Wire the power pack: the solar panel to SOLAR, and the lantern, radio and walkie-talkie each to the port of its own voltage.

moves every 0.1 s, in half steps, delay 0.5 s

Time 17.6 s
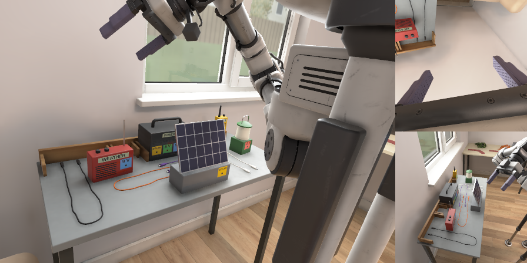C520 R463505385424565507463465414110e557515438

hold
B503497500
B512491500
B524482500
B536473500
B545466500
B550462500
B551462500
B547464500
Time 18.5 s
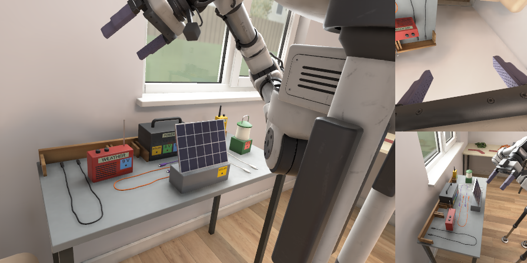C520 R463505387424564507463466414110e557515440

B541469500
B532475500
B521484500
hold
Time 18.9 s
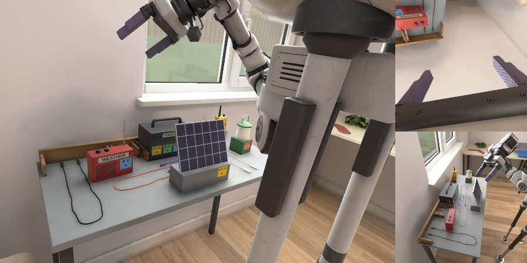C520 R464505411424565507463466414110e558515461

hold
hold
hold
hold
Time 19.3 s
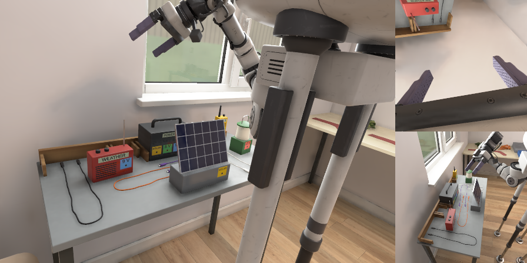C520 R465505431424565506463465414110e559515483

hold
hold
R508512509500490497482
R514526522499480493500
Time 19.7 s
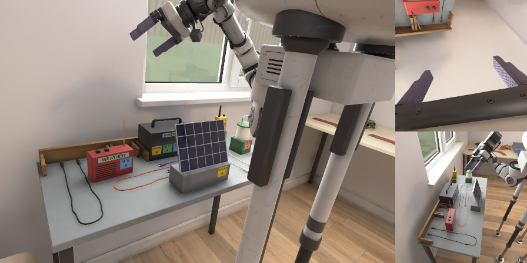C520 R464505431424565507463466414110e559515485

R526544539501466486500
R535556549501454480500
R544568560503442476500
R549576569505438475500e510606502
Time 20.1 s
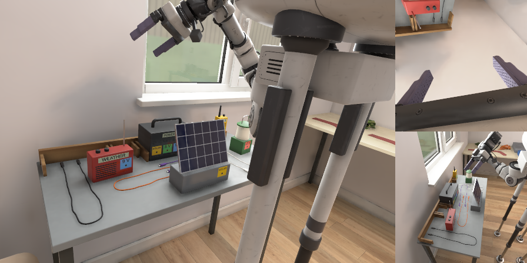C520 R465506432424565505465466413110e559516486

R553578573509434477500e523574496
R556576576512434477500e544530493
R558570579514436477500e564484492
R558570582517436477500e562460491
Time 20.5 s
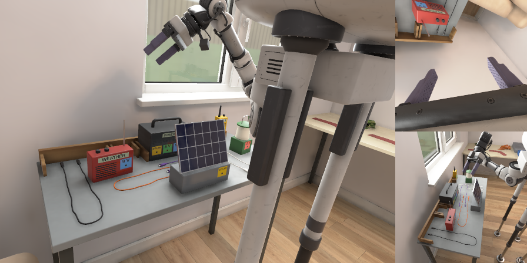C520 R472516441434574484488469406092e563535488

R558566585518436479500e552448492
R558566588521436482500e542444490
R556566589522436483500e538438488
R558566590525436486500e535434485
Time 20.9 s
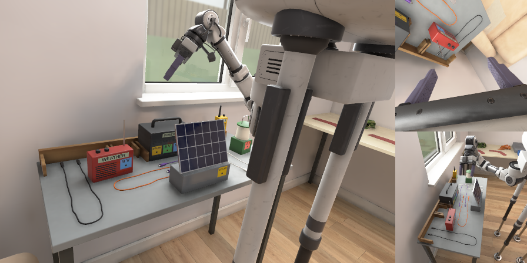C520 R483532456459584465527474407092e571544487

R556564592525438489500e531434484
R555564593526438490500e531434481
R553566594529438493500e528434478
R550566594529438496500e530434474
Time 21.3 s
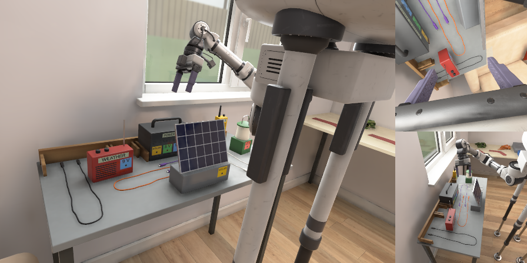C520 R495545474488593464562479424092e580533485

R550566594528438499500e533460477
R547566594528438502500e537498484
R543572589528438505500
R538578586528438508500
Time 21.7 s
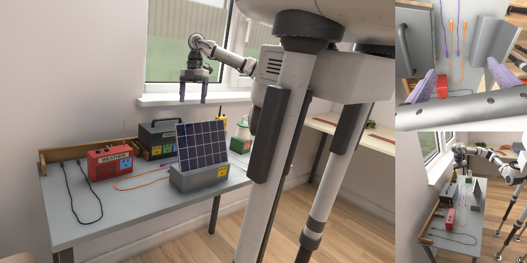C520 R506559492507598480588485454092e587520481

R534584579526438509500
R530590574526438512500
R527592567524440516500
R524590564523442517500
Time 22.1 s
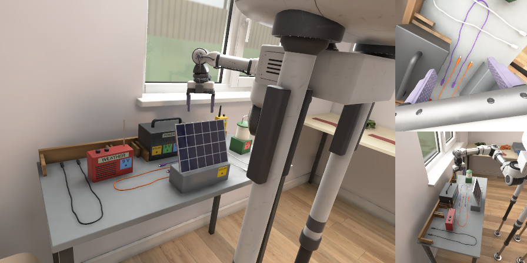C520 R516573511510599502599490493092e594518478

R519580555519450515500
R515566545515458514500
R509546532511472512500
R506528519505482509500
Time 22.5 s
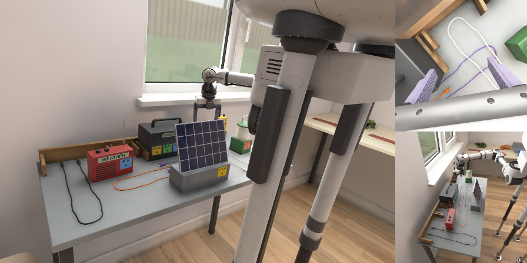C520 R522588525500598520596495529092e602527475

R501514507
R500504503501496502500
hold
hold
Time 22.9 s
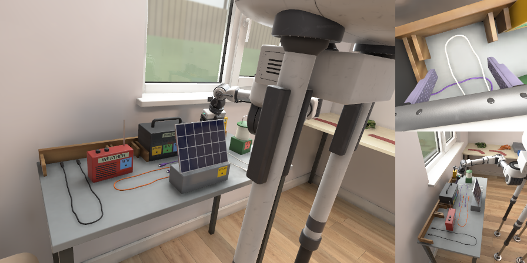C520 R526603535482594528581499558092e611540470

hold
hold
R496516498
R492534499498502501500
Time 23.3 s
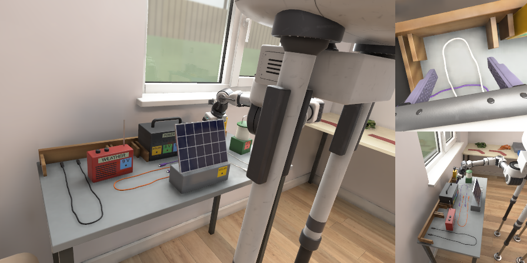C520 R526606537477593528578500563092e613544468

R489550499
R487552501
R492546499
R496538501
R500528500
R500522500500500500460
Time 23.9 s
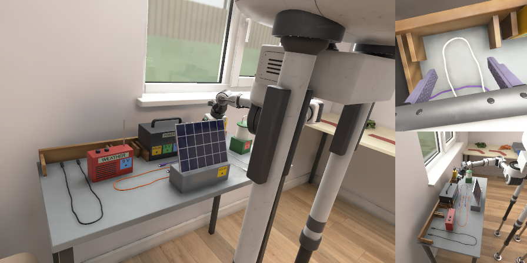C520 R525610537477593528578501562092e612547469

R502514499499500498460
R500506500499500498460
hold
R500502500500500500460
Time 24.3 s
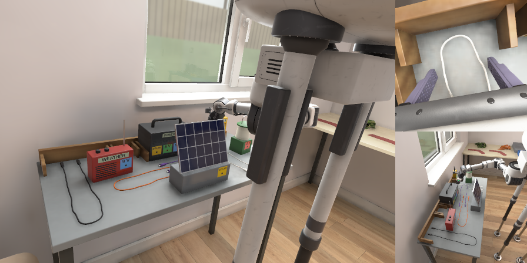C520 R524618536477593528578501562092e610550469

R499502498500500500490
R500502500500500500490
R500502500500500500490
R498502501500500500490
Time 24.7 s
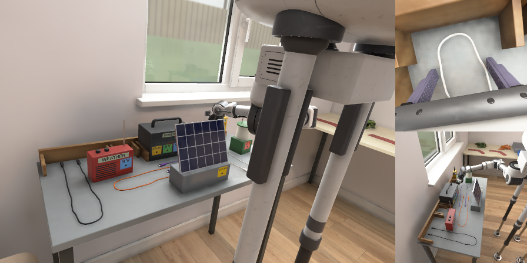C520 R524621537478594527578501562073e610551469

R501502502500500500490e499512498
R501502502500500500490e499512498
R501502502500500500490e502502499
R501502502500500500490e498500501
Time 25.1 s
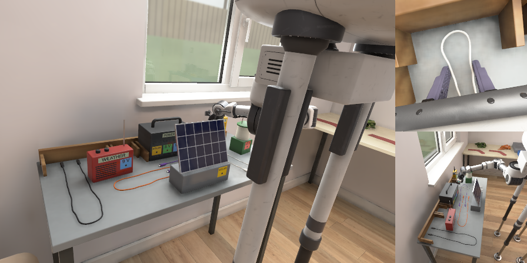C520 R524621536477594527578501562043e610551469

R501502502500500500490
R498502501500500500490
R498502501500500500490
R500502503500500500490
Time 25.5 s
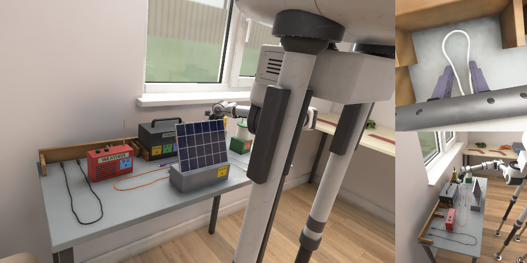C520 R524621536477594527578501562032e610552469

R500502500501500502490
R499502498501500502491
R500502500500500500491
R498502501500500500493
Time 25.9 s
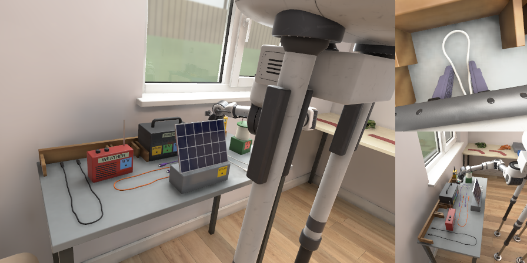C520 R524621536478594527578501562029e610552469

hold
hold
hold
hold
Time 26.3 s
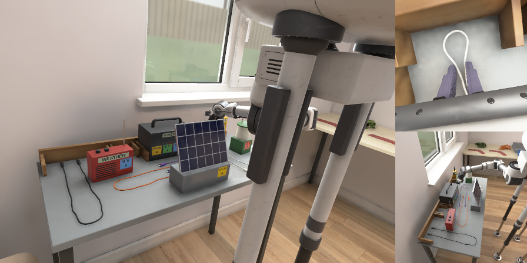C520 R524621536477593528578501562014e610552469

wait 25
R500500500500502500500
R502492499500508500500
R503484495500518500500
R508472488500532500500
R511468480500542500500
R516476470500548500500
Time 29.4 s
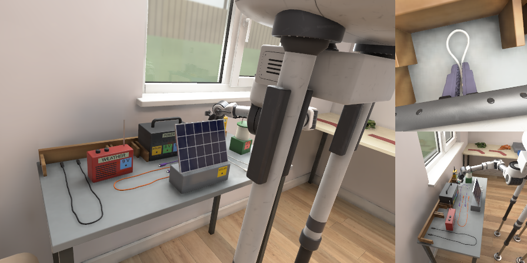C520 R524621536477593528578501562007e610552469

R520490459500550500500
R522502455500550500500
R521510458500550500500e506516492
R518520466500546500500e499526496
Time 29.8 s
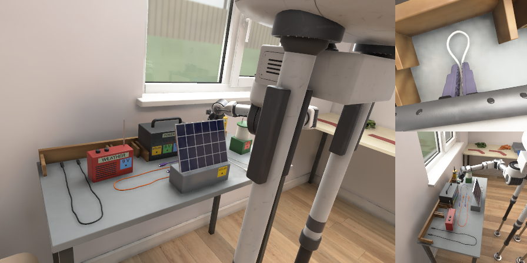C520 R525617535482593531587501549007e611550469

R513528473500540500500
R508526482499530498500
R505518490499518498500
R503508497500508500500
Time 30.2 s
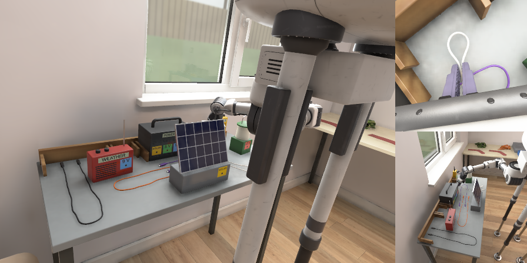C520 R529615527494593535599500516007e613550467

hold
hold
R502504499499500498500
hold
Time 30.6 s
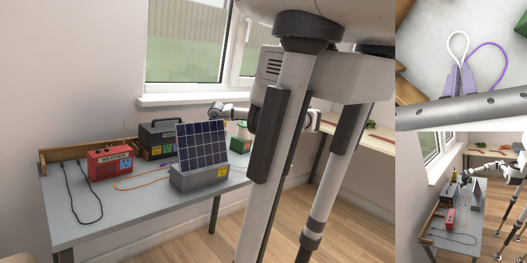C520 R531619522502593536600500493007e612554467

hold
R500500500500500500500
hold
hold
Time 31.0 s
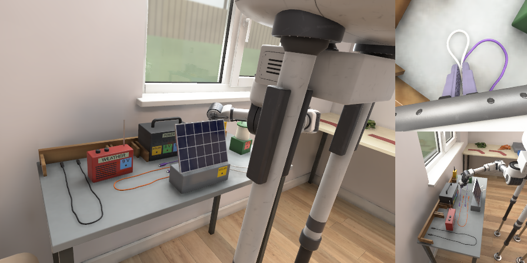C520 R531620522504593536599501489007e612554467

hold
R500502500500500500524
hold
hold
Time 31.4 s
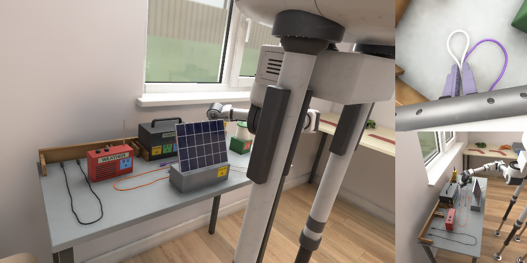C520 R531620522504593536599500488007e612554467

hold
hold
hold
hold
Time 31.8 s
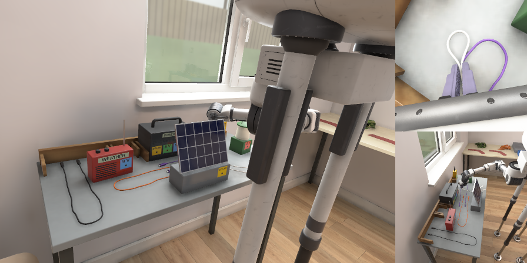C520 R531620522504593536599500488007e612554467

hold
hold
hold
hold
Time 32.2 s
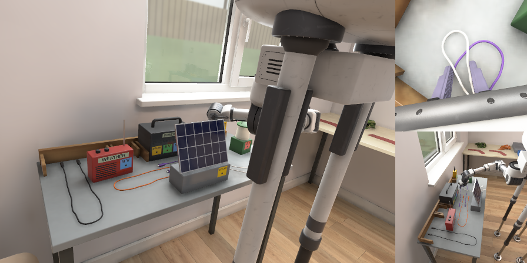C520 R531620522504593536599500488030e612554467

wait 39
R500500500
R500486500
R500466497497500500540
R500434497497502500540
R496408495497506500540e499456508
R492390494497510500540e491452514
R489386491497514500540e485450516
R480388483496516501536
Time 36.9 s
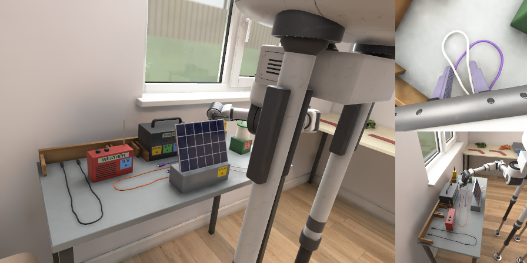C520 R531617521504593535599500488031e612553467

R465394472496518501500
R446418457496520501500e449448533
R426444442496520501500e438434535
R414472432494518502500e425436536
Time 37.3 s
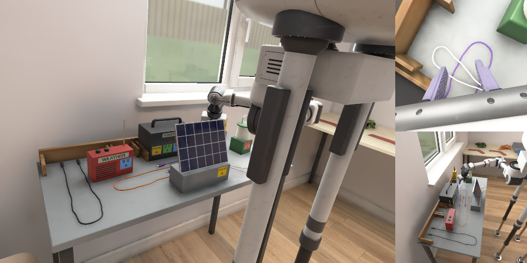C520 R531599520506594534599500484057e612546469

R407488427494518502500e415432534
R406500425494516502500e410456533
R407502427496516501500
R407500427496516501500e400470526
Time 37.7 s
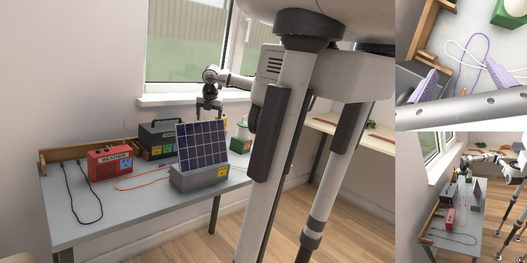C520 R523580514509595530596500471086e606535473

R406500425497516503500e398458517
R406500425495516504500
R406500425495516504500
R406500428495516504500
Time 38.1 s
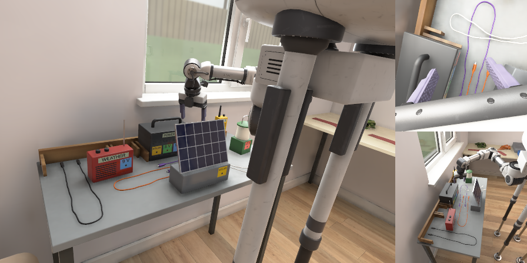C520 R502578498512596525591500458086e585522482

R407500427497516503500
R406500425497516503500
R406500425495516504500
R406500425495516504500
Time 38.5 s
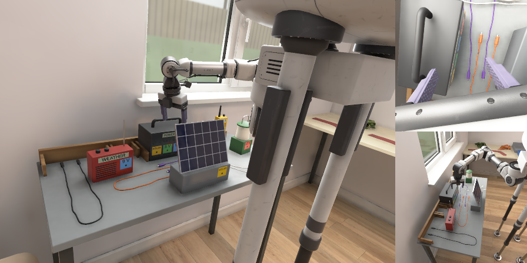C520 R483578483513597521585500448086e564516485

R407500427495516504500
R406500425497516503500
R407500427495516504500
R413506430495514504500
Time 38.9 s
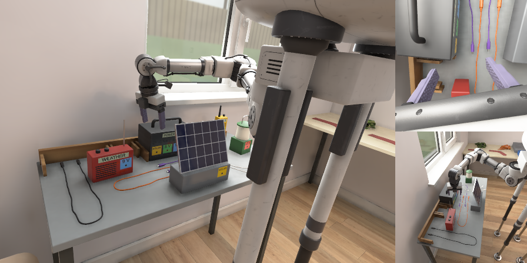C520 R466578470514597518580500439086e547516485

R421514439498514504500
R442520455500510503500
R465522472498508501500
R485518489498504501500
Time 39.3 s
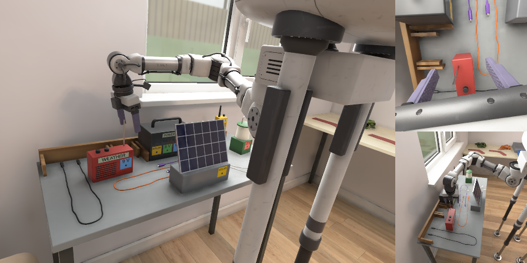C520 R447578455514598514572499431086e525517481

R495508497
hold
hold
hold
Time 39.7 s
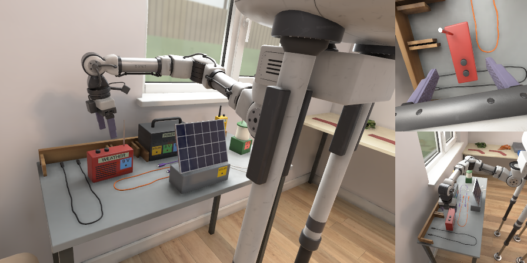C520 R432581444514598511565499424086e507520472

R505520503e507516508
R510540505
R514560507
R514564507
R514566507
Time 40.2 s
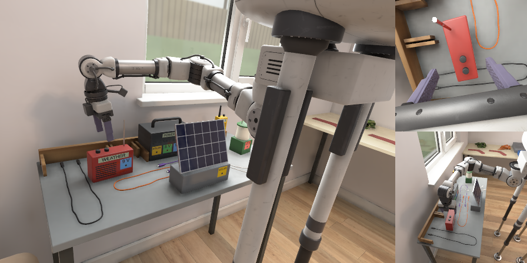C520 R432582443514599511565499424086e507521472

R509560508
R507550508
R504536505501500502500
R504520502
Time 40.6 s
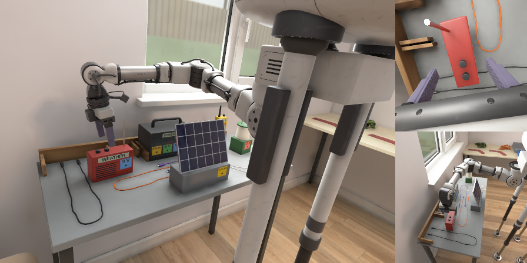C520 R433589444513599511565499424086e508525474

hold
hold
R500500500500500500460
R500500500500500500460
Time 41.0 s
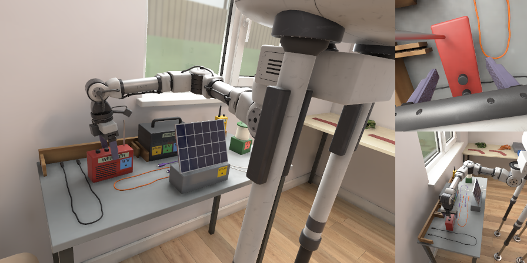C520 R435601445513599510565499424086e509530475

R500500500500500500460
R500500500500500500460
R500500500500500500460
R498500501500500500460
R500496500500500500490
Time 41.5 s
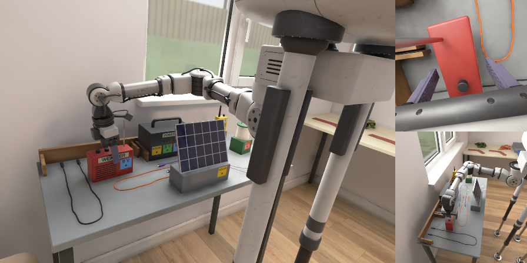C520 R436604446513599511565500424086e509531476

R500480500500500500490
R500456500500500500490
R501422502
R504396502
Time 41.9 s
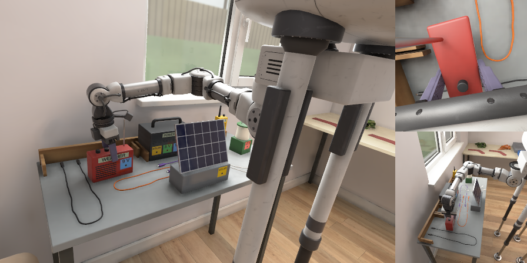C520 R436604446513599511565500424056e509531476

R505384503
R507382505
R509382508
R512382511
R523388520
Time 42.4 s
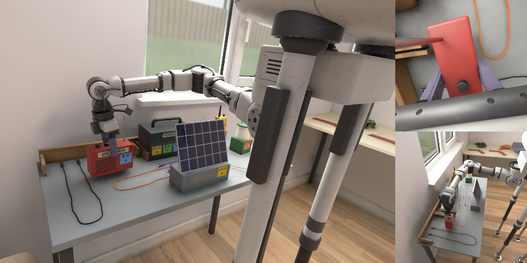C520 R436597446513599511565500424056e510528476

R536398532500498500500
R556420552
R571444566e576484527
R581470575
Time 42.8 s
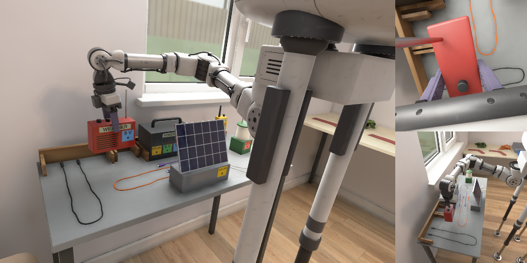C520 R438570447513599511565500424056e514513474

R584488578
R585496580
R585498580
R585498580
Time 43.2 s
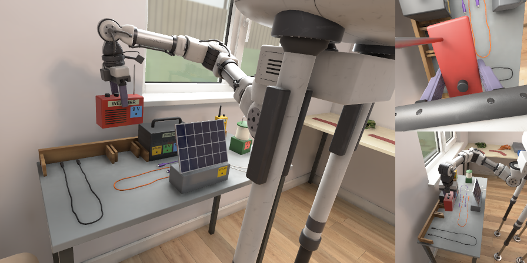C520 R446552455513599511565500424056e526506477

R584498581
R584496581e593484494
R585498580e590480488
R587496578e585490487
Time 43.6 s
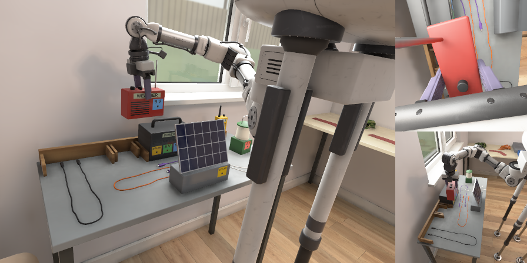C520 R463550471513599511565500424056e545507482

R584498578e577508491
R585498580500498500500
R585498580
R585496580
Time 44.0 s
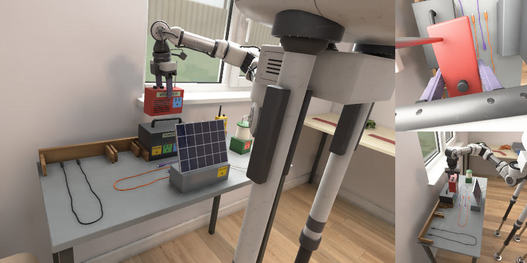C520 R480550487513599511565500424056e564506482

R585498580
R584506578
R581518575
R572542567e539504484
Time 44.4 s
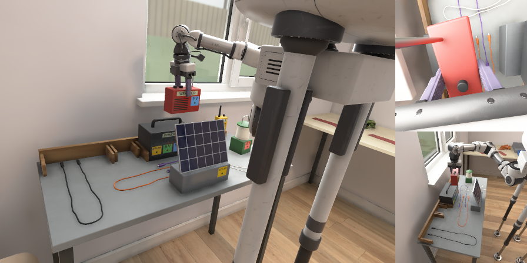C520 R498550503512599511566500425056e579508480

R560568557e532506488
R541590538
R525606523
R513612512
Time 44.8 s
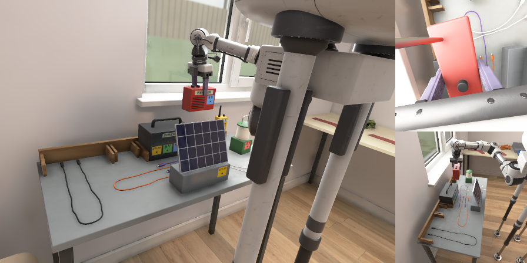C520 R515551519512599511566500425056e590511477

R507612508
R504606505
R503596503
R503570503
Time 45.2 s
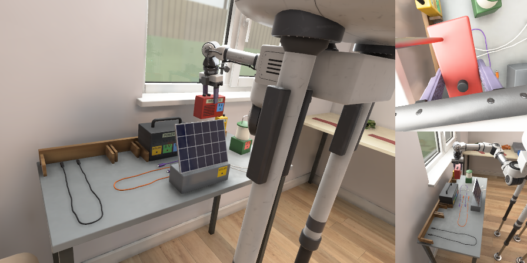C520 R525563529512599511566500425056e595514476

R503542500
R503516500
hold
hold
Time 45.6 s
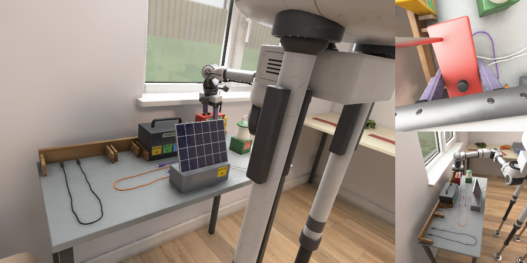C520 R528587531512599511566500425056e597525477

hold
hold
hold
hold
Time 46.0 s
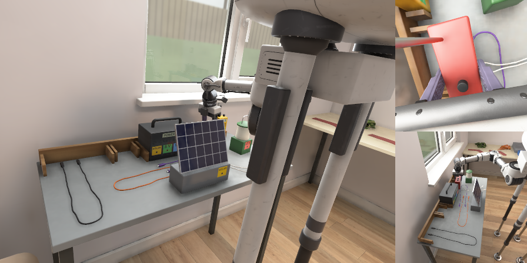C520 R528598531512599511566500425056e597530478

R499496498
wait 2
R500496500
hold
R498496504502498499500
R497494508
R492494512502500499500
R489496515
R489500515
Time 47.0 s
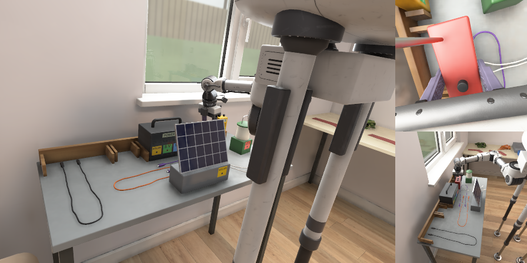C520 R528597531512599511566500425056e597530478

R493500514
R498500513500502500500
R498498510500504500500
R497500508500506500500
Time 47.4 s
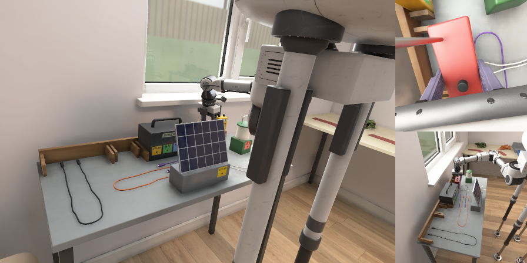C520 R527597533513598511567500425056e595530479

R494498508500508500500
R491500508502510499500
R486498512502510499500
R483500517502508499500
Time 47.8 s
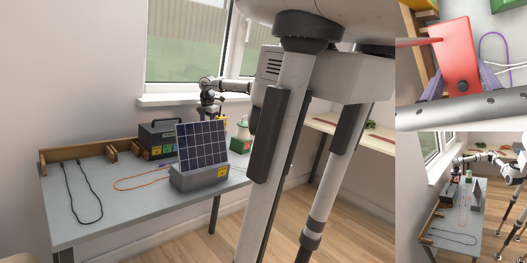C520 R526598536513599511566500425056e593530480

R479500521501506502500
R477502525
R474504531500502500500
R478508530
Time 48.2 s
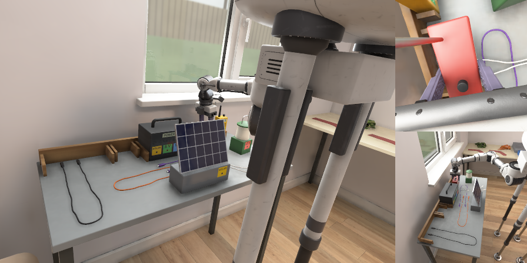C520 R524598538514598510561500421056e590531482

R483514520
R492518512
R497518505
R498512501
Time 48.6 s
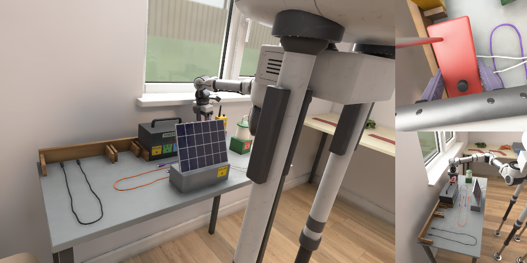C520 R520599542514598510559500419056e585532483

R499504498
hold
hold
R500502500500500500522
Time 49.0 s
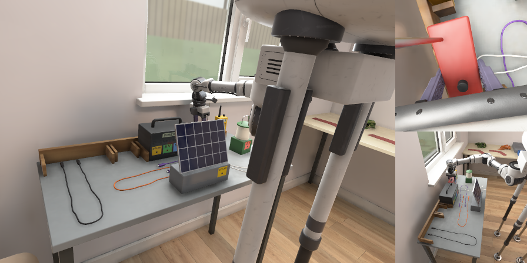C520 R517603546514598510558500419056e579534485

hold
hold
hold
hold
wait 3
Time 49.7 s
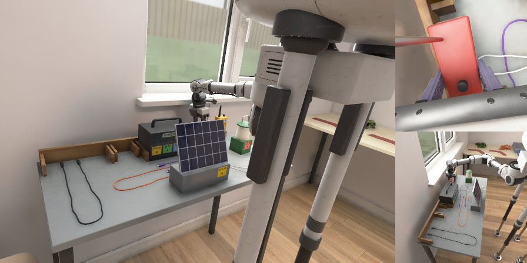C520 R517604546514598510558500419056e579535485

R499488498
R495468497
R485442486500498500500
R472426471500492500500
R458424452502484499500e497462497
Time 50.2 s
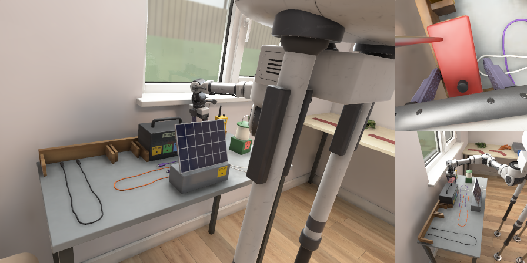C520 R517604546514598510558500419078e579535485

R444438435503476497500e493470498
R433450423503470497500
R431454417502470496500
R431454417502470496500
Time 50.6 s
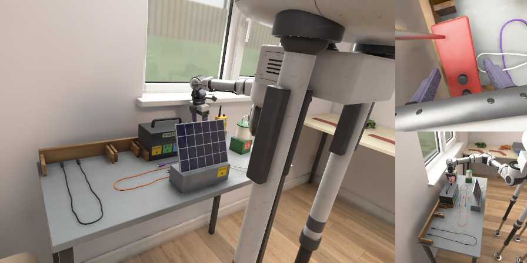C520 R515597544514598510559500419078e579530485

R431454417502470499500
R431454417502470499500
R431456417502470499500
R431454417503470497500
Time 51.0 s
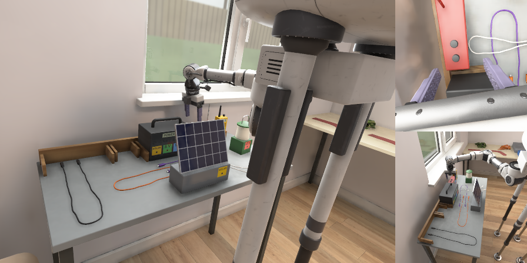C520 R503584531513598515572501431078e577523485

R431454417503470497500
R429456416503468497500
R428464417502468499500
R428476414503468500500e438490499
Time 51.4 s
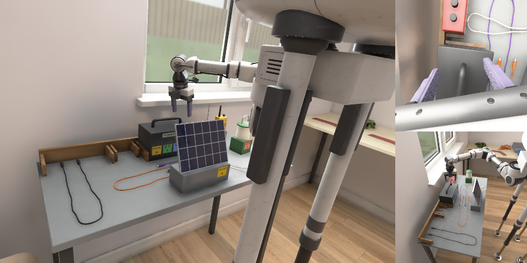C520 R489575514512597519585500447078e570517485

R427492413503468500500
R425512411504466499500
R426530416504468499500
R430546420503468500500
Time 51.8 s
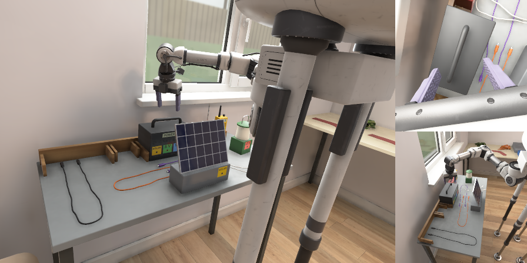C520 R475566498509597524594500467078e558511484

R433556423503470500500
R433560423503470500500
R433562423504470502500
R436562423504468502500
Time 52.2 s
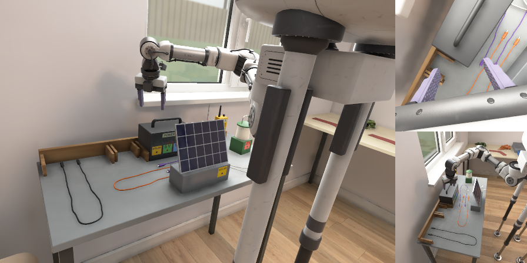C520 R460565480503596528599499490078e544511484

R436562423504468502500
R433560423503470500500e426538476
R433560423501470502500
R433560423503470503500
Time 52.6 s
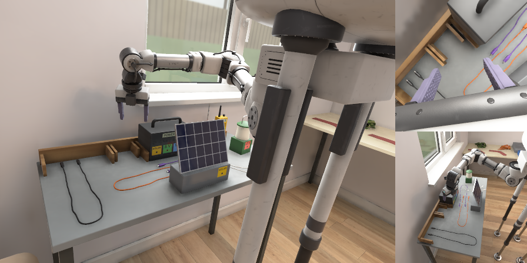C520 R448575467498595530600499508078e533514482

R435560422503470503500
R437558425503470503500
R442554431503472503500
R453542446503478503500
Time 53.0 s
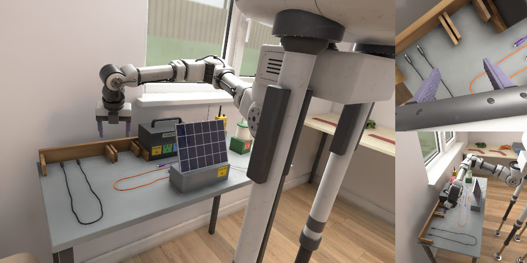C520 R433589449491595531595499532078e513523476

R467530462501486502500
R483516480500492500500
R494506490
hold
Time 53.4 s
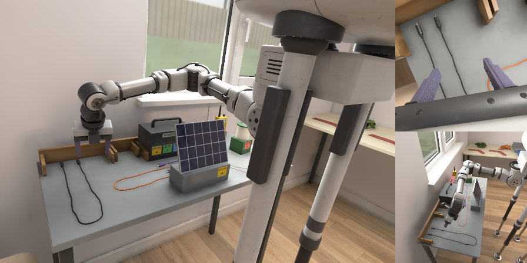C520 R420601434483594530586500551078e500529468

R500500500
hold
hold
hold
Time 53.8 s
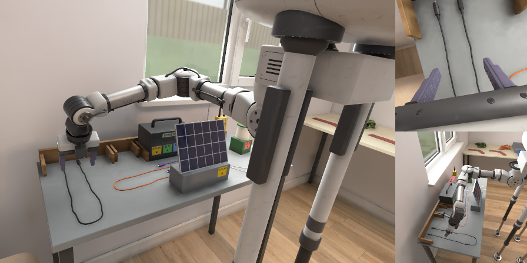C520 R414606427480593529581499559078e495532465

R506514492
R510530484
R514544477
R514548477500502500500
R511544482
R505536490
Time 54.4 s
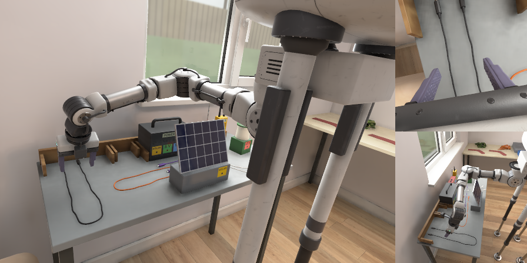C520 R414607427479593529581500559078e495532465

R502528499
R500524500
R500514500
hold
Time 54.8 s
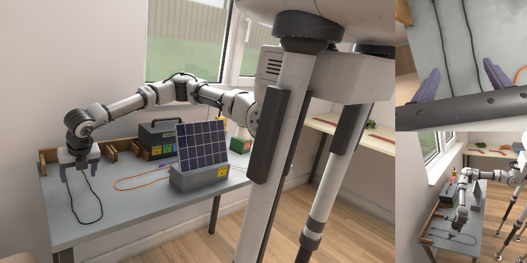C520 R417616422480594529581500558078e493537463

R500500500500500500460
R500500500500500500460
R500500500500500500460
hold
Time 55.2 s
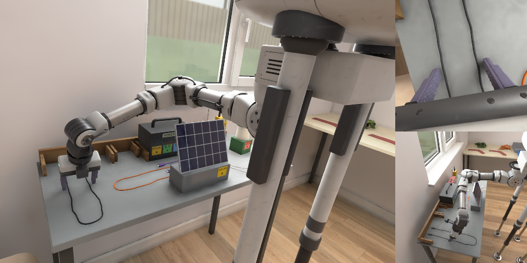C520 R417621422480594529581500558078e493539463

R500500500500500500460
R500500500500500500490
R500500500500500500490
R500500500500500500490
R500500500500500500490
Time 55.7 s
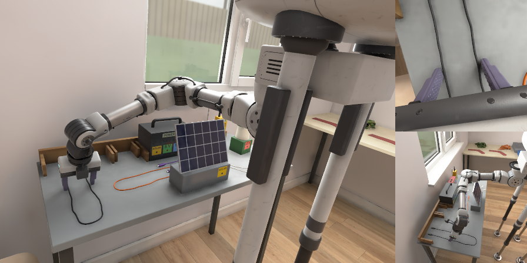C520 R417621422480594529581500558056e493539463

R500500500500500500462
hold
hold
hold
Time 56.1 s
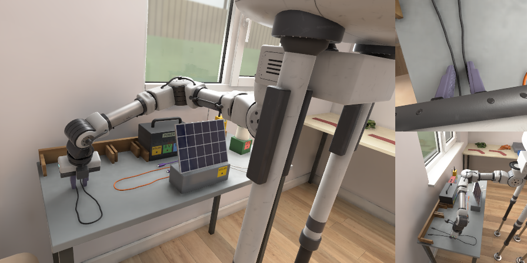C520 R417621422480594529581500558025e493539463

hold
R502500499e501506502
R511494491501502502500e501502502
R524490482501506502500e500498500
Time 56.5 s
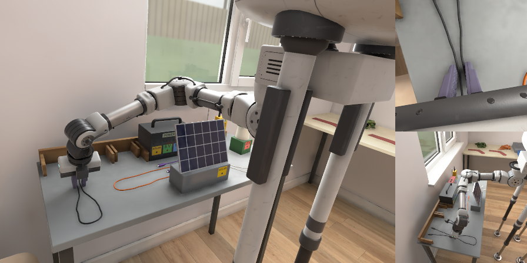C520 R417621422480594529581500558013e493539463

R538488470500510500500e500496500
R547494462500512500500
R548498458500512500500
R550500459500512500500
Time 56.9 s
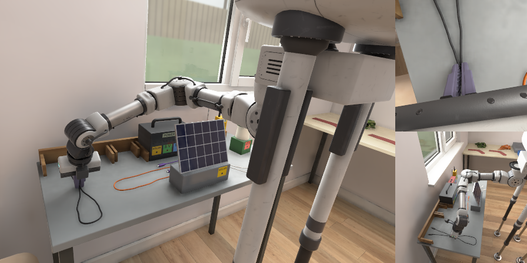C520 R418621422480594529581500558004e493539463

R550502459500512500500
R547506462500512500500
R536508471500510500500
R522508483499506498500
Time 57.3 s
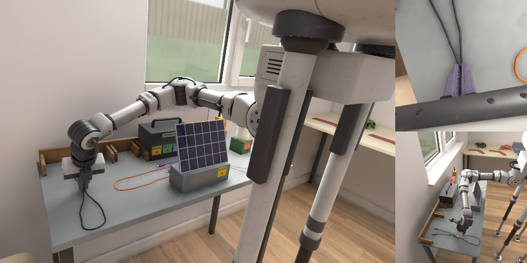C520 R424619416481593530585500553004e493539463

R511506491
hold
hold
hold
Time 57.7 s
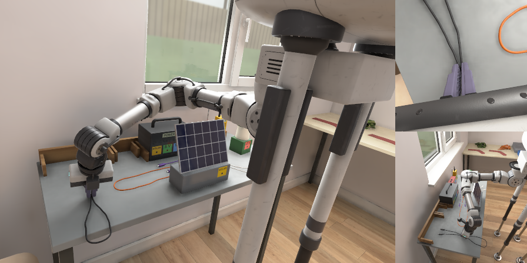C520 R435620407483593532589501545004e491540461

R500500500500502500500
hold
R500500500500500500526
hold
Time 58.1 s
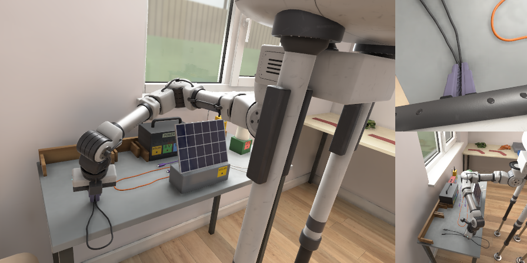C520 R437620406484593532590500544004e491541461

hold
hold
hold
hold
R500488500
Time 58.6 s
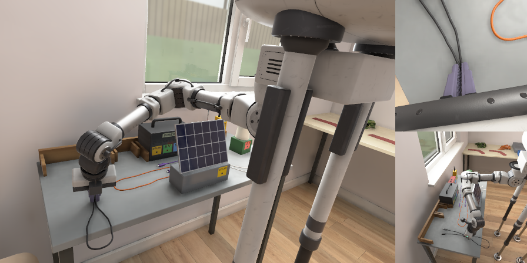C520 R437620406484593532590500543004e491541461

R500468500
R508442509499506498520
R521424524495514494500
R538418544489524488500e547470542
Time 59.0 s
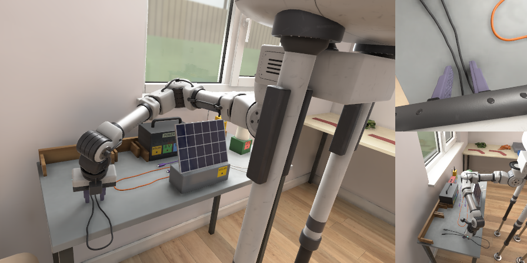C520 R437620406484593532590500544030e491541461

R550420557484530485500e564476553
R556424565480536483500e578482559
R556424568478538484500e580484555
R558426566477540486500e583482550
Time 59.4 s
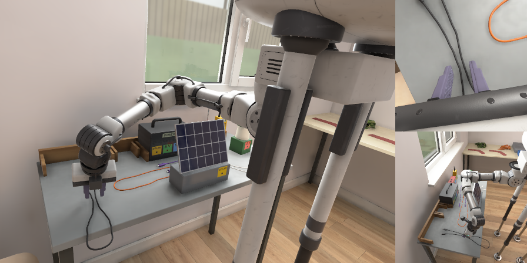C520 R437615406485594532591500542030e492538462

R558426566478540487500e591452543
R556426565477540488500e597450538
R554422565475540490500
R555426563475540490500
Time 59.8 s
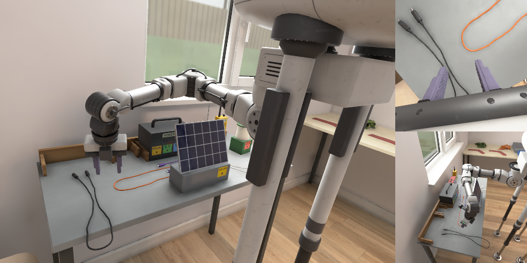C520 R448596418501598522598494521050e508531474

R558430564475542493500e601474521
R567436561475542495500e617464515
R575442559473544497500e627478512
R586456553472544498500e633502506
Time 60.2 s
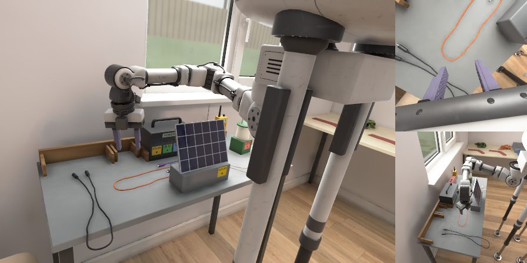C520 R458583430512599507599488498050e522525481

R592470547473544500500e640520500
R598480542474544501500e647530489
R601484540476544503500e645540477
R601488540474544504500e644546465
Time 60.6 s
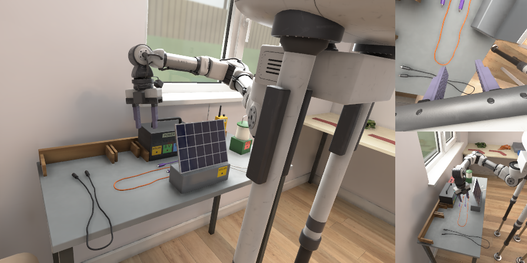C520 R472567444515597482593480469050e550519486

R601488540476544505500e642542450
R595488539477540507500
R586490534481536506500
R566494527486528505500
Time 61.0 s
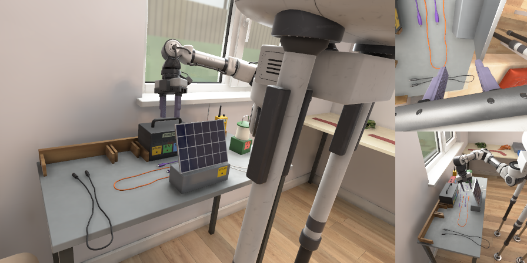C520 R488561452506593463582474449050e572522486

R543496519490520504500
R523496512494512502500
hold
hold
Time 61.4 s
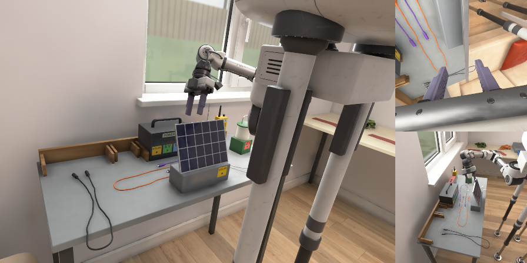C520 R510558461487584448563466430050e606533473

hold
hold
hold
R500502500
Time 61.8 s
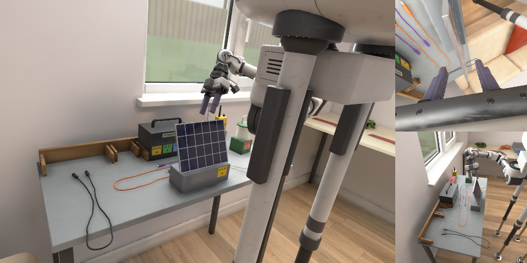C520 R518557464477580445554463424050e613536468

hold
hold
hold
R495516491
R490534479
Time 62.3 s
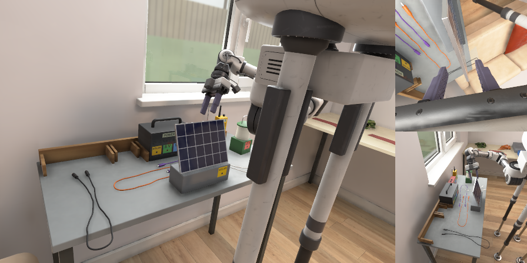C520 R518557464478580445554463424050e613536468

R485548471499500498500
R484552466
R485552465
R487548466
R490538474e499512498
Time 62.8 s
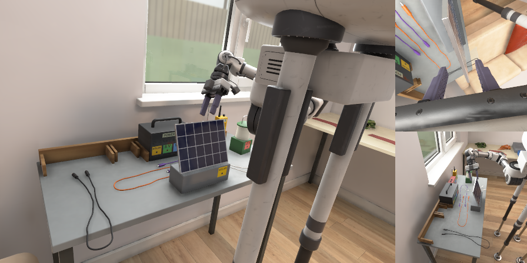C520 R517561462478580445554463424050e613538468

R493528480
R496516490
hold
hold
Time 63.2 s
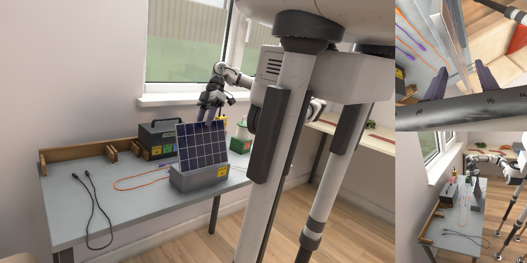C520 R515570456478580444554462425050e613542468

R500500500500500500460
R500500500500500500460
R500500500500500500460
hold
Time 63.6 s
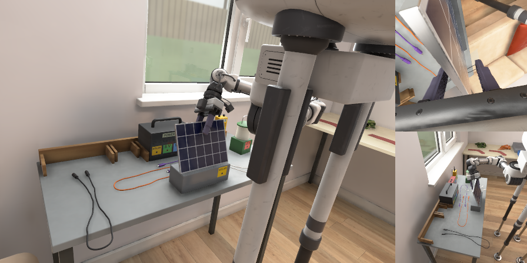C520 R513575452478580444554462425050e613544468

hold
R500500500500500500461
hold
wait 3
R498498501
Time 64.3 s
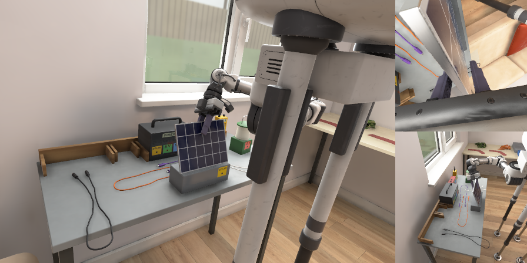C520 R513575452478580444554462425025e613544468

R497482500
R492464499
R465450493
R434448491
R406466486498502501500
R393484484
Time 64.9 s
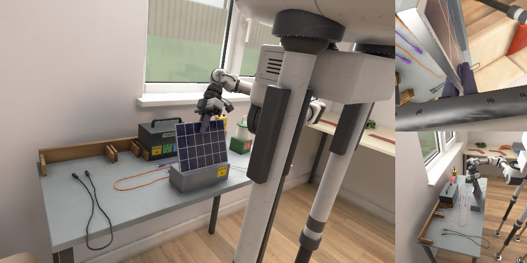C520 R513574452478580444554462425008e613544468

R389496482499502498500
R388496484499502498500
R388496484499504498500
R389496482
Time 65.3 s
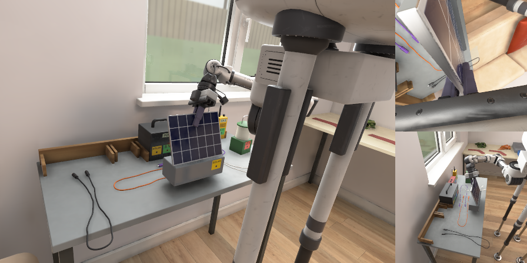C520 R501566451478580445554463424008e602538476

R389496482
R388496484498502501500
R388496484498504501500
R391496484
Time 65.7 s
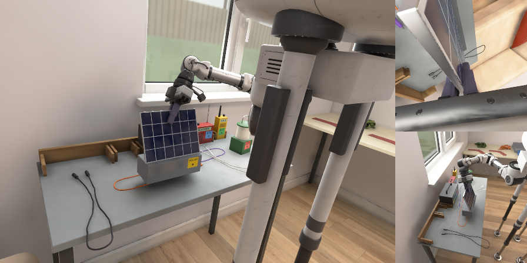C520 R479567448477581446552463423008e581534485

R389496485
R388496484499502498500
R388494484500504500500
R391494484498504501500
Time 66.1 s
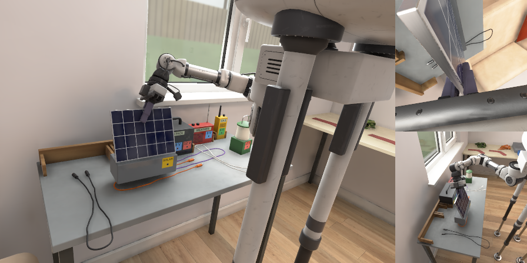C520 R459567445476580446552463423008e564532488

R397494486
R409494487497502500500
R433494490
R456492496
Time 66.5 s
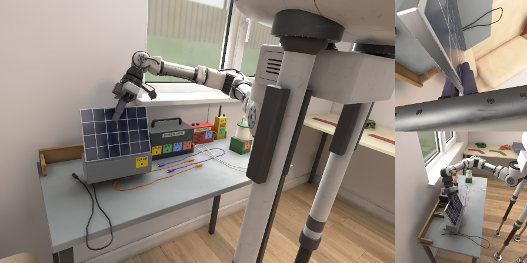C520 R437568441476581446550463422008e542531487

R482492500499502498500
hold
hold
hold
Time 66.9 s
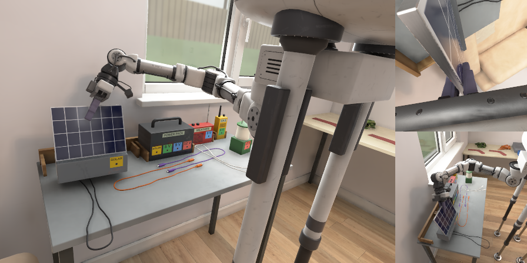C520 R415568438474581447549463421008e519530480

hold
R503492500497500500500
hold
hold
R498494504
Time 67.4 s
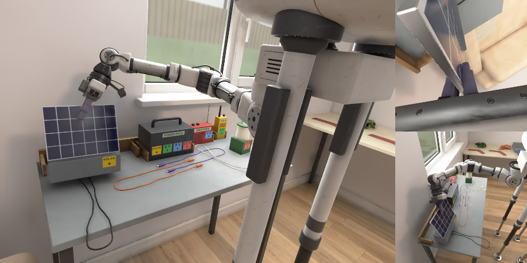C520 R412568438474581447548463420008e516530479

R495496510497500500500
R491496514
R491496514
R489496512497498500500
R491496508
R490496506497498500500
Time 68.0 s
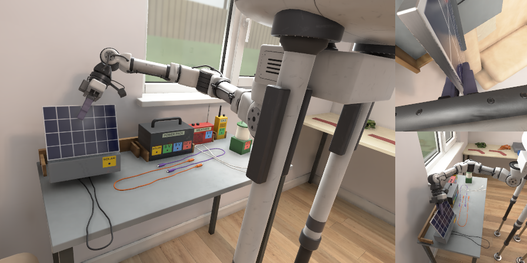C520 R412568439474581447548463421008e516530479

R492494507497498500500
R495494507497496500500
R497494508497494500500
R495496512500494500500
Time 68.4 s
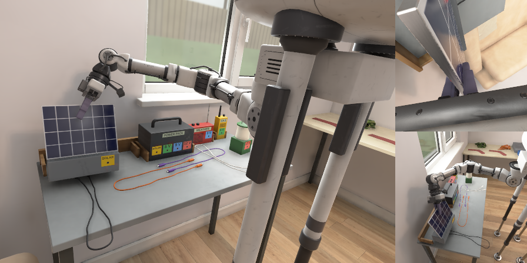C520 R410569441475580446549463421008e515531478

R495496518500494500500
R491496523
R487496527497496500500
R479496531
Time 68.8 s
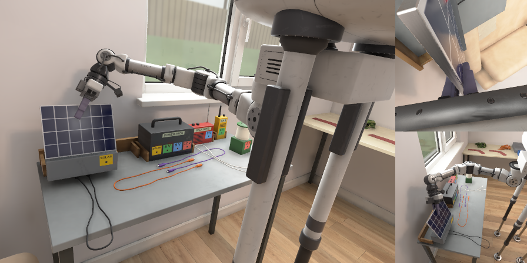C520 R408569442476580445551462423008e511532477

R478496532
R476496534
R476496534
R478500532
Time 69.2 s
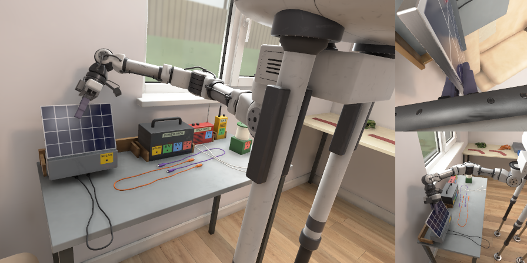C520 R407570446478581445554463424008e509532475

R481504530
R487510522
R492514512
R498514504
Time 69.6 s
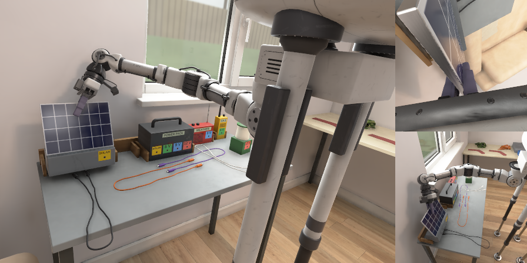C520 R402571452479580444555463425008e503533472

R501510502
R503502500
hold
hold
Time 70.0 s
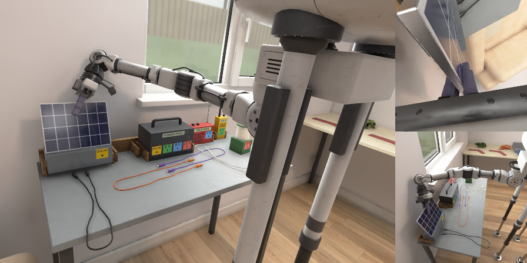C520 R398573458478580444555463425008e497533467

R501494502
hold
hold
hold
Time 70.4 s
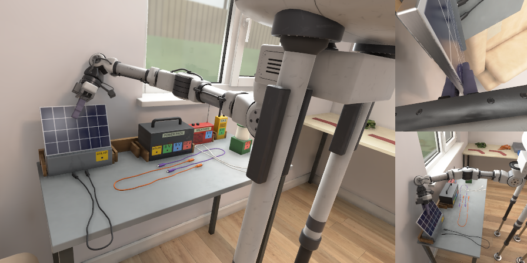C520 R397575459479580444554462425008e496535466

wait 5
R502498499500500500540
R502498499500500500540
R500498500500500500540
R500500500500500500540
R500504500500500500540
R501502502500500500533
hold
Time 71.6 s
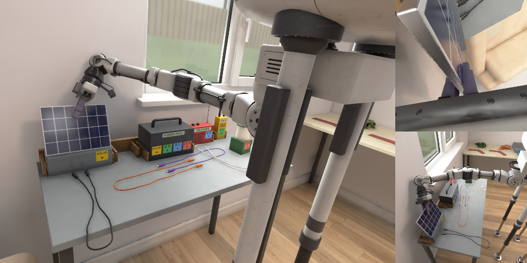C520 R397575459478580444554462425009e496535466

R500500500
hold
hold
R500490500
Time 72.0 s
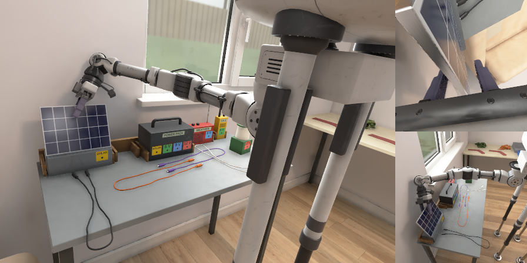C520 R397575459478580444554463425048e496535466

R500470497
R500440497
R502412499
R509402489504492499460
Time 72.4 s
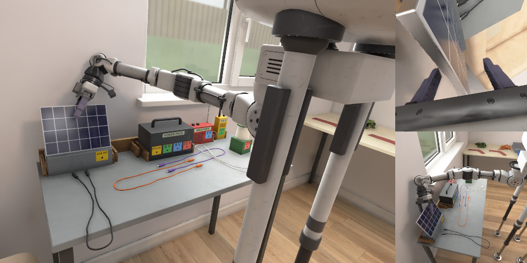C520 R397575459478580444554463425078e496535466

R522408468509476495460
R539426442518456493460
R554444421525442492463
R561460415529432493500
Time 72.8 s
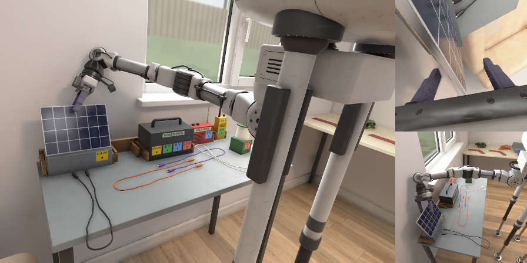C520 R397565459478580444554463425078e496529465

R560470416532430494500
R552490428533428498500
R541518443535428501500
R525554465534428505500
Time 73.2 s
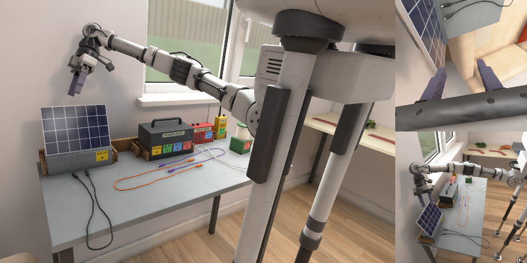C520 R403550451492585448568467434050e493521461

R508586485532430506500
R496608498530434511500
R490616504529436515500
R487616506527436519500
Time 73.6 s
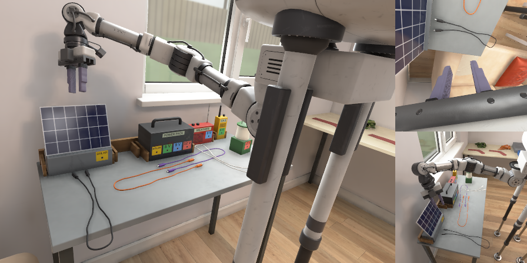C520 R414546435515595471592476468034e493513458

R485616507524436522500
R483616504521438524500
R484614503520440525500
R484604500517446525500
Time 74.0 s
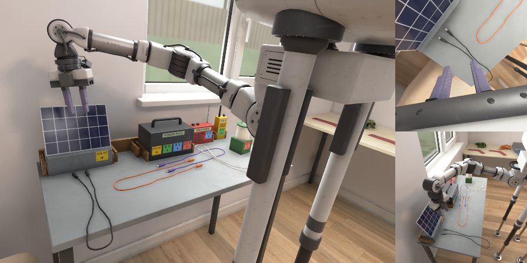C520 R415566432514599504598485515034e492516458

R486588499511454522500
R489566499507466518500
R492544499505478512500
R497524500502488506500
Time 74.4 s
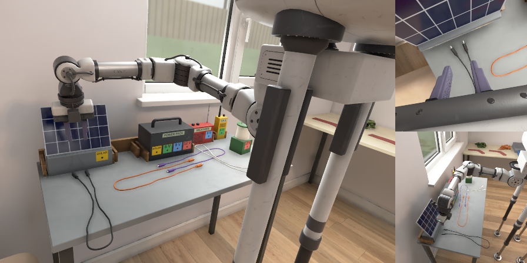C520 R412590433492597522584494555034e495524464

R500508500500494503500
hold
hold
R499500498
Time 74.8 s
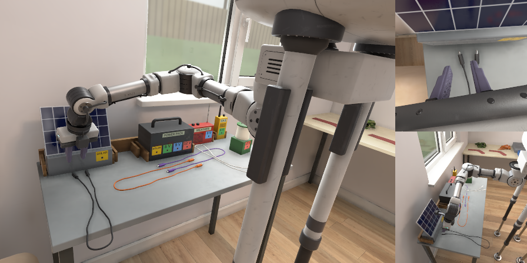C520 R410604433475594524568499573034e498529467

R497502500
R497516503
R495534507
R492548509
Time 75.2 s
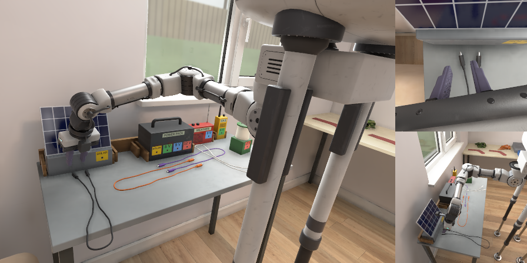C520 R410606433473593523565501576034e499530468

R491552508502502499500
R492546507
R497540503
R498530501
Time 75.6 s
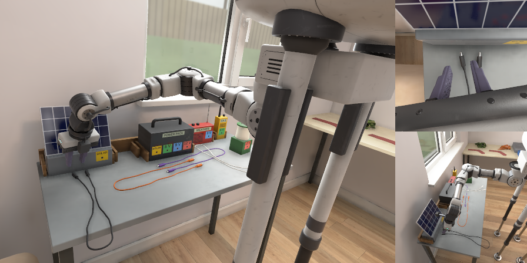C520 R410607433473593523565501576034e499531468

R500522500
R501512502
hold
hold
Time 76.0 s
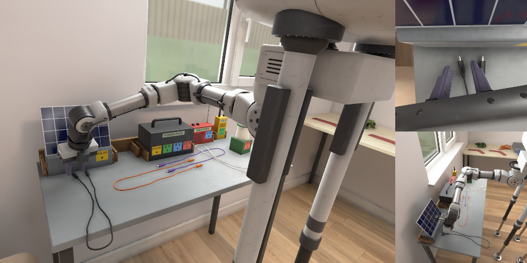C520 R408618435474594524566500575034e497537467

R500502500500500500466
hold
hold
hold
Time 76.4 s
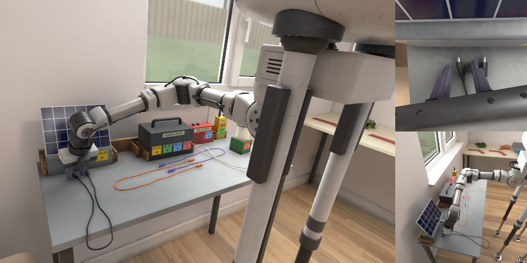C520 R408621435473593523566500575034e496538466

hold
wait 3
R500498500
R500480500
R501456502
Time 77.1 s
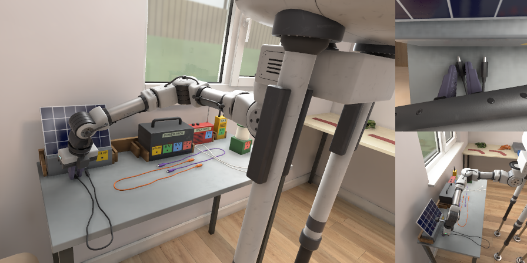C520 R408621434473593523566500575011e496539466

R512426508500504500500
R529412515500508500500
R555418529500516500500
R574436542500522500500
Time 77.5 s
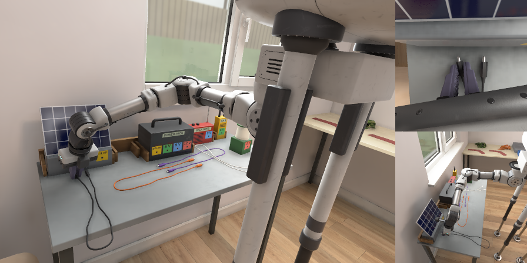C520 R408621435473593524566500575011e496538466

R582452548500524500500
R575462543500522500500
R554474532500518500500
R536484519499512498500
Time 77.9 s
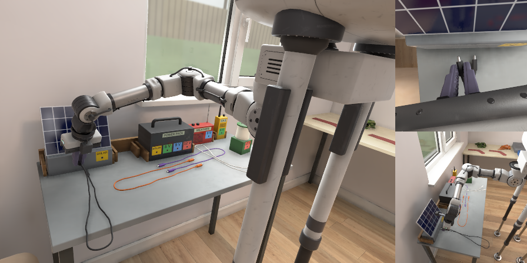C520 R414604438474593525570500572011e502528470

R516494510
R505498503502502499500
R500500500
hold
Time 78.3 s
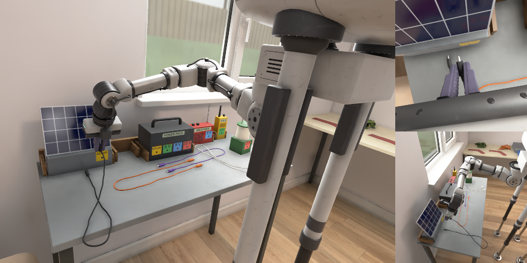C520 R427596445477593528579500561011e513522476

hold
hold
hold
R497502500
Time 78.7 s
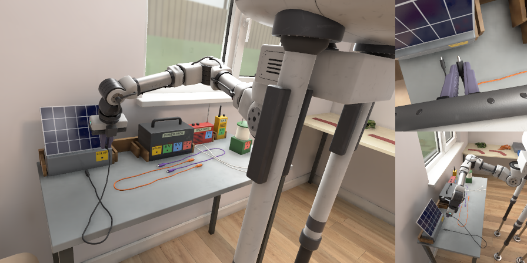C520 R430595447479593529581500558011e516520478

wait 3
R500520503
R498542507
R497564508
R495570510497498500500
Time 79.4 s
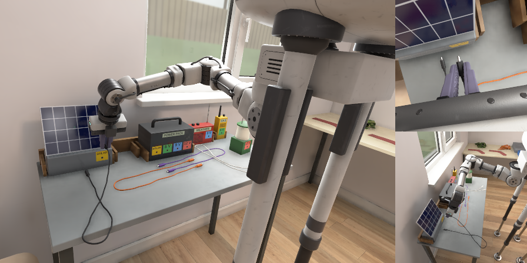C520 R430595447479593530581500558011e516520477

R494562511
R492544512
R491524514
R489510515
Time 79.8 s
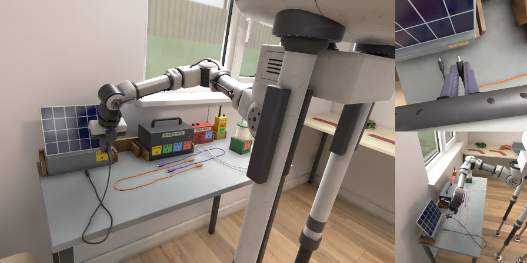C520 R430601448479593530581499558011e515522478

R489502515
R491500514
R491498514e501508502
R489498515
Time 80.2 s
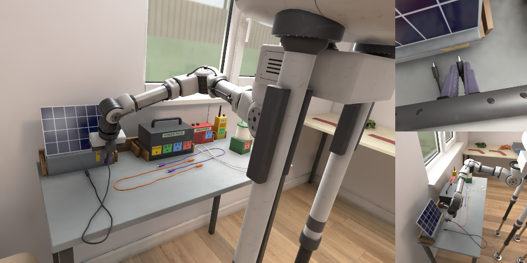C520 R428612450479594528581500559011e514530478

R488498516
R488498516
R488500516
R487500519
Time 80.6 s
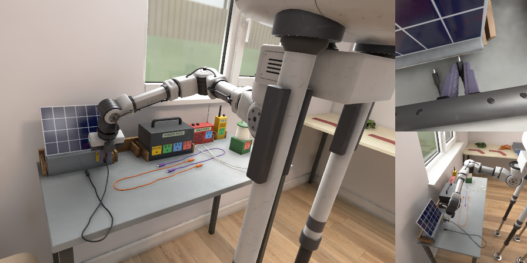C520 R426613453479594528581500559011e514530478

hold
hold
R497500508
R501500504
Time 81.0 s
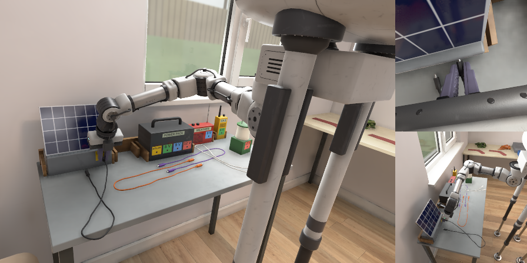C520 R424613455480594527581500559011e513531478

R503500500
R506500498
hold
hold
hold
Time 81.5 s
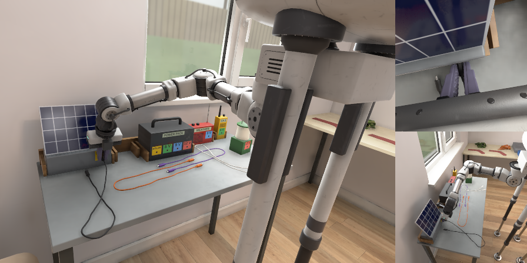C520 R424613456480594527581500559011e513532478

R502500499500500500517
hold
hold
hold
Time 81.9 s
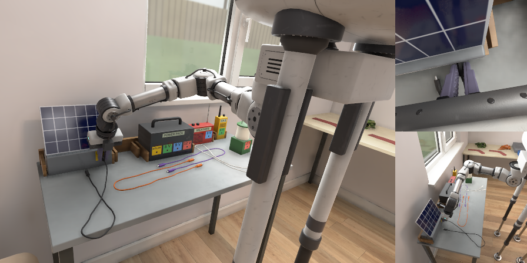C520 R424613456479594528581500559011e514531478

hold
hold
R502496499
R508480491
R520464483500500500540
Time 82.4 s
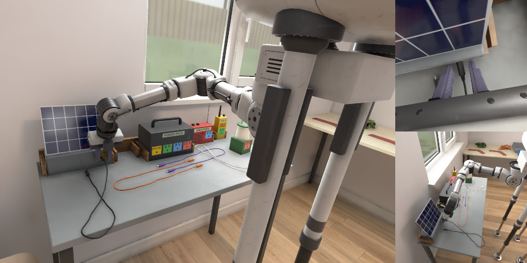C520 R425613456479594528581500559028e514531478

R546450486500500500540
R575448498500498500540
R596454512500498500540
R606464524499498498540
R610470532500498497540
R608470539500496497540
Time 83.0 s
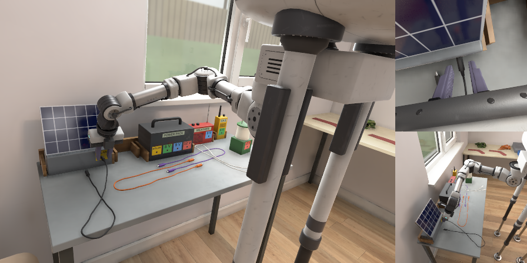C520 R426609454479594528581500559028e515529478

R605468544500496500527e628476510
R603468551500496500500
R603470554
R600468556499498498500
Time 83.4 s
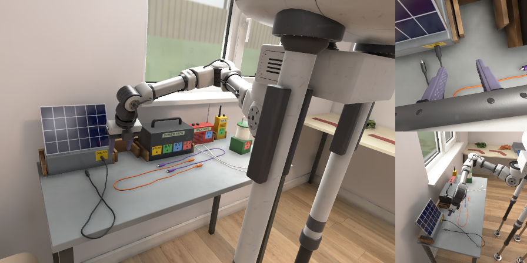C520 R443600455478594528580501560060e531521483

R600468556499496498500
R600468556
R600468556499498498500
R598468555499498498500
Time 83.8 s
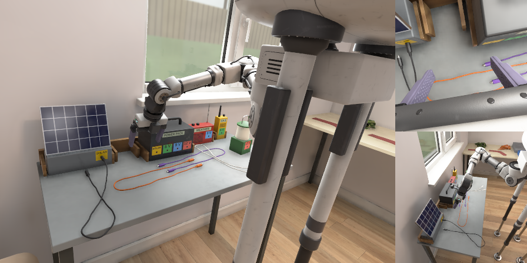C520 R467592465477593527578501562102e563514485

R598468558500496500500
R598468558
R595468560500498500500
R593468565499496498500
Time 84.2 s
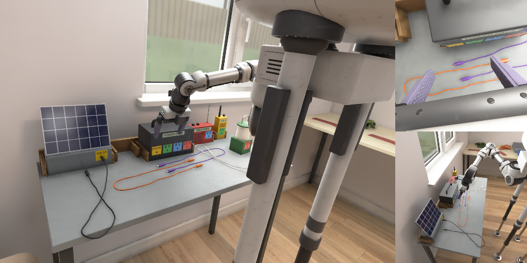C520 R485587475477594526577501564102e584511480

R590466570
R586468571
R577470571500498500500
R568474566500496500500
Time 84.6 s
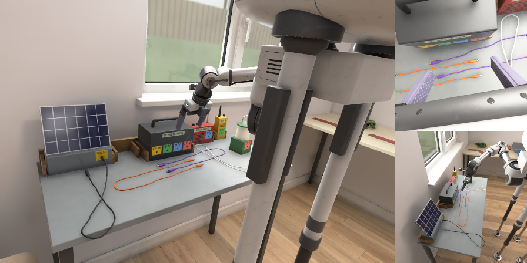C520 R507579487476594526575501566102e612510463

R549480550
R532486533
R513494515
R505498506
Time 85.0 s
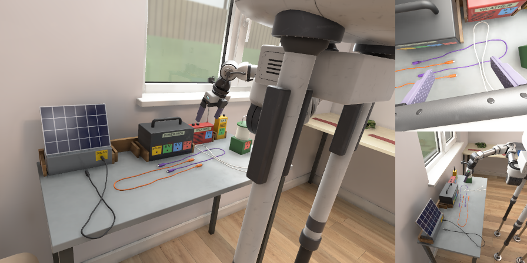C520 R525572501476594524574501567102e623513452

hold
hold
hold
B499498500
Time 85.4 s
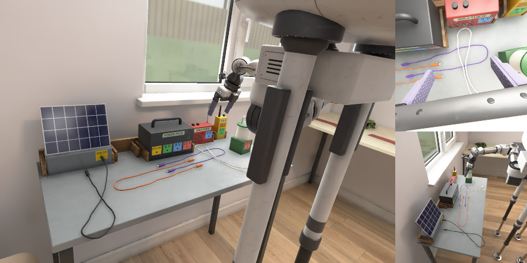C520 R534569510475594524573502568102e626515450

B498493500
B495486500
B493478500
B490470500
B488464500
B486461500
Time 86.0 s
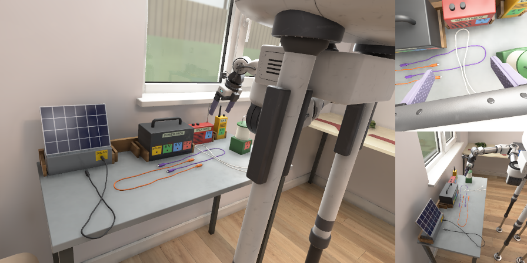C520 R535569510476594524573501568102e626515450

B486459500
B486458500
B486458500
B487461500
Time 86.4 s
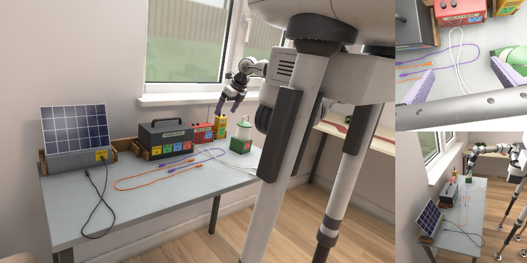C520 R544569513476594524573501568102e638515454

B488465500
B490471500
B492477500
B495485500
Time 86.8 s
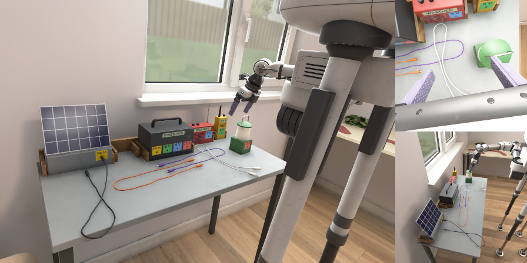C520 R561569519476594524573501568102e655515459

B498492500
hold
hold
hold
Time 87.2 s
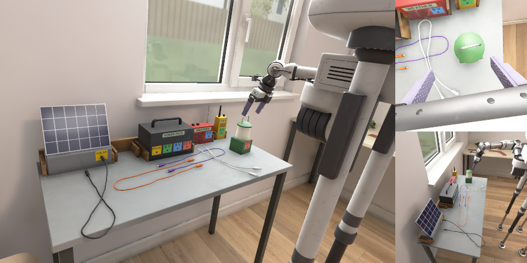C520 R575569523476594524573501568102e668515462

hold
hold
R492514509
R485528519
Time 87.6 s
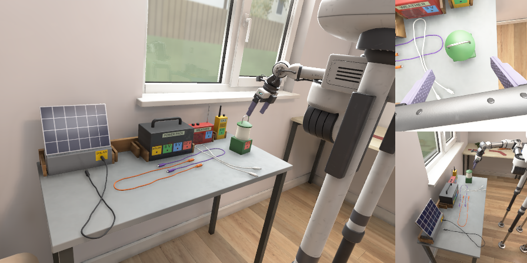C520 R578569524476594524573501568102e670515463

R477546531500500497500
R472556538500502497500
R472558532500502497500
R478554524
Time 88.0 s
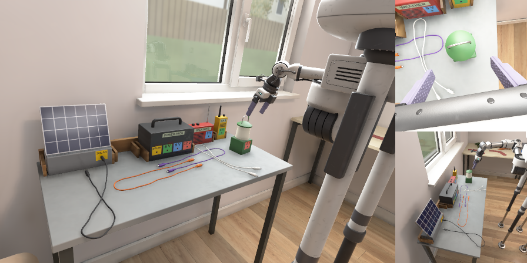C520 R578569524476594524573501568102e669515463

R486550517
R489548515
R491542511
R492530507
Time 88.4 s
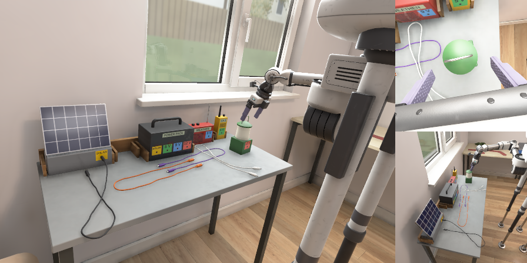C520 R573580531477594524574500568102e664519472

R495514504
hold
hold
R500500500500500500460
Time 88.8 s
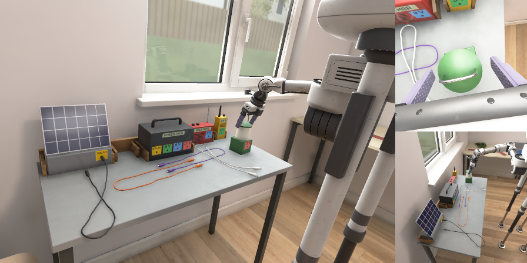C520 R570590534478594524574500568102e661523476

R500500500500500500460
R500500500500500500460
hold
R500500500500500500460
R501500502500500500460
R500498500500500500490
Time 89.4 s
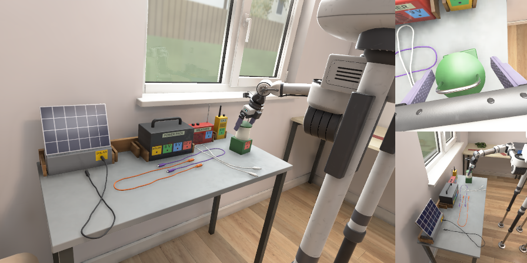C520 R569591534478594524574500568102e661524476

R502482499500500500490
R502460496500500500490
R507432481
R514412461
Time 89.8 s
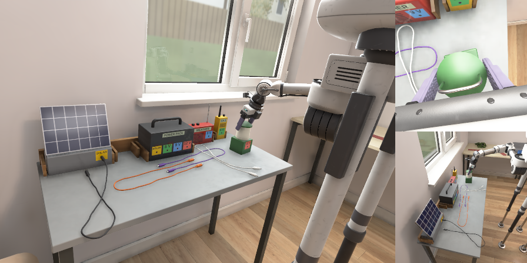C520 R569591534478594524574500568076e660524476

R520408440500498500500
R515416429
R490434421500498500500
R457450421500498500500
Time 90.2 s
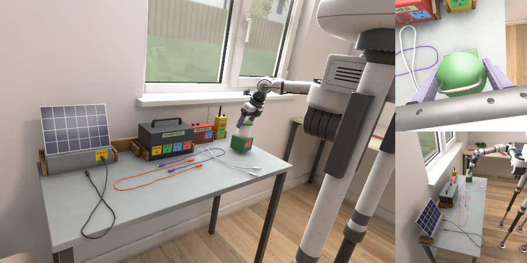C520 R570585533478594524574500568076e661521475

R426472427
R408488434500498500500e449500555
R399496439e434506568
R399498442501498502500
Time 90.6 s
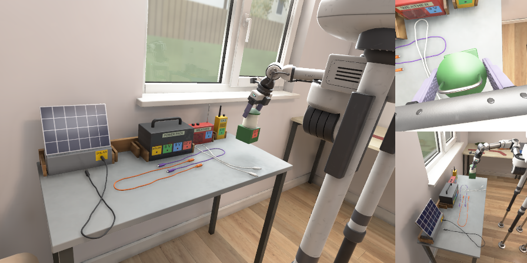C520 R572569520478594524573500568076e666512466

R400496444501498502500
R401496441e409506563
R402498442498498501500e401514563
R400500444
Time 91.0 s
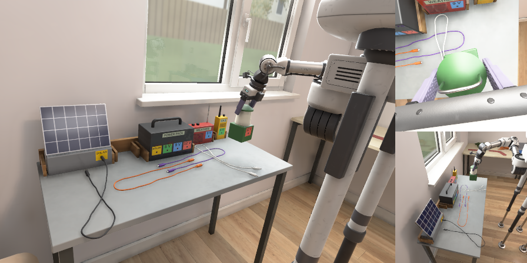C520 R555565506478595524572500569076e657509475

R402496442e388498545
R402496439500498500500e381514543
R401498441e380510533
R400498444
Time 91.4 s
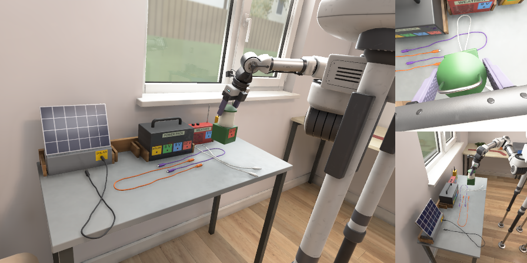C520 R538565496477594524572500570076e644507484

R402494442501498502500
R403496441
R402496442e381510497
R402498442498498501500e380530496
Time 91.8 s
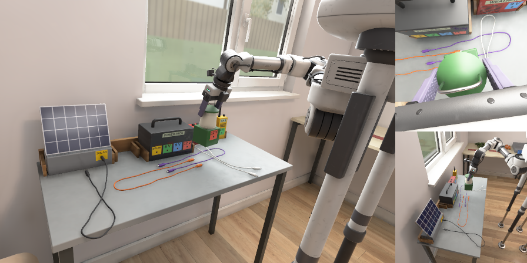C520 R518565485477594523571500570076e621509494

R402498442e385526486
R402502445
R400510455501498502500
R399524469501496502500
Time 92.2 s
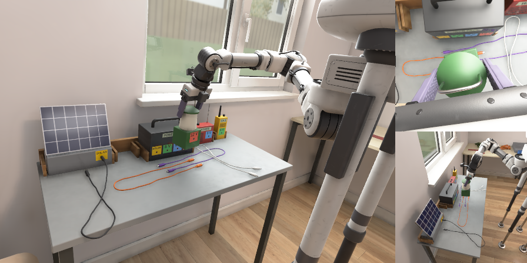C520 R498565473477594524571500571076e597507496

R403544492
R411558511
R429564528500498500500
R444562536
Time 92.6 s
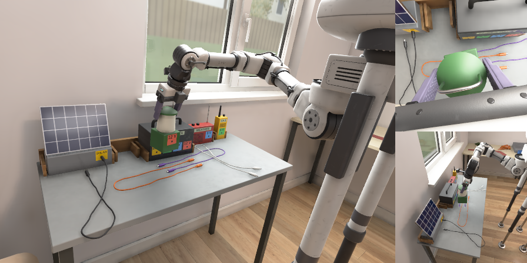C520 R475566461476594523570500572076e567511491

R464548534
R480532523
R492512512
hold
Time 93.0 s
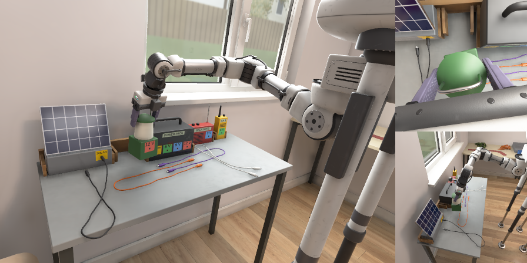C520 R458576461476594523569500573076e555516487

hold
hold
hold
hold
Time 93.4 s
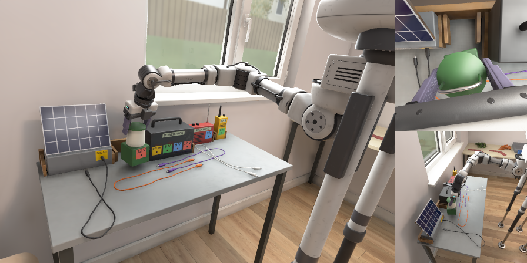C520 R451585466476594523568500573076e549523485

hold
R500496500
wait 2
R502496499
hold
R498498504
R494498511500500497500
R489500515
R486500515
R489500515500502500500
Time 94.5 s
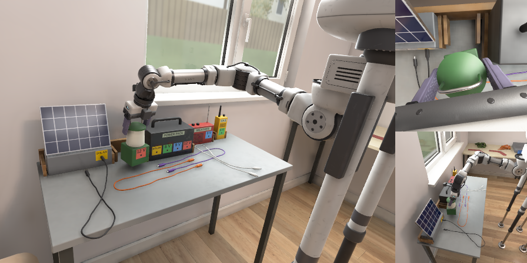C520 R451585467475594523568500573076e549523485

R493498514
R496500511500504500500
R495500510500508500500
R495500507500512500500
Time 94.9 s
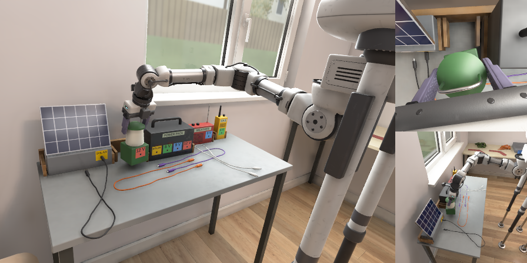C520 R449585469477595523568499573076e548523484

R494498505500516500500
R491498508500518500500
R485500510500518500500
R481500514502514499500
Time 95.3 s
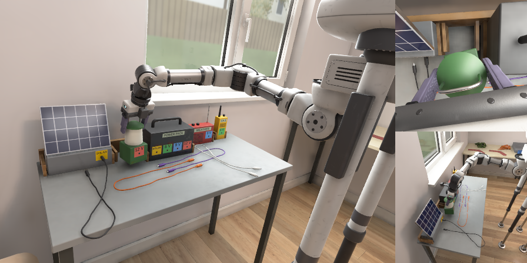C520 R448586472478595524570499571076e547524484

R479500521501510502500
R477500528501506502500
R475502535500504500500
R473502536
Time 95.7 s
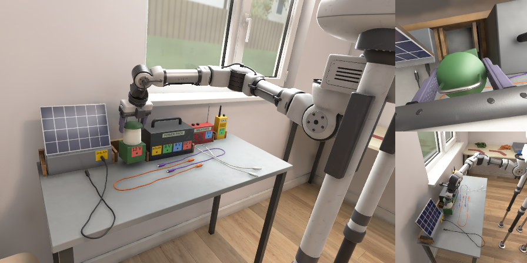C520 R446586473481595526578499562076e544524482

R472502538
R476506534
R483512523
R491518514
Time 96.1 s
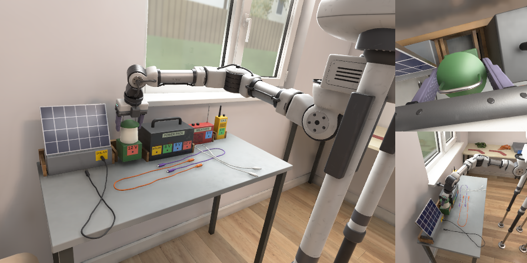C520 R441587479482594528582498558076e540526479

R494518505
R497514503
hold
hold
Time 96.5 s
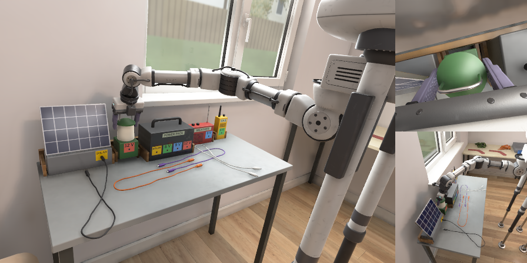C520 R436589486482595527582498558076e536528476

R500498500
hold
hold
hold
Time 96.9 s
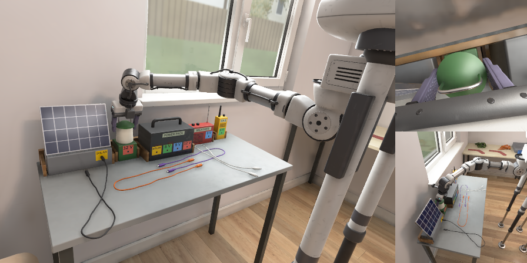C520 R435592487482594527582499558076e536530475

hold
hold
hold
hold
R500500500500500500515
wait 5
R502496499
R505480493
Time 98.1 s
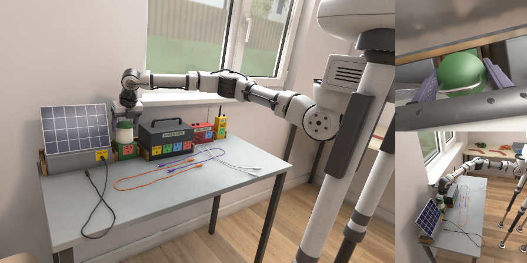C520 R435592487482594527582499558076e536530475

R509458486500502500500
R520434477500512500500
R530426471500526500500
R542442469500552500500
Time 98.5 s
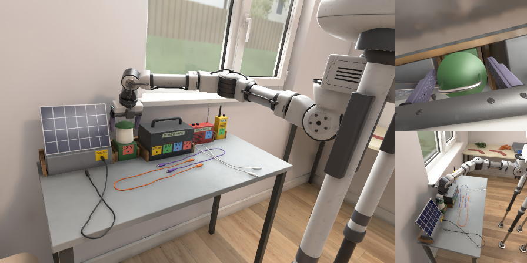C520 R435592486482594527582499558091e536530475

R552468471500576500460
R557486471500590500460
R559488470500594500460
R559490470499594498500
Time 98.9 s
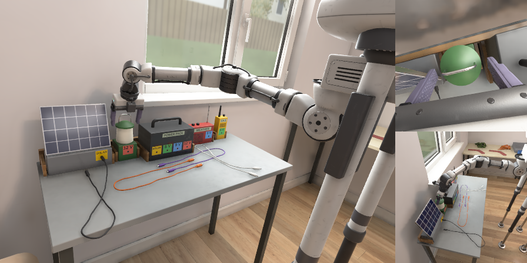C520 R439580482484594529586499551091e538523476

R560492472499594498500
R563494475500594500460
R563496475500594500460e510484505
R563498477500594500500e516480510
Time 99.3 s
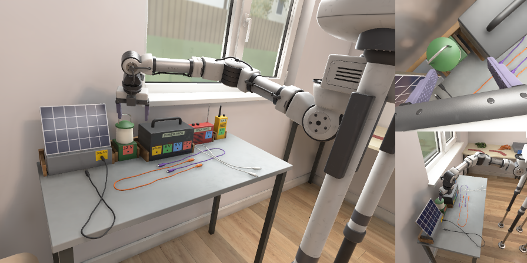C520 R450575477502594533600499496091e537518474

R561500476499594498500
R561500476499594498500
R560502477499592498500
R560500477502592499500
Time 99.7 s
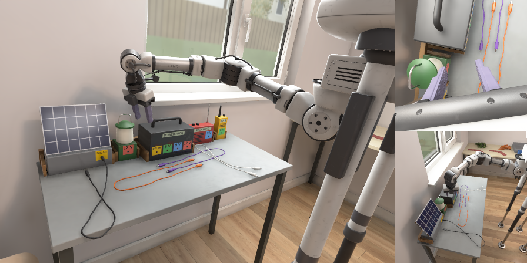C520 R462574471522594525577499436049e538517474

R558500476500594497500
R554504477499594498500
R545510479499594498500
R537520484500594500500
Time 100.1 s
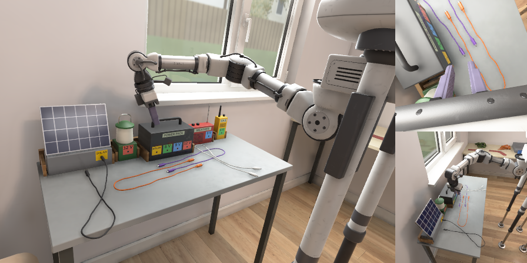C520 R475574466533594507522499403025e544515479

R528530489500594500500e564512537
R517544496499594498500
R510552499497594500500
R505558503499592498500
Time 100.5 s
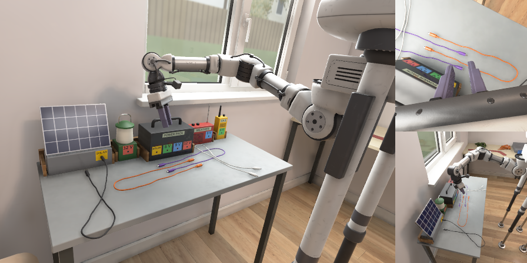C520 R485574462532594488466499406025e552514485

R504558505500592500500
R501558504500592500500
R502558506498594501500
R504558507498592501500
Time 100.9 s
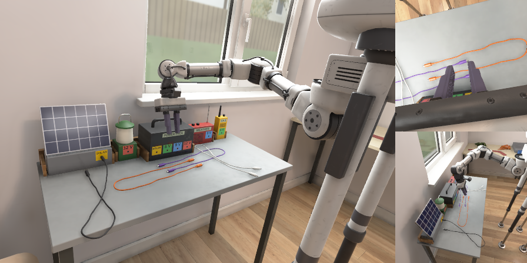C520 R490583460516594469412500453025e568517494

R505554509498588501500
R502546509498574501500
R501536507498560501500
R501524504500542500500
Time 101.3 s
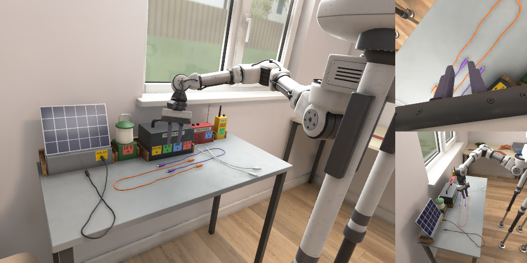C520 R490595460494594465401500516025e579517497

R503516503500526500500
R501508502500512500500
hold
hold
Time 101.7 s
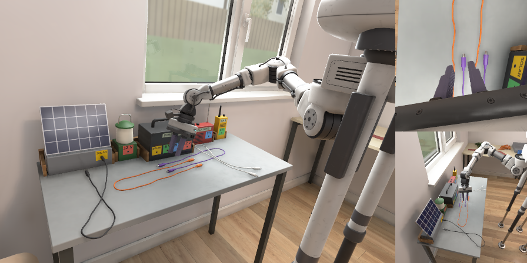C520 R491603462478593471420500560025e584513497

R499502498500500500496
R496516498
R496532498500500497500
R495544497e484528506
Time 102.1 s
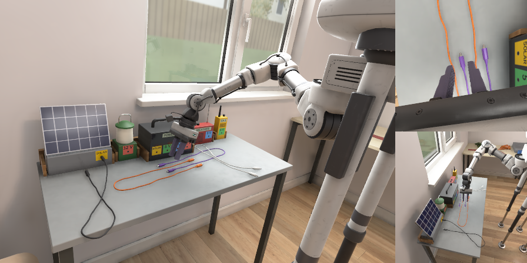C520 R492606462474593475431500573025e585510496

R495546497
R497544497
R497536500
R500528500
R500520500500502500479
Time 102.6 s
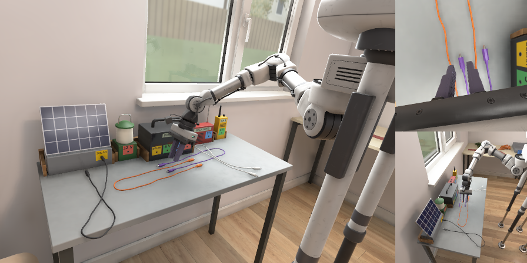C520 R491610462475594475431500573021e582513496

R500512500
R500504500500500500500
hold
R500496500
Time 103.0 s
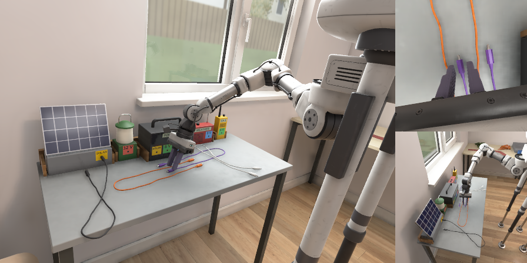C520 R490618461475594475431501573021e580517497

R500478500
R501456502500498500500
R507428505500486500500
R512416511500472500500
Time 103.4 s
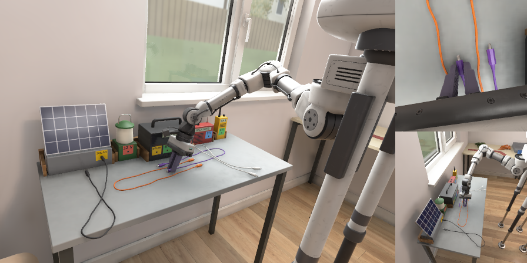C520 R490621461475594475432501573011e579518497

R522428526500446500500
R533454538500424500500
R538470544499410498500
R539474545499406498500
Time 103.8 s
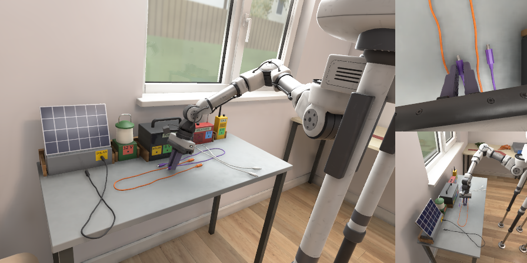C520 R490617462475594475431501573011e580516497

R539472545500406500500
R539474548500406500500
R539474548502406499500
R539474551502406499500
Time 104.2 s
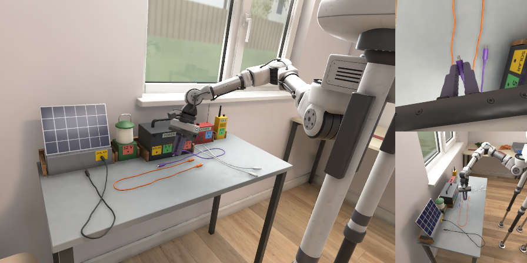C520 R495602467486594467408500539011e588518499

R539472551502406499500
R539472554500408500500
R536474554500408500500
R536474556500406500500
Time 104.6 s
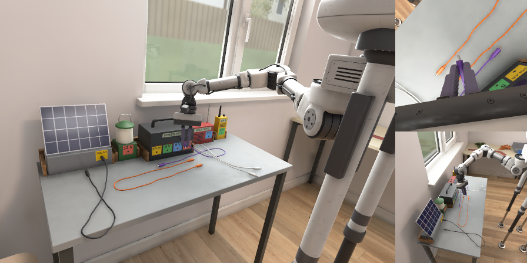C520 R503597477509593465403500474011e585521499

R536478556502406499500
R534482558502406499500
R531492557500408497500
R531498560499408498500
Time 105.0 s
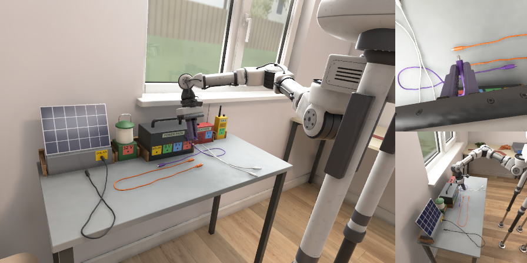C520 R511591487528593478438500421011e583519498

R531506560500408500500
R531510560500406500500
R530512559500406500500
R529514557500406500500
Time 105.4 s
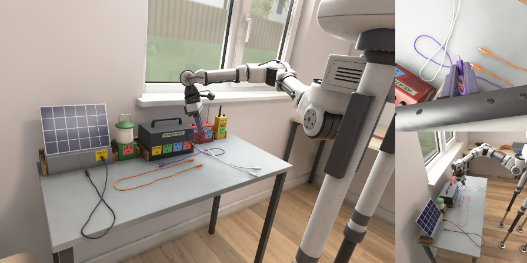C520 R518587497536593497491500400011e585517498

R529514557500408500500
R527512556500408497500
R525512556499408498500
R525514553500406500500
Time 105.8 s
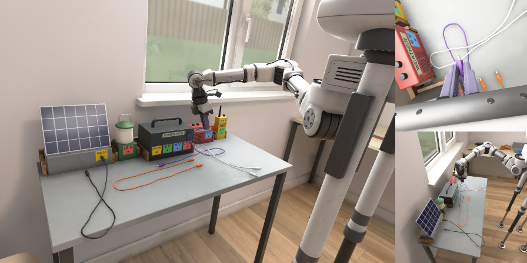C520 R525588511529593521559500420011e597514499

R526514551500408500500
R526512549500412500500
R521510543500424500500
R518508532500438500500
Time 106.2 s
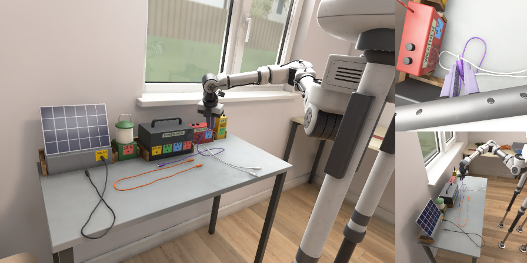C520 R530591522511593534596499472011e613515498

R511506522502456499500
R507504515502472499500
hold
R501500502500496500500
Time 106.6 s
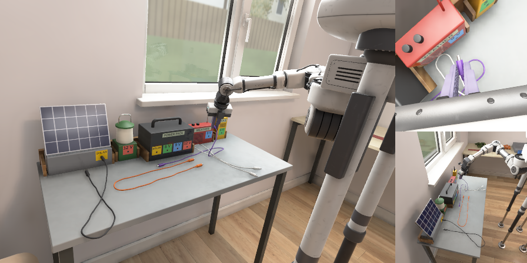C520 R535593532488593534594500533011e629518494

hold
hold
hold
hold
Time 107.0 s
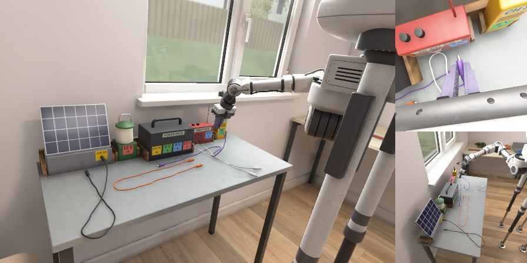C520 R537595536480593530582499558011e633521493

hold
R500502500
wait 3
R500522503
R497544505
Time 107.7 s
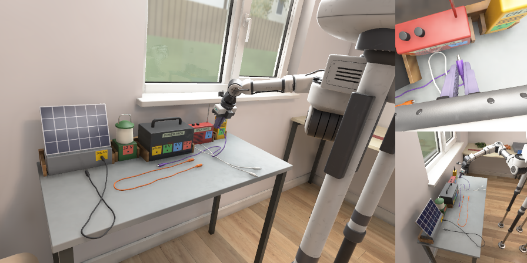C520 R537595536480593530581499558011e633521493

R495566507499500498500
R494570508
R494562511
R489546512
R489524515
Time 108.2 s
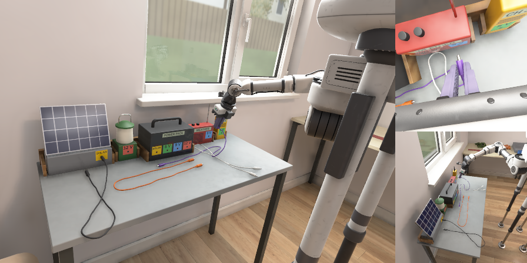C520 R537597537480593529581499558011e633523494

R488510516
R489502515
R489500512
R492498512
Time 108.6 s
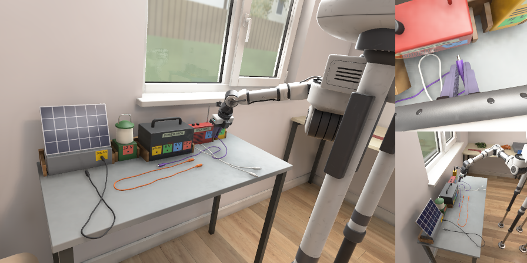C520 R536609538480594529581499558011e630528496

R492498512
R492498512
R492498512
R491498514501500502500
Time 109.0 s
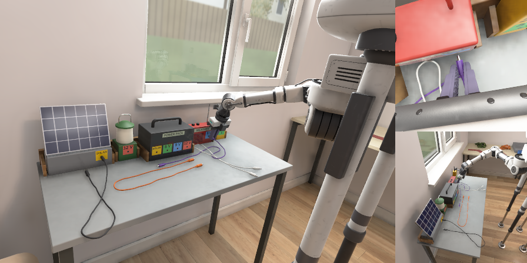C520 R534613541480594529581499558011e627531497

R489498515
R491498514
hold
R495500507e503512500
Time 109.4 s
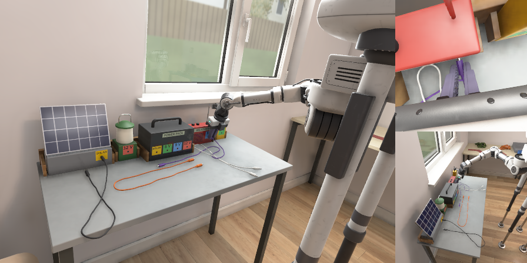C520 R533613543481594528581499558011e625531498

R498500504e509506498
R502500499e509502498
R503500497
R505500496
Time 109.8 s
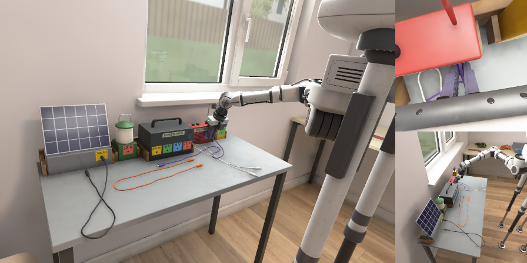C520 R532612544481594527581499558011e624532498

hold
hold
hold
R500500500500500500517
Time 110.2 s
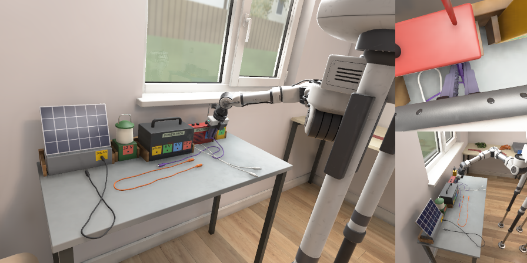C520 R532612544480594528581499558011e625532498

hold
hold
hold
hold
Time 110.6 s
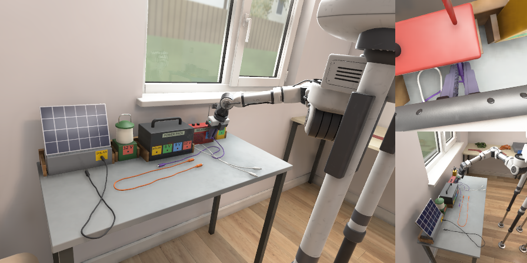C520 R532612543480594529581500558011e626532498

hold
R500498497
R505484490
R510468481500502500500
R508460464500512500500
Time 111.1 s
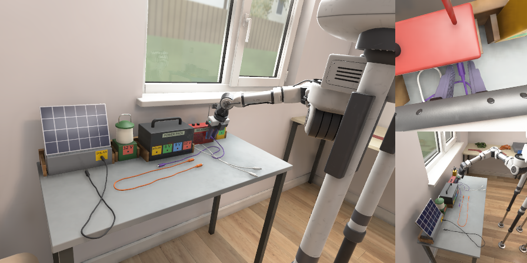C520 R532612543480594529581500558028e626532498

R502462445500526500500
R491478426500544500500
R480492416500560500500
R474504409500566500500
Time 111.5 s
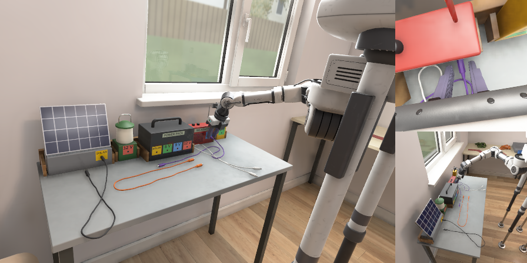C520 R533609542480594529582500558028e627530497

R471504409500568500500
R467504410498568501500e419514517
R461502412498570501500
R455504415500570500500
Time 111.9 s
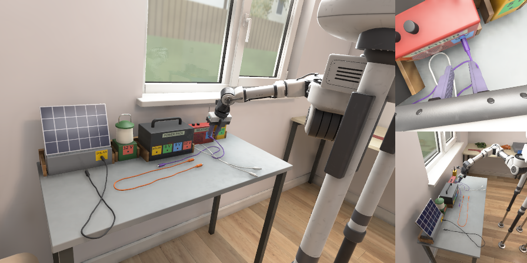C520 R532604528489594533594499533028e624524497

R450502419500568500500
R444502424500566500500
R442502431500562500500
R449504441500554500500
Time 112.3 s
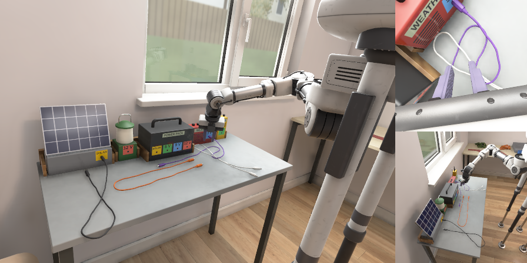C520 R525605510505594535599500487028e609526500

R459502453501544502500
R472502468501530502500
R482500479500518500500
R491500489498508501500
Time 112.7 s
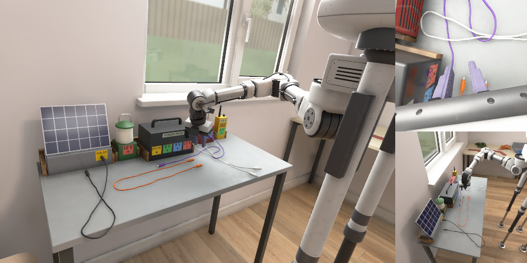C520 R515605495521593529583499444028e587530501

hold
hold
R501500502500500500500
hold
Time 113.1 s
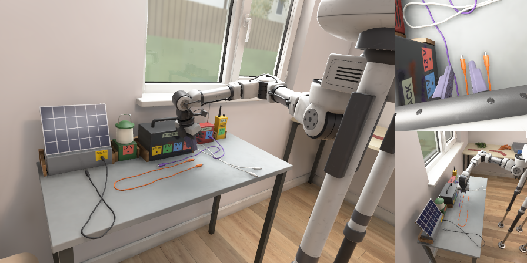C520 R509606488527593525568500427028e578532499

R501510502
R504526505500502500500
R505540506
R505550509500502500500e501532502
R504548507
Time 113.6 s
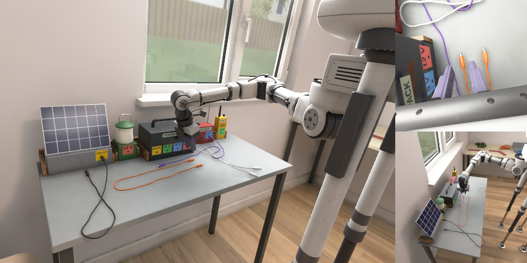C520 R508606487527593524567500425028e577532499

R503542503500502500500
R501532502
R500526500
R500518500500500500472
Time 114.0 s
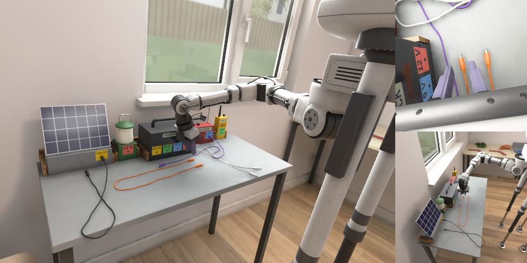C520 R509613488527593523566500425028e577536499

hold
hold
hold
hold
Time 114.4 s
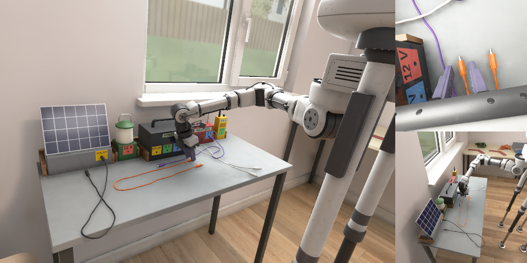C520 R509619489527593523565500424028e577540499

hold
hold
hold
R500490500
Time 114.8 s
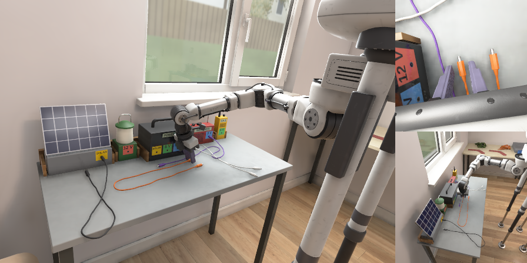C520 R509621489527593523565500424020e576541499

R502470499
R495444497500494500500
R484422490500486500500
R463424476500470500500
R440446459502452499500
R420470448502438499500
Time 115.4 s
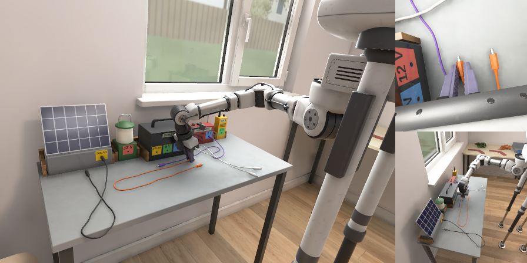C520 R509620488527593523565500424011e577539499

R412480444500432500500e436492476
R410482448500430500500
R408482455500430500500
R403482465500430500500
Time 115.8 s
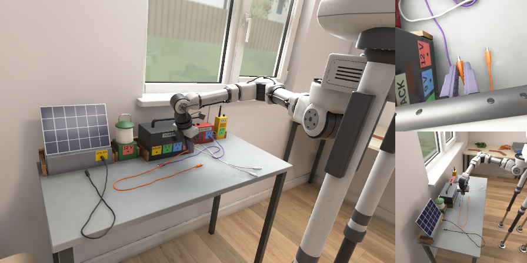C520 R504606485523594527575500434011e572531497

R398484472498430501500
R398484477498430501500
R399484479501432502500
R409486484501438502500
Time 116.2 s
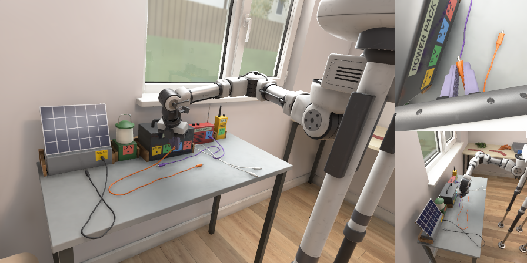C520 R489602476511593534595499470011e562530493

R423488488500448500500
R442492492498462501500
R461494492498474501500
R479496497500486500500
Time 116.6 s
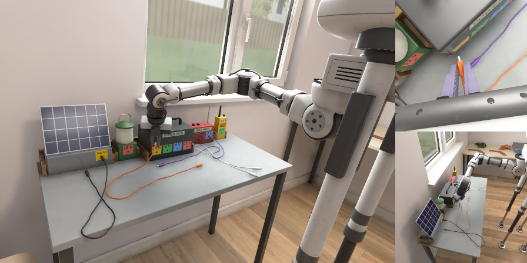C520 R466598470492594535597499524011e550528487

R492498499500494500500
hold
hold
hold
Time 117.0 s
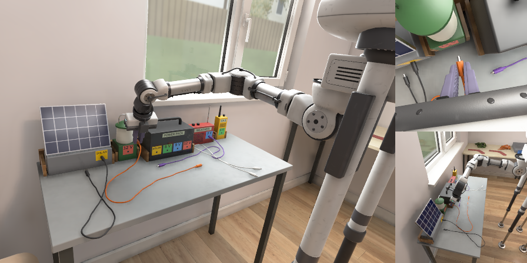C520 R452596467481593530584500554011e545528483

hold
hold
hold
hold
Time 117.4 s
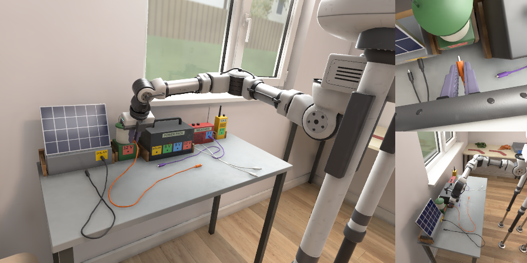C520 R450596467480593529581500558011e545528483

R498520501
R497542503
R494562505
R492568507
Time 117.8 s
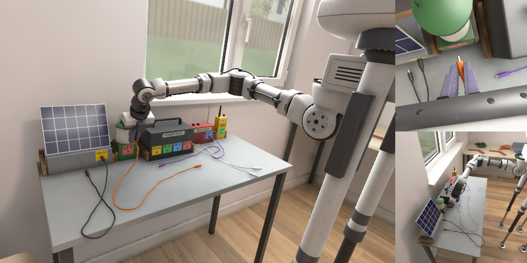C520 R450596467480593529581500558011e545528483

R491560508
R491544511
R489522515
R490508516
R489502515
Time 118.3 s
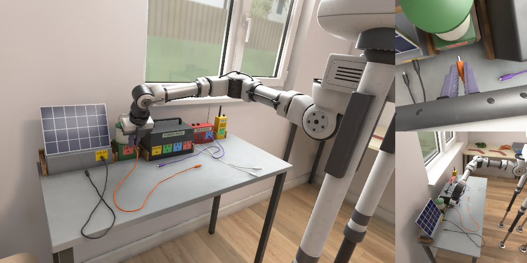C520 R449604467480594529581500558011e543534482

R489500512
R491500511e497508500
R492500512e499508498
R493498514500500500500e497504500
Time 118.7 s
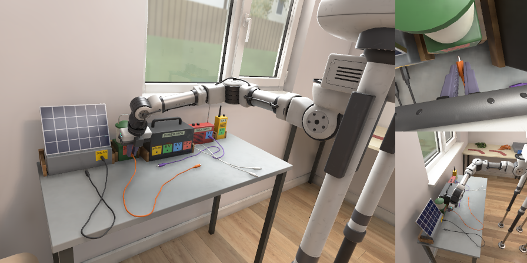C520 R447612470480593529581500558011e542537481

R491498514e497500497
R490498516e497504497
R490498516
R491498514501500502500
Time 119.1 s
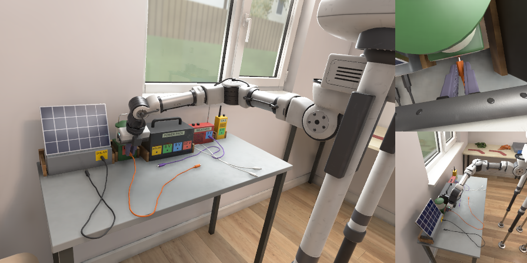C520 R446613472480594529581500558011e542538481

R494498511
R495498507
R500498503
R502498499
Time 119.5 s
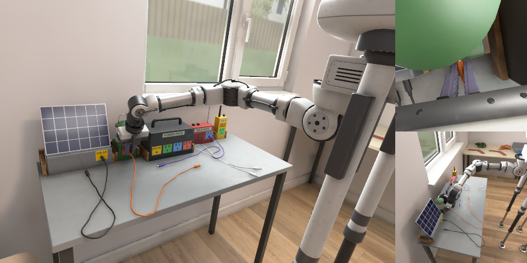C520 R444613474480594528581500558011e541539480

R505498496
hold
hold
hold
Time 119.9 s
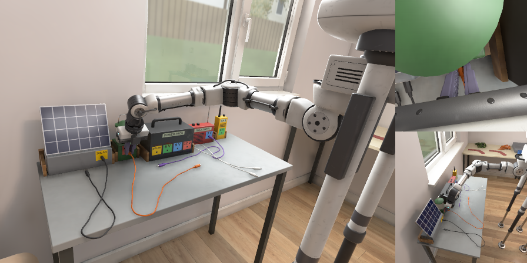C520 R444613474481594528581499558011e541539480

R500498500500500500517
hold
hold
hold
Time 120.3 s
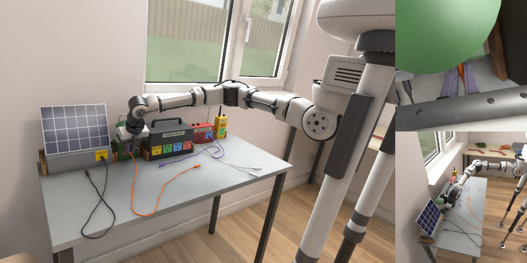C520 R445613474480594529581500558011e541539481

hold
hold
R502498499
R506484492
R515470484500502500506
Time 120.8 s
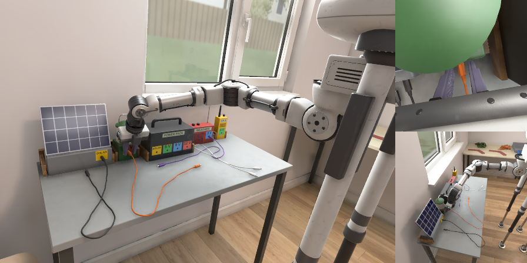C520 R445612473480594529581500558028e541539481

R535462483500512500500
R556464485500526500500
R580476497500544500500
R597492505500556500500
R608504512500564500500
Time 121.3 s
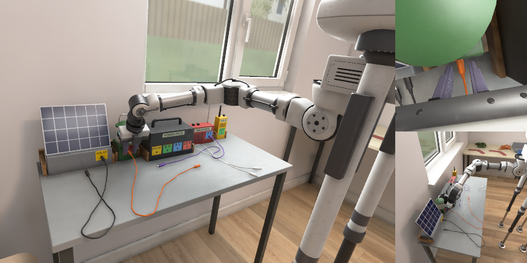C520 R445610473480594529581500558028e542538481

R611506512500568500500
R613506511499568498500
R613504511499568498500
R613504511499568498500e556508528
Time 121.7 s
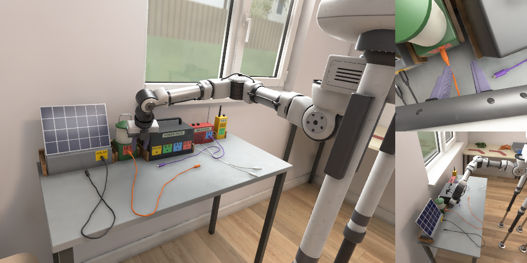C520 R461604471488593533594500534034e549532486

R610504510502568499500e558512527
R607504507502566499500
R599504507499562498500
R583502504499552498500e551490516
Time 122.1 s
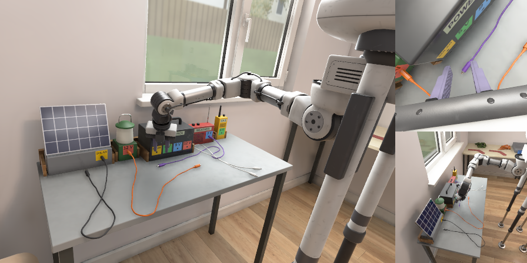C520 R480605472501594535600501495034e557531491

R565502504499540498500e536474508
R544502502502526499500e525470505
R527502500500516500500
R513500499500508500500
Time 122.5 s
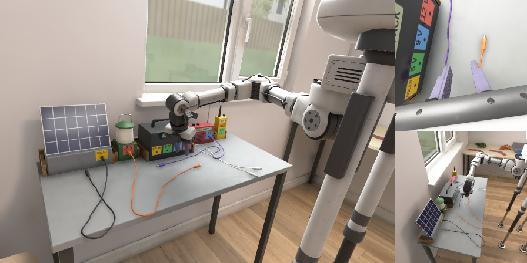C520 R502605474517593532587501451034e569533496

hold
hold
hold
hold
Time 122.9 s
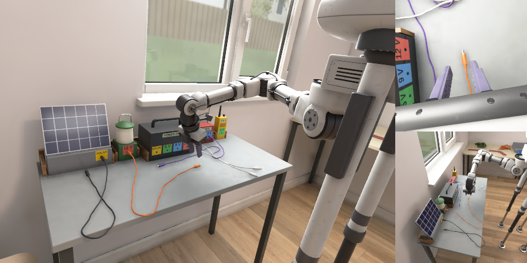C520 R514606475525593526572501431034e577529499

R503516503
R505534506499502498500
R505548509
R504550507
R504544505
R501536502
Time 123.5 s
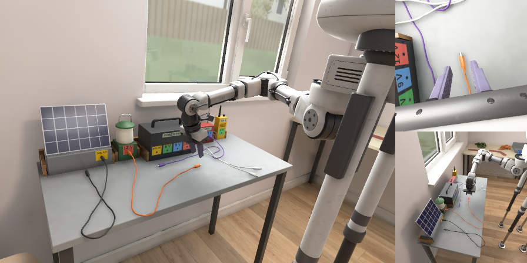C520 R515606475525593526570501429034e578529499

R501528502
R500522500500500500466
R500514500
hold
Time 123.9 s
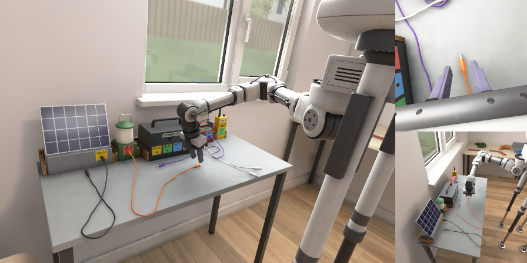C520 R516615476526593525570499428034e578534499

hold
hold
hold
hold
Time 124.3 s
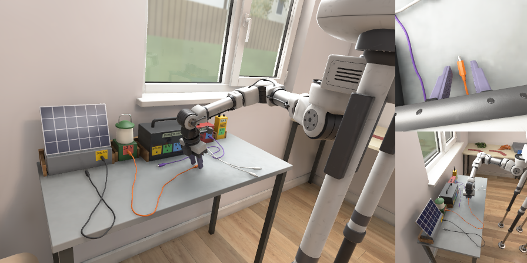C520 R516620476526593525570500428034e577536499

hold
R500496500
R500478500
R501454502500498500500
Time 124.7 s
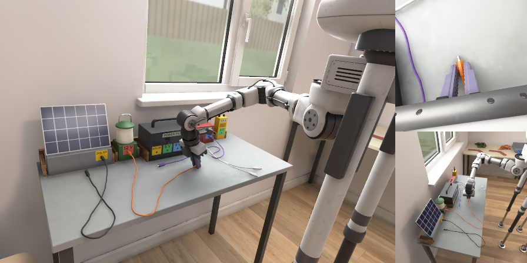C520 R516621476526593525570500428011e577536499

R498428507500486500500
R496416514500472500500
R494432524500452500500e531456502
R492460531500436500500e538470504
R491478535500428500500
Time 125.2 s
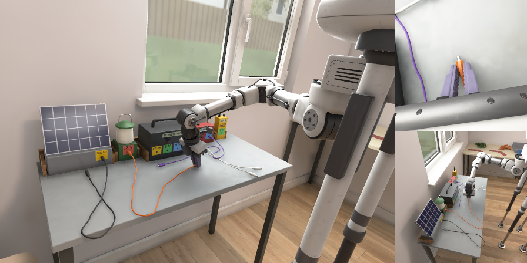C520 R516618476526593525570500428011e578536499

R489480536500428500500
R489480533500428500500
R489480533500426500500
R489482533500426500500
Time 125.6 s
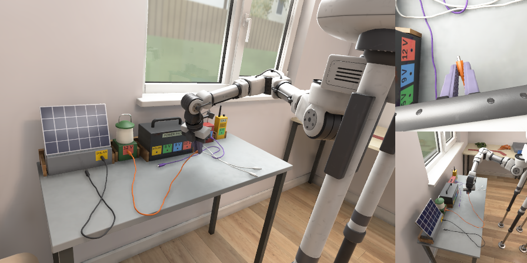C520 R515603480517593531588500453011e584525499

R489482533500428500500
R491482526502432499500
R491484523502440499500
R495488518500456500500
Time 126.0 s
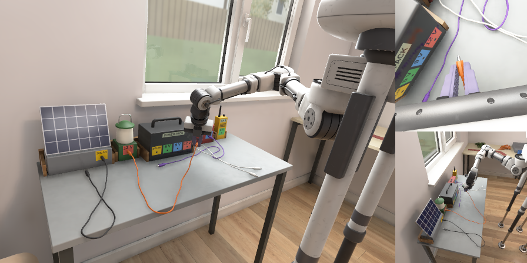C520 R513600486502594535600500495011e591521500

R496492511500472500500
R498496504500486500500
hold
hold
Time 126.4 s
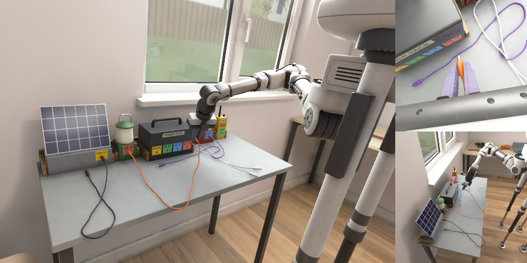C520 R511596493484593532588500547011e604518499

hold
R498522501
R497544505e490532506
R494564508499500498500
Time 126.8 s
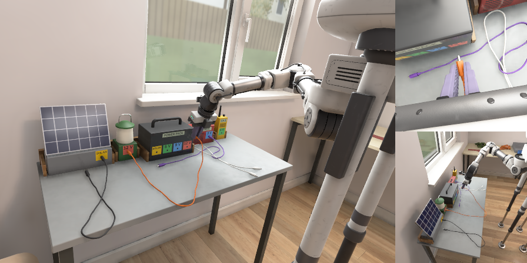C520 R511595494479593529581500558011e607518499

R492570509
R492562509
R492546512
R489524515
R489510515
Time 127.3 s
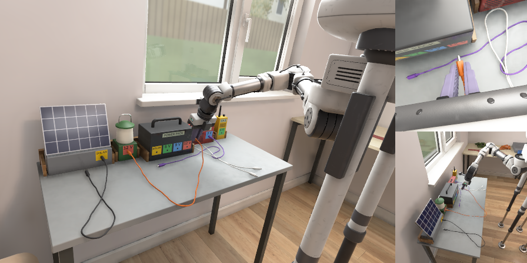C520 R510599495480594529581500558011e606520500

R489502515
R491500514
R492498512
R494500511
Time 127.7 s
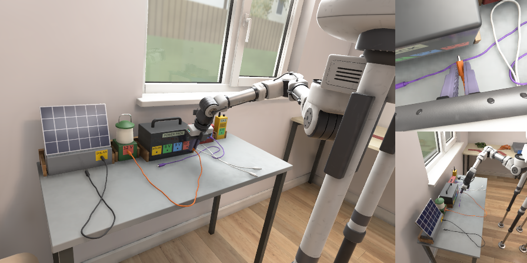C520 R508612497480594528581500558011e603528501

R492500512
R491500514500500500500
R489500515
R489500515
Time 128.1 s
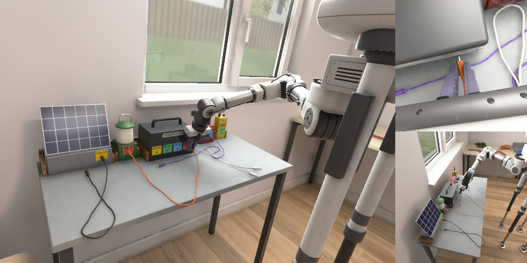C520 R506612500480594528581500558011e601529501

R491500514
hold
R495500507
R498500504
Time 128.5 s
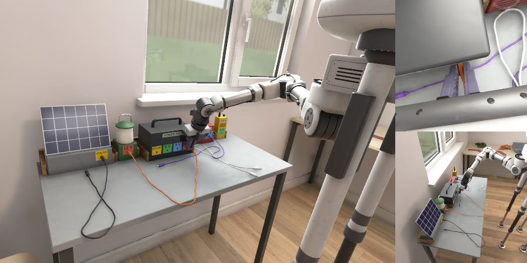C520 R505612501481594528581500558011e601529501

R500500500
R503500497
hold
hold
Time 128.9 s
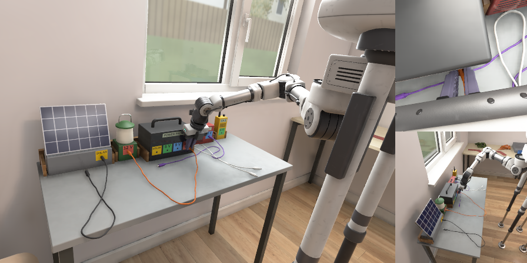C520 R505612502481594527581499558011e600529501

R502500496500500500517
hold
hold
hold
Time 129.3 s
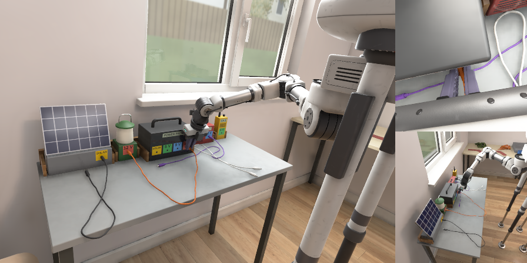C520 R505612502480594528581500558011e601529501

hold
hold
R502496499
R508482491
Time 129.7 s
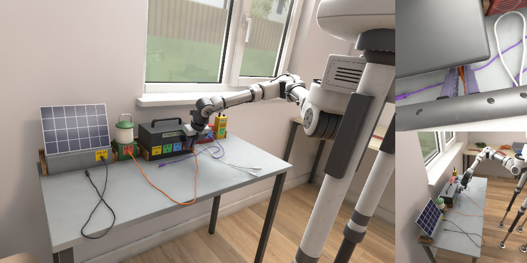C520 R505612502480594529581500558013e601529501

R514466483500504500526
R516456473500524500500
R514458467500546500500
R508470464498568501500e456494498
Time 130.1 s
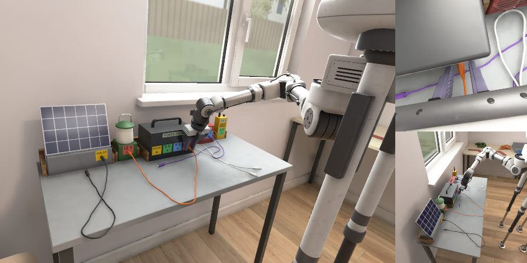C520 R505612501480594528581500558028e601529501

R507482465498584501500
R507490465499592498500
R505490466500594500500
R505490464500594500500
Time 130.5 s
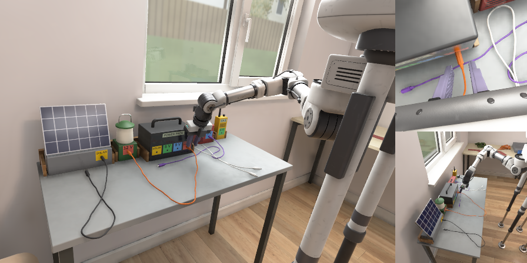C520 R508606497483594530587500550028e602525501

R505490464500594500500
R506490461500592500500
R504490459500592500500
R503490458500592500500e464486489
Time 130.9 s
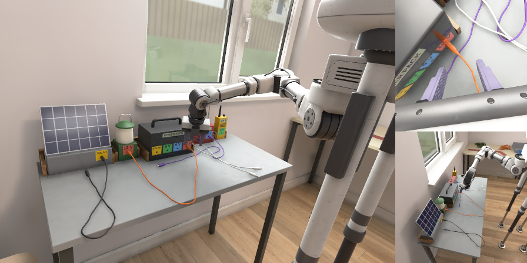C520 R509602490502594534600500494054e592524500

R501490459500594500500e474484491
R500490460500594500500e485492495
R499490459500594500500
R496492461500592500500
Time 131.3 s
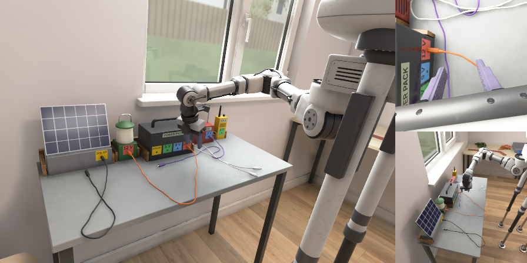C520 R511600483523594526576500435054e581526499

R491496465500592500500
R482502473498594501500
R476506481497594500500
R470508487499594498500
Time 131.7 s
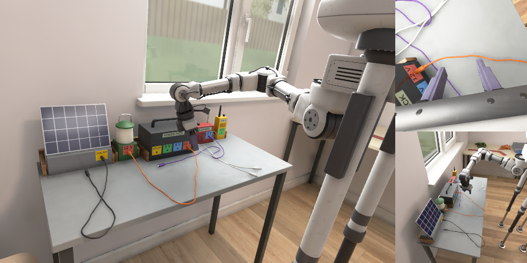C520 R511597474535594504513500401054e575525497

R465512493500592500500
R462514496500592500500
R460514500500594500500
R460514500500594500500
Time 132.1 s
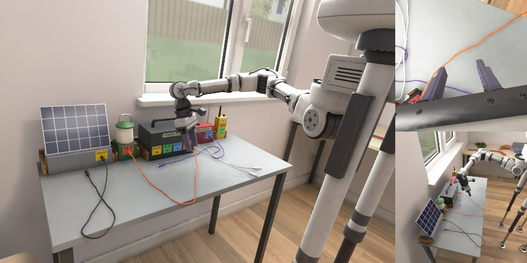C520 R508597468531594485457500410054e576526498

R459514501500592500500
R459514501498592501500
R459514504498594501500
R460514506500592500500e517484501
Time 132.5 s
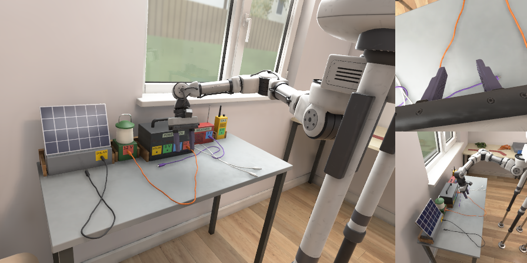C520 R501599467516593468411500454054e578528499

R461514507500588500500
R466512506498578501500
R473508505498566501500
R481506503500546500500
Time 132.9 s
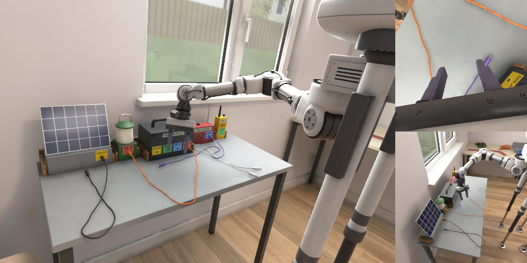C520 R492603467491593465403500525054e584527500

R489504502500530500500
hold
R498500501
R500500500500500500500
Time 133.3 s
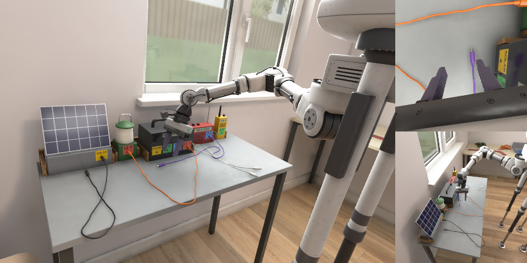C520 R485605468475593473427500569054e584523499

hold
hold
R499518498
R495536497502500499500
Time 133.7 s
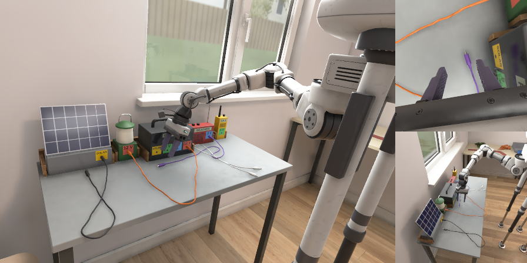C520 R483606469471593478441500581054e583519498

R492548497
R492548497502502499500
R496546498
R499538498
R500528500
R500522500500500500460
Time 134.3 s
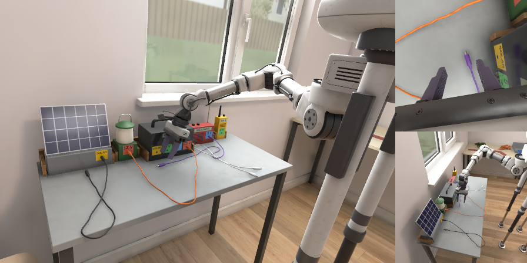C520 R483610468471593479441500581054e580522498

R500514500500500500460
R500504500500500500460
R498502501501500502460
R498502501501500502462
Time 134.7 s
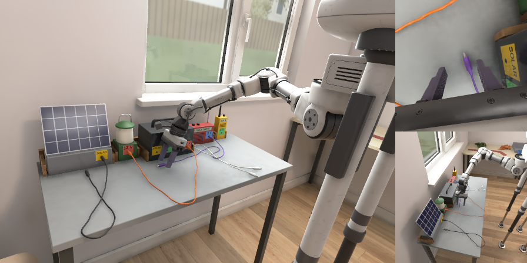C520 R482619468472594479442500581054e578526498

hold
hold
hold
R498498501
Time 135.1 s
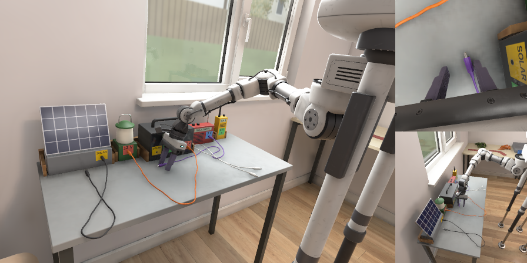C520 R482621467472594479442501581038e577526498

R498480501
R500454500500498500500
R506426498500484500500
R510414494500468500500
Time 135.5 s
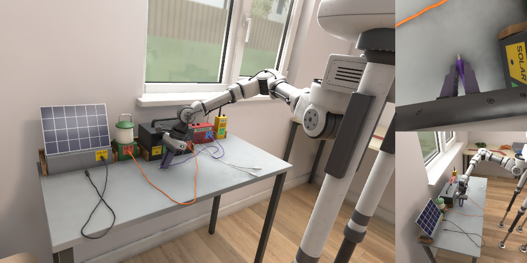C520 R482621467471594479442500581011e578526498

R519430489500442500500e517504504
R528456486499420498500e508526506
R531474487499408498500e494538505
R532474488499404498500
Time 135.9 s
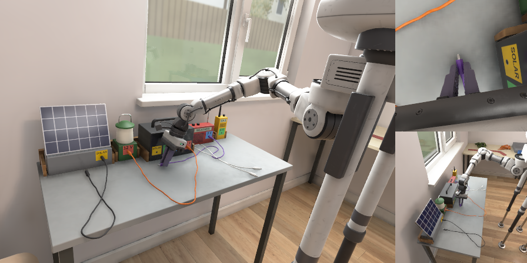C520 R482615468472594479441500581011e579522498

R532474488500404500500
R533476490500404500500
R533476492502406499500
R533476492502406499500
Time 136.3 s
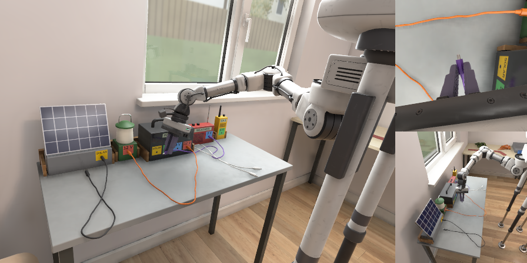C520 R486602466483594469412500548011e582525499

R530474495500406500500
R531474497500404500500
R530474498500404500500
R530476498502406499500
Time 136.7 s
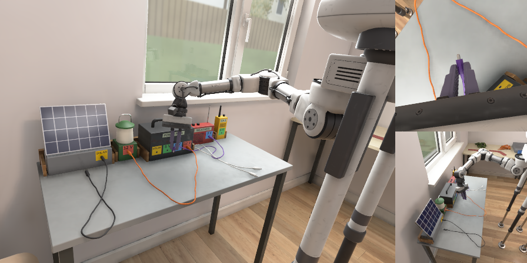C520 R493597464506593465401500483011e576527498

R525478502502406499500
R522480504502406499500e484468488
R516486512499406498500e491456487
R513494521499406498500
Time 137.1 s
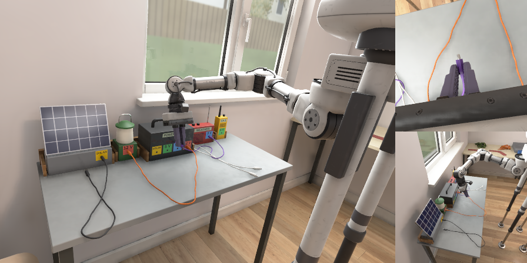C520 R499592463526594476432500426011e570525496

R505502530500406500500
R499508535500406500500
R494512539500406500500
R492512539502406499500
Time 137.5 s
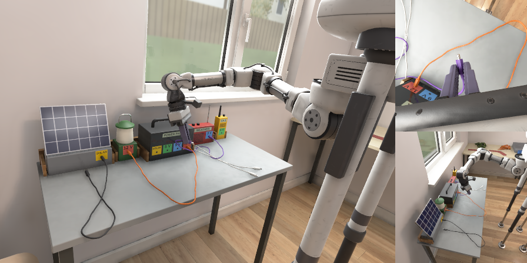C520 R504588463535594495484501401011e568521494

R492514539502406499500
R490514538500404500500
R490514538500404500500e553510518
R489512536500406500500e560518520
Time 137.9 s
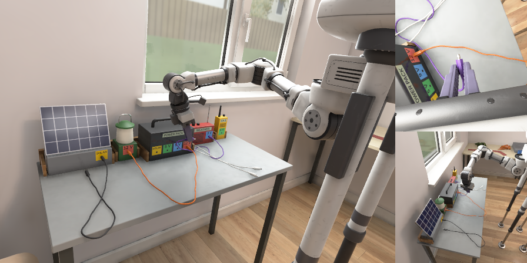C520 R505588470530593519554500416011e569517494

R489512533500406500500e563518517
R491514532502410499500
R492512528502420499500
R494510524499434498500
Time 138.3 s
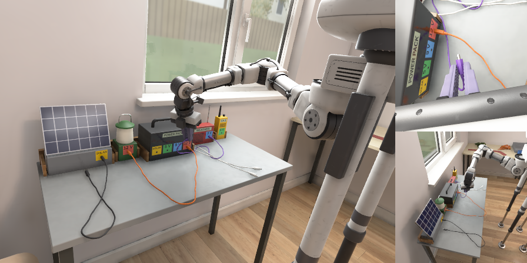C520 R503591476515593533591500460011e574516495

R495506515499452498500
R498504510500470500500
R498502504500484500500
hold
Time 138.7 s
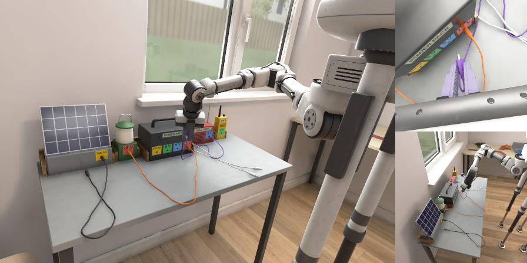C520 R501594484489593535595500530011e589519499

R499500498500500500500
hold
hold
R500520503
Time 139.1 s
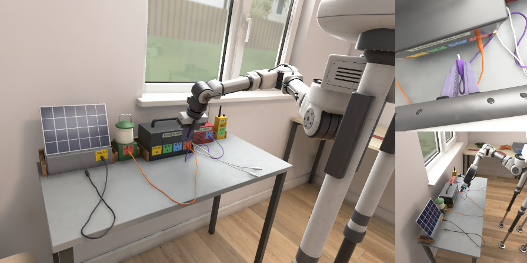C520 R500595487480593530582500557011e595520500

R497542505499500498500
R494564508
R494570508499498498500
R495562510
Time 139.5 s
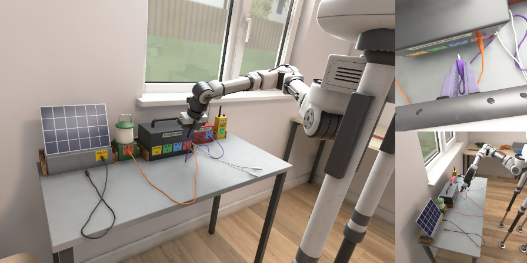C520 R500595487479593529581500558011e595520500

R492544512497500500500
R489524515
R489510518
R489502515
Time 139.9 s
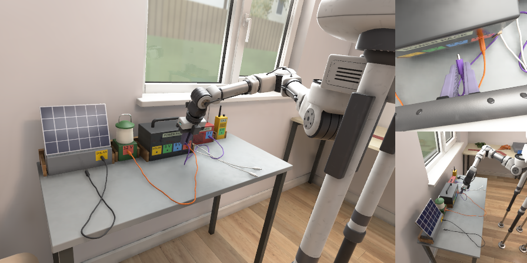C520 R500602488480594529581499558011e593524500

R491500514
R491500511
R492500512
R492500512
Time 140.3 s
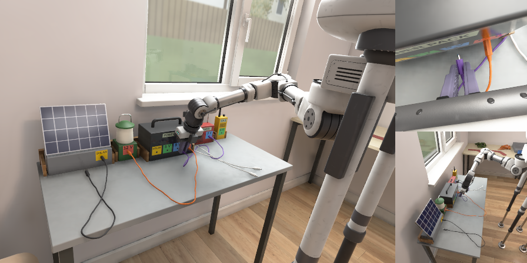C520 R498612490480594527581500559011e591530501

R491500514
R490500516
R490500516
hold
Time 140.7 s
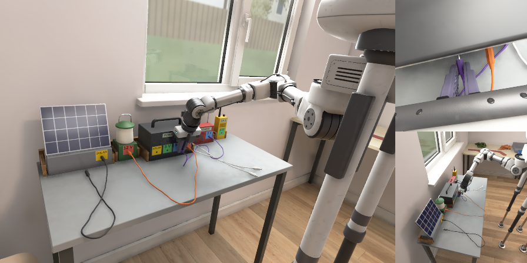C520 R496612492480594527581500559011e590530501

hold
R494500511
R497500505
R500500503
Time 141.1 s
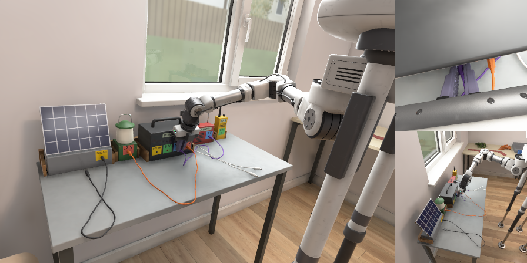C520 R495612494481595526581500559011e589530501

R503500500
hold
hold
R502500499502500499517
hold
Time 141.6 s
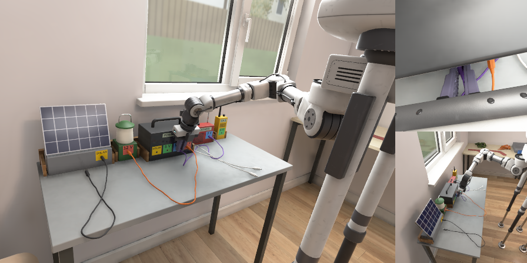C520 R495612494481595526581500559011e589530501

hold
hold
hold
hold
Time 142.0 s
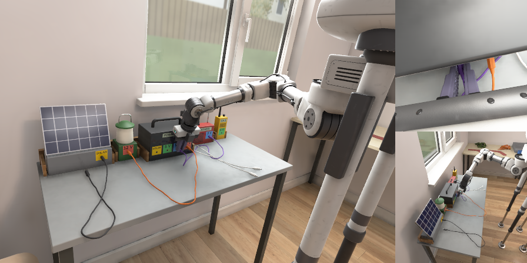C520 R495612494480594527581500559011e590530501

R502496499e507506502
R506482492
R515466484500502500506
R530460479500516500500
R544464478500534500500
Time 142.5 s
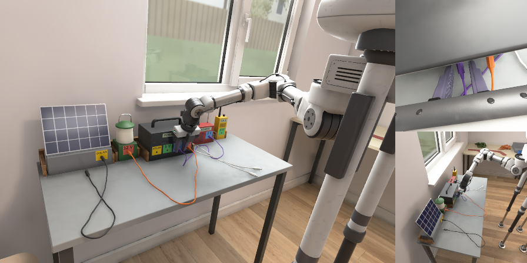C520 R495612494481594528581499559028e589530501

R562478480500558500500
R576494484500576500500
R585502487501586502500
R585502487501588502500
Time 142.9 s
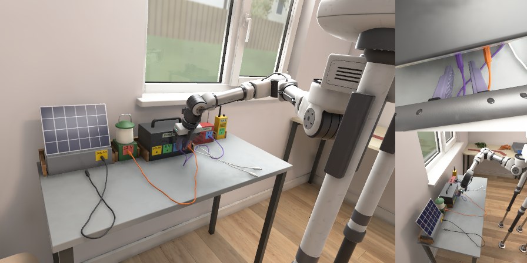C520 R498607491481594528583500556028e592527501

R585502485500588500500
R585502482500590500500e524514503
R585502482500590500500e528518502
R585502482500590500500
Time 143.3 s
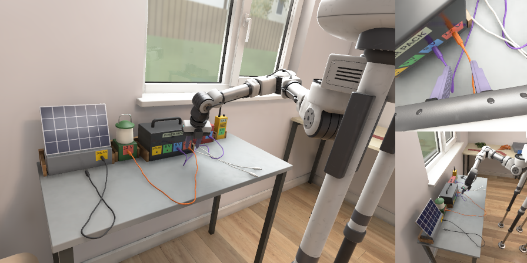C520 R513604487496594534599500511034e595525501

R585502482500588500500
R585502479500588500500
R581502477499590498500e556500494
R581502477500590497500e560476490
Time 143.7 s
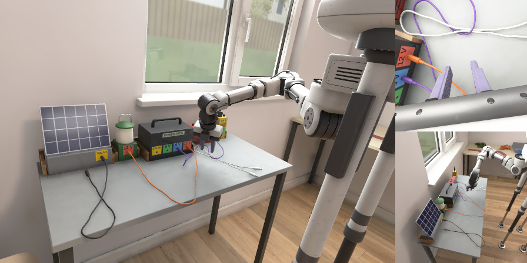C520 R530604484516594530587500451034e600527501

R579502479500588497500e566476485
R579502479500588500500
R575502477500586500500
R569500479500582500500
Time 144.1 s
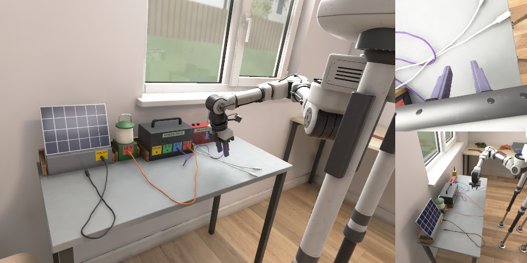C520 R545605480530594518550501413034e608529501

R558500481499570498500
R546502486500556500500
R533502490500538500500
R520500493500524500500
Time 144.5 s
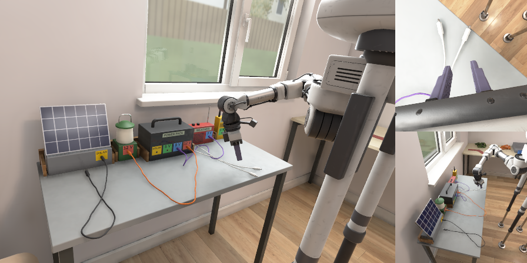C520 R562605475535594494483500402034e627526496

R509500498
R503500500
hold
hold
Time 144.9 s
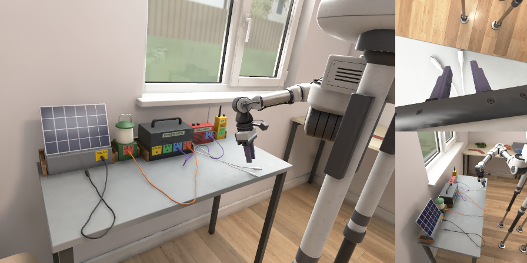C520 R572605472529594481445500417034e641525490

R502516499499502498500
R506534498
R507548496
R505550496500502500500
R503544497e498532504
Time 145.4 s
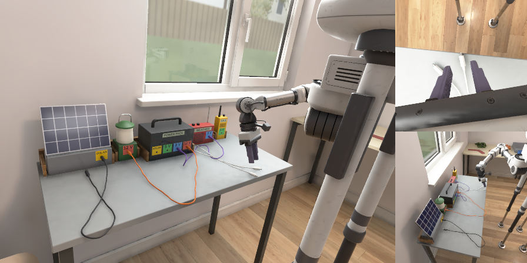C520 R573605471529593479441500419034e643525489

R502536499
R500528500
R500524500500500500466
hold
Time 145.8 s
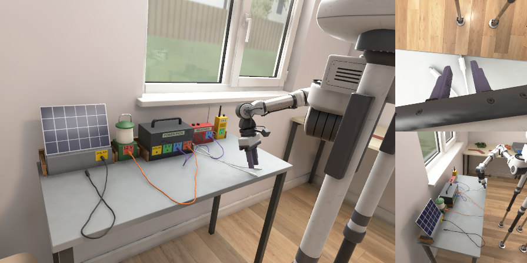C520 R575613471529593478440500420034e642530490

hold
R500500500
hold
hold
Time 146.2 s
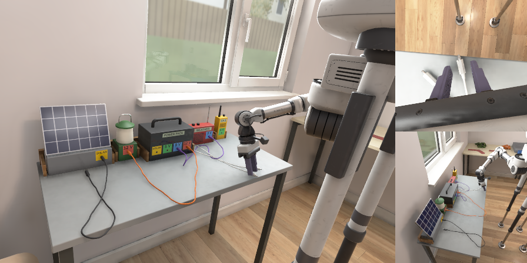C520 R575620470529593478440500420034e642534491

hold
hold
R500496500
R500478500
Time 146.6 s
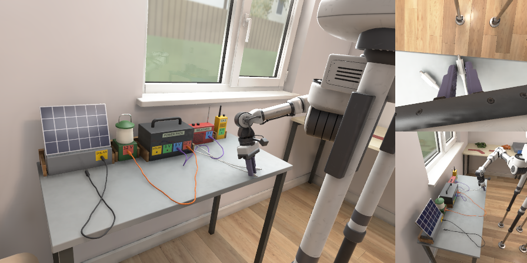C520 R575620470529593478440500420011e642534491

R498456501500498500500
R489432502500488500500
R474422501500474500500
R450438506500448500500
R428464509500426500500
R414484511499414498500e382500541
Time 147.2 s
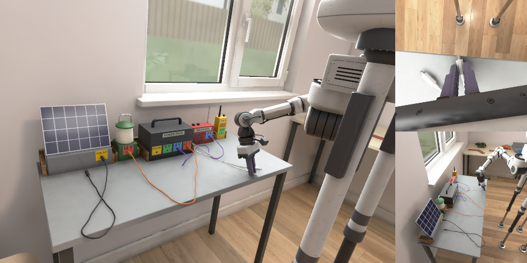C520 R575618470529593478440500420011e642532491

R410488512500410500500
R408490514500410500500
R408488514500410500500
R406490513500410500500
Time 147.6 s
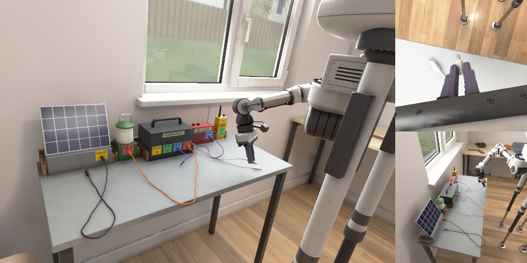C520 R570605471532593484455500411011e636525493

R404488512498408501500
R406488510498408501500
R404488509501410502500
R403488510501410502500
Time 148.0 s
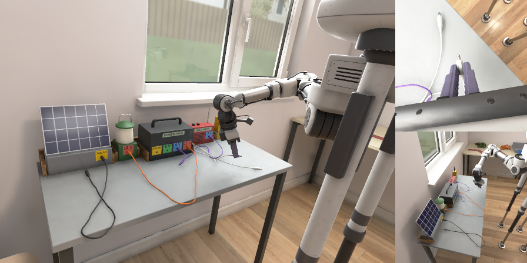C520 R550602474536593508523500403011e608524500

R402488509500408500500
R403488507498408501500
R403490505498410501500
R406490505500414500500e479502497
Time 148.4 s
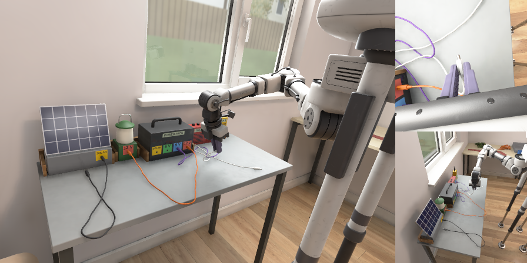C520 R531600477524593527576499436011e593522500

R412490502500418500500e483508499
R425492502500430500500
R440492502500442500500
R460494500500460500500
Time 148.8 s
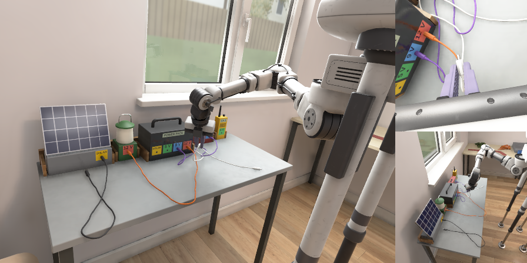C520 R514598478506593535599499486011e587520499

R476496500498476501500
R487498501498488501500
R496500501500496500500
hold
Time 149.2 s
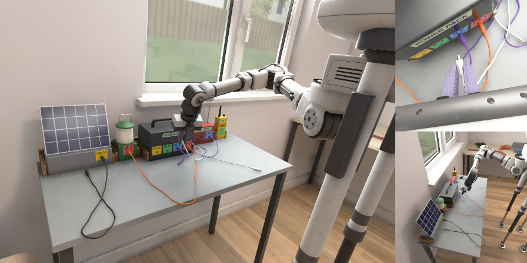C520 R494596479485593532589499545011e582521498

hold
hold
R498520501
R497542505
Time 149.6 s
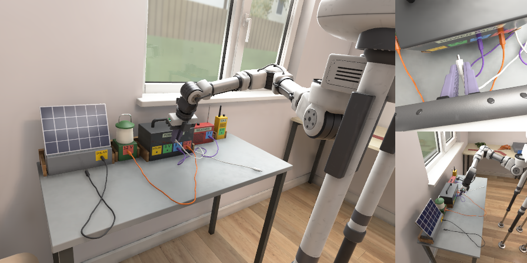C520 R490595479479594529581500559011e582521498

R495562507
R494568508
R492560509
R492544512
R489524515
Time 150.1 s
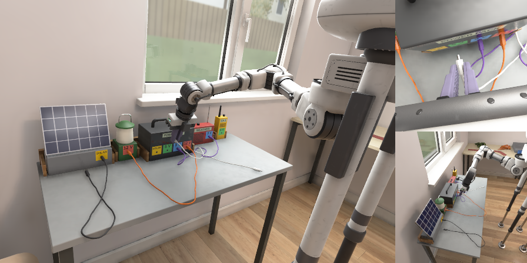C520 R490596479479594529581500559011e582522499

R488510516
R489502515
R491500514
R492500512
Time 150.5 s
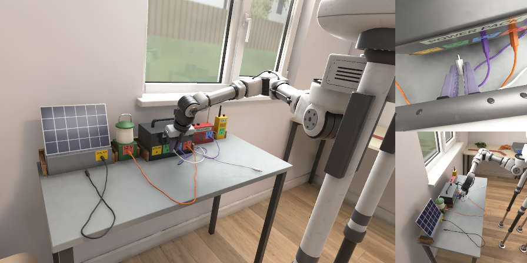C520 R488610481480594529581500559011e579529499

R494500511
R492500512
R491500514
R488500516
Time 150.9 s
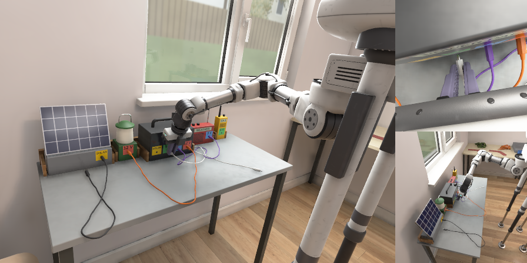C520 R486612484480594529581500559011e578530499

R489500518
hold
hold
R495498510
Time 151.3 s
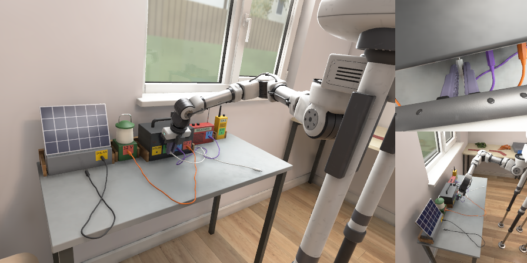C520 R485612486480594528581500559011e577531499

R497498505
R501498502
R503498500
R504498499
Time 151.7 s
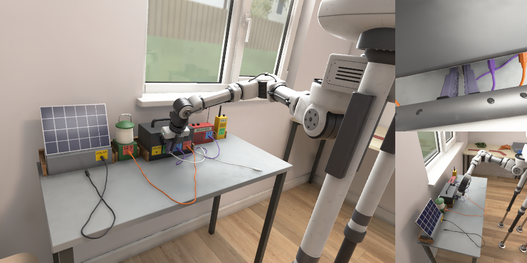C520 R484612486481594527581500559011e577531499

hold
hold
R500500500500500500500
hold
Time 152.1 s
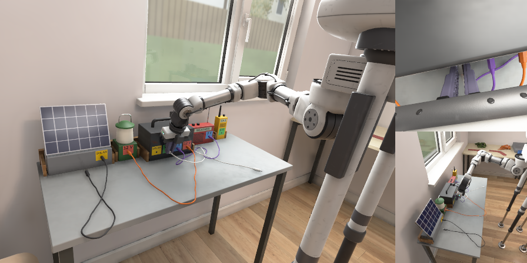C520 R484612486480594528581500559011e577531499

hold
hold
R502500499500500500517
hold
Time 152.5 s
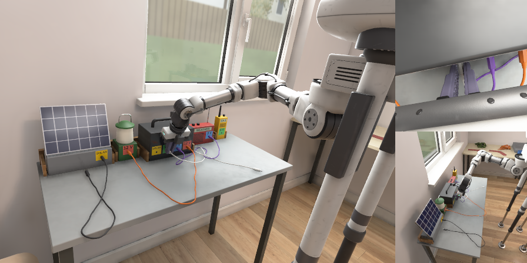C520 R484612486479593529581500559011e578531499

hold
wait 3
R503492497
R508476488499500498500
R502462472499500498506
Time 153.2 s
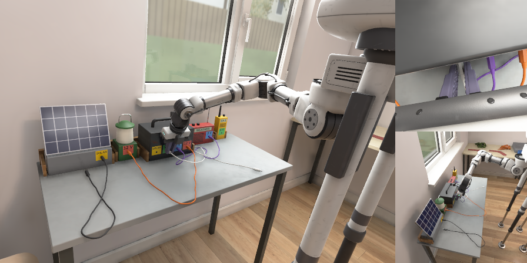C520 R484612486479593529581500559027e578531499

R475460453
R443470441
R417486435501502502500
R405498437
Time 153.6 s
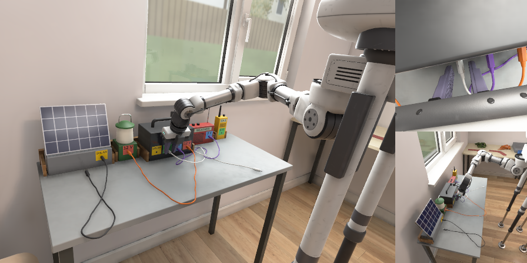C520 R485611485479594528581500559028e578529499

R401502438
R399502439
R401504438
R401504438501500502500
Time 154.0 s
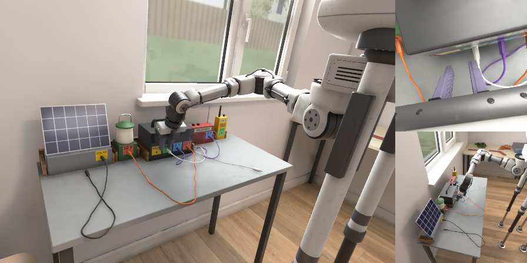C520 R476604475480594529581500558028e567527495

R401502438
R401502438
R401502438
R403502441
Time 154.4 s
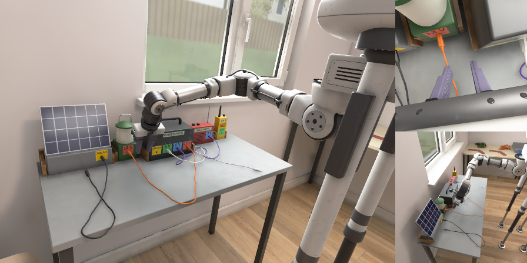C520 R455605463480594529581500558034e546530484

R409502444501498504500
R421502452
R443502468
R464500481
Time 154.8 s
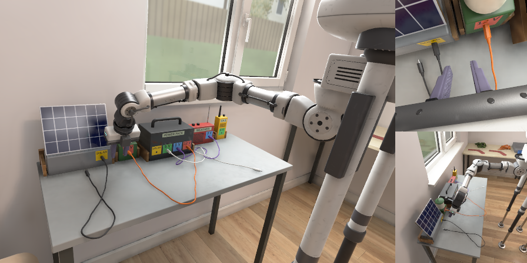C520 R438606452480593530582499558034e533532472

hold
hold
R500500503
hold
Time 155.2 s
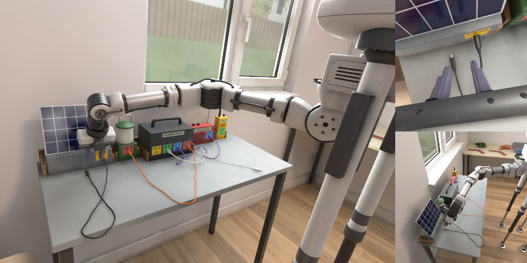C520 R419606440478593530581500558034e517537449

hold
hold
R497516503
R494534505
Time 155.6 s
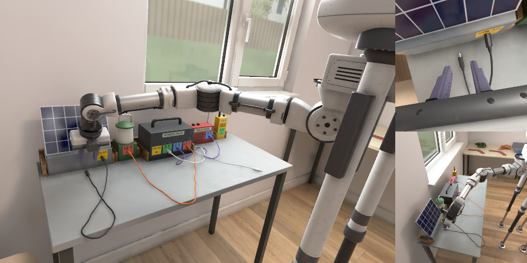C520 R418606440478593530581500558034e516538447

R492548507
R494550505
R495544504
R498536504
R498528501499500498500
R500522500
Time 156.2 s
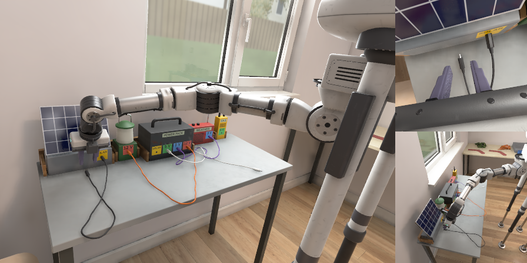C520 R417610440478593530581500558034e515541445

R500514497
hold
hold
R500500500500500500466
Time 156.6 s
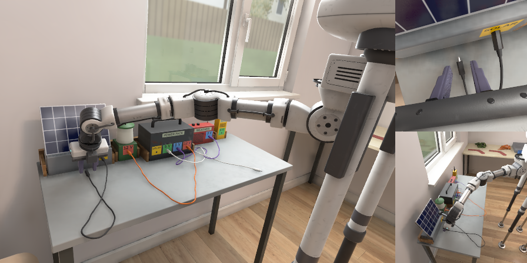C520 R416619441478593530581500558034e515546443

hold
hold
hold
hold
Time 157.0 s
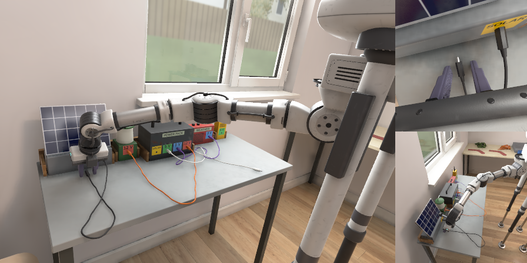C520 R416621441479593530581500558034e515547442

hold
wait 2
R500498500
R500482500
R501458502
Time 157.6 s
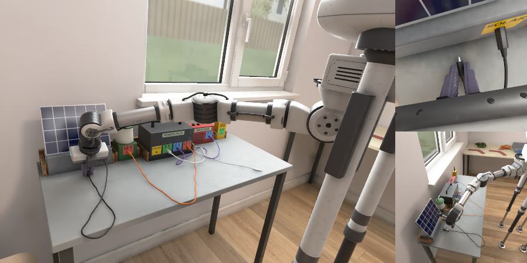C520 R416621441479593530581500558011e515547442

R514432507
R530422513
R558434529e543456589
R579456542
R593474549
R599482549502500499500
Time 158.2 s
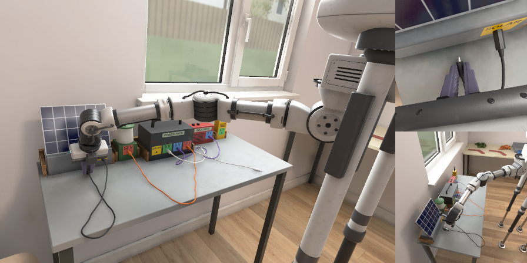C520 R416618441479593530581500558011e515544443

R599484549
R599484549
R597484548
R599484549
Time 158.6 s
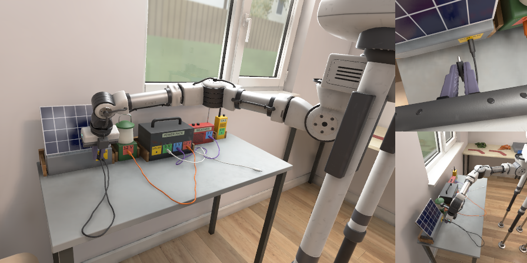C520 R426605446478593530581500559011e523536459

R599484549
R596484549e591480553
R590486546e586486544
R581488541
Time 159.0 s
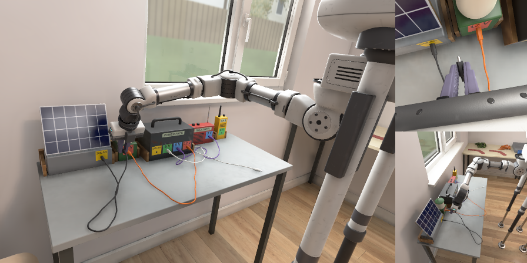C520 R449600457478593531581500559011e542528481

R560490530
R538494520
R518498508
hold
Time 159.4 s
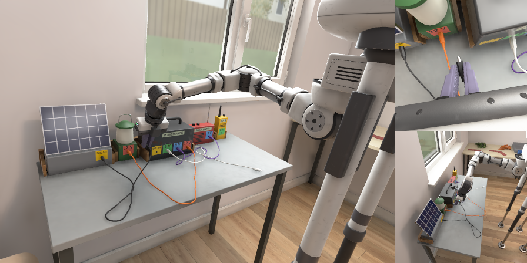C520 R466597465478593530581500559011e556524489

hold
hold
R495520504
R494544508
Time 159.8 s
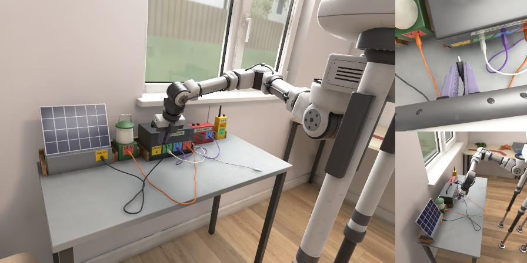C520 R479595471478593530581500559011e569522495

R492566509499502498500
R491570511
R489560512
R489544515
R489524515
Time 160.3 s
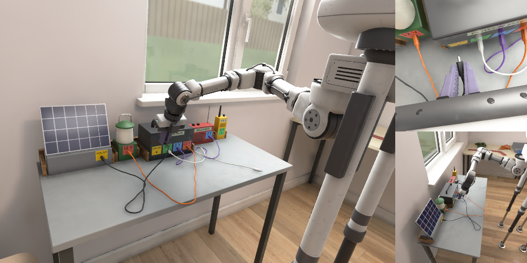C520 R479597472478593530581500559011e569524495

R489510518
R489502515
R491500514
R491500511
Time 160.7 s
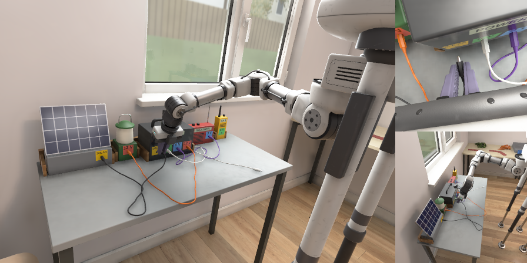C520 R477610474479593530582500558011e566530495

R492498512
R492498512
R491498514
R489498515
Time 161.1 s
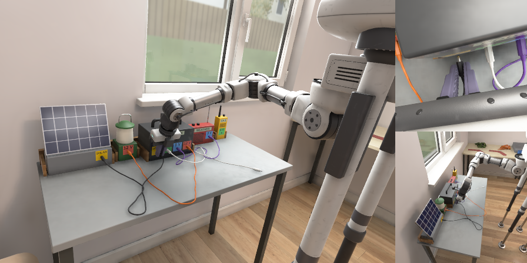C520 R475612477479593530582500558011e566531495

R489498515501500502500
hold
hold
R494498508
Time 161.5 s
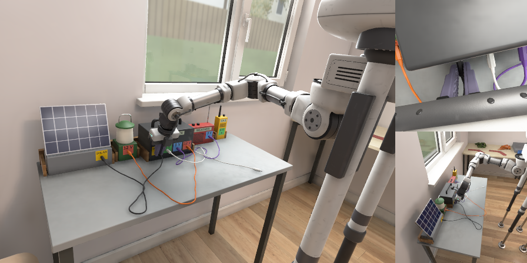C520 R474612479480594529581500558011e565531495

R497498505
R498498501
R502498499
hold
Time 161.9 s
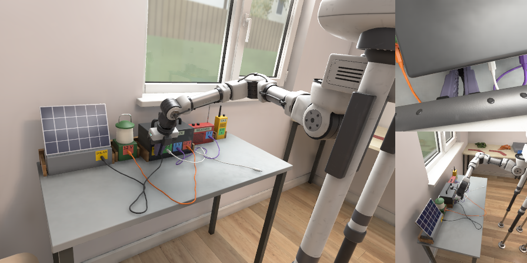C520 R473612479480594528581499558011e565532495

hold
R502498499500500500517
hold
hold
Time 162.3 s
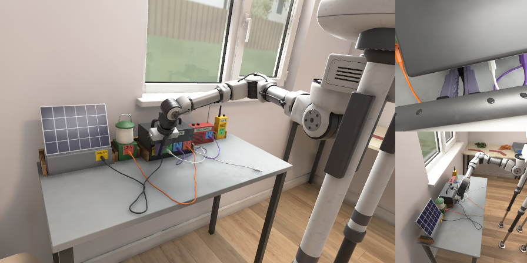C520 R473612479479593529582500558011e565531495

hold
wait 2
R502498499
R508484491
R515468484500504500506
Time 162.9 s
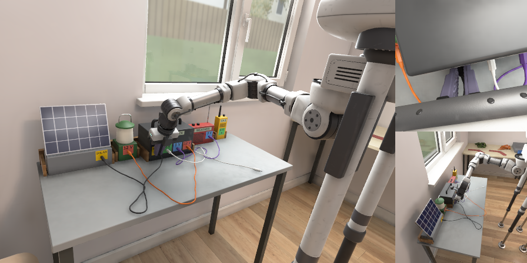C520 R473612479479593529581500558025e565531495

R537460481500516500500
R559464488500532500500e528478508
R581478499500550500500e536488511
R593492506500562500500
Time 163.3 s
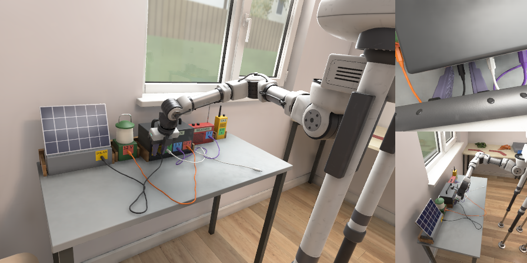C520 R474611479479593529581500558028e566531495

R600502511500568500500
R603502511500570500500
R603502511500572500500
R601502510499572498500
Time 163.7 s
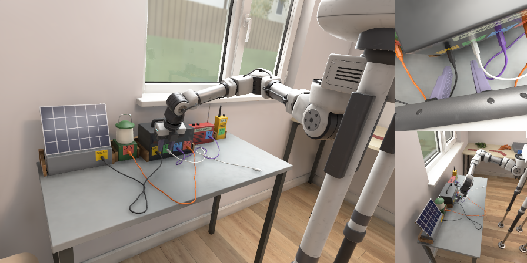C520 R485604476485593533592500540034e571526496

R601502510499572498500
R600502508500570500500
R602502507500570500500e566512509
R600502506500570500500
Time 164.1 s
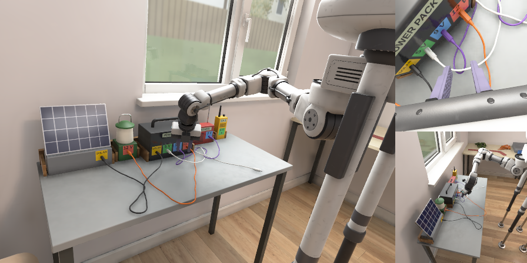C520 R505604478502593536600501493034e580525499

R600502506500572500500
R599502507500572500500
R599502504499570498500
R597502505499570498500
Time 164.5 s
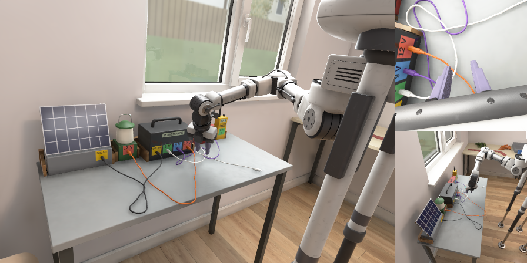C520 R523604480517593532588501452034e589526500

R597502505500570500500
R597502505500570500500
R596502504500568500500
R590502503500566500500e606506461
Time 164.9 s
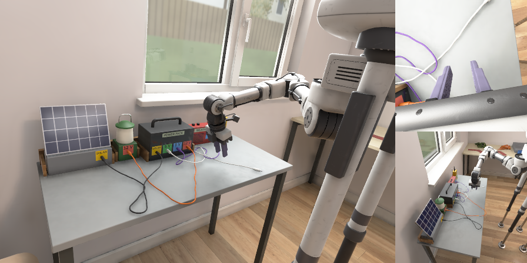C520 R546605481531593518549501413034e609528501

R578502501500558500500
R562500501500548500500
R542500503499534498500
R528500502499520498500
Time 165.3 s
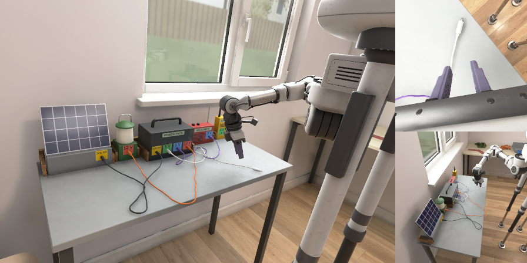C520 R565605481536593501502501400034e630527496

R514500501500510500500
hold
hold
hold
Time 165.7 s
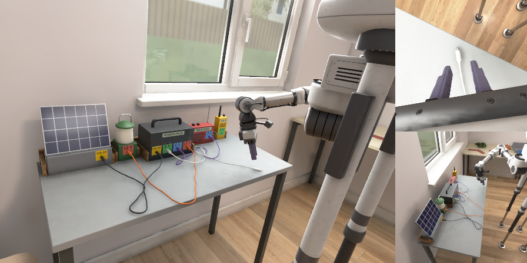C520 R577605482534594490470501405034e644528490

hold
R503518500
R506534500499498498500
R507548502
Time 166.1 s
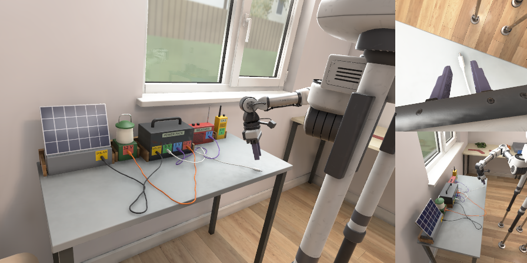C520 R580605482533594487463500407034e648528487

R507550502
R506546500
R504536499
R500528500
R500522500500498500466
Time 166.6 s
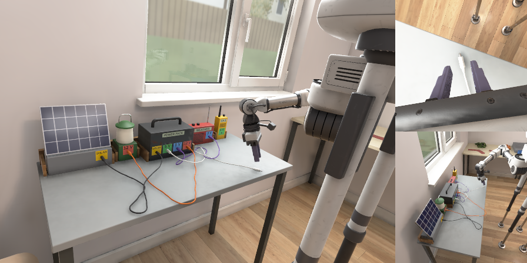C520 R581608482534593487464500407034e648529487

R500514500
R500506500500500500500
hold
hold
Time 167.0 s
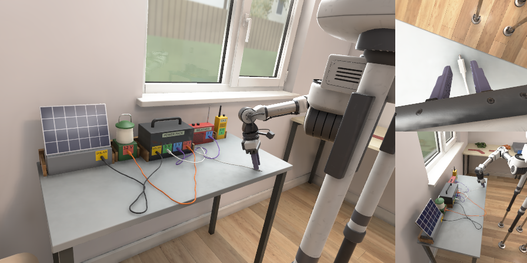C520 R582618482534593487464500407034e647535488

hold
hold
hold
R501498502
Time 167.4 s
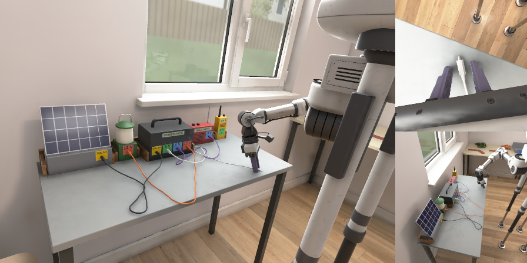C520 R582620481534593487465500406022e647536488

R500480500
R498456501500498500500e509480495
R496430511500488500500e506464495
R493420525500476500500
R488438545500456500500
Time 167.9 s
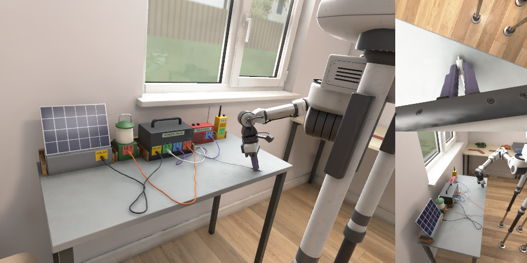C520 R582620482534593487464500407011e647536488

R483466563499440498500
R481484572499432498500
R478488575500430500500
R478490575501430502500
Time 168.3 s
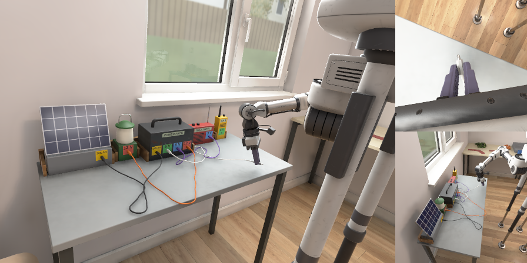C520 R581608484534593490472500404011e647529487

R476490574501428502500
R476490574500428500500
R475490572500428500500
R475490572500430500500
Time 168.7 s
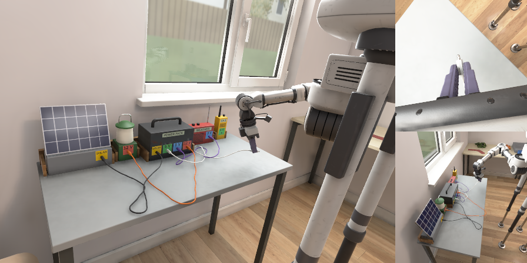C520 R578604496536593503510499400011e644525489

R474490570500430500500
R475490572500428500500e510498494
R474490570500428500500e513504494
R475490569501428502500
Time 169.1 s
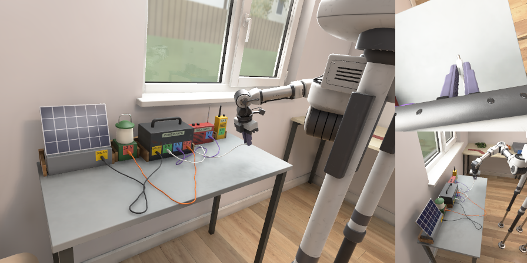C520 R573602511530593520556499417011e642521490

R474490568501428502500
R474490568500428500500
R473490566500430500500
R471490565500430500500
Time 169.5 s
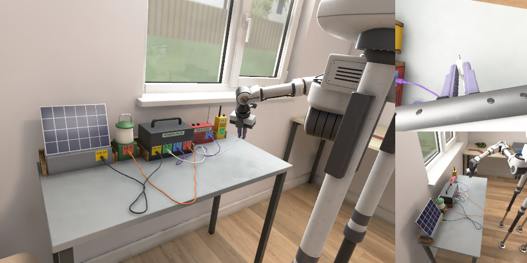C520 R567599527515594532592499460011e643520488

R473490563502430499500
R476490558502436499500
R480492547500448500500
R486494533500462500500
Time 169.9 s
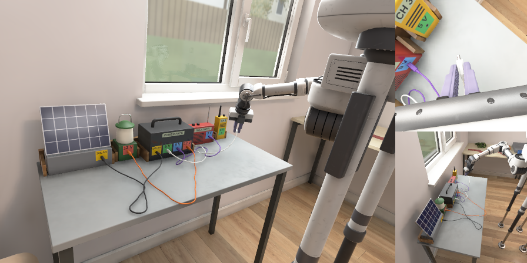C520 R562598541497594535600500508011e645521488

R491496521500476500500
R497498508501488502500
R498500501
hold
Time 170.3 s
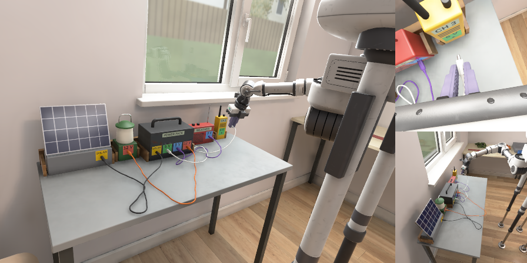C520 R558596551484594532589500546011e644523489

hold
R498520501499500498500
R497542505
R495564507
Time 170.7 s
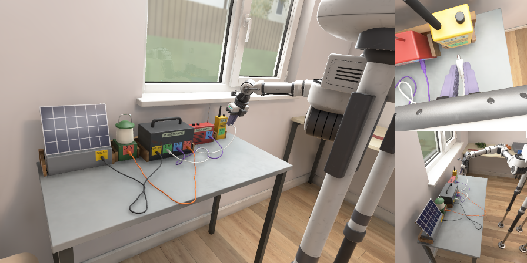C520 R556595555479593529581500559011e643526489

R497570508
R494560511
R492544512
R491524514
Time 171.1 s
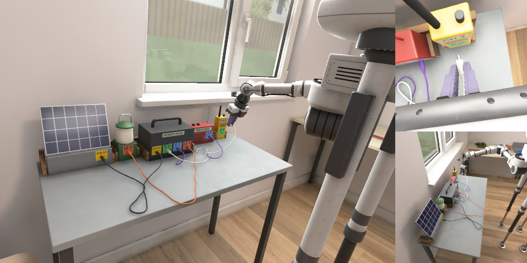C520 R556599555479594528581500559011e642528490

R489510515
R488500516
R491500514
R491500511
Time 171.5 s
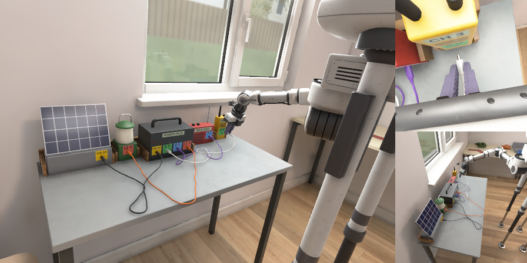C520 R555611558479594528581500559011e639534492

R491500511
R491500511
R491500514
R489500515
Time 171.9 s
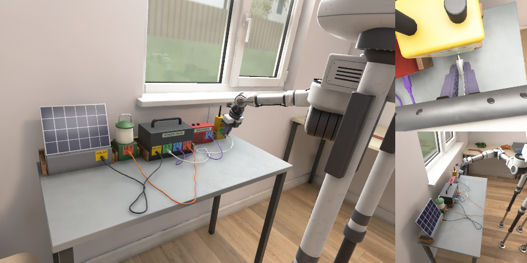C520 R553612560479594528581500559011e637536493

R488500516
hold
hold
R494500508
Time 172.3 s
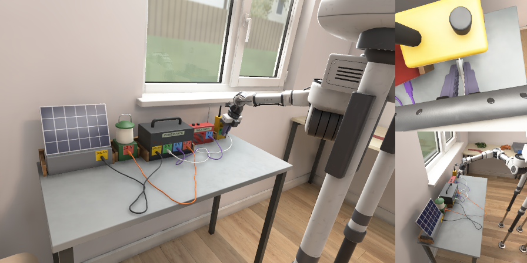C520 R552612562480594528581500559011e635536494

R498500504
R500500500
R502500496
hold
hold
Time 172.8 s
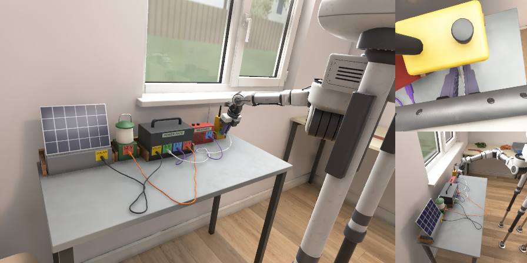C520 R551612563480594527581500559011e633536495

hold
R500498500499500498517
hold
R500500500500500500500
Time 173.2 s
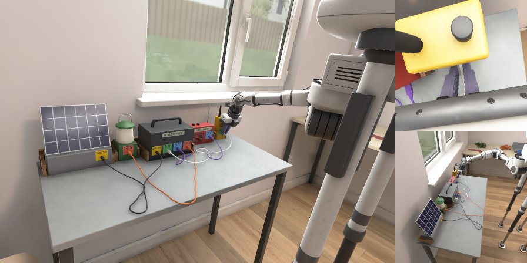C520 R551613562479594529581500559011e634536495

hold
hold
hold
R502498499
R506484492
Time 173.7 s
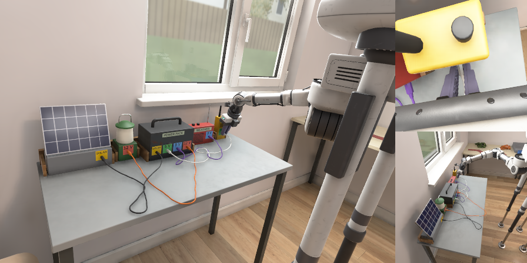C520 R551612562480594528581500559011e634536495

R512468484500500500532
R523448469e537470481
R531436457e550464472
R541430446
R544434441
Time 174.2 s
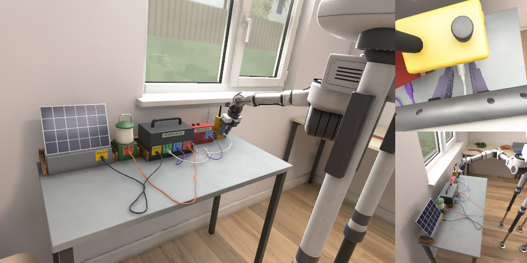C520 R551612562480594528581500559028e634536495

R542440442
R536446447
R527462461
R517476477
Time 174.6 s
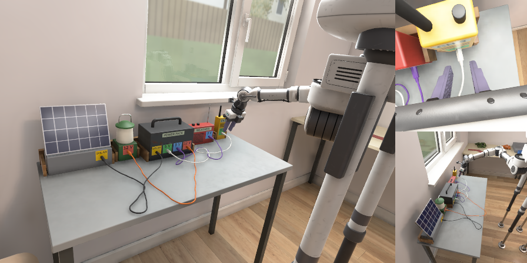C520 R556601555479594529581500559046e644528489

R508490491
hold
hold
R500500500
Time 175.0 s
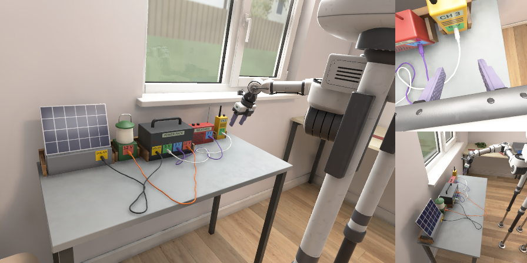C520 R564589544479594529581500559060e654520481

hold
hold
hold
hold
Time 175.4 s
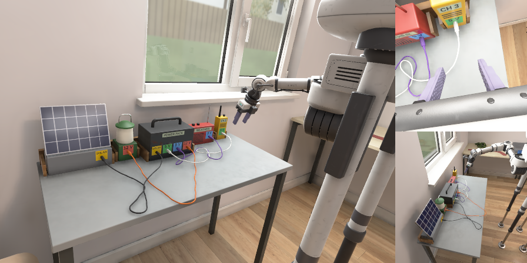C520 R566587542480594528581500559060e655519480

hold
hold
hold
hold
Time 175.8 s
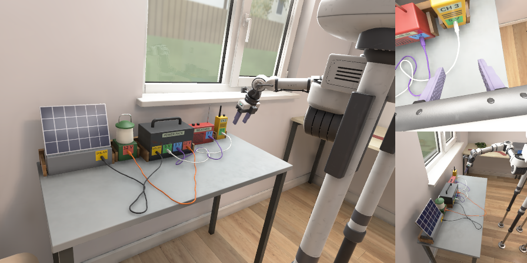C520 R566587542480594528581500559060e655519480

hold
hold
hold
hold
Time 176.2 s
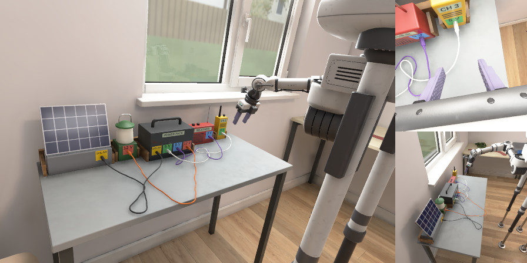C520 R566587542480594528581500559060e655519480

done
